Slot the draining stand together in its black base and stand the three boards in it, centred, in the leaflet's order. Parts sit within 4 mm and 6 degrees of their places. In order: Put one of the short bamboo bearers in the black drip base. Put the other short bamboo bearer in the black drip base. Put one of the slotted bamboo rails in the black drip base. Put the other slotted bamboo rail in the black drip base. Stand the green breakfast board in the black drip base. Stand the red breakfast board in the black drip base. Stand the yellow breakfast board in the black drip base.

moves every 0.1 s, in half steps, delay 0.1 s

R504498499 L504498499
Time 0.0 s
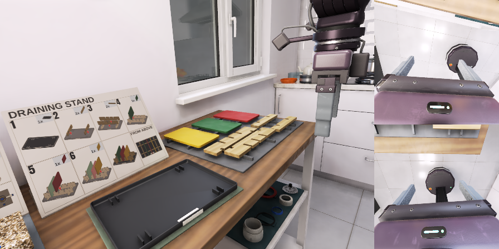C517 R623519439500600500561500579110e696422460 L562533345500600500561500579110e616452295

R504492499 L504492499
R502478500e495484497 L504478499e497478505
R504464501e494468499 L504462501e497462505
R504456501e494460499 L504454501e497454505
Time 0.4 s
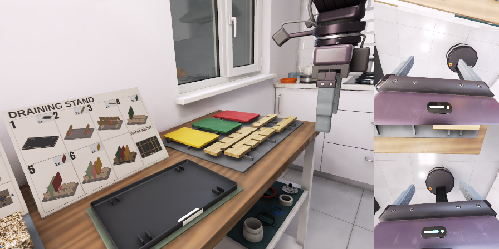C517 R623515439500600500561500579110e696420460 L562530345500600500561500579110e616451295

R504460501e493462497 L506458499e497456505
R504470499e491468497 L504468499e497464505
R504486499 Le497480505
hold
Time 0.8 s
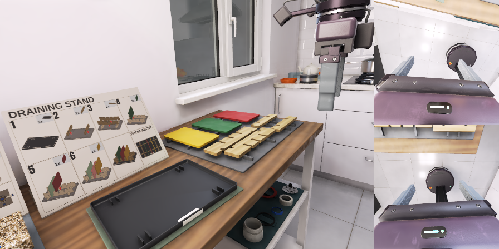C517 R624508439500600500561500579110e696411460 L562522345500600500561500579110e616442295

hold
hold
hold
hold
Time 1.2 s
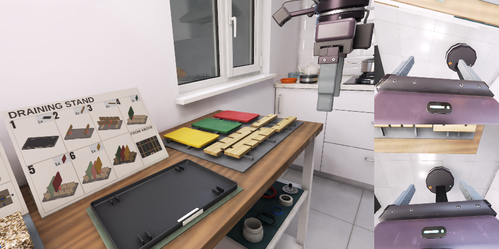C517 R623508439500600500561500579110e696411460 L562522345500600500561500579110e616441295

B502503500
B504509499
B507517497
B510523497
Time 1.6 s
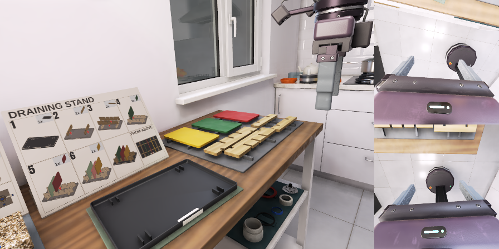C517 R622508439500600500561500579110e695411459 L560522345500600500561500579110e614441295

B513529496
B516534496
B518539495
B519543494
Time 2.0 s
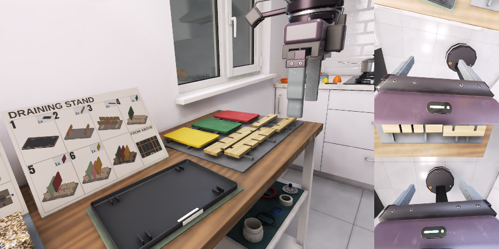C517 R609508432500600500562500578110e683411453 L546522339500600500562500578110e601441290

B521547493
B523550493
B524553493
L502498500 B524554493
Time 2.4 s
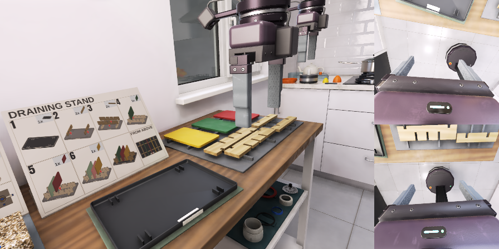C517 R589508424500600500564500577110e665411443 L524522332500600500564500577110e579441281

B525554493
B525554493
B524554493
B523552493
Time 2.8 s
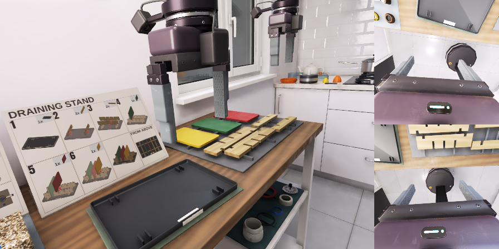C517 R566508414500600500565500576110e643411432 L499522323500600500566500576110e553441272

B522549493
B521545494
B519542494
B517537495
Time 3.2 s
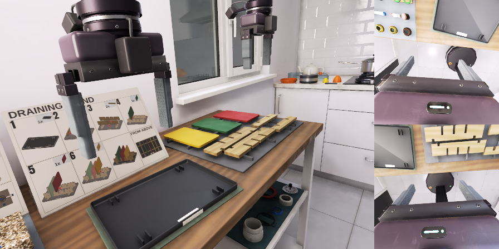C517 R546508406500600500567500574110e623411422 L477522317500600500567500574110e530441264

B514532496
B512526497
B509520497
B506514498
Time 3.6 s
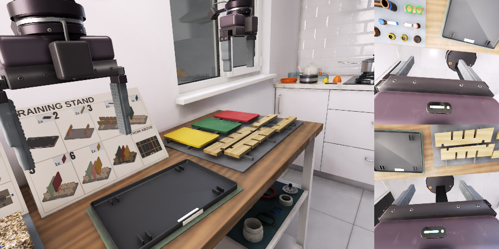C517 R533508401500600500568500573110e609411416 L464522313500600500568500573110e514441259

B503507499
hold
hold
R511504508500514500460
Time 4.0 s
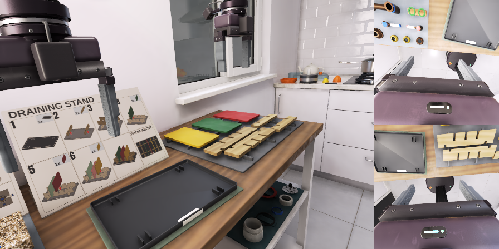C517 R531508400500600500568500573110e606411415 L461522312500600500568500573110e510441258

R514512514500530500460
R520520525500550500460
R530528538500570500500
R540532546500582500468
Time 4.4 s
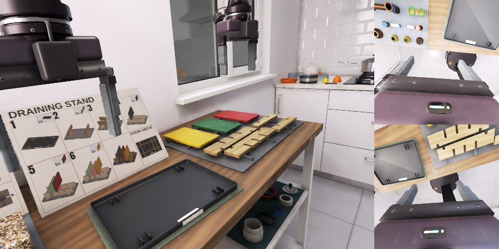C517 R535511405500600500587500550090e607413419 L461522312500600500568500573110e510441258

R544532548500588500500
R544534548500588500500
R544534546502588500500
R542534546502588500500
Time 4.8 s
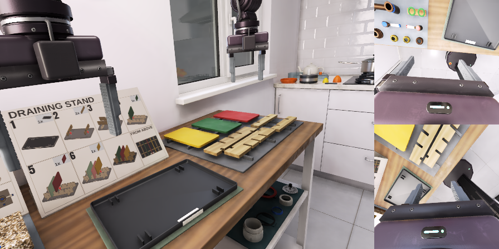C517 R544519415500600499599500485067e612419431 L461522312500600500568500573110e510441258

R540534546500588500500
R540534546500588500500e528530536
R542534546500588500500
R542534546502590500500
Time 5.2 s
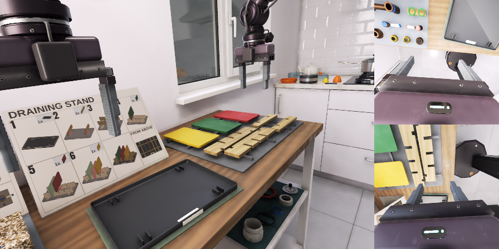C517 R552527426500600500567500426065e619427441 L461522312500600500568500573110e510441258

R544534546502590500500
R542534546500588500500
R542534548500588500500e534532525
R542534548500588500500e534530521
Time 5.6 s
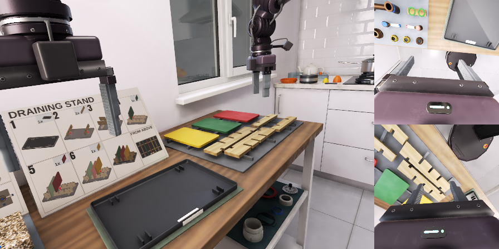C517 R561535436500600500504499400065e628435448 L461522312500600500568500573110e510441258

R540532546500588500500e533532519
R540534546502588500500e533534519
R542534546502588500500e535534517
R542534546500588500500e537534514
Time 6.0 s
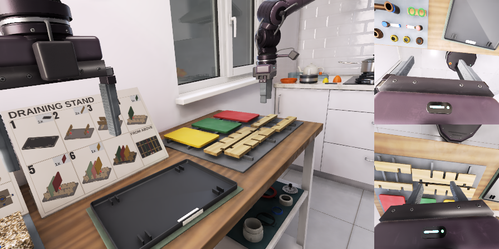C517 R569543447500600500440500420065e636442453 L461522312500600500568500573110e510441258

R542534546500588500500e532532511
R540534546500588500500e532530509
R540534546502588500500e530534508
R540534546502588500500e536546509
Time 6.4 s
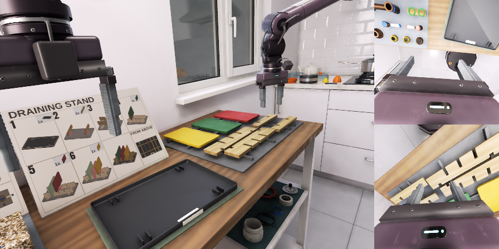C517 R578551457500600499403500476065e645449455 L461522312500600500568500573110e510441258

R540534546500588500500
R542536546500588500500
R537538543500582500500
R530542534500566500500
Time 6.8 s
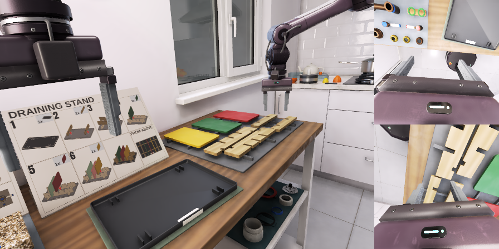C517 R587559468500600500410500543065e653458456 L461522312500600500568500573110e510441258

R524546525500548500500
R514540512502526500500
R505530503502510500500
R502514500
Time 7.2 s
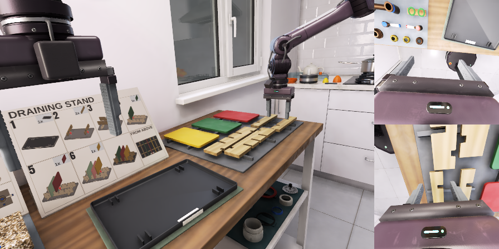C517 R591568472500600500427500568065e655463457 L461522312500600500568500573110e510441258

R502502500
hold
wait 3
R502498498
hold
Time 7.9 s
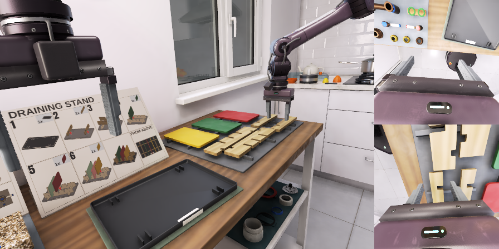C517 R591570473500600500427500569065e654464457 L461522312500600500568500573110e510441258

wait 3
L504498497
L503498495
L505498493500500502500
L504500489500498502500e504498497
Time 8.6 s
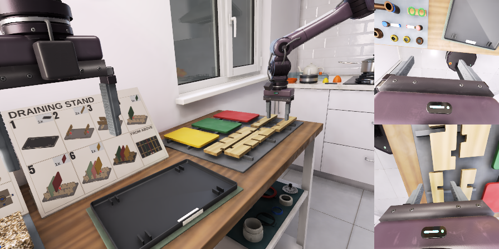C517 R591569472500600500427500569065e654464457 L461522312500600500568500573110e510442257

Re492494501 L506500489500498502500e506494497
L506498489501498504500e507494495
L508500487501498504500
L508500485501498504500
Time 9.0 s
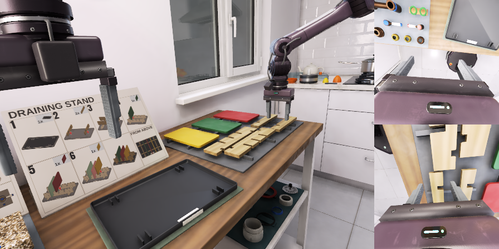C517 R591569472500600500427500568065e654463457 L462522310498600500567501574110e512442255

L510502484501498504500e508504489
L512504486501498504500e511498490
L514504488501498504500e510504488
L515506490503498504500e510510486
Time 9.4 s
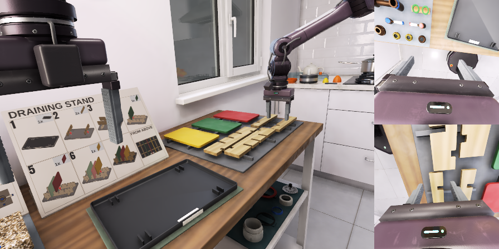C517 R591569472500600500427500569065e654463457 L463523307495600501566503575110e514444251

L515508494503500504500e508516485
L517510495503500504500e508518485
L520510499505500503500e508520485
L523510504505502503500e507526483
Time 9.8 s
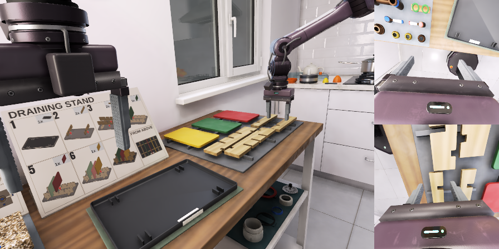C517 R591569472500600500427500569065e654463457 L466525306493600503565503576110e517447247

L524512510505504503500e504526487
L525514514505504503500e502532488
L526514522507504503500e498536490
L525516532509504503500e493540495
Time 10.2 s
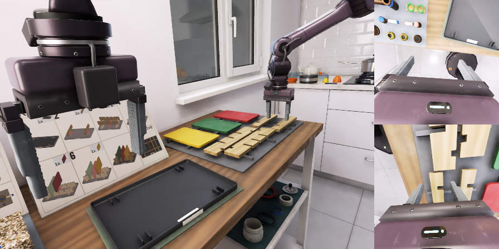C517 R591570472500600500427500569065e654463457 L471528308490599507567502574110e519452244

L527518544512504498500e486544502
L531520558515504494500e479548509
L534522574517504489500e468552517
L538520589518504485500e457552533
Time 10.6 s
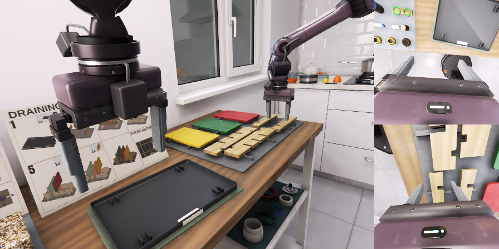C517 R591569472500600500427500569065e654463457 L477532318492598516569494572110e518460243

L542518603517506481500e449554547
L548514610515508479500
L552506613511508478500e441540574
L552500609507510481500e444506580
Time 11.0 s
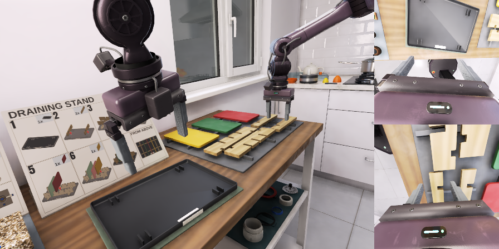C517 R591569472500600500427500569065e654463457 L486537341506596528570476567110e507472253

L551492603503512483500e447490587
L549490592498510488500e453486590
L544488576495510493500e461478587
L536486563491510497500e469470586
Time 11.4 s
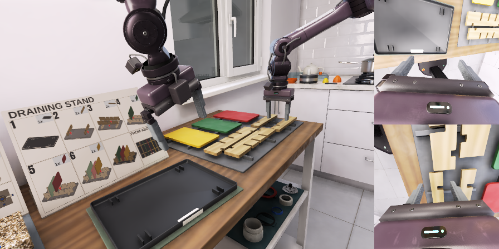C517 R591570472500600500427500569065e654463457 L496536363521594528571466561110e496472271

R504498497 L526486553490508500500e479462584
L521486543488506504500e486452579
L512486535487504508500e493446574
L504484526487502510500e500444567
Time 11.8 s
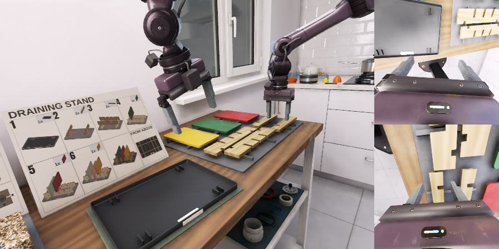C517 R591570472500600500427500569065e654463457 L503533376523596519575470559110e492463289

L499484520488502512500e505446560
L492484515488500512500e509452555
L487484510488498514500e512454549
L487482506490498514500e515454542
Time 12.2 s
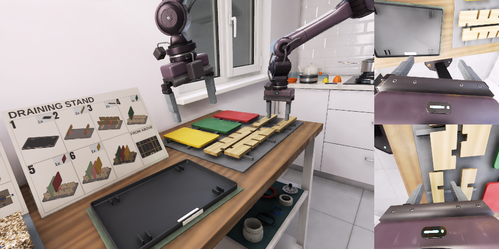C517 R591570473500600500427500569065e654463457 L502530381514599509578483561110e493451301

L486482504492498511500e514462536
L484484502494496511500e515466530
L486486500496496511500e514472524
L490488500495498509500e509484521
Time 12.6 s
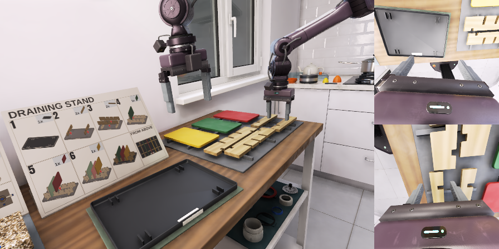C517 R591570473500600500427500569065e654463457 L499527383505600502577495563110e496442308

L492490499e507488517
L496494499498500502500e506490511
L499498496
hold
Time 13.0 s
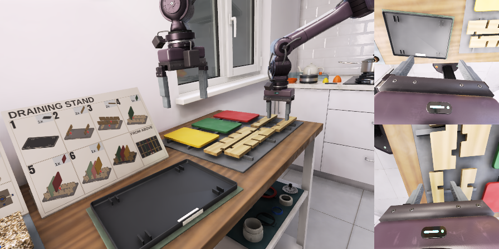C517 R591570473500600500427500569065e654463457 L497525384500600500577500564110e498438311

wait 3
L501498496
L501498494
hold
hold
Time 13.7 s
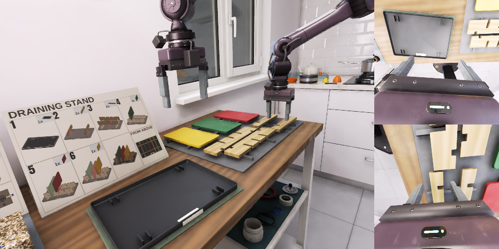C517 R591570473500600500427500569065e654463457 L497525383500600500577500564110e498438311

hold
R499516496
R497536496
R497548496e476532504
R497550496e480536503
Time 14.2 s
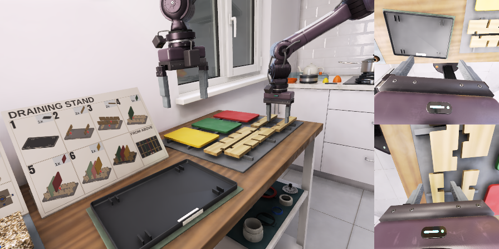C517 R591574472500600500427500569065e652465457 L497525383500600500577500564110e498438311

R501540496
R502524498
R501510496500500500500 L501498496
hold
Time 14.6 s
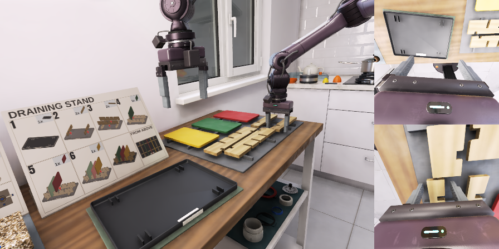C517 R590583472500600500427500569065e650470457 L497525383500600500577500564110e498438310

hold
R500496498500500500460
R500498498500500500460
R500498498500500500460
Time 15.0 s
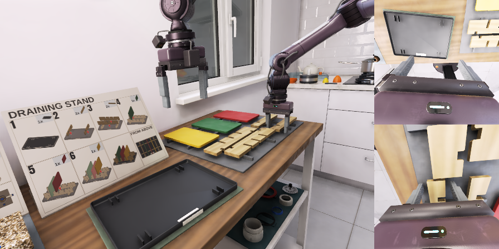C517 R590583472500600500427500569065e650471457 L497525383500600500577500564110e498438310

R502498498500500500460
R502498498500500500460
R500498498500500500490
R500498498500500500490
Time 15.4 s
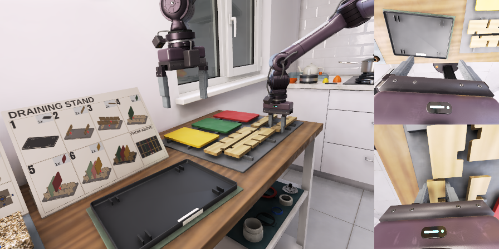C517 R590583472500600499427501569039e650471457 L497525383500600500577500564110e498438310

R502498498500500502490
hold
R502498498500500500500
hold
hold
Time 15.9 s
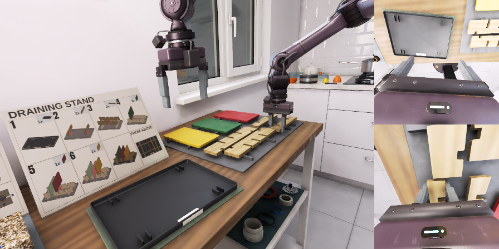C517 R590583472500600500427500568039e650471457 L497525383500600500577500564110e498438310

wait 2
R499498496
hold
R499498496
hold
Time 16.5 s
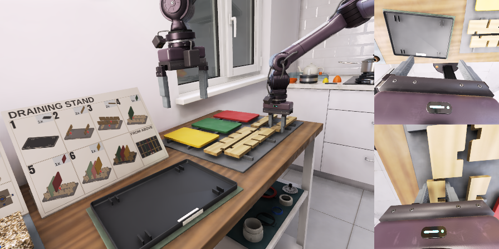C517 R590583472500600499427500569039e650471457 L497525383500600500577500564110e498438310

hold
R500486498
R499472496
R493458491503498506500
R483450480504494512500
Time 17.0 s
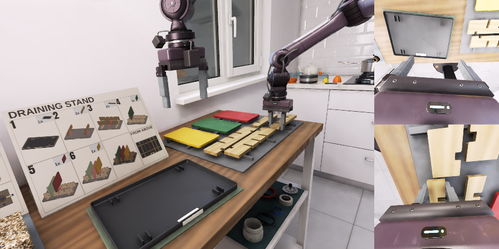C517 R590579472499600500427500568039e651470457 L497525383500600500577500564110e498438310

R464450465506488523500
R446456450510484535500
R434462440513480543500e545500489
R425466433513476546500e539504490
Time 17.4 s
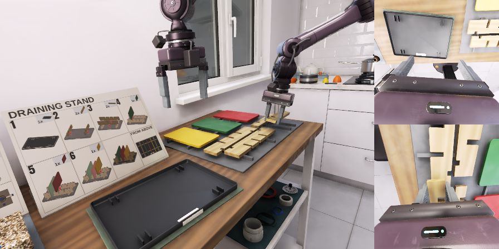C517 R580569463478597505423480560039e661468456 L497525383500600500577500564110e498438310

R422468429512476549500e533512489
R422470427512476551500e527516492 L500500500500500500460
R424472427514476552500 L508504511500504500460e507492519
R426472427514478550500 L516508526500508500460e513486534
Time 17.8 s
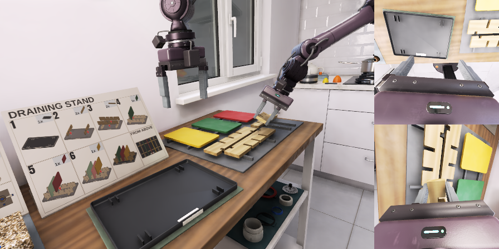C517 R563562448443582506427446542039e669470453 L497525384500600500577500564110e498438311

R426472427512478551500 L528514548500514502460e517492558
R426472427512476553500 L537522571502522502460e520502578
R430476426514476552500 L544528584500526500460
R430478426514476550500e444564505 L547528590500528500464
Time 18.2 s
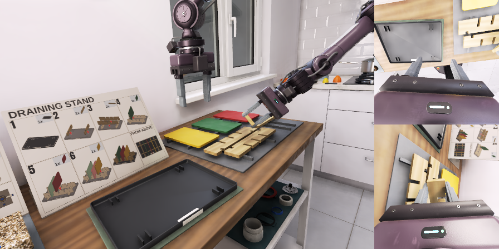C517 R546557432416554501447418524039e666476454 L504529396500600500585500553070e501436322

R431480424514476550500e433572500 L549528592502530500500
R433480423514476550500e418572495 L549528590502528500500
R438482425514478548500 L548526584502526500500
R444486430513480543500 L540524575502524502500
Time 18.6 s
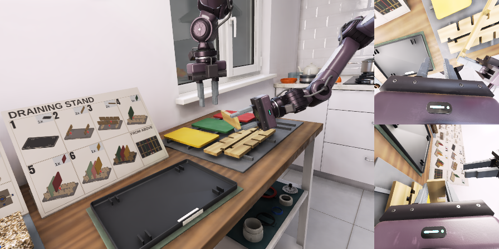C517 R530552417403520488479403508039e652490454 L514536418500600500594500533034e511441343

R459490446509486533500 L529518554502518502500
R474492466505490521500 L519510531502512500500
R489496480504494510500 L510502513
hold
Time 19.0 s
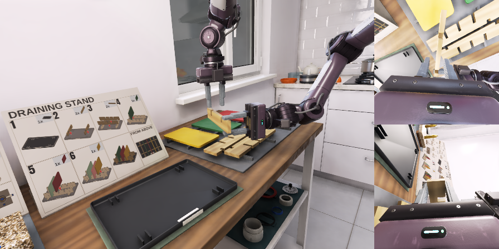C517 R522550408402500479500400501039e640501450 L520539429500600500598500521034e520445355

hold
hold
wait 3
R500500498
L499498496
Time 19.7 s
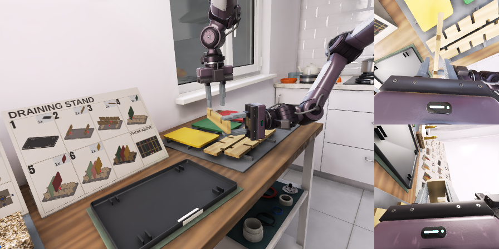C517 R522551407402500479500400501039e639501450 L520539429500600501598500521034e520446356

hold
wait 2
L501516494498500500493
L501534494
L503550493
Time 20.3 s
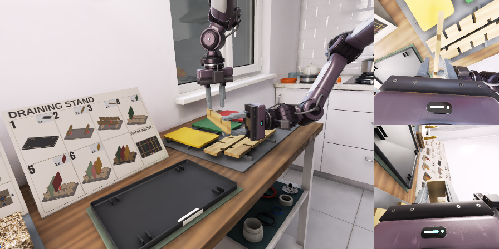C517 R522551407402500479500400501039e639501450 L520542429500600499598500521034e521447356

L503556493498500500500
L501546494
L501528496
L501514496
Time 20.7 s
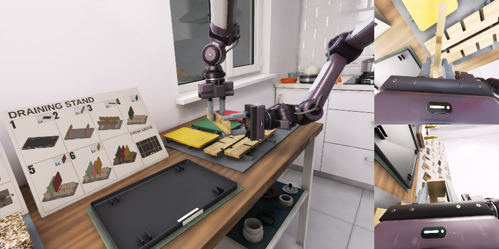C517 R522551407402500479500400501039e639501450 L520553428500600498598501521027e521453359

hold
hold
L499498496500500500473
hold
hold
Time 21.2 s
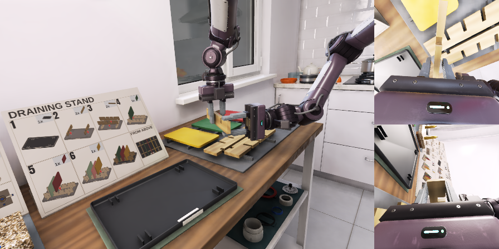C517 R522551407402500479500400501039e639501450 L520554428500600498598501521027e521455359

hold
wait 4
R502498498500500500518
hold
hold
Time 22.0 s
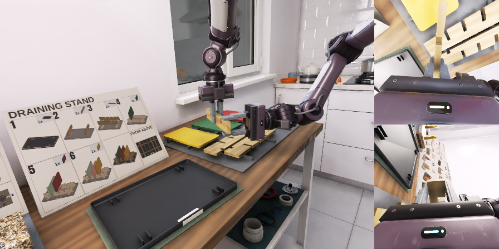C517 R522551407402500479500400501039e639501450 L520554428500600498598501521012e521455359

hold
R499500496
hold
R508498499
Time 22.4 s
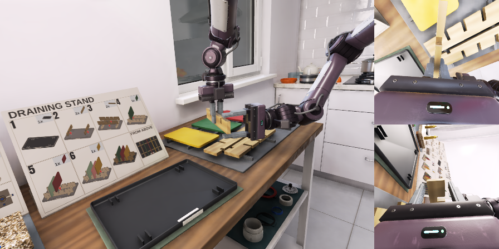C517 R522551407402500479500400501057e639501450 L520554428500600498598501521012e521455359

R521498503
R535502517499504494509e524482508 L496498490
R548508537495508483500e545464515 L491498479502498500500
R552512559493514471500e559450517 L475502459502492500500
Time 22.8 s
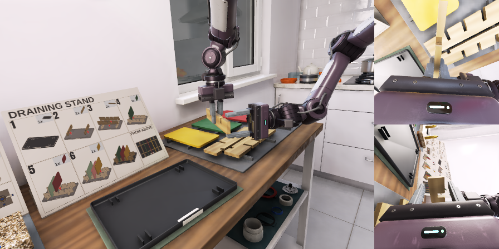C517 R527551409402502480498400501057e643499451 L520554428500600498598501521012e520455359

R548520575490520459500e565440514 L458506436500488500500
R544524586486524452500e562434510 L445506418500486498500
R543524590486524448500 L437508409500484500500
R545524592488524447500 L434510405500484500500e447496423
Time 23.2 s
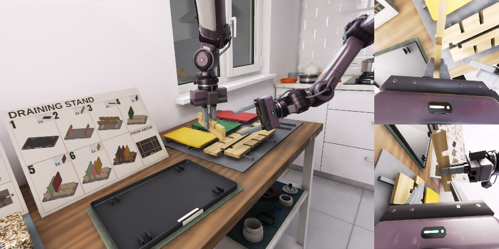C517 R538555426405529493470405512066e657487454 L511555416500600499596500529012e509453348

R547524594488524447500 L434510403500482500500e456494424
R549524592485524446500 L434510403500482500500e459502419
R551524593485524446500 L434508405500484500500e460520413
R551522593487526445500 L434510403500482500500e469520416
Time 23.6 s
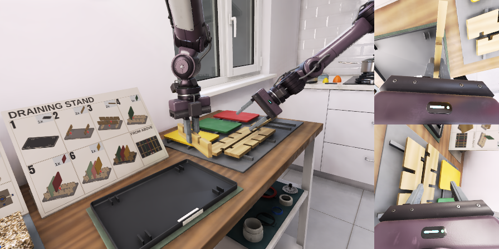C517 R548561447423564504440426530066e665475454 L496558395500600499591500542012e498452329

R552520589487526445500 L434512403500482500500e474526415
R552518589485524446500 L434512405500484500500
R552518589485524446500 L436518405500484500500
R552516585488524447500 L440524412500484500500
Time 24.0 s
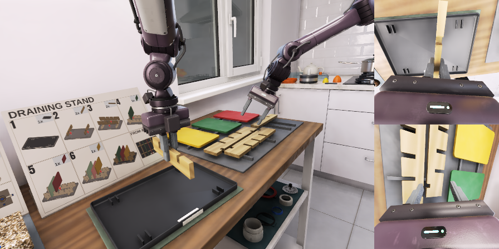C517 R560566468456590507424459550066e658470456 L481561374500600500585500553012e492457308

R551514579488524449500e392488507 L445530418500484500500e497528444
R541510564489520457500e397492500 L455528432500488500500e498528462
R527506544491512471500e414500493 L468520452500492500500e500516476
R518504522495506483500e444504495 L484508474e499508496
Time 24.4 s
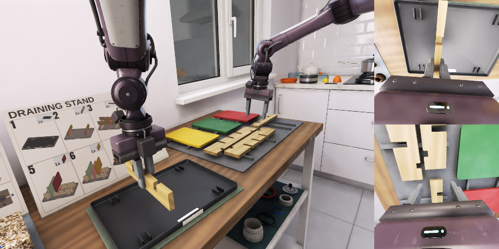C517 R571569486492600503426492566066e639467458 L469567356501600500578499563012e491462294

R509500509 L496500490500498502500
hold
hold
L502498500
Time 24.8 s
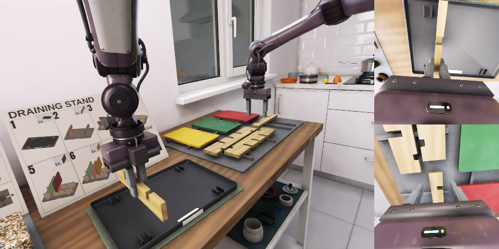C517 R573569489500600500427500569066e634467457 L466568353500600500577500564012e491463292

hold
R500500498
L504498501
hold
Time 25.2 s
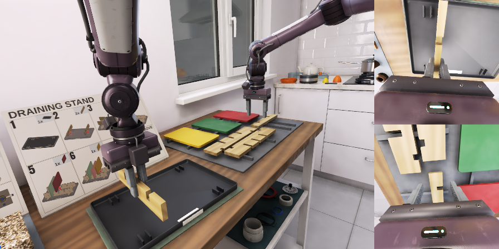C517 R573570489500600500427500568066e633467457 L466568353500600500577500564012e491463292

hold
hold
L483510495491500507500
L464522491484500515500
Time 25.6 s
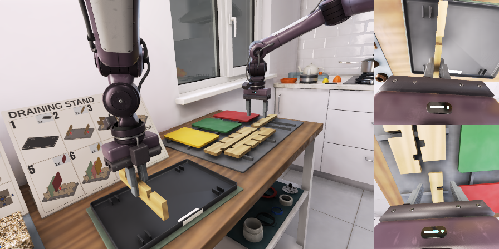C517 R573570489500600500427500568066e633467457 L467568354500600500577500564012e491463293

L458526490480500517500
L462522490482500517500
L479520493490500512500e499522531
L495516497e500526514
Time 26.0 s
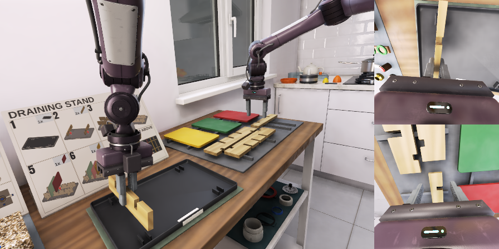C517 R573570489500600500427500568066e633467457 L458574352489598487576517563012e491465303

L501514496
L502512498
L502510500
L502508500
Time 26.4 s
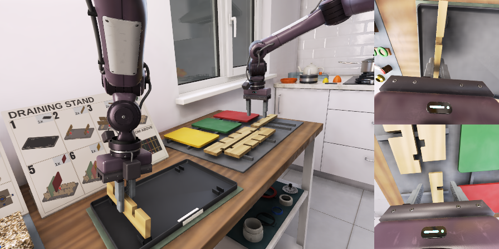C517 R573570489500600501427499568066e633467457 L457578352487598486575519563012e491469304

L502504500
L500500500
L502502500502500502500
L504504499e502514498
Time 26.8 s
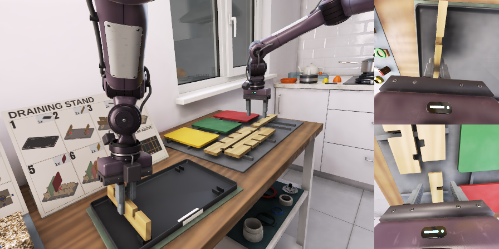C517 R573570489500600500427500568066e633467457 L457579352487598486575519563012e491469305

L504502499502500502500e500518498
L504502499e500512502
L504500499
L504498499
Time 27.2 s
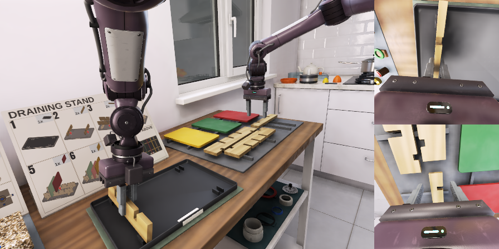C517 R573570489500600500427500568066e633467457 L457580352486598487575519563012e491472303

L504500499505500493500
L502504498512500486500
L502506498514500486500
L502506498514500486500
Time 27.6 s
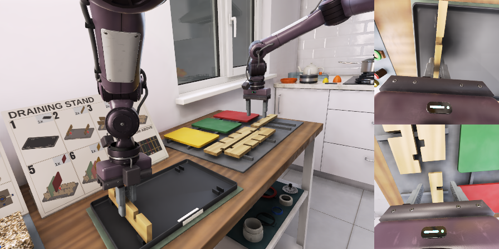C517 R573570489500600500427500568066e633467457 L457581352491599491576512564012e491472301

L500506498510500488500
L499506496507500493500
hold
hold
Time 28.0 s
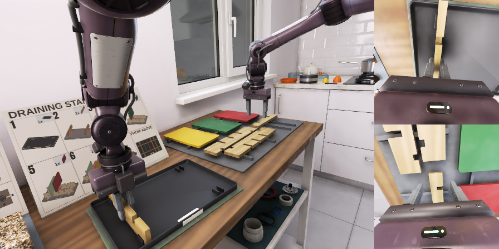C517 R573570489500600500427500568066e633467457 L457583352500600499577501564012e491474298

hold
L504500497500500500500
R502500498 L504500497500500500514
R502516498
R502534498
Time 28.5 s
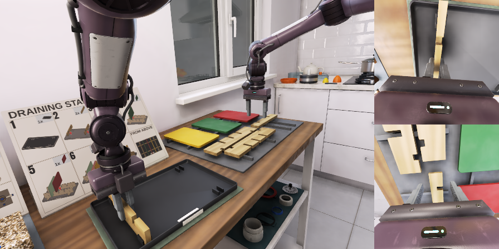C517 R573570489500600500427500568066e633468457 L457583352500600499577500564012e491474298

R504546497498502500500
R503550495
R502540498
R502524498
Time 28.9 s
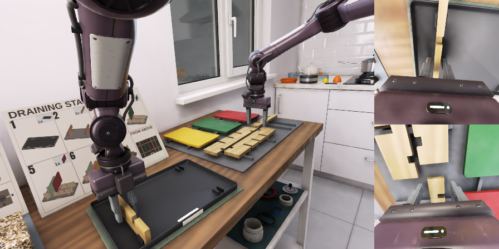C517 R573581488500600499428501569066e630473457 L457583352500600499577500564026e491474298

R504510497
hold
hold
R502498500500500500460
R502498500500500500460
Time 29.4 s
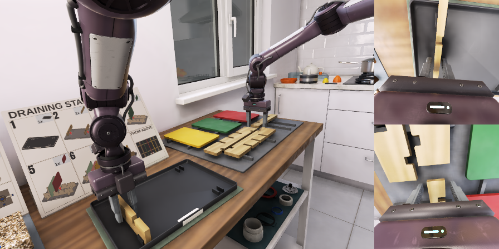C517 R573583488500600499428500569066e630475457 L457583352500600499577500564026e491474298

R502498498500500500460
R502498498500500500460
R502498498502500500460
R504498497502500500490
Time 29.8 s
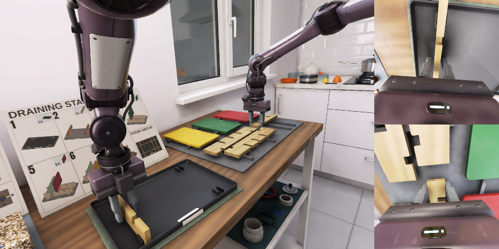C517 R573583488500600499428500569039e629475456 L457583352500600499577500564026e491474298

R504498497500500500490
R502498500500500500490
hold
R502498498
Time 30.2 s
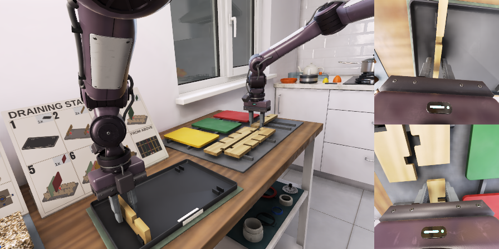C517 R573583488500600500428500569039e629475456 L457583352500600499577500564026e491474298

hold
hold
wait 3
R504496499
L504498497
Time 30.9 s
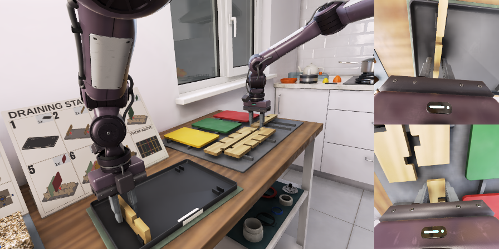C517 R573583488500600500428500569039e629475456 L457583352500600499577500564026e491474298

hold
R504498497
hold
R502496498 L502496500
R502488498 L502484500
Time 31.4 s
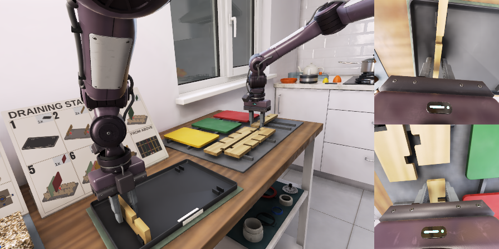C517 R573583488500600500428500569039e630475457 L457583352500600499577500564026e491474297

R502474498 L502466500
R496458490501498506500 L502442498
R488448478504494512500 L504422499500500500509
R477450457506488523500e552474506 L512416514500502500500e502462502
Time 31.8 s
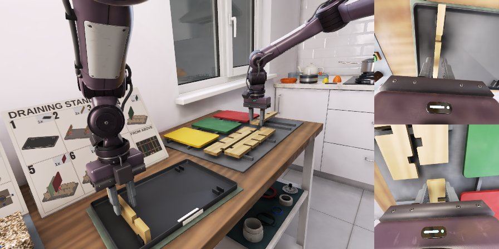C517 R573578488498600500427499568039e633472457 L457576352500600499577500564026e491471295

R462456439510482535500 L521420533500506500500
R452464427511480543500 L534434559500510500500
R443466418511478547500 L545448582500512500500
R440470414512476549500 L556456597500514500500e503472583
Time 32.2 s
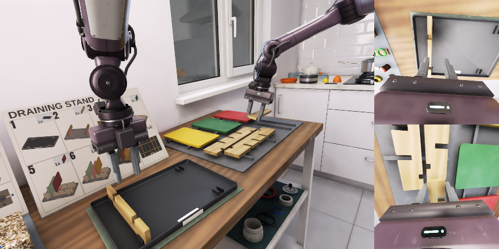C517 R564568475474596506422476558039e649468458 L461559359500600500579500561035e491463296

R442470414514476550500 L562458600500516500500e508466592
R444470412514476552500 L566462597500518500500e514474587
R445470407512476551500 L571466594500516500500e520476588
R445472407512476551500 L573468592500516500500e528470591
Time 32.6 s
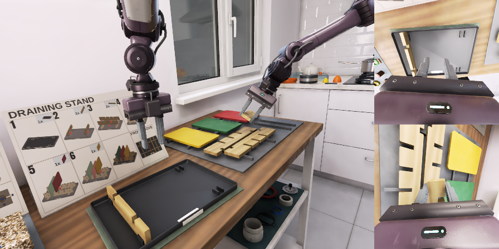C517 R551561457439579507429442540039e661472455 L474550381500600500586500551035e492457313

R445474409514476550500 L575470591502518500500
R447478409514476552500e468540503 L579476589502518500500
R449478407514476552500e454548503 L582480586500516498500e546482588
R449480407514476550500e443562499 L586482584500516498500e554480589
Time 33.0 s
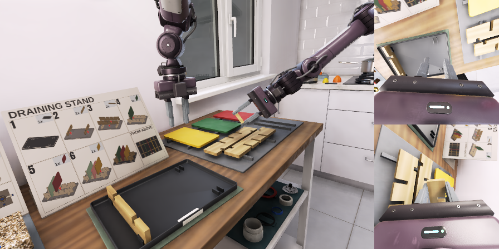C517 R539556437414550500451416522039e660479455 L491543402500600500592500539035e499452331

R451482406514478550500e432570492 L587482579500518500500e557492580
R455484410514478548500e427572487 L588488573502516500500e556502574
R461488417513480543500e432566480 L583490564502514500500
R472492436509486531500e446552480 L562494547502512500500
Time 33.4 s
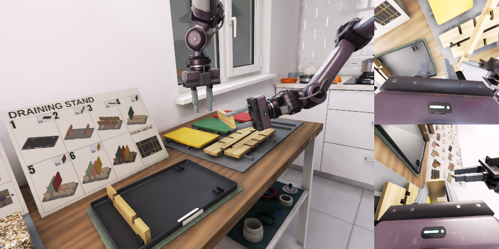C517 R528551417402516487483402506039e647493454 L511540421500600500596500527035e511449349

R483494458507490521500 L541496528502508500500
R492498477 L520498511
R496498490
R499498496500500500500 L499498496500500500500
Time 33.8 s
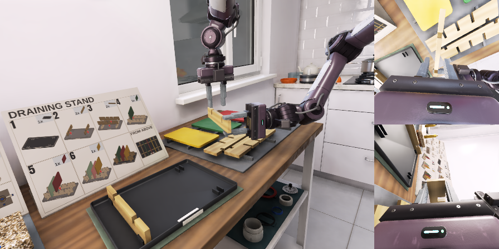C517 R523550408402500480500400500039e639501451 L521539429500600500598500521035e518450356

hold
hold
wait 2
L499498494
R497500496 L499498492
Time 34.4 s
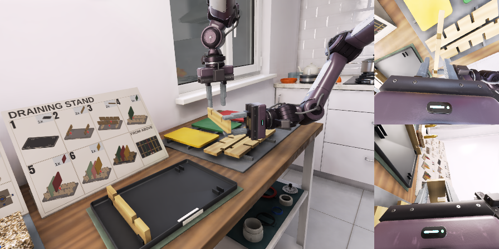C517 R523550408402500480500400500039e639501451 L521539429500600500598500521035e519450356

hold
hold
hold
L502516498500500500492
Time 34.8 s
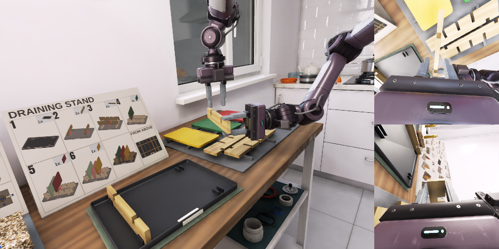C517 R522551408402500480500400500039e639501450 L521539428500600500598500521035e518450356

L502534500
L500550500
L500556498498502500500
L499546496
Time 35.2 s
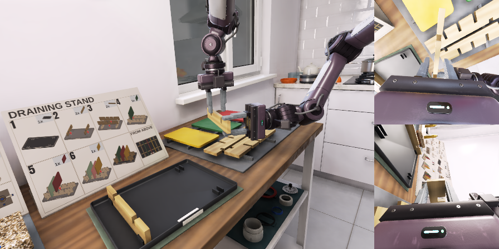C517 R523551408402500480500400500039e639501450 L521546429500600500598500521035e519454357

L501528496
L501512496
L501502496
hold
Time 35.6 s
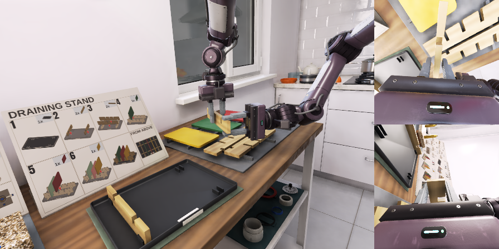C517 R522551408402500480500400500039e639501450 L521554429500600499598500520027e519458359

L501500496502500500474
hold
hold
hold
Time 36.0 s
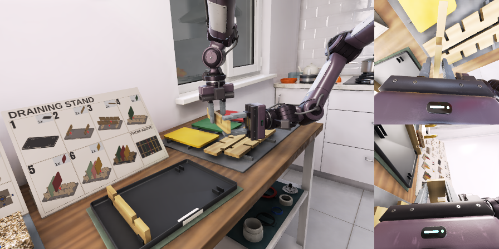C517 R523551408402500480500400500039e639501450 L521554429500600500598500520027e519458358

hold
hold
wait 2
R502498498500500502518
hold
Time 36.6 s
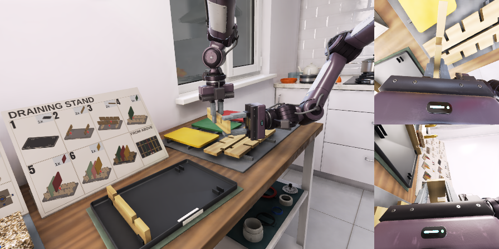C517 R522551408402500480500400500039e639501451 L521554429500600500598500520012e519458358

L499498496500500500500
hold
L501498496
hold
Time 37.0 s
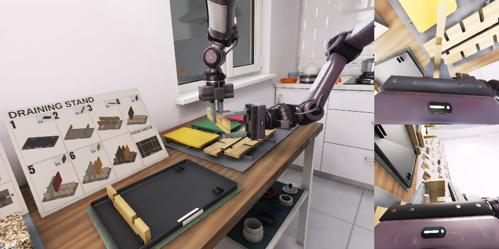C517 R523551408402500480500400500057e639501450 L521554429500600499598500520012e519458359

hold
R502498498
R506498497 L498498488500498500500
R508498499 L492502473500494500500
R510500498 L480506450500486500500
R510500498 L468510424500480500500e445498444
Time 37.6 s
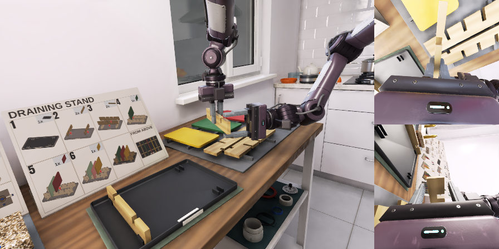C517 R524550408402500480500400500057e640501451 L520554427500600499597500522012e517458357

R510498496 L458514403502476500500e436496425
R512498496 L455516392502472500500e436500413
R512498500 L454518388500470500500e443510410
R512500502 L454520390500470500500e453510408
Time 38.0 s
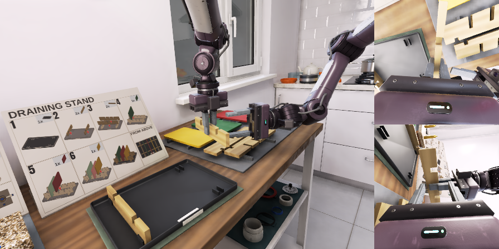C517 R526550408402500480500400500057e641500451 L511558408500600500592500540012e502457340

R512498500 L458528397500472500500e464510415
R512498500 L461534407500474500500
R513500504500500498500 L470534424500478500500
R513502508499502494500 L480528449500486500500
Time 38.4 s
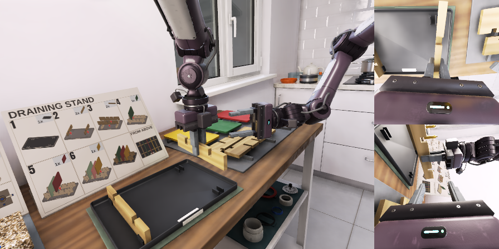C517 R528550409402500480500400500057e643500451 L501564385499600501581500559012e493460319

R516504524496506488513 L489518471500494500500
R523510543494512477500 L498506488500498500500
R528518562490516465500e539448514
R530522576487520455500
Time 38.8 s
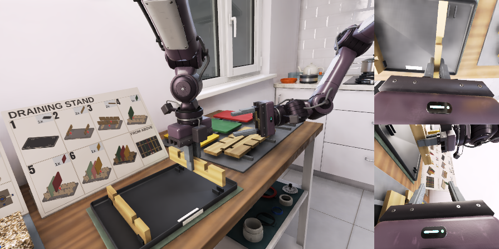C517 R532552414402510485490401503058e649495453 L498569378500600501577500564012e492463313

R533524584486524450500
R535524584488524449500
R535524582488522449500
R537524581488524449500
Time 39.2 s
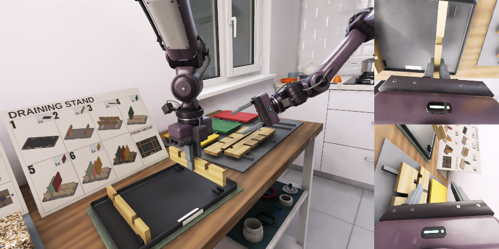C517 R539558433410543498457411518070e659482455 L498568378500600501577500564012e492462313

R539524583488524447500e491458507
R541524583486524448500e471460511
R539522583486524448500
R541520581488524447500
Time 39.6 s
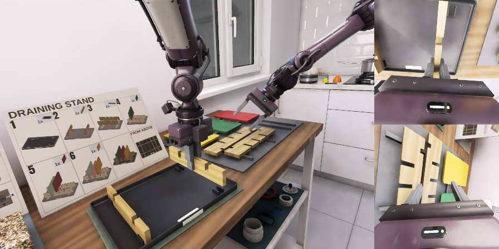C517 R548563451433574506433436537070e660473456 L498568378500600501577500564012e492462313

R543518578488524447500
R543518578486524448500
R542516574486522450500
R539514567486520452500
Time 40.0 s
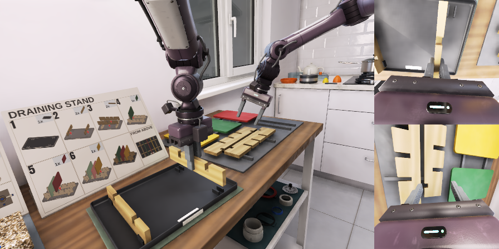C517 R557567470468594507423470556070e647469458 L498568378500600501577500564012e492462313

R533510554490518459500e397494492
R522506535494512473500
R511502519498506484500
hold
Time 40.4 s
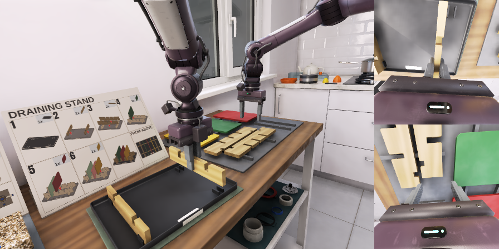C517 R564570483497600501426497567070e629467457 L498569378500600501577500564012e492462313

hold
R502498498500500500500
hold
R502500498
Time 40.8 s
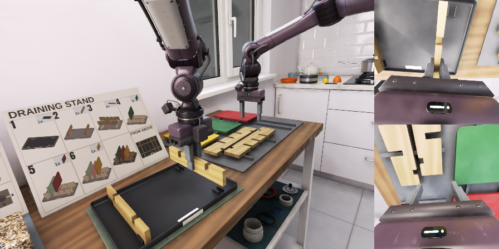C517 R565570484500600500427500568070e627468456 L498568378500600501577500564012e492462312

R502500498
hold
R504498497 L502498500
hold
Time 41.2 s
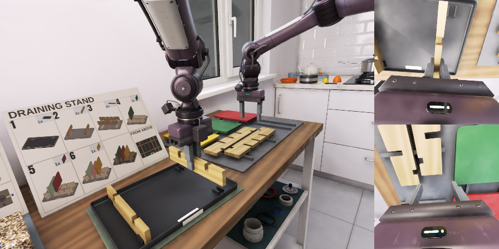C517 R565570484500600500427500568070e627468456 L498568378500600501577500564012e492462313

hold
hold
L502510516505500491500
L504522536511500482500
L504526540515500479500
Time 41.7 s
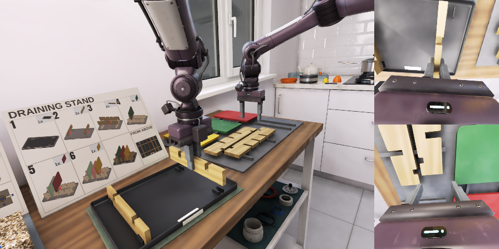C517 R565570484500600500427500568070e627468456 L498569380502600502576497564012e492463313

L506524538515498481500
L503520522508498489500
L503516506
L504514497
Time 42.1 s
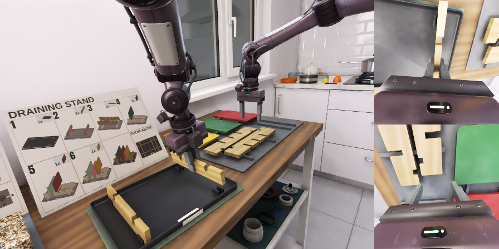C517 R565570484500600500427500568070e627468456 L499575387515598511574481564012e492469315

L501512496
L500510498
L500508498
L500504498
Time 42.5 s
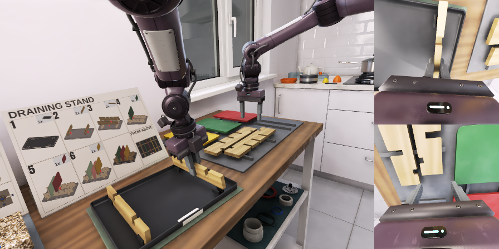C517 R565570484500600500427500568070e627468456 L499578388515598511574481564012e492471315

L500502500
L500502500502500502500
L500504498505500503500
L499502496
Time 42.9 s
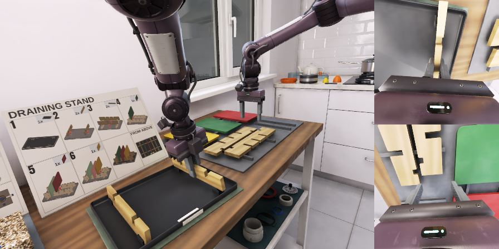C517 R565570484500600500427500568070e627468456 L499580388515598511575481564012e492472316

L499500494
L499500494
L499500494498500500500
L499504496493500507500
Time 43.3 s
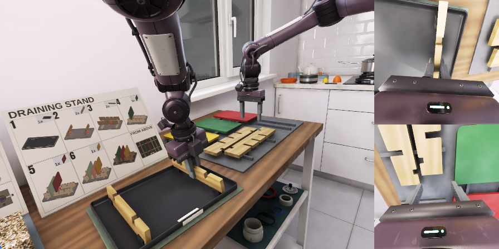C517 R565570484500600500427500568070e627468456 L498580388514598513575481563012e492472314

L501506496488500514500e509492543
L502506498486500516500
L500506498488500514500
L502508498492500511500
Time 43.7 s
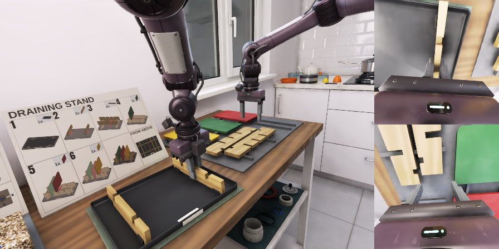C517 R565570484500600500427500568070e627468456 L499581388506600506576492564012e493471321

L502506498493500509500
hold
L502500498
hold
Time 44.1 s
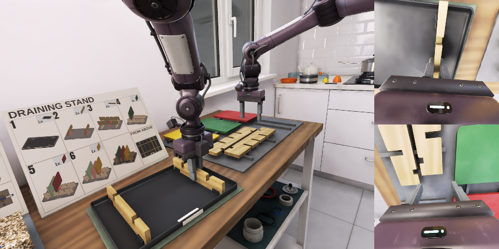C517 R565570484500600500427500568070e627468456 L499583388499600500576500565012e495471325

hold
R501520496 L502500498500500500514
R501542496
R501548496
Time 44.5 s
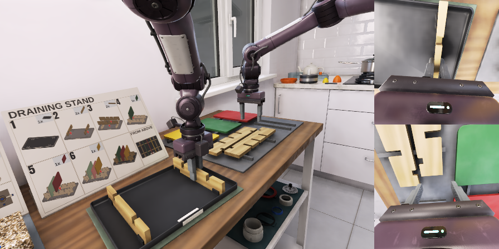C517 R565574483500600500427500568070e626469456 L499583388499600500576500565012e495471325

R502538498
R503524495
R507512493
R512504488
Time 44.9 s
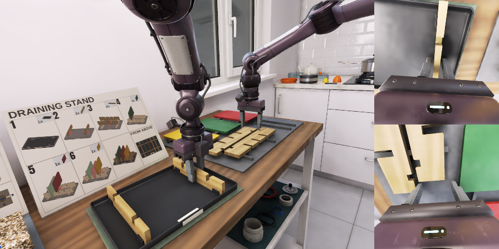C517 R565581483500600500427500568070e624474455 L499583388500600500576500564026e495471326

R517500481
R517496481
R516492485
R509476493
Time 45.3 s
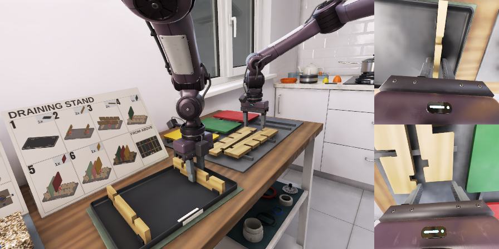C517 R568582480500600500427500568070e628473456 L499583388500600500576500565026e495471326

R497460494500500500507
R479456483
R462462465
R443474446
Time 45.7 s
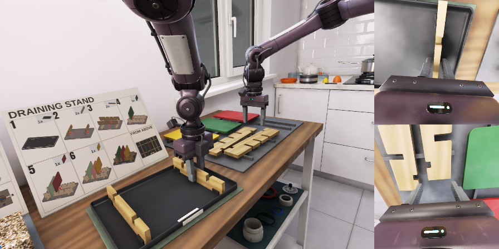C517 R566574478499600500427499568070e630470457 L499583388500600500576500564026e495471326

R429482436e435494484
R427486437
R432486440
R450492451
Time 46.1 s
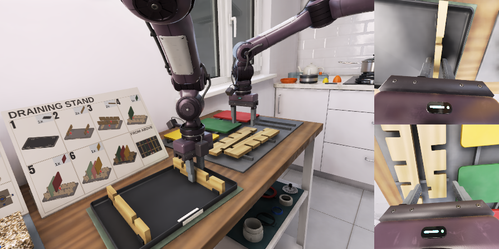C517 R550570465500600500427500568077e619469454 L499583388500600500576500565026e495471326

R466496467
R483498482
hold
hold
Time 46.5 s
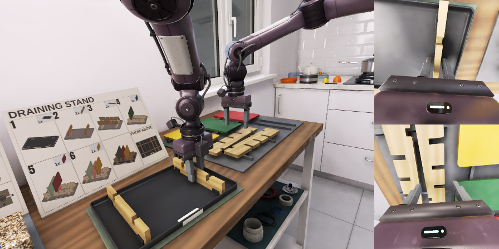C517 R543570459500600500427500568077e611469451 L499583387500600500576500565026e495471325

hold
hold
hold
R502516498
R502534498500502500500
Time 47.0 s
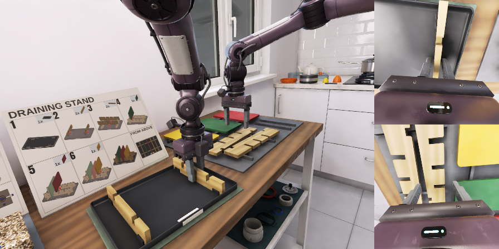C517 R543570459500600500427500568077e611470451 L499583388500600500576500565026e495471325

R504548497
R502552498
R502540498
R502524498500500500500
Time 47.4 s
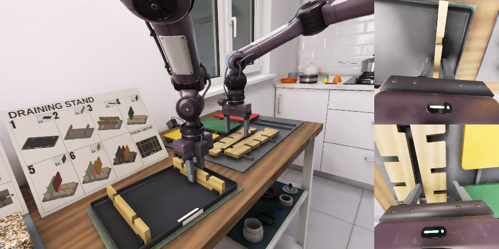C517 R544580459500600500427500569077e609475450 L499583388500600500576500565026e495471325

hold
hold
R502498498500500500460
R502500498500500500460
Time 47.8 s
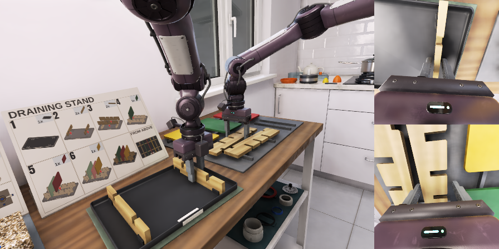C517 R544583459500600500427500569077e608477449 L499583388500600500576500564026e495471325

R504500497500500500460
hold
R502498498500500500460
R502496498500500500460
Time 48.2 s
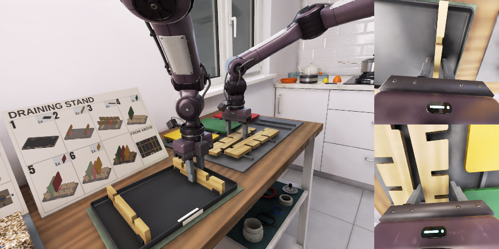C517 R544583459500600500427500569060e608477449 L499583388500600500576500565026e495471325

R502496498500500500490
R502498500500500502490
R502498498500500502490
R502498498500500500500
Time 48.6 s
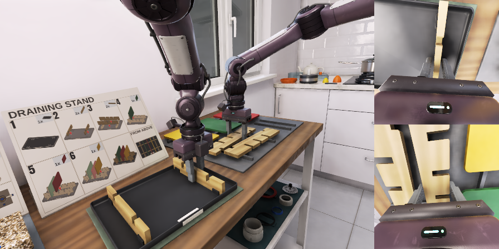C517 R544583459500600500427500569059e608477449 L499583388500600500576500565026e495471325

hold
hold
hold
R504486497
R504472497
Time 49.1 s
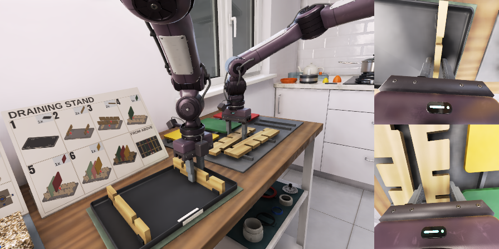C517 R543583459500600500427500569059e608477449 L499583388500600500576500564026e495471325

R499458496501498506500
R494450491502494512500e524468512
R488454486506488523500
R480464479510484535500
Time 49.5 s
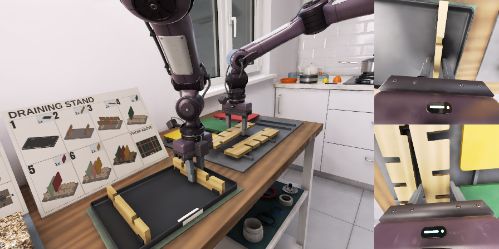C517 R543575458496600501426496567059e613472452 L499583388500600500576500565026e495471325

R475470471511480543500
R471472468512478549500 L502496500
R468474465512476551500 L502484500
R468474465514476550500 L502468498
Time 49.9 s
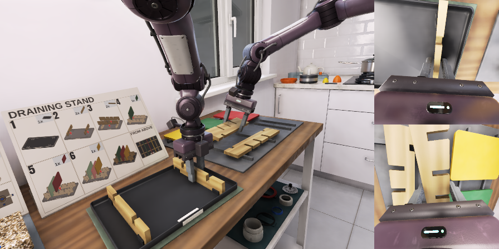C517 R537568452465593507423467554059e629471457 L499583388500600500576500564026e495471326

R470474464514476550500 L502444498
R472474462512476551500e549524500 L502422498500500500509
R472474462512476551500e534526499 L507408503500504500500e501448494
R472472464514476550500 L516402512500508500500
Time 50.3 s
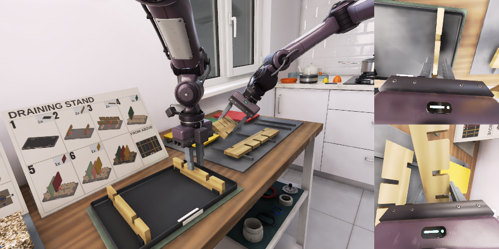C517 R530563445432573506433435536059e642475458 L499571388499600501576500564026e494465322

R474472464514476550500 L528398524498516500500
R476474463514476552500 L542400536498522498500
R478474463514476552500 L554408548500530498500e528450546
R480474461514476550500 L564422557500534500500e540440559
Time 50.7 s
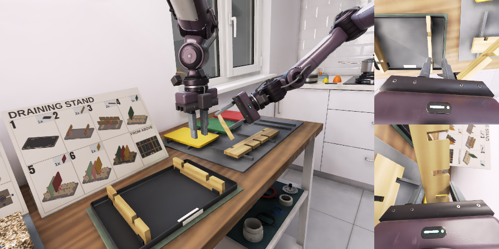C517 R524557437409542498458411517059e646483456 L505549393500600500583500555026e496453324

R482476462511478547500 L568446560500536500500e547452569
R484480464511480543500 L568470560500538500500e545476570
R489484471509486533500 L554490546500530500500e538494559
R493488481505490521500 L537502529500520498500
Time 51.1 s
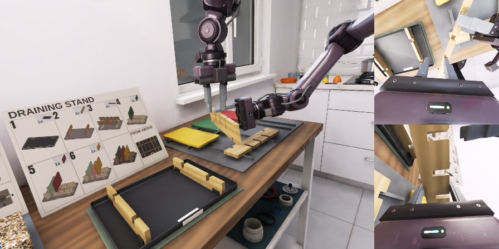C517 R519552429402509484490401503059e641493454 L519536407500600500595500530035e505443337

R496492488 L518504511
hold
hold
hold
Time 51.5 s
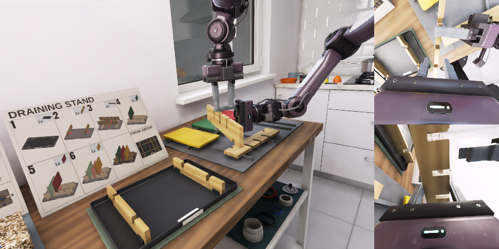C517 R518551427402500480500400500059e638497452 L524537411500600500598500521035e508443342

L502514498500502502492
L501532496
L501548496
L499554496502500500500
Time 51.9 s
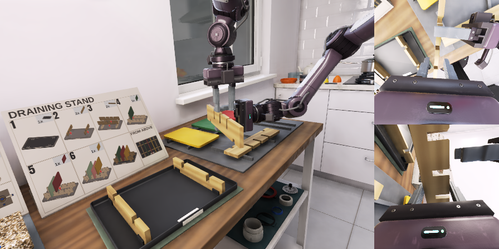C517 R518551427402500480500400500059e638497452 L525540411500600500598500520035e508445343

L499544496
L499528496
L501512496
L501502496
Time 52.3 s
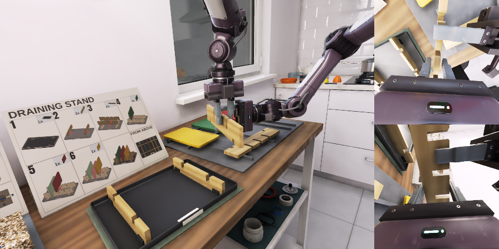C517 R518551427402500480499400501059e638497452 L524550411500600500598500520027e507451344

hold
L502498498500500500474
hold
hold
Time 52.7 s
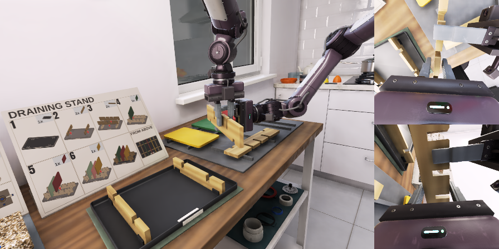C517 R518551427402500480499400500059e638497452 L525551411500600500598500520027e507451344

L499500496
hold
hold
hold
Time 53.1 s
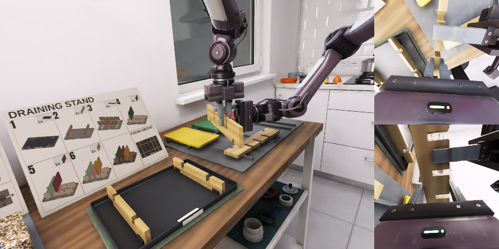C517 R518551427402500480499400500059e638497452 L525551411500600500598500520012e507451344

hold
hold
hold
L499498496
hold
hold
R502498498500500502518
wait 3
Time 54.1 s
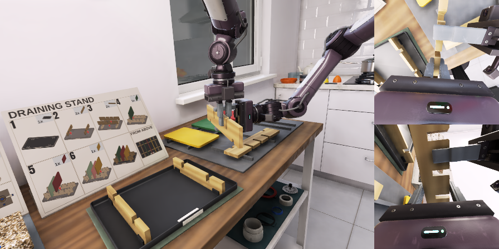C517 R518551427402500480500400500059e638497452 L524551411499600500598500520012e507451344

hold
hold
R506500499
R518500501500500498500
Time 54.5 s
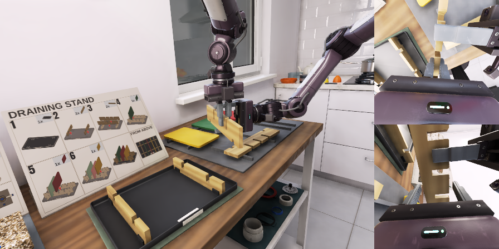C517 R519551427402500480500400500077e638497452 L524551411500600500598500520012e507451344

R533502505499504492509 L494498491502504500500
R542506512495510483500 L481498483502510500500
R542512512491514471500e538460512 L459500468500522502500e488488476
R532518511487520457500e532452513 L435504449500536502500e480482461
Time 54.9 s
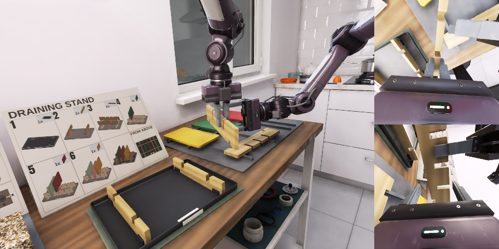C517 R526552430402509485490401504077e645494453 L521551409500600501599500514012e506451342

R524524510484524450500e528454510 L415504436500544500500e473484446
R524526508484526448500e517460507 L406504430500548500500
R526524510486526448500e505460507 L402504428500550500500e472502438
R528524510486526448500 L404504428500552500500e469520434
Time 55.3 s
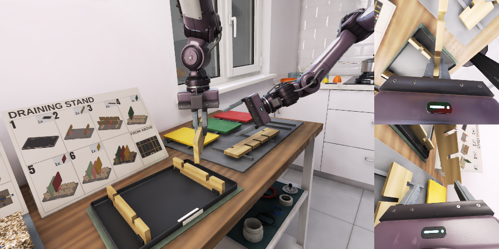C517 R532558432410544499457412521086e652484456 L502552395500600501598500480012e500447330

R530524511484526448500 L404508428500552500500e472530436
R530522509484526448500 L404512430500552502500e476534439
R532522509485526446500 L408518431500550502500e482534450
R532522509485526446500 L415526436500546502500e488532461
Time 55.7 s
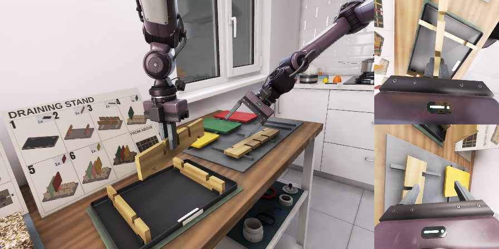C517 R539563435434575508434438541086e648476457 L480555380500600501582500443012e494452314

R534520509483528446500 L431526448500538502500e492528477
R535518507483528446500 L454518465500526500500e496520488
R535516505484526448500 L477510481500516500500e498514500
R535516503484526450500 Le499510504
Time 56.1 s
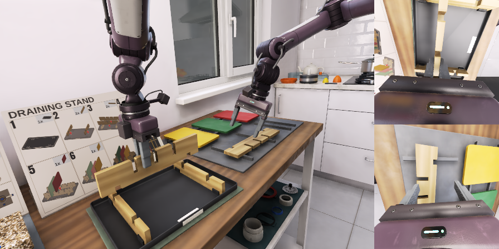C517 R546568437470595507426472561086e633471457 L466561370500600501565500424012e492458307

R529510502487522457500
R520506499489514469500 L504496499
R514502498493508483500
hold
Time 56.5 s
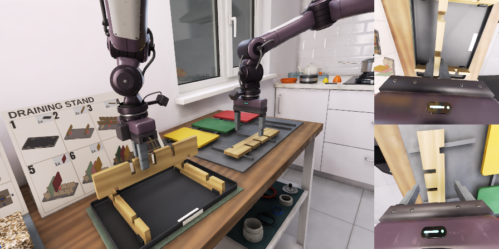C517 R551570438498600501432498573086e619471454 L466561370500600500564500423012e491459306

hold
R502500500500500500500
L502498500
hold
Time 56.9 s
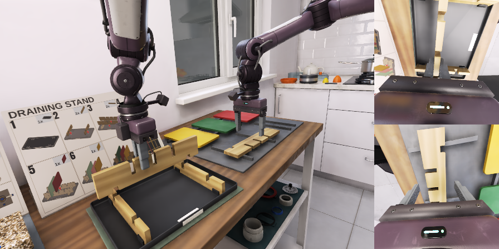C517 R551570438500600500432500574086e617471454 L466561370500600501564500423012e491459306

hold
L504496499
L506496501
hold
L504496501
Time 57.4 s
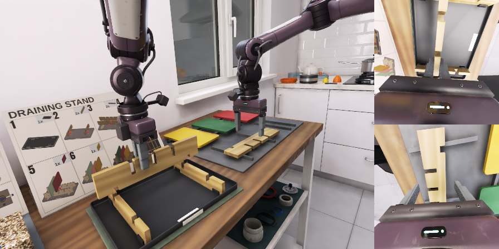C517 R551570438500600500432500574086e617471454 L466561370500600501564500423012e491459306

hold
hold
L497502507
L490508516
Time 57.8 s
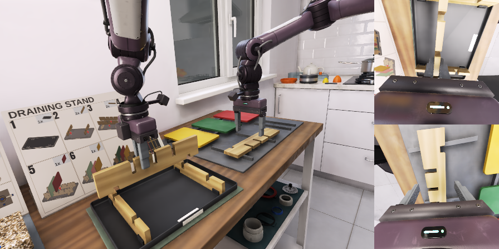C517 R551570438500600500432500574086e617471454 L466561370500600500564500423012e491459307

L487514522502500498500
L490520524
L494520513
R504498497 L498518502
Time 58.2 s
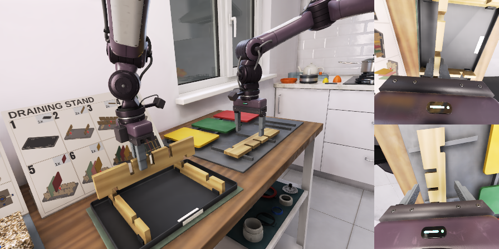C517 R551570438500600500432500574086e617471454 L463564375501600501564500423012e492461313

L502514500502500500500
L504514497
L504516497
L502516500
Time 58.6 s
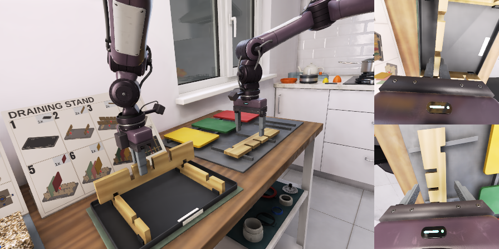C517 R551570438500600500432500574086e617471454 L463569375502600502564500423012e492464314

L502516500
L504514499
L504512499498500502500
L504512499
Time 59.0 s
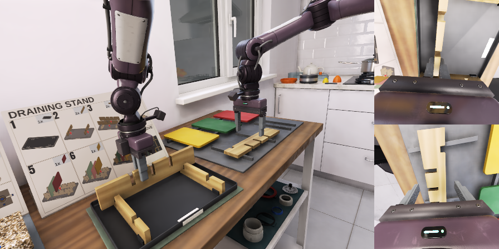C517 R551570438500600500432500574086e617471454 L463573375502600502564500423012e492466315

L504510499498500502500
L504506499
hold
hold
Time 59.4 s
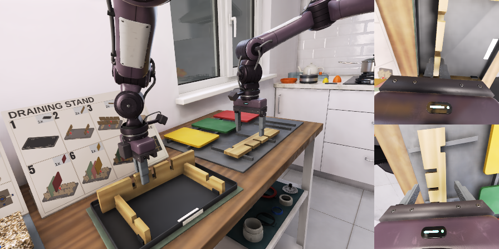C517 R551570438500600500432500574086e617471454 L463575376500600500564500423012e492468317

R502518500 L502500498500500500514
R504536499
R504548499500500498500
R502550500
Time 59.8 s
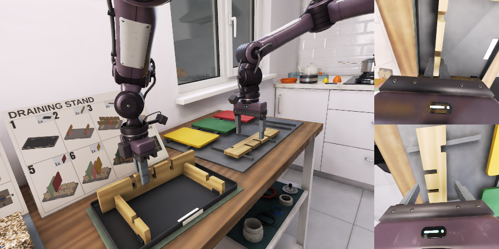C517 R551574438500600500432500574086e617473453 L463575376500600500564500423012e492468317

R504540499
R504524497
R504510497
L504498499
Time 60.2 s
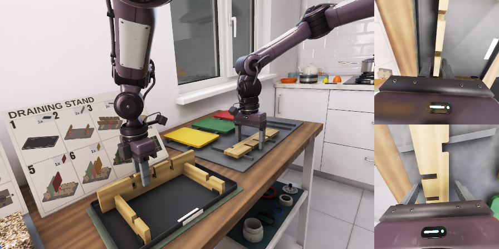C517 R551583438501600500432501574086e615478452 L463576375500600500564500423026e492468317

hold
R502498500500500500460
R502498500500500500460
R502498500500500502460
hold
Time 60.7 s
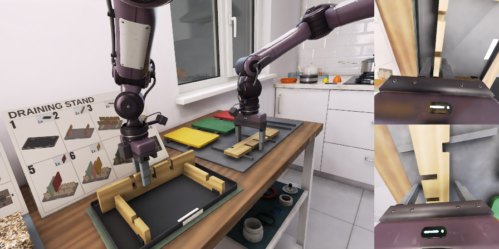C517 R551583438501600500432501574086e615478452 L463576376500600500564500423026e492468317

R504500497500500500500
R504500497500500500460
R502498500500500500460
R502498500500500500490
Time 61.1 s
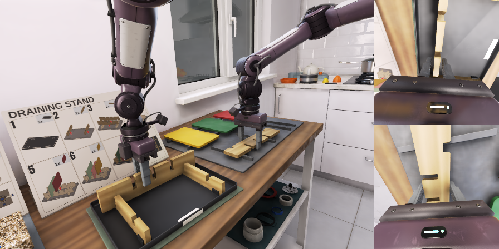C517 R552583438500600500432500574059e615478452 L463576376500600500564500423026e492468317

R502498500500500500490
R502498500500500500490
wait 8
R502486500
R502470500
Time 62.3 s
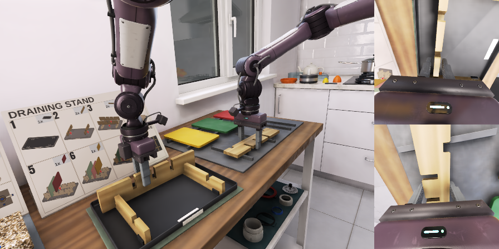C517 R552583438500600500432500573059e615478452 L463576376500600500564500423026e492468317

R500450498501506504500
R495436497502514510500e522470511
R489430496503526518500e528472512
R483430495502536524500e543482514
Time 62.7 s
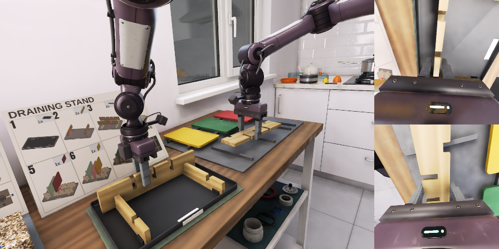C517 R550572438494600501438496579059e619473454 L463576376500600500564500423026e492468317

R479434493499542531500e549490513
R475440494497546535500e548494511
R474444492493546535500
R474448492489544536500
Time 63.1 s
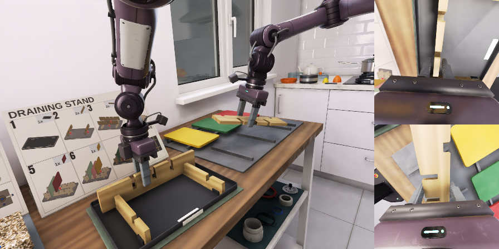C517 R545558436472596506470485594059e630470457 L463576376500600500564500423026e492468317

R476454492485542535500
R476458490481540535500
R476462490478540538500
R476466490474538539500
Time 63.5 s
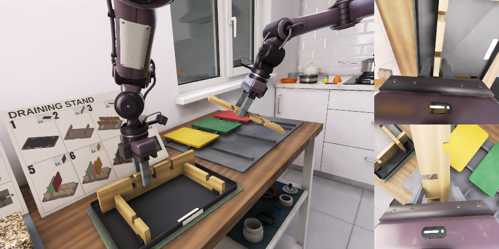C517 R539548435448585508506495600059e641472458 L463576376500600500564500423026e492468317

R478470489471534537500
R476474490467532536500e538518494 L502496498
R476480490463528536500e540520494 L502484498
R478486489461524536500e533526491 L502468498
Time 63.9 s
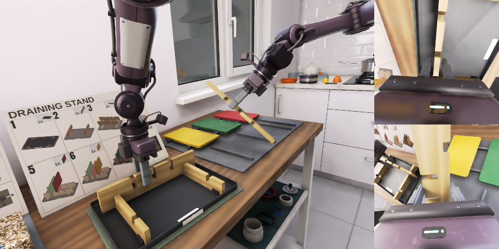C517 R533542433428569506530524592059e652477457 L463575376500600500564500423026e492468317

R480490487459522535500 L502444498
R480494487457520533500 L506424499500498500508e501460492
R480500487455516533500 L517416505500492500500e504456497
R481506485453512534500 L531420515500484500500e505464503
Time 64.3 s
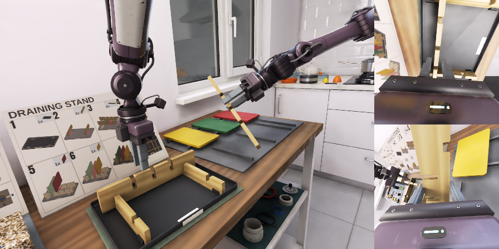C517 R528540431413549500534559573059e658483455 L464561376500600500566500424026e492461314

R481512485450508530500 L556430532500472498500e506474511
R480514487450504528500 L578440544500462498500
R482520487447500526500 L591450552498456500500e512480535
R484524486447498526500 L598456555498452500500e518472548
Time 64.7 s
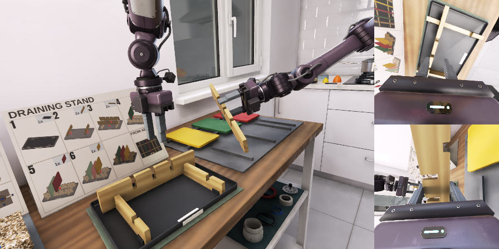C517 R523543428404526491520589542059e658492452 L477547384500600500582500442034e493454314

R486528486451496524500 L602464557500450498500e523468557
R488528486454492519500 L604468557500448498500e525472559
R490522489466492513500 L604474558500446500500e530476564
R493514493479496507500 L602480559500448500500e533486568
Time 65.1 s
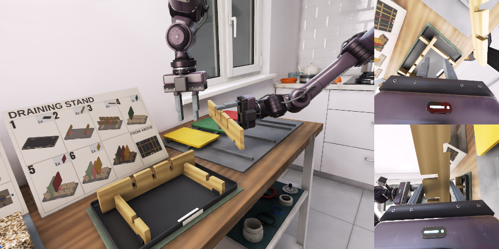C517 R520550426402505481503600507059e652504448 L500539397500600500597500478034e497448324

R497504496488498504500 L600486555500450498500e537488567
L591492550500454498500e536496563
L569496538502464500500e528504548
L544498521502476500500e521500531
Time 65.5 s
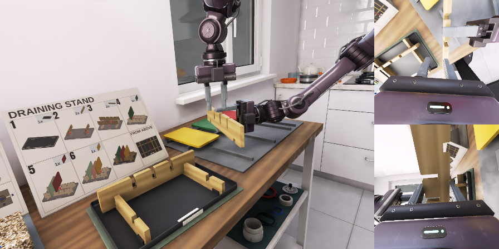C517 R519551425402500479500600499059e650508446 L520537409500600500599500513034e505444338

L519500507
L504498499
R499498496
L499498496500500500500
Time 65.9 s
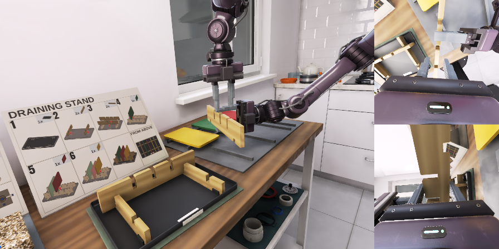C517 R519551425402500479501600500059e650508446 L524537412500600500598500521034e508444342

hold
hold
L499500496
L497500494
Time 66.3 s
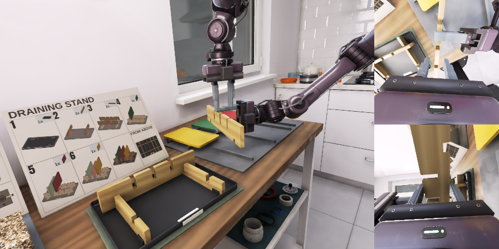C517 R519551425402500479500600500059e650508446 L524537412500600500598500521034e508444342

hold
hold
hold
L503516495500500500493
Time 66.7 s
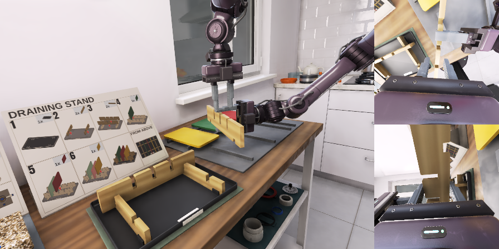C517 R519551425402500479501600500059e650508446 L524537411500600500598500521034e508444342

L505534495
L505550495500498498500
L503556495
L503546495
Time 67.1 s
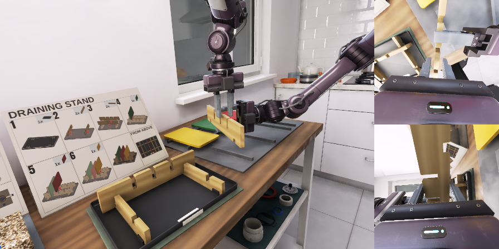C517 R519551425402500479501600500059e650508446 L525546411501600499598499522027e507448343

L503528495
L501512496
hold
hold
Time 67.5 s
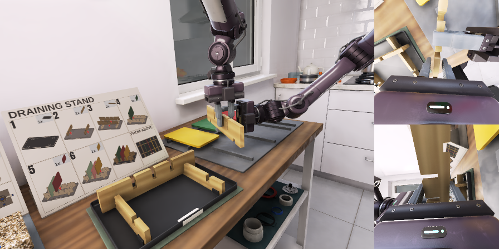C517 R519551425402500479501600500059e650508446 L525551411501600500598499522027e507453344

L501500496500500500473
hold
L500498498
hold
hold
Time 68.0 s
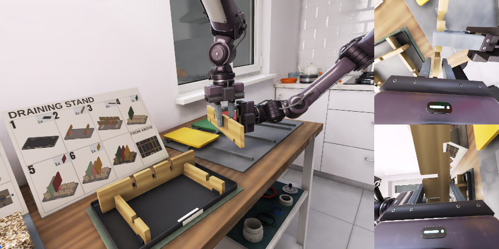C517 R519551425402500479501600500059e650508446 L525552411501600499598499522027e507453345

L501498496
Le505494503
hold
hold
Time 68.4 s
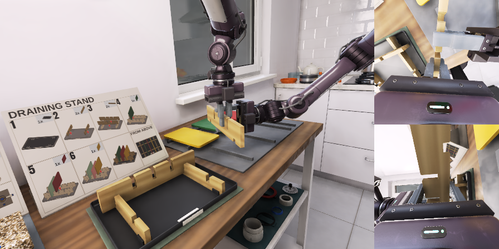C517 R519551425402501479501600500059e650508447 L525551411501600500598499522012e507452345

hold
R500498498500500500518
hold
hold
hold
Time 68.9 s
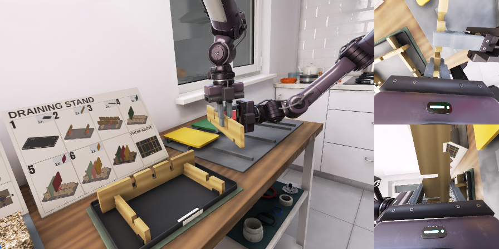C517 R519551425402501479501600500059e650508447 L525551411501600499598499522012e507452345

hold
hold
R508500497
R520500501502502502500
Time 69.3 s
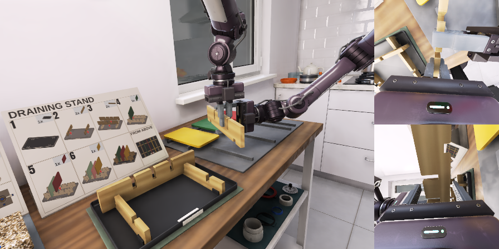C517 R519551425402500479500600500077e650508447 L525551411501600499598499522012e507452345

R532498509508504501533 L494498491502504502500
R539498516518506501500 L482500478502512502500
R536498523533508503500 L463500457500522500500
R525498529545512505500 L441502432500534500500
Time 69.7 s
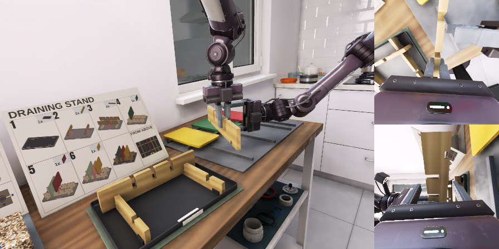C517 R526551429402502483500599510081e656505447 L522552408501600500599499515012e506451343

R513496532553516504500e505484507 L426504416500544500500e466480428
R511498531557516501500 L419504409500550500500e470478424
R512498535559516499500 L419504408500552500500e469494416
R514500536558516497500 L419504408500552502500e470512410
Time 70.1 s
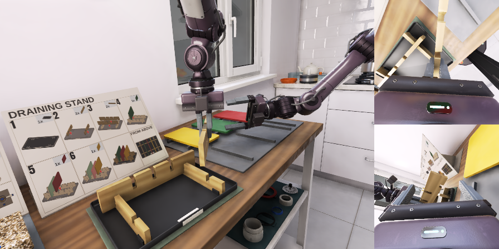C517 R530551436400505495502587549110e658501448 L505553390501600500598499480012e499448327

R513500534558514497500 L419506408500552502500e476520411
R513500534558514495500 L419510408500550500500e480530412
R515502534557514491500 L422516413500548500500e485536419
R513502534557514489500 L428524418500546502500e493530432
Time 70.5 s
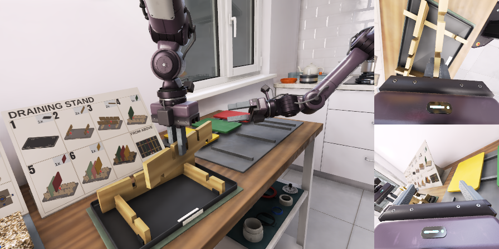C517 R533551445401508509512556582110e660499449 L487555370501600500583499444012e493452306

R513504534555512487500 L443526432500538502500e498524450
R516504536554512485500 L460520454500526500500e498526472
R516504538556512483500 L478512475500516500500e498520486
R516506538556512483500
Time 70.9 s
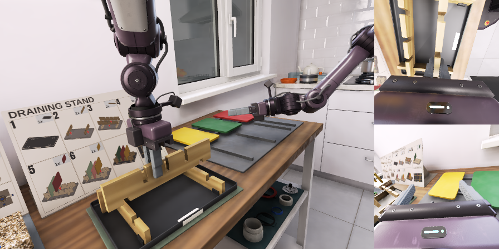C517 R536552452403512523525515596110e661498450 L475561357501600500566500425012e492458293

R516506536556510481500
R517506534555510477500
R518506536553510475500
R515508534553510474500
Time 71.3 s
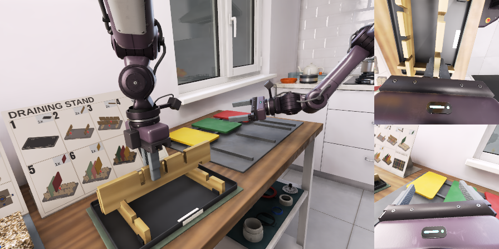C517 R539554461408515536531470590110e660497450 L475561357500600500565500424012e492459292

R516508536552508472500e486496504
R516508536550508470500e485494506
R516508536550508468500
R517510534549508466500
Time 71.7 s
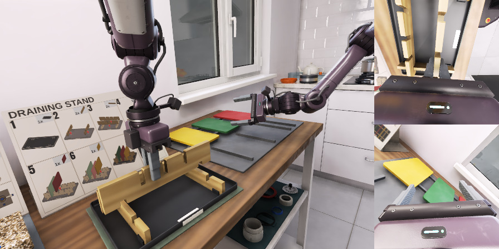C517 R542556469415519549524431569110e659496451 L475561357500600500565500424012e492459292

R517510534547506466500
R517512534545506465500
R517512532543506463500e481496505
R515512530541506463500
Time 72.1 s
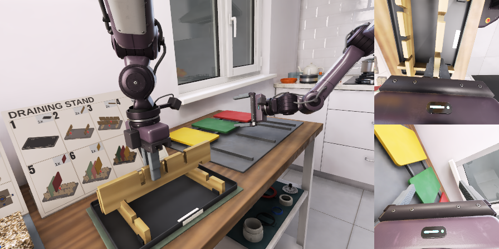C517 R546559477423522560504408539110e657496451 L475561357500600500565500424012e492459292

R513508528533504468500
R511506517523502478500
R507502509512502488500
R504500501505502495500
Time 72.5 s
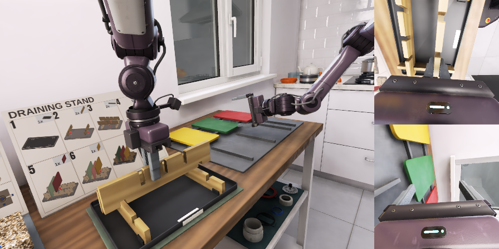C517 R548561482429524567484403518110e654495452 L475561357500600500565500424012e492459292

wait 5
L502496500
hold
hold
hold
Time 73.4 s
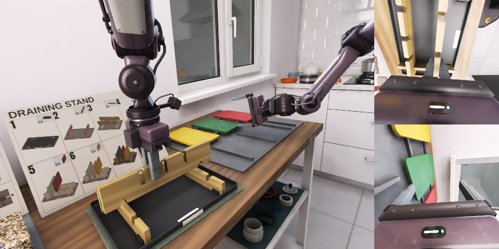C517 R548561482430524568483403516110e654496452 L475561357500600500565500424012e492459292

L514504496
L523510490502502500500
L528516485
L528520485502500498500
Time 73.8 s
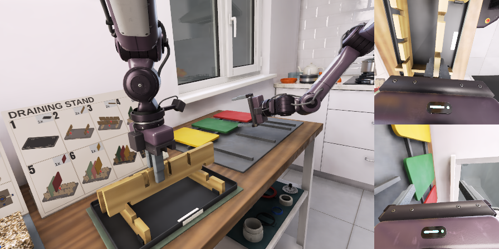C517 R548561482430524568483403517110e654496452 L478563356500600501564500423012e492459291

L517522491502500498500
L508520497
L504518499
L502514500
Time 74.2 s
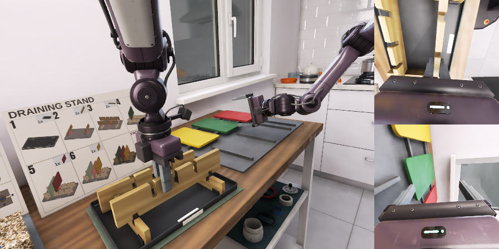C517 R548561482430524568483403516110e654496452 L481568354501600501564500423012e492462290

L502514498
L502516498
L502516500
L502514500
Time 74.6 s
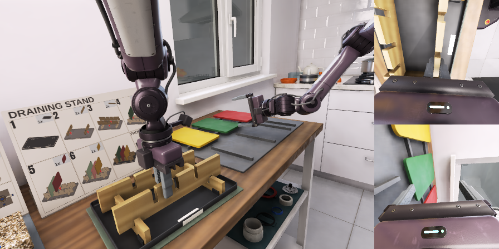C517 R548561482430524568483403516110e654496452 L481572355501600501564500423012e491463291

L502514498
L502514498498500502500
L502510500
L504506499498500502500
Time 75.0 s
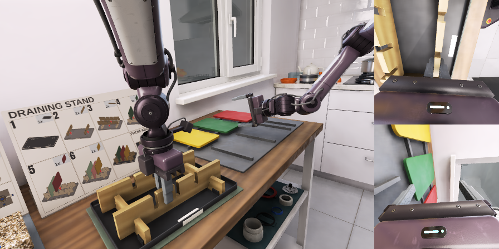C517 R548561482430524568483403516110e654496452 L481575355500600500564500423012e491465292

L502502500
hold
hold
L502498500500500500500
hold
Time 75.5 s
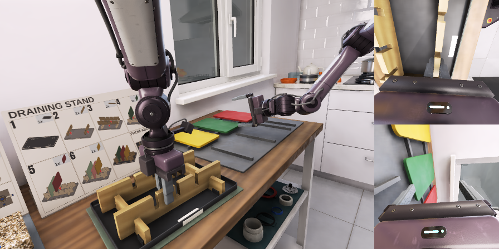C517 R548561482430524568483403516110e654496452 L481576355500600500564500423012e491465293

hold
hold
R502508502 L502498498500500500514
R501520504500498498500
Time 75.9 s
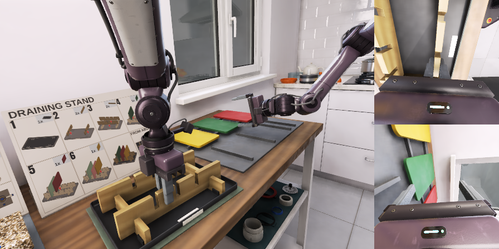C517 R548561482430524568483403516110e654496452 L481576355500600500564500423012e491465293

R497530505
R495532507
R493524509
R489514510
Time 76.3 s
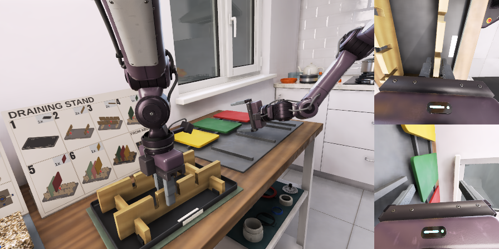C517 R547568484430524567482403517110e651499451 L481576355500600500564500423026e491465293

R486504514 L502500500
R484500515
R482500517 L500500500
R488500512
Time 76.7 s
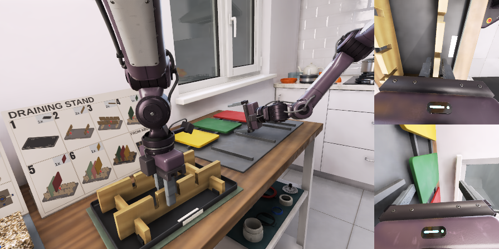C517 R544569487430525567482403517109e649500451 L481576355500600500564500423026e491465293

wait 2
R498500502
R498500502500500502460
R498500502500500502460
R498500502502500502460
hold
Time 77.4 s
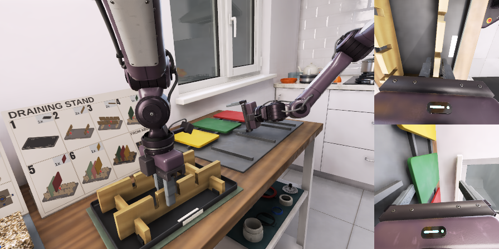C517 R543569488430525567482403518109e648500451 L481576355500600500564500423026e491465293

hold
R498498500500500502460
R502496498500500500460
R504494497500500500460
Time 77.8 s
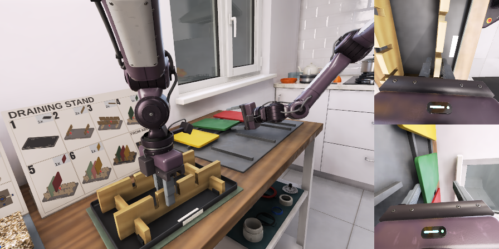C517 R542570489430525567482403517072e647500451 L481576355500600500564500423026e491465293

R504496497500500500460
R504498497500500500460
R502498498500500500460
R502498500500500500469
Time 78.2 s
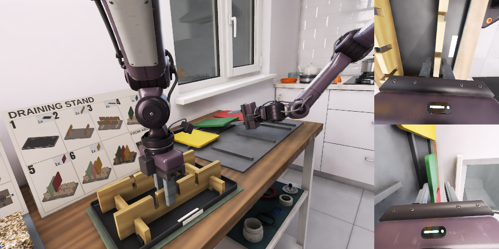C517 R542569489430525567482403517031e648500451 L481576355500600500564500423026e491465293

hold
hold
hold
hold
R509498491
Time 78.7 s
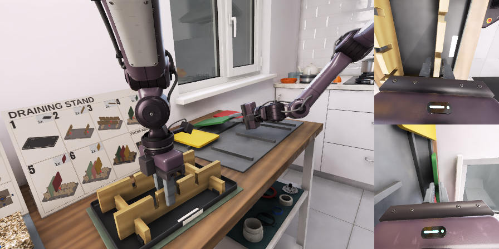C517 R543569489430525567482403517009e648500451 L481576355500600500564500423026e491465293

R518498483
R530498471e510496500
R541496463e514494502
R544498461
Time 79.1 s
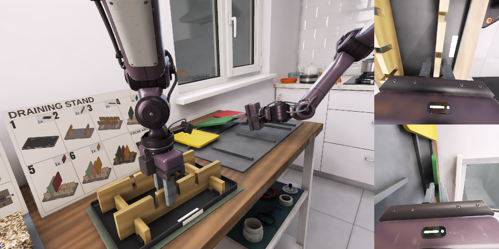C517 R547569484430525567482403517010e650500451 L481576355500600500564500423026e491465293

R541500463
R532502469
R523502478500500500510
R511500490500500500507
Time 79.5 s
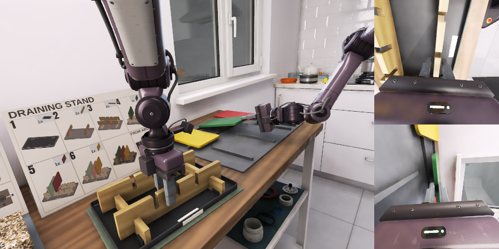C517 R555569477430524567482403517010e654499450 L481576355500600500564500423026e491465293

hold
hold
hold
R493500505
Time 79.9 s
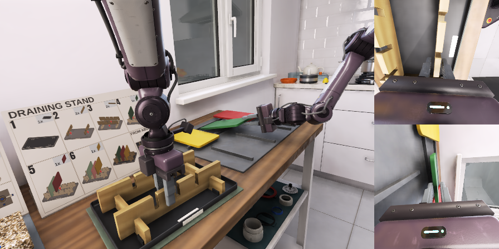C517 R555570477430525567482403517017e655500450 L481576355500600500564500423026e491465293

R484504515
R471508525
R465510534
R468508529
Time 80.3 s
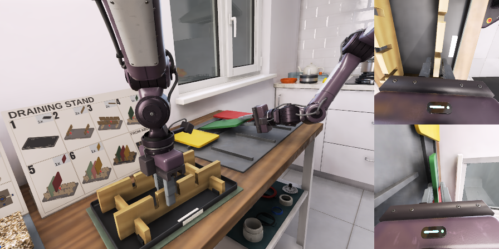C517 R551571481430525567482403517017e653501450 L481576355500600500564500423026e491466293

R479504520e478500501
R489500510
hold
hold
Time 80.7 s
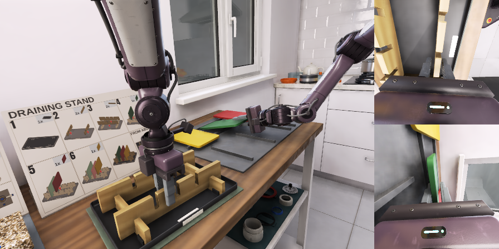C517 R547573485430525567482403517017e648501450 L481576355500600500564500423026e491465293

R502498498500500500483
hold
hold
hold
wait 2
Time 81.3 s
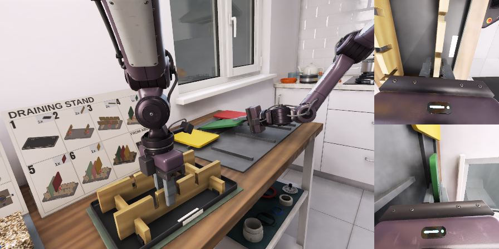C517 R547573485430525567482403517010e648501450 L481576355500600500564500423026e491465293

hold
hold
R502484500
R502468498 L502496498
R501450496500500502500 L502484498
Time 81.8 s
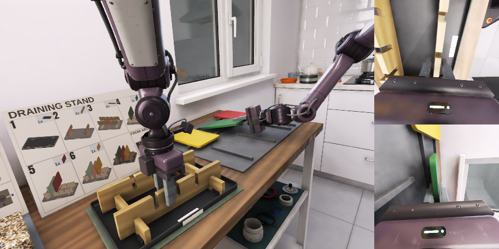C517 R547572485430526567481403518010e649500450 L481576355500600500564500423026e491465293

R501434492499498504500 L502468498
R497432478487496508500 L504444497
R492438461476494512500 L504422501500502502508
R489450443462492518500e531464505 L508416515500506500500
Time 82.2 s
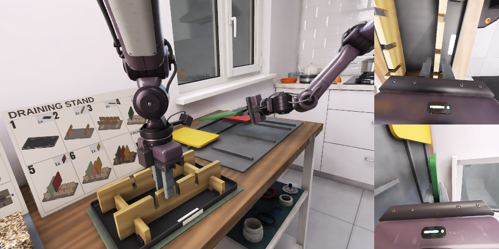C517 R546560483429527564483404522010e656494452 L481569355500600500564500423026e491463290

R485460429453490524500 L515418534500510500500
R482466424449488524500 L526428563500518500500e500462555
R484470424447488523500 L534438588500526498500
R484472426447488523500 L538442597498530498500
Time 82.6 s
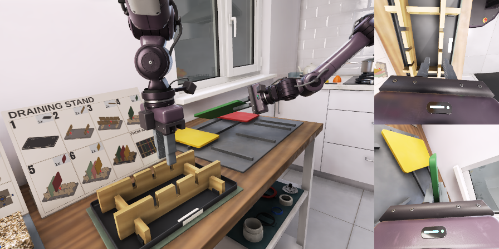C517 R542550468420535548494415553010e664487452 L484551363500600501557501418034e492455294

R484474424447490525500 L540444603500530500500
R483476420449490524500 L542444603502530500500e524458603
R483478420449488524500 L542444601502530498500e537450604
R485480419447488525500 L540444601500530500500
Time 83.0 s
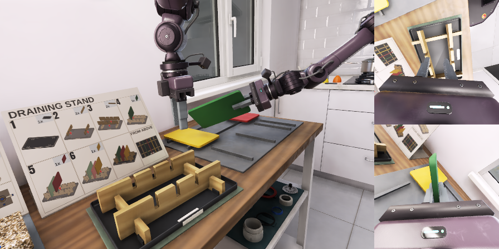C517 R538545451410536526501443582010e667486452 L493539386501600500537500407034e495447315

R486484421447488523500 L540446601500530500500e552468601
R485486428451490522500 L540448597502530498500e564464595
R485488433455490521500 L534452588502528500500
R492492447466492515500 L526462565502520500500
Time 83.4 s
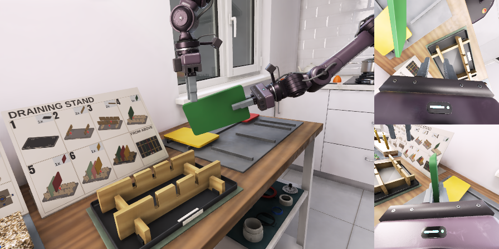C517 R535542435403525505500481598010e666489451 L502527409502600500514499401034e507438336

R494492464479496509500 L516474540502512500500
R497494480491498506500 L506488515502506500500
hold
L499500496500500500500
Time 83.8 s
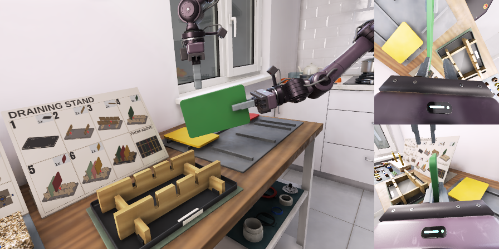C517 R533541427402518497497499600010e664492451 L506521420502600500503500400034e515436345

R500496498500500502500
hold
hold
hold
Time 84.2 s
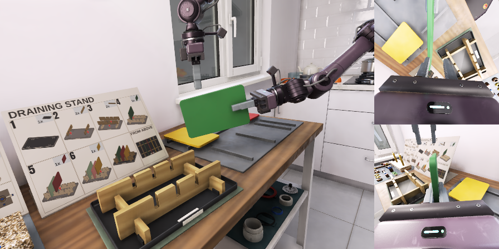C517 R533541427402517497497500600010e664492451 L506521420502600500503500400034e515436346

R499496494 L499498492
L498500490
hold
R501498496
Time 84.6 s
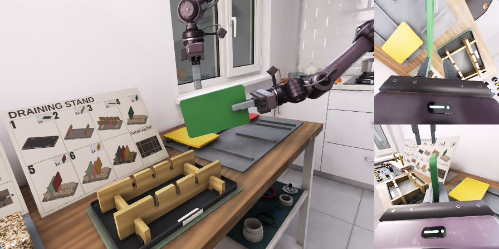C517 R533541427402517497497499600010e664492451 L505521419502600500503500400034e515436345

hold
hold
L513502506501500496500
L527508516502500489493
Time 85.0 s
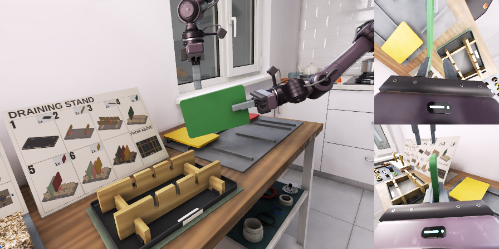C517 R533541427402517497497499600010e664493451 L505521419502600500503500400034e515436345

L540522524501500484500
L548536525501500480500
L541550516501500484500
L529552504503498491500
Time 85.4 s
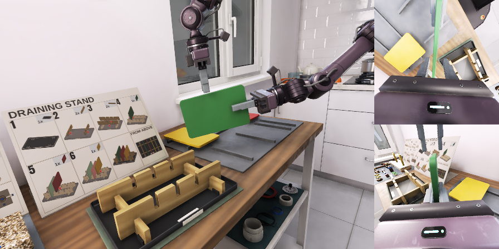C517 R533541427402518497497499600010e664493451 L513526425513599500503500400034e516442350

L515542496501498496500
L507528493
L503512495
hold
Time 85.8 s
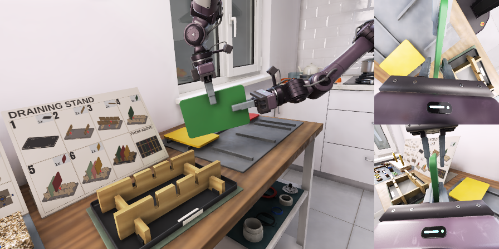C517 R533541426402518497497499600010e664493451 L517536426518598501504500400027e514448351

hold
L501498496502500500473
hold
R499496496 L499498494500500500500
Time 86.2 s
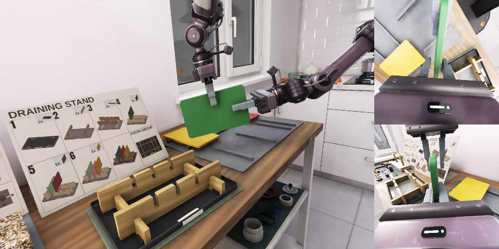C517 R533541427402517497497499600010e664493451 L518536426518598501504501400027e514448351

L499498496
hold
hold
hold
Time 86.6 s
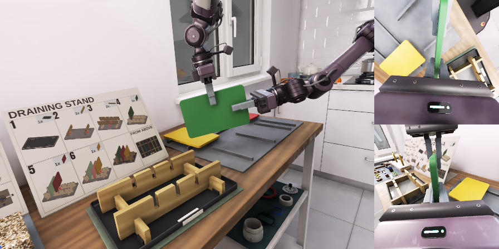C517 R533541427402518497497499600010e664493451 L518536426518598501504501400010e514448351

hold
hold
hold
R499498496500500500518
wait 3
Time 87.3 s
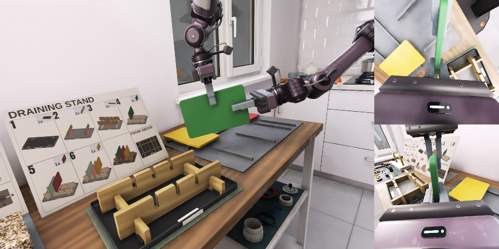C517 R533541427402518497497500600018e664493451 L517537426518598501504500400010e514448351

hold
hold
R508498497
R520496497
R539494504502500500500 L496496490500502500500
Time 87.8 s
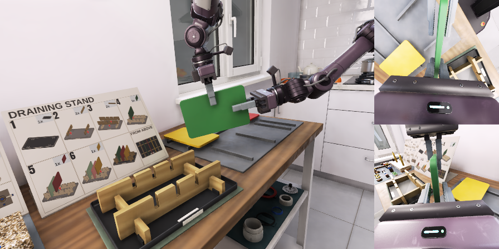C517 R533541427402518497497500600028e664492451 L518537426518598501504501400010e514448351

R557494513506500499500 L491496481500506502500
R562500533515504494540 L478494463503514504500
R558510560529506489540 L458492438503524504500
R552522587542508483540 L440492414501532506500e472468448
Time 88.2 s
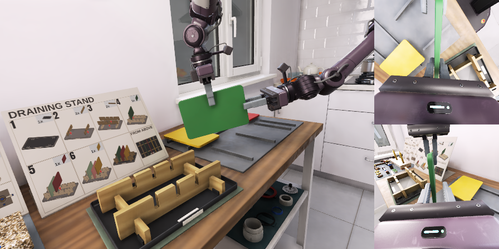C517 R544540430402520499498494600029e674487448 L516536423516599502499502400013e511447348

R542528599548510480540 L435490409503538506500
R539530607550512480540 L433488407501538506500
R539530609551512480540 L433488407501538508500
R542528611551512480540 L433488407503538508500e475488429
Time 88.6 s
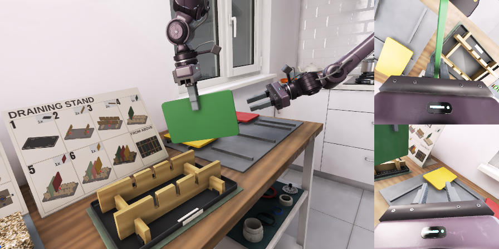C517 R554546452406531515501461592050e681480446 L501535404512599499473502404010e504440333

R543528609551512480540 L435488407503538506500e474498427
R543526609551512478540 L433492407503538506500e478502426
R541526607551512478527e483506509 L433496407503536508500e483504430
R541526609551512480500e476512512 L437504411501534508500e485512433
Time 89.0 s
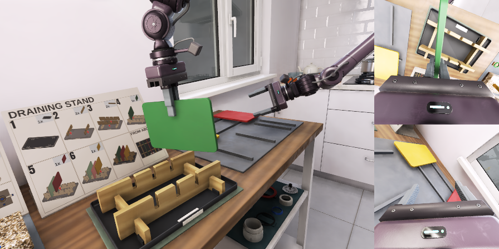C517 R564553477414536536499428570097e682479445 L486533384506600499445503416010e498438315

R541522609551512480500 L441512420501532506500e486520439
R541522605550512480500 L453514434501528504500
R538522597548510480500 L469512454501518504500
R533518580538508484500 L484504474500510502500e496512485
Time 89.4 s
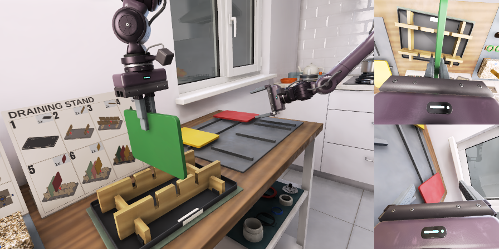C517 R573558501423531556490408537110e677483448 L473536367501600499427501432010e496441300

R525512553527506490500 Le497510496
R513504528515504496500
R506500509 L502498498
hold
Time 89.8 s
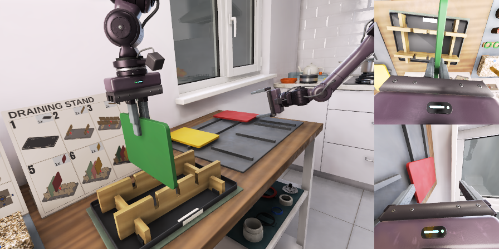C517 R578562515428524566483403517110e673487449 L471537364501600499424500435010e495443298

R501498496500502500500
hold
hold
hold
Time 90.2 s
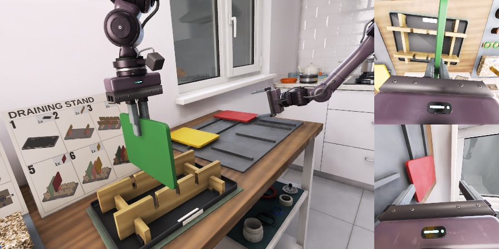C517 R579562515429524566483403517110e673487449 L470537364501600499424500435010e495443298

hold
R500498498 L504496499
hold
R502498500 L502496500
hold
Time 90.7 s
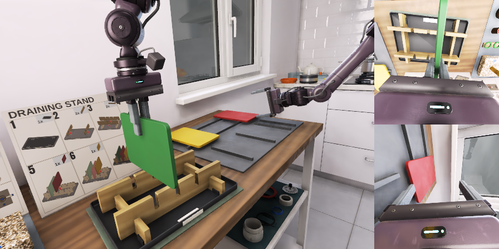C517 R578562515429524566483403517110e673487449 L471537364501600499424500435010e495443298

hold
L494504489
L487510482
L482516478502500502500
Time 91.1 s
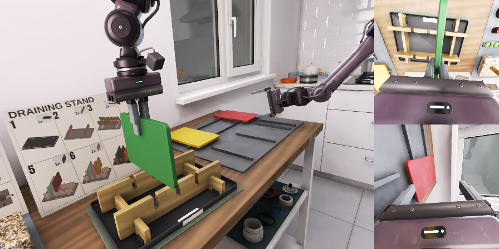C517 R579562515429524566483403517110e673487449 L470537364500600499424500435010e495443298

L483520480
L490520485e492522499
L497516492e492522503
L502514498
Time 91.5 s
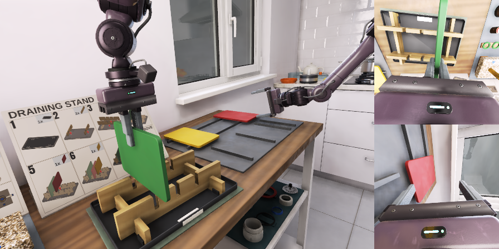C517 R579562515429524566483403517110e673487449 L466542360500600500424500435010e494446295

L502516500
L502520498
L502526498e493522509
L502524498e493526507
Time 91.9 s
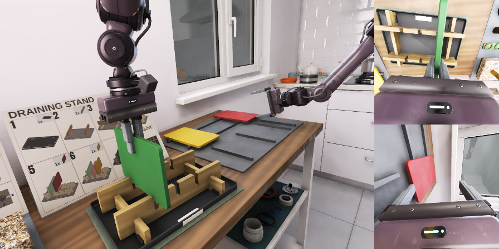C517 R579562515429524566483403517110e673487449 L466546360500600500424500435010e493449296

L501520496e495520507
L502512498
L502506498
hold
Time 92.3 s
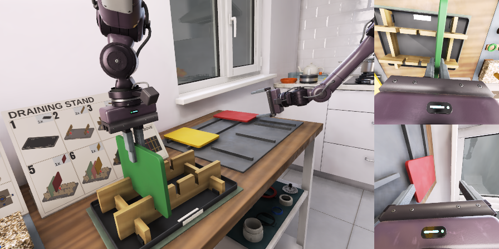C517 R578562515429524566483403517110e673487449 L466551360499600501424500435010e492453295

hold
hold
R498508498
R496518499 L502502498
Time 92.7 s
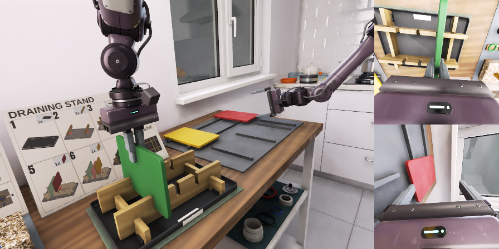C517 R579562515429524566483403517110e672487449 L466551360499600501424500435010e492453295

R494526501 L502502498500502498500
R495528505 L502502500502502500500
R491520506
R487510508 L502502498
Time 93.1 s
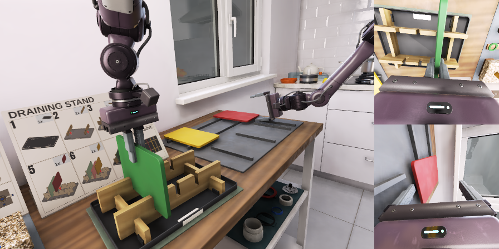C517 R577568516429524566483403517110e669491449 L466551361499600502423500436010e492453295

R486504512500500498500 L502504498
R482502515 L502506498
R484500515
R487500510
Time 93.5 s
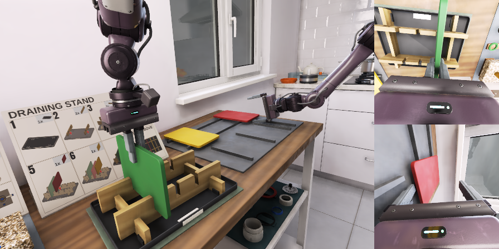C517 R574569519429525566482403517109e665493450 L466551360498600502423500436010e492453295

R491500506
R494500503502500502460
R496500503502500502460
R496500503500500502460
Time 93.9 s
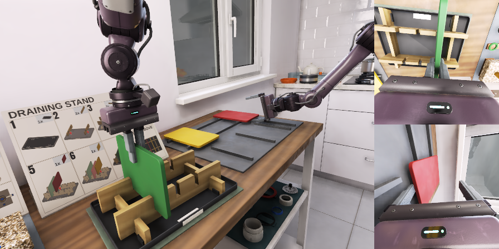C517 R573569520429525566482403517109e664494450 L466551360498600502423500436010e492453295

hold
R498498500502500500460 L502506498
R502496498502500500460
R501494496500500500460
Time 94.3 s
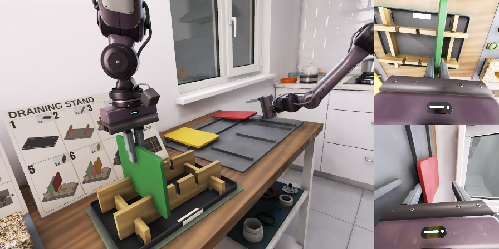C517 R572570521429524566482403517068e663495450 L466551361498600502423500436010e492453295

R501496496500500500460
R500496498500500500461
R500498498
hold
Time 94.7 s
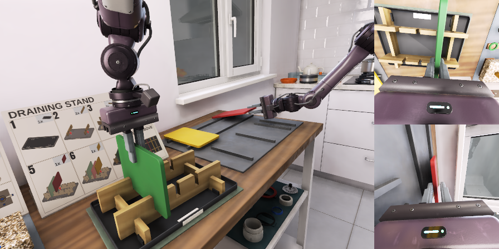C517 R573569521429525566482403517011e664494450 L466551361498600502423500436010e492453295

hold
hold
hold
L500498498500500500500
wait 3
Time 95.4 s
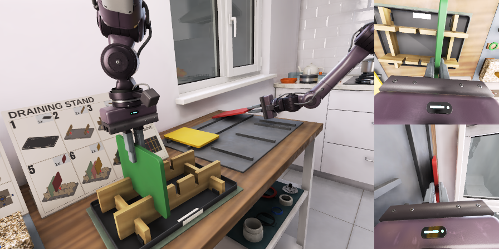C517 R572569521429525566482403517009e664494450 L466551361498600502423500436010e492453295

hold
L502496498
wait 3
R509496491 L501498496500500500516
R519496481
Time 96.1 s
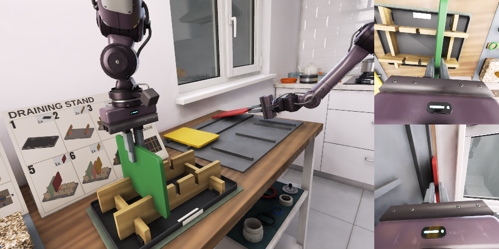C517 R572569521429525566482403517009e664494450 L466551361498600502423500436010e492453295

R530498471
R537498464
R542498459 L502498498
R540500459
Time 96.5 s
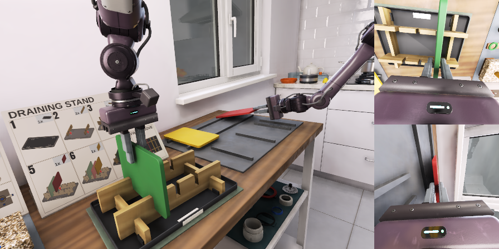C517 R579569514429524566482403516010e669492449 L466551361498600502423500436026e492453295

R532502469 L502500498
R521500478500500500510
R510498488500500498507
hold
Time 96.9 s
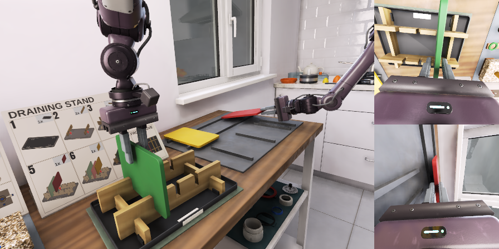C517 R586570508429524566482403517010e674491447 L466551361498600502423500436026e492453295

hold
R498498498
R491500506
R482504515
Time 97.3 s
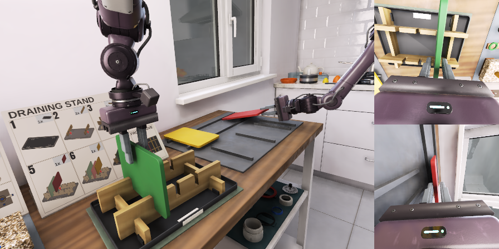C517 R585569509429525566482403517017e674490447 L466551361498600502423500436026e492453295

R471508525
R465510532
R468506527
R478504518
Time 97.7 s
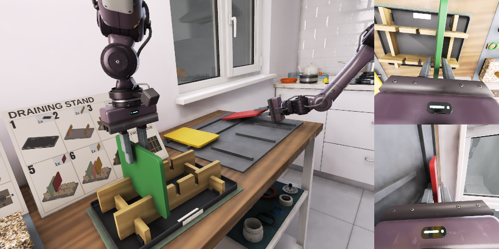C517 R579572515429524566482403516017e669494448 L466551361498600502423500436026e492453295

R491500507
R498498502
hold
R500496498500500502483
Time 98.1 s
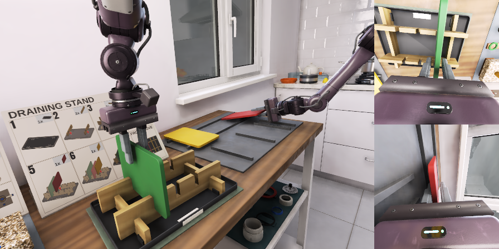C517 R577572517429525566482403517017e666495449 L466551361498600502423500436026e492453295

hold
R500498498500500500500
hold
hold
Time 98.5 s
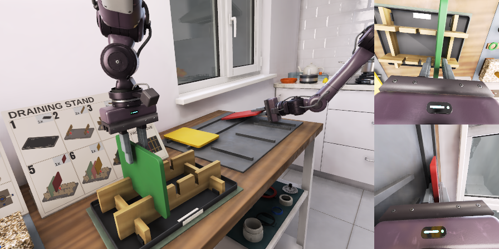C517 R577573517429525566482403517010e666496449 L466551361498600502423500436026e492453295

hold
hold
hold
R502484498e495492505
R502470498
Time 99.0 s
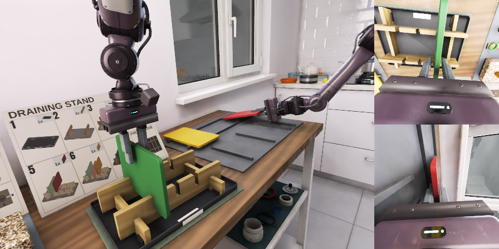C517 R577573517429525566482403517010e666495449 L466551361498600502423500436026e492453295

R499452496
R498440490500498502500 L501498496
R490434473493498505500 L503490495500500498500
R481438454481496509500 L503476495
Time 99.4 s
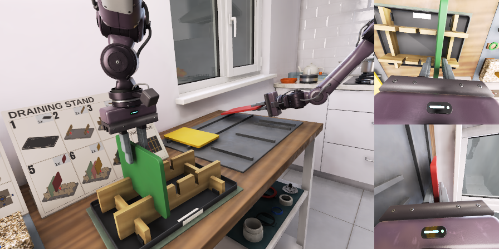C517 R576564516429525566482403518010e671489449 L466551361498600502423500436026e492453295

R467448430470494515500 L501452496
R455458410462492518500 L502430500500500500508
R451464396457490521500 L510424511500494500500
R451466394455490521500 L520430527500486500500
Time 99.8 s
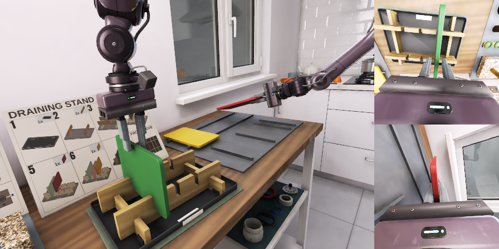C517 R569553502424533556489408539010e679481447 L466541361499600502423501436026e493450293

R449470393455488521500 L537448553498476498500e506474552
R449472393455488521500 L550466575498468498500e510466575
R449474395453490522500 L560478588498462498500e514470587
R449476393453490522500 L566480595498458498500e519476594
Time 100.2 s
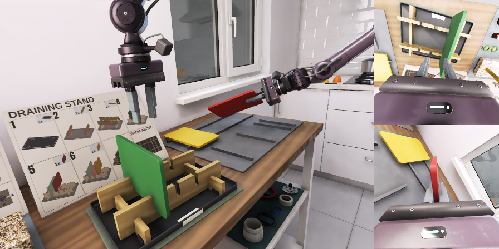C517 R558547478415537537498427568010e681479446 L474530372500600501436500423034e495443302

R448478389453490522500 L568484595500456498500e523484596
R448478389453490522500 L568484595500456498500e533482596
R448480389453490522500e460524514 L567482593500456498500e540490599
R450482390453490522500e456528515 L565482593500458498500e548492598
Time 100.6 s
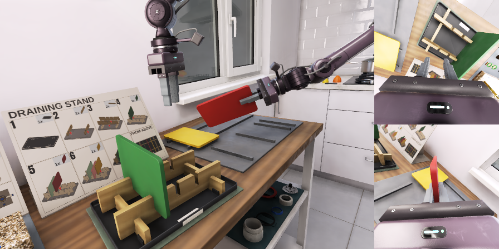C517 R546542455407533517502457590010e677482448 L488526394501600499464500407034e501438322

R453486396456490519500 L563484589500460498500e551498593
R459490405460490518500 L557484582500462498500e552504585
R469490430470492515500 L544488558500472498500e546502564
R481494454481496509500 L526492534500484500500e533502541
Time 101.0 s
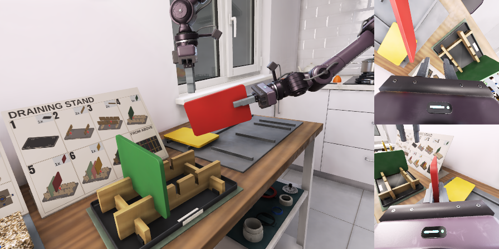C517 R535540433402521501499490600010e667489451 L502522415503600499495499400034e511437342

R492494475491498506500 L512496514502492500500
hold
hold
hold
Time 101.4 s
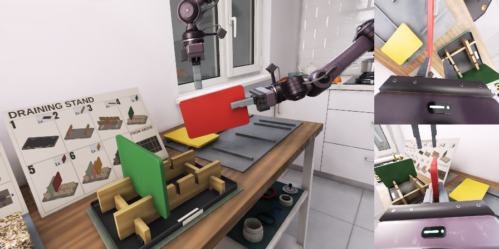C517 R532539427402518497497500600010e664492451 L506522420503600499503499400034e515437346

L511504506501500496500
L525512516500498490493
L536526523501498484500
L544540521503500481500
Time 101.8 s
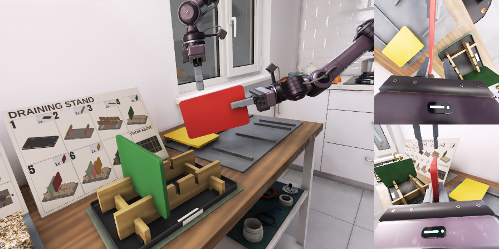C517 R532539427402518497497500600010e664492451 L508523422507600499503499400034e516439348

L538550512502500486500
L526552500501498492500
L515540496
L507526495
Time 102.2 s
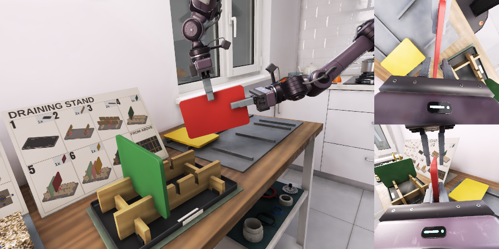C517 R532539427402518497497500600010e664492451 L516534426518598500504499400027e515447351

hold
L501502496
hold
L501498496502500500473
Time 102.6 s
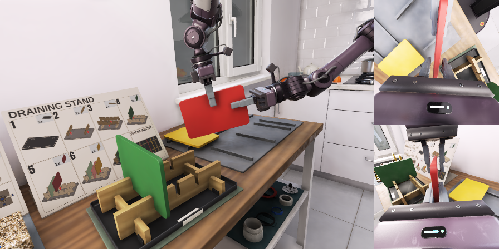C517 R532539427402518497497500600010e664492451 L517537426518598500504500400027e514449352

hold
hold
hold
hold
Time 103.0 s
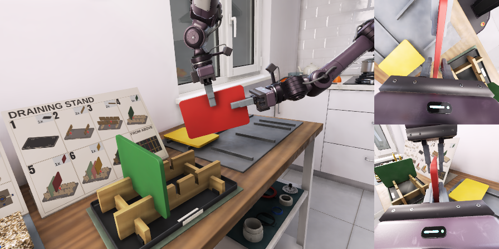C517 R532539427402518497497500600010e664492451 L517537426518598501504500400016e514449351

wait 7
L499500494
hold
hold
hold
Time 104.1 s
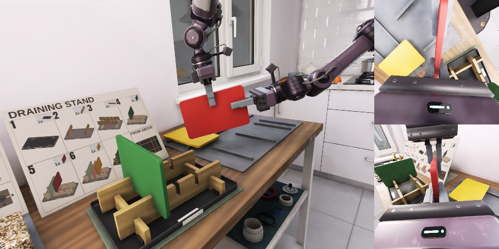C517 R532539427402518496496500600010e664492451 L517537426518598501504500400010e514449351

R500498498500500502518
hold
L501498494498502500500
R502496498500502500500
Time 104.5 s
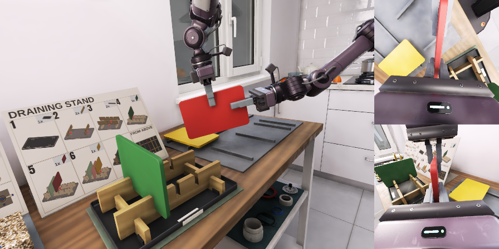C517 R532539427402518496496500600010e664492451 L517537426518598501505500400010e514449351

hold
hold
hold
hold
R507498495
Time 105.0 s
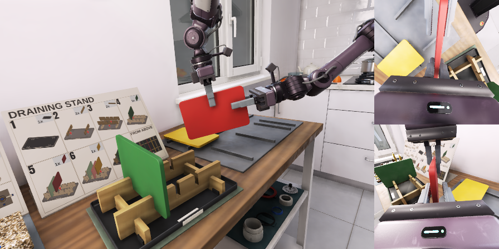C517 R532539427402518497497500600028e664492451 L517538425518598500504499400010e514449352

R520496497
R534494499502500500500 L498496490502502500500
R547494501506502499500 L493494481502506502500
R539500506515504494540 L480492463503516504500
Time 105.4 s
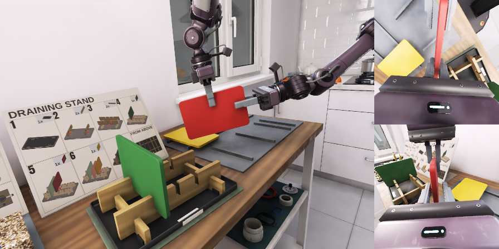C517 R536538427402518497497499600028e668490450 L517538425518598500503500400010e514449351

R516512514529506489540 L462490441501526504500
R492524524542508483540 L447490419501538506500
R474532530550512480540 L438490404501546508500e474460437
R463532524551512480540 L436488403503548508500
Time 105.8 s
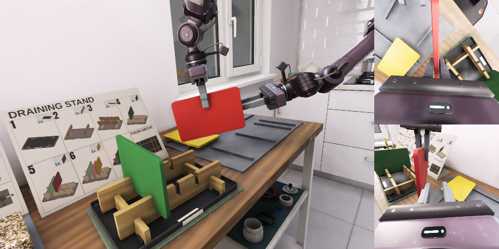C517 R540541430403526505500479598036e671488449 L509536414514599499486501401010e508444342

R463532524551512478540 L438484402503548508500e474474427
R466530526551512480540 L441484406504548510500e474486425
R468528525551512480531 L441490408504546510500e474496423
R467530523551512478500 L442500412503542508500e476506427
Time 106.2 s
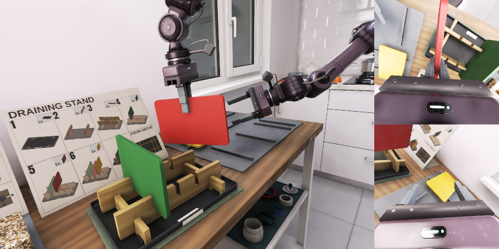C517 R532548437410535526502443582093e659495451 L495534394507600499451502413010e501438324

R465528524551512480500e418530495 L446510417503538508500e479516432
R466528526553512479500e411528490 L457512434501532506500e483520446
R466526526553512479500e410528484 L473510456501522504500
R468526525550512480500e411526477 L486506476500512502500
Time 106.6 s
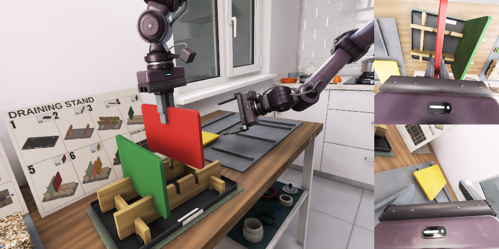C517 R524555443419534547495416554110e642502450 L483536376501600500427500431010e496440307

R471522525546510481500e415522473
R479516520538508486500e429516475
R486510512527506490500
R493504505515504494500
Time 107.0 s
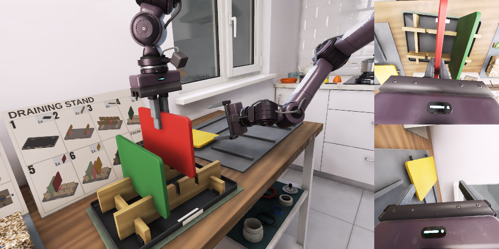C517 R517560448427526563485404523110e624506445 L481537373500600500424500435010e496441305

hold
hold
hold
hold
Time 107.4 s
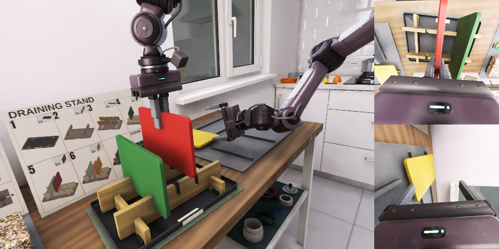C517 R516561449429524566482403517110e620507444 L481537373500600500424500435010e496441305

hold
R506500501 L504496501
L505496503
hold
hold
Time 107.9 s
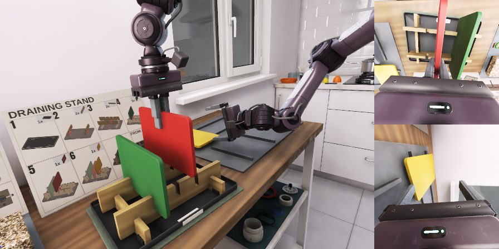C517 R516561449429524566482403517110e621507444 L481537374500600500424500435010e496441305

hold
L496502490502500502500
L491508483
L489514480e492518487
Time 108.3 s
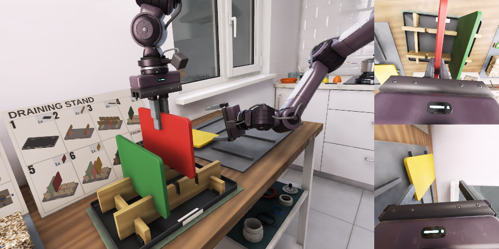C517 R516561449429524566483403517110e621507444 L480538373500600501424500435010e496441304

L489518480502502502500e488530490
L494518487
L501516496500500500500
L504516499
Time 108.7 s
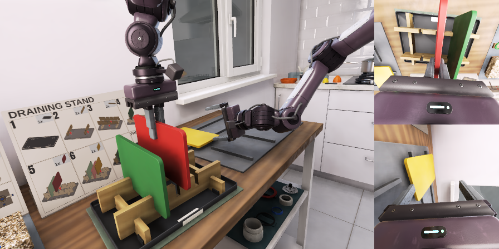C517 R516561449429524566482403517110e621507444 L478542370499600502423500436010e494445300

L504516501
L504520499
L502524500
L502522500e493526507
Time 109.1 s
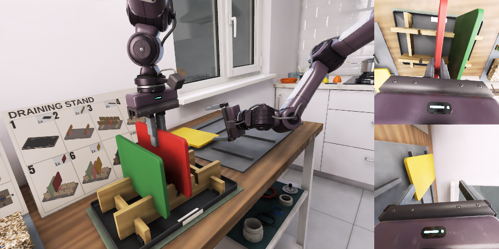C517 R516561449429524566483403517110e621507444 L478547370499600501424500436010e493448302

L504518499e493530505
L502512498e497516505
L502506500
L504500499
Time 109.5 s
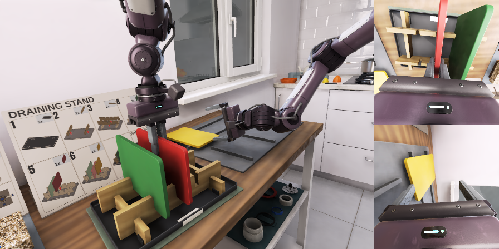C517 R516562449429524566482403517110e621507444 L478551370499600501424500436010e492452302

hold
hold
hold
R502508502 L502500500502500500516
R503520504502500500500
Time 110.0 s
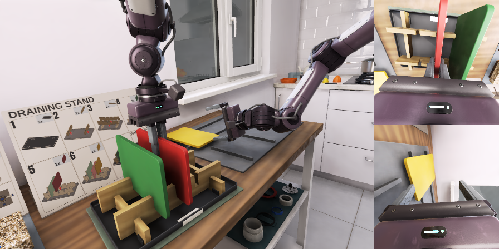C517 R516561449429524566483403517110e621507444 L478552370499600501423500436010e492452302

R499528504
R497530507 L504500499500500502500
R494522511500502500500
R492512511
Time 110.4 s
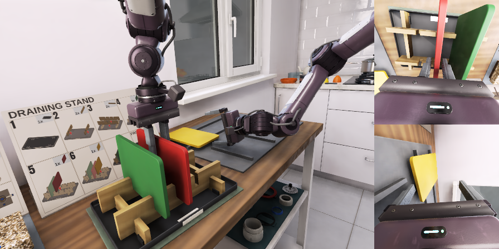C517 R516567451429524567482403516110e620510442 L478552370499600501423500436026e492452302

R488504514
R484500517
R486500514
R492500511
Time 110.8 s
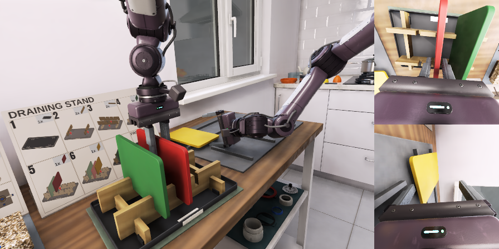C517 R513569454430524567482403516110e619511440 L478552370499600502423500436026e492452302

R497498507
R499498504
hold
R500498502500500500460
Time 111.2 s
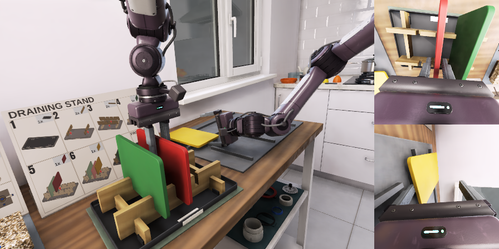C517 R511569455430524567482403517109e619511440 L478552370499600502423500436026e492452302

R500498502500500502460 L502498500
R502498502502500502460
hold
R502496500500500500460
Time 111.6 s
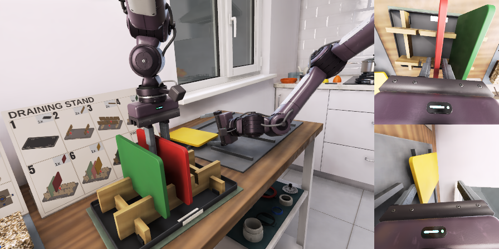C517 R511569455430524567482403516095e619511440 L478552370499600502423500436026e492452302

R502496498500500500460
R504498499500500502460
R504498499500500502460
R502498500500500500460
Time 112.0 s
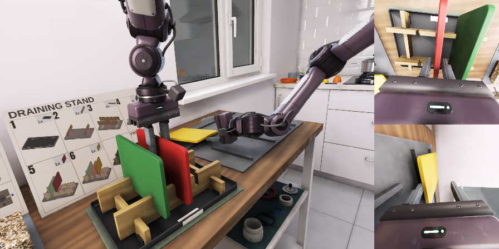C517 R511569455430524567482403516062e619511440 L478552370499600502423500436026e492452302

R502498498500500500460
R502498498500500500467
R504498499
hold
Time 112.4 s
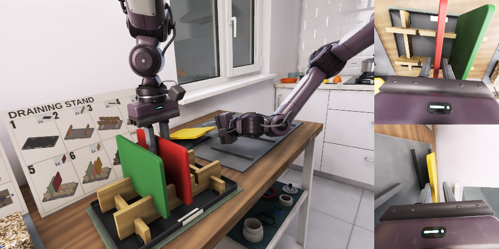C517 R511569455430524567482403516030e619511440 L478552370499600502423500436026e492452302

hold
hold
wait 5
R502496500
hold
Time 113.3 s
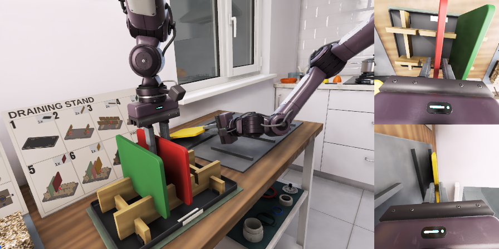C517 R511569455430524567482403516010e619511440 L478552370499600502423500436026e492452302

hold
hold
R511496492
R520496483
R532496471e500496502
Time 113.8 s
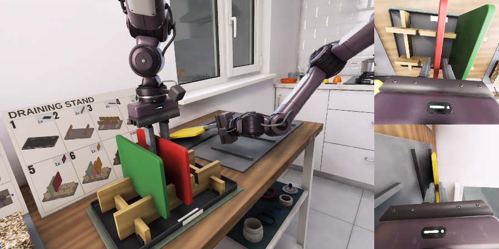C517 R512569455430525567482403517010e619511440 L478552370499600502423500436026e492452302

R541496463e500496502
R542498461e502502500
R541500463e502504498
R534500470
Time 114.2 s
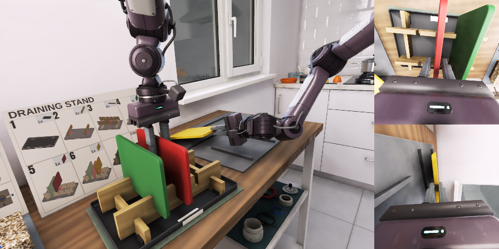C517 R519569448430524567483403516010e620511441 L478552370499600502423500436026e492452302

R523500480500500500510
R513500490500500500507
hold
hold
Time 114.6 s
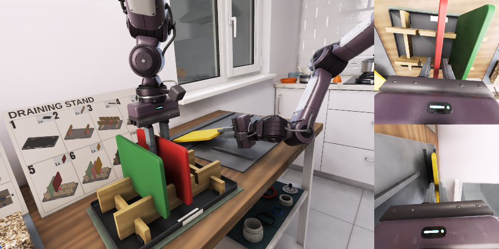C517 R524569443430524567482403516010e620511440 L478552370499600502423500436026e492452302

hold
hold
R502498500
R495500505
R484504515
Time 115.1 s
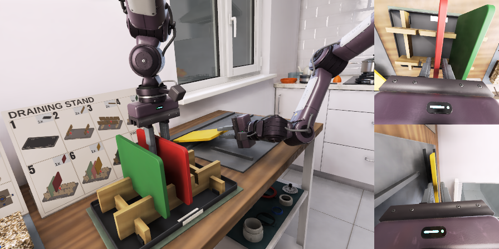C517 R524569443430524567482403516017e620511440 L478552370499600502423500436026e492452302

R474508526
R467510534
R470508531
R479504522
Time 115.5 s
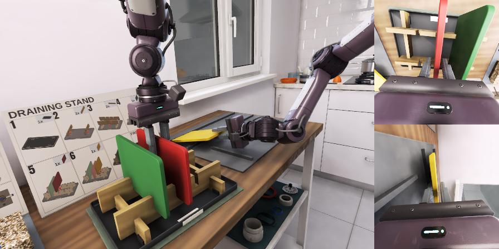C517 R518571448430524567483403516017e619512440 L478552370499600502423500436026e492452302

R491500509
hold
hold
R502498498500500500483
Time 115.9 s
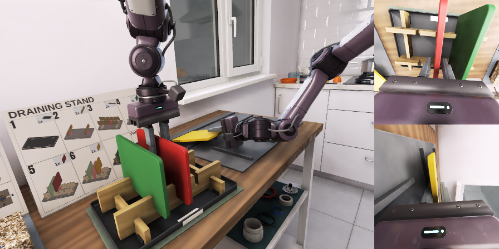C517 R515572451430524567483403516017e619512439 L478552370499600502423500436026e492452302

hold
hold
R502496500
hold
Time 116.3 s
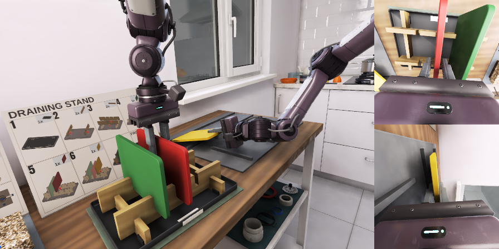C517 R515573451430525567482403517010e619512439 L478552370499600502423500436026e492452302

hold
hold
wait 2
R502484500
R502470500e498484511
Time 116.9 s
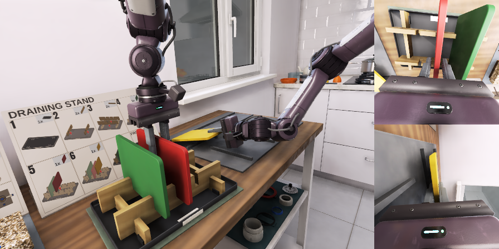C517 R515572451430525567482403517010e619512440 L478552370499600502423500436026e492452302

R504450499500500502500
R506434497496498503500 L504496499
R511434490487496508500 L504484499
R516440483476494514500 L504468499
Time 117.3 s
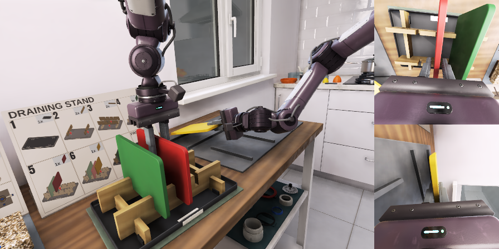C517 R515562451430526566482403519010e622507444 L478552370499600501423500436026e492452302

R521452477462492518500 L504444497
R524460472453490522500e576484520 L504426499500498500508
R525466468449488524500e577484516 L512422512500492500500
R525470466447488525500e573484511 L521428529498484498500
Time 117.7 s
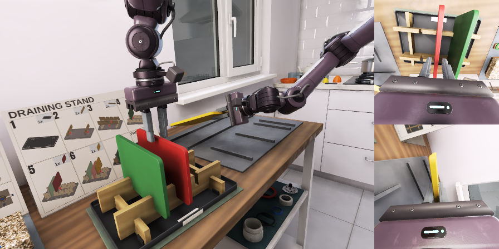C517 R519552446422534553491410544010e636502450 L478541370499600502424500435026e493448299

R525474468445490523500e566484506 L533446556498472498500e513468559
R525476468445490523500e559482501 L545462580500460498500e519468582
R525478468447488525500e553482500 L553474593500452498500e525470597
R527482467447488525500 L558478598500448498500e530480603
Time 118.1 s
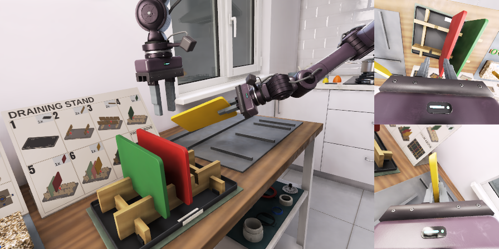C517 R524546439412537531500435576010e652498451 L484528382500600501439501421034e496441309

R527482467447488523500 L560478598500446498500e541482605
R525484466447490523500 L560478598500448498500e546492602
R523486468449490522500 L555478593500450498500e552498597
R524488470454490519500 L550484583500454498500e554500589
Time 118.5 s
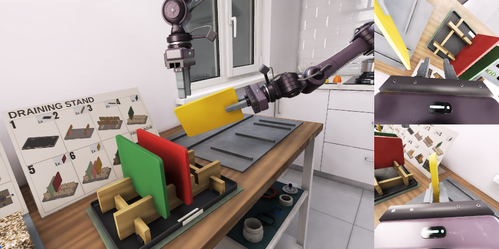C517 R529542432405529509501472596010e663495450 L497523404501600500475501403034e505436331

R517490477466494515500 L536486561500466500500
R510494484480496511500 L522490537500478500500
R502496489491498506500 L510496515502490500500
hold
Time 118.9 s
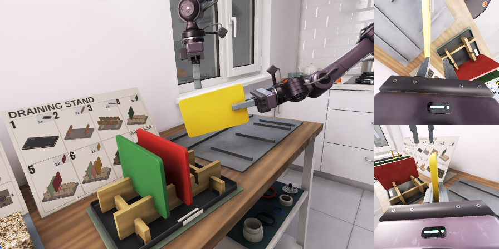C517 R533541427402518497497498600010e667495449 L506521419502600500502500400034e514437345

R499496496500500502500
L499498496500500500500
hold
R502498498
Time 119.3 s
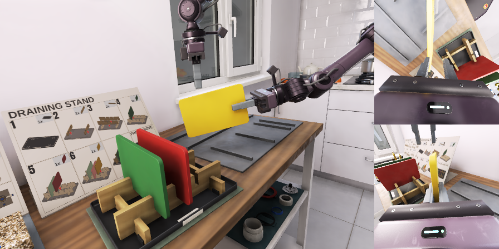C517 R533541427402518497497500600010e667495449 L506521420502600500503500400034e515437346

hold
hold
R499496494 L499498492
R497498492 L496498490
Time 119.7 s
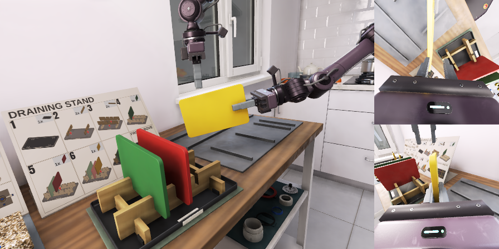C517 R533541427402518497497500600010e667495449 L506521420502600500503500400034e515437346

R497498494501500504500
hold
hold
R501496496 L513504506501500494500
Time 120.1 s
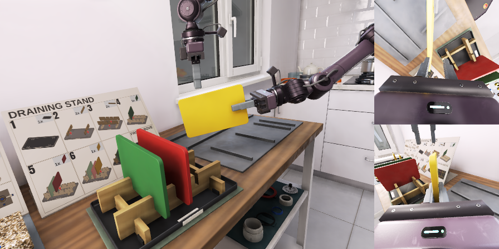C517 R533541427401517497497499600010e666496449 L505521419502600500503500400034e514437345

L525510516502498488493
L534524523501498484500
L542540524501500482500
L539550514502500486500
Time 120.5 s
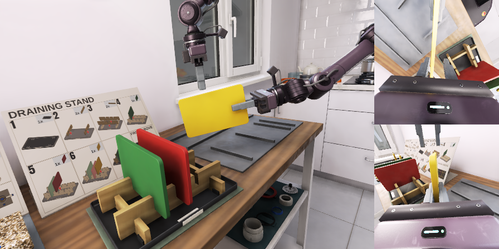C517 R533541426401517497497499600010e666496449 L510524423510600501504500400034e515440348

L527550502501500492500
L514540496
L507526495
L505512495
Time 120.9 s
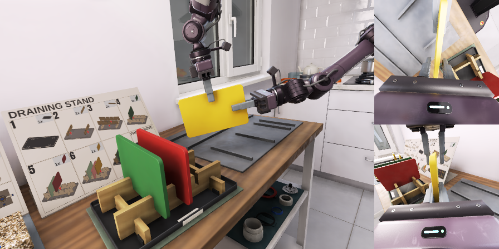C517 R533541426401517497497499600010e666496449 L516534426517599501504500400027e514448351

hold
hold
L499498496500500500473
hold
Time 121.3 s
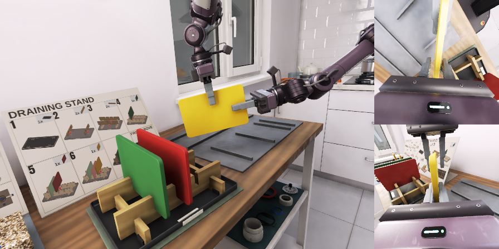C517 R533541426401517497497500600010e666496449 L517536426517599501504500400027e514449351

hold
hold
hold
hold
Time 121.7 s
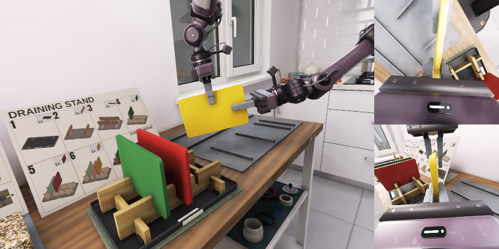C517 R533541427401517497497500600010e666496449 L516536426517599501504500400010e514449351

hold
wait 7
R501498496500498500518
hold
L502498498
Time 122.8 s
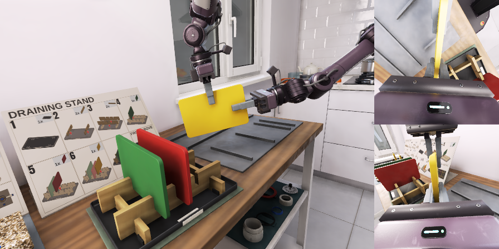C517 R533541427402517497497500600010e666496449 L516536426517598501504500400010e514449351

hold
hold
hold
R506498497
R518496497
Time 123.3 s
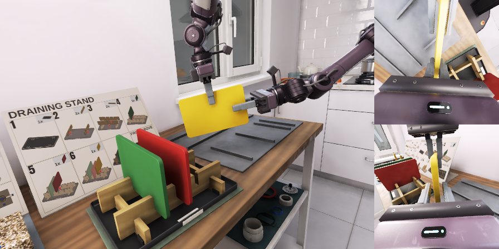C517 R533541426402517496496500600028e666496449 L517536426517599501504500400010e514449351

R534492499 L498496490502504500500
R549490500 L495496479502510502500
R548490498 L484492460503520504500
R536492496 L470490440503532506500
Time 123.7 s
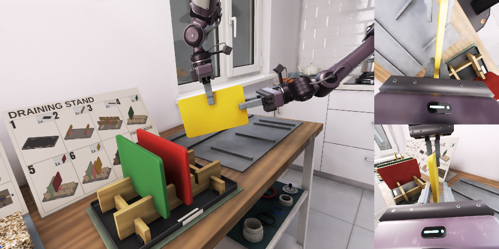C517 R540540427402517496496500600028e672492448 L516536424516599501500501400010e513448350

R522496501 L455490418501546508500
R510498498 L449488409504554510500e476458439
R502498498 L451490408506556509500
L453490408504556510500
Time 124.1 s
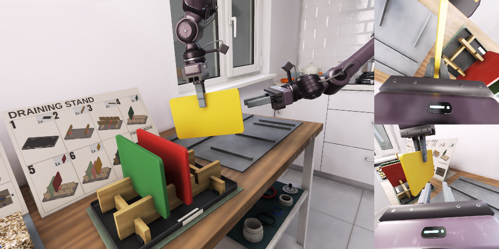C517 R545539427402517496496500600028e677489446 L507534409510599499469502405010e506441337

L456496412504552510500e477484433
L457506418504548510500e473504431
L465514433503540506500e473520444
L476514453501528504500e482520462
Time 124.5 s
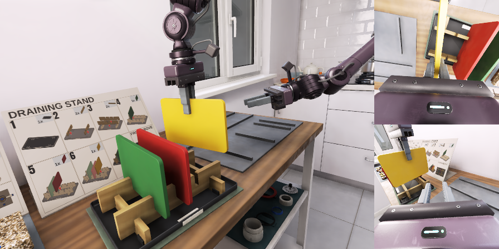C517 R545539427402517496496500600028e677489446 L497534390502600500434501425010e500437320

L487508472501516504500
L496502488
hold
hold
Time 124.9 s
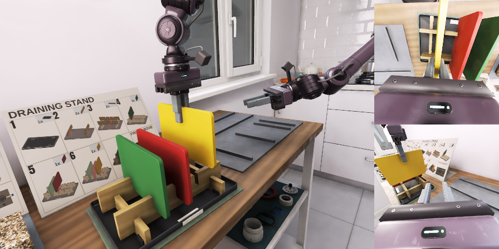C517 R545539427402517496496500600028e677489446 L493537383500600501424500435010e498439313

hold
hold
hold
R502500498 L502498500
hold
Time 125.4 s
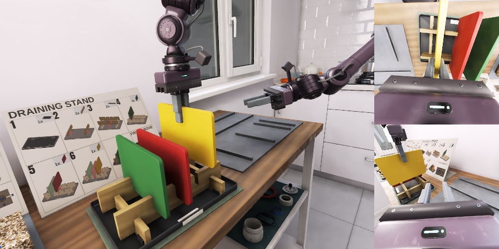C517 R545539427402517496496500600028e677489446 L493537384500600500424500435010e498439313

hold
R502498500
hold
R502498498 L499496496
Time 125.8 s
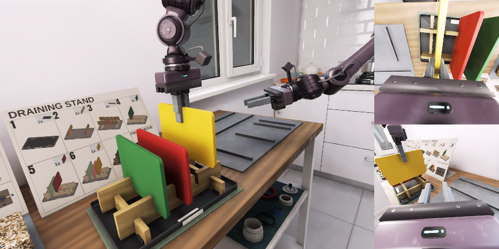C517 R545539427402517496496500600028e677489446 L493537384500600500424500435010e498440314

L494500489
L487506482
L484514478
L484518478e490520489
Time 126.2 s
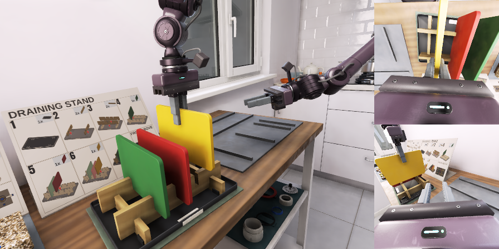C517 R545539427402517496496500600028e677489446 L491538382500600500424500435010e497440312

L490518485e489524494
L497516494e492522501
L502514498
L504516497500502500500
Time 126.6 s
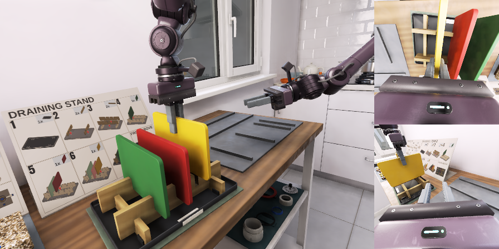C517 R545539427402517496496500600028e677489446 L489543380500600500424501435010e495444310

L502522498
L502526498
L502524498
L500518498
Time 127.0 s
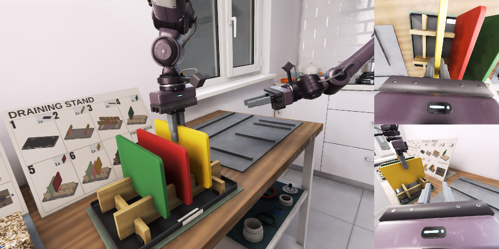C517 R545539427402517496496500600028e677489446 L489549380500600500423500436010e494447311

L502512498
L502506498
hold
hold
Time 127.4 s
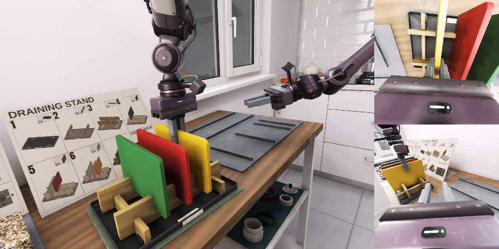C517 R545539427402517496496500600028e677489446 L489551380500600501423500436010e494449312

hold
L502500498500500500516
hold
hold
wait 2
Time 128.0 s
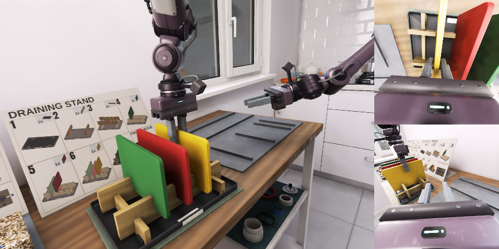C517 R545539427402517496496500600028e677489446 L489552380500600501423500436026e494449312

hold
L501494496
L501484496
L502466498
L500448500
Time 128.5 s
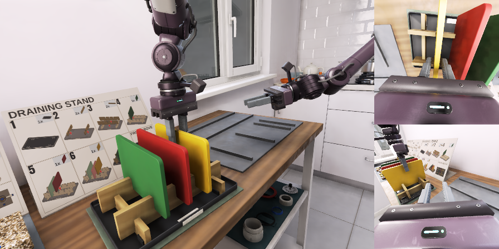C517 R545539427402517496496500600028e677489446 L489550379500600501423500436026e494448311

L497434505502500502534
L490426512507500505500
L482424517509500509500e511466490
L477428524512500510500e511468494
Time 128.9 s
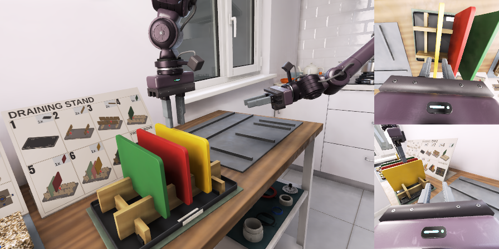C517 R545539427402517496496500600028e677489446 L488537381498600503423501436026e496443308

L480442525512500510500e510478496
L485460519509500509500
L489476510507500505500
hold
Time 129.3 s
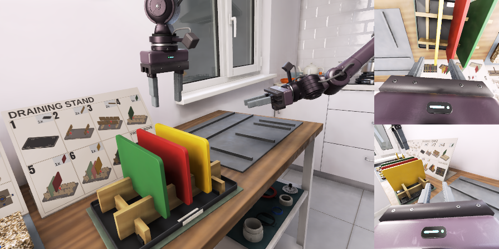C517 R545539427402517496496500600028e677489446 L484524387491599512423500436060e498437306

L500498498
hold
hold
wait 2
L504500497
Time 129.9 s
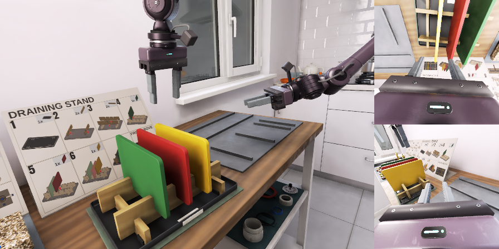C517 R545539427402517496496500600028e677489446 L483523387490599513423501436060e498437306

hold
hold
hold
hold
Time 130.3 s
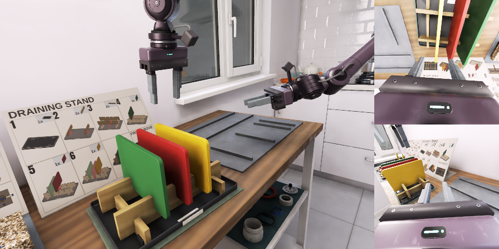C517 R545539427402517496496500600028e677489446 L483523387490599513423501436060e498437306

hold
hold
hold
hold
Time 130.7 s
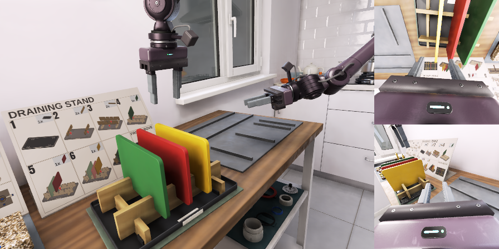C517 R545539427402517496496500600028e677489446 L483523387490599513423501436060e498437306

done
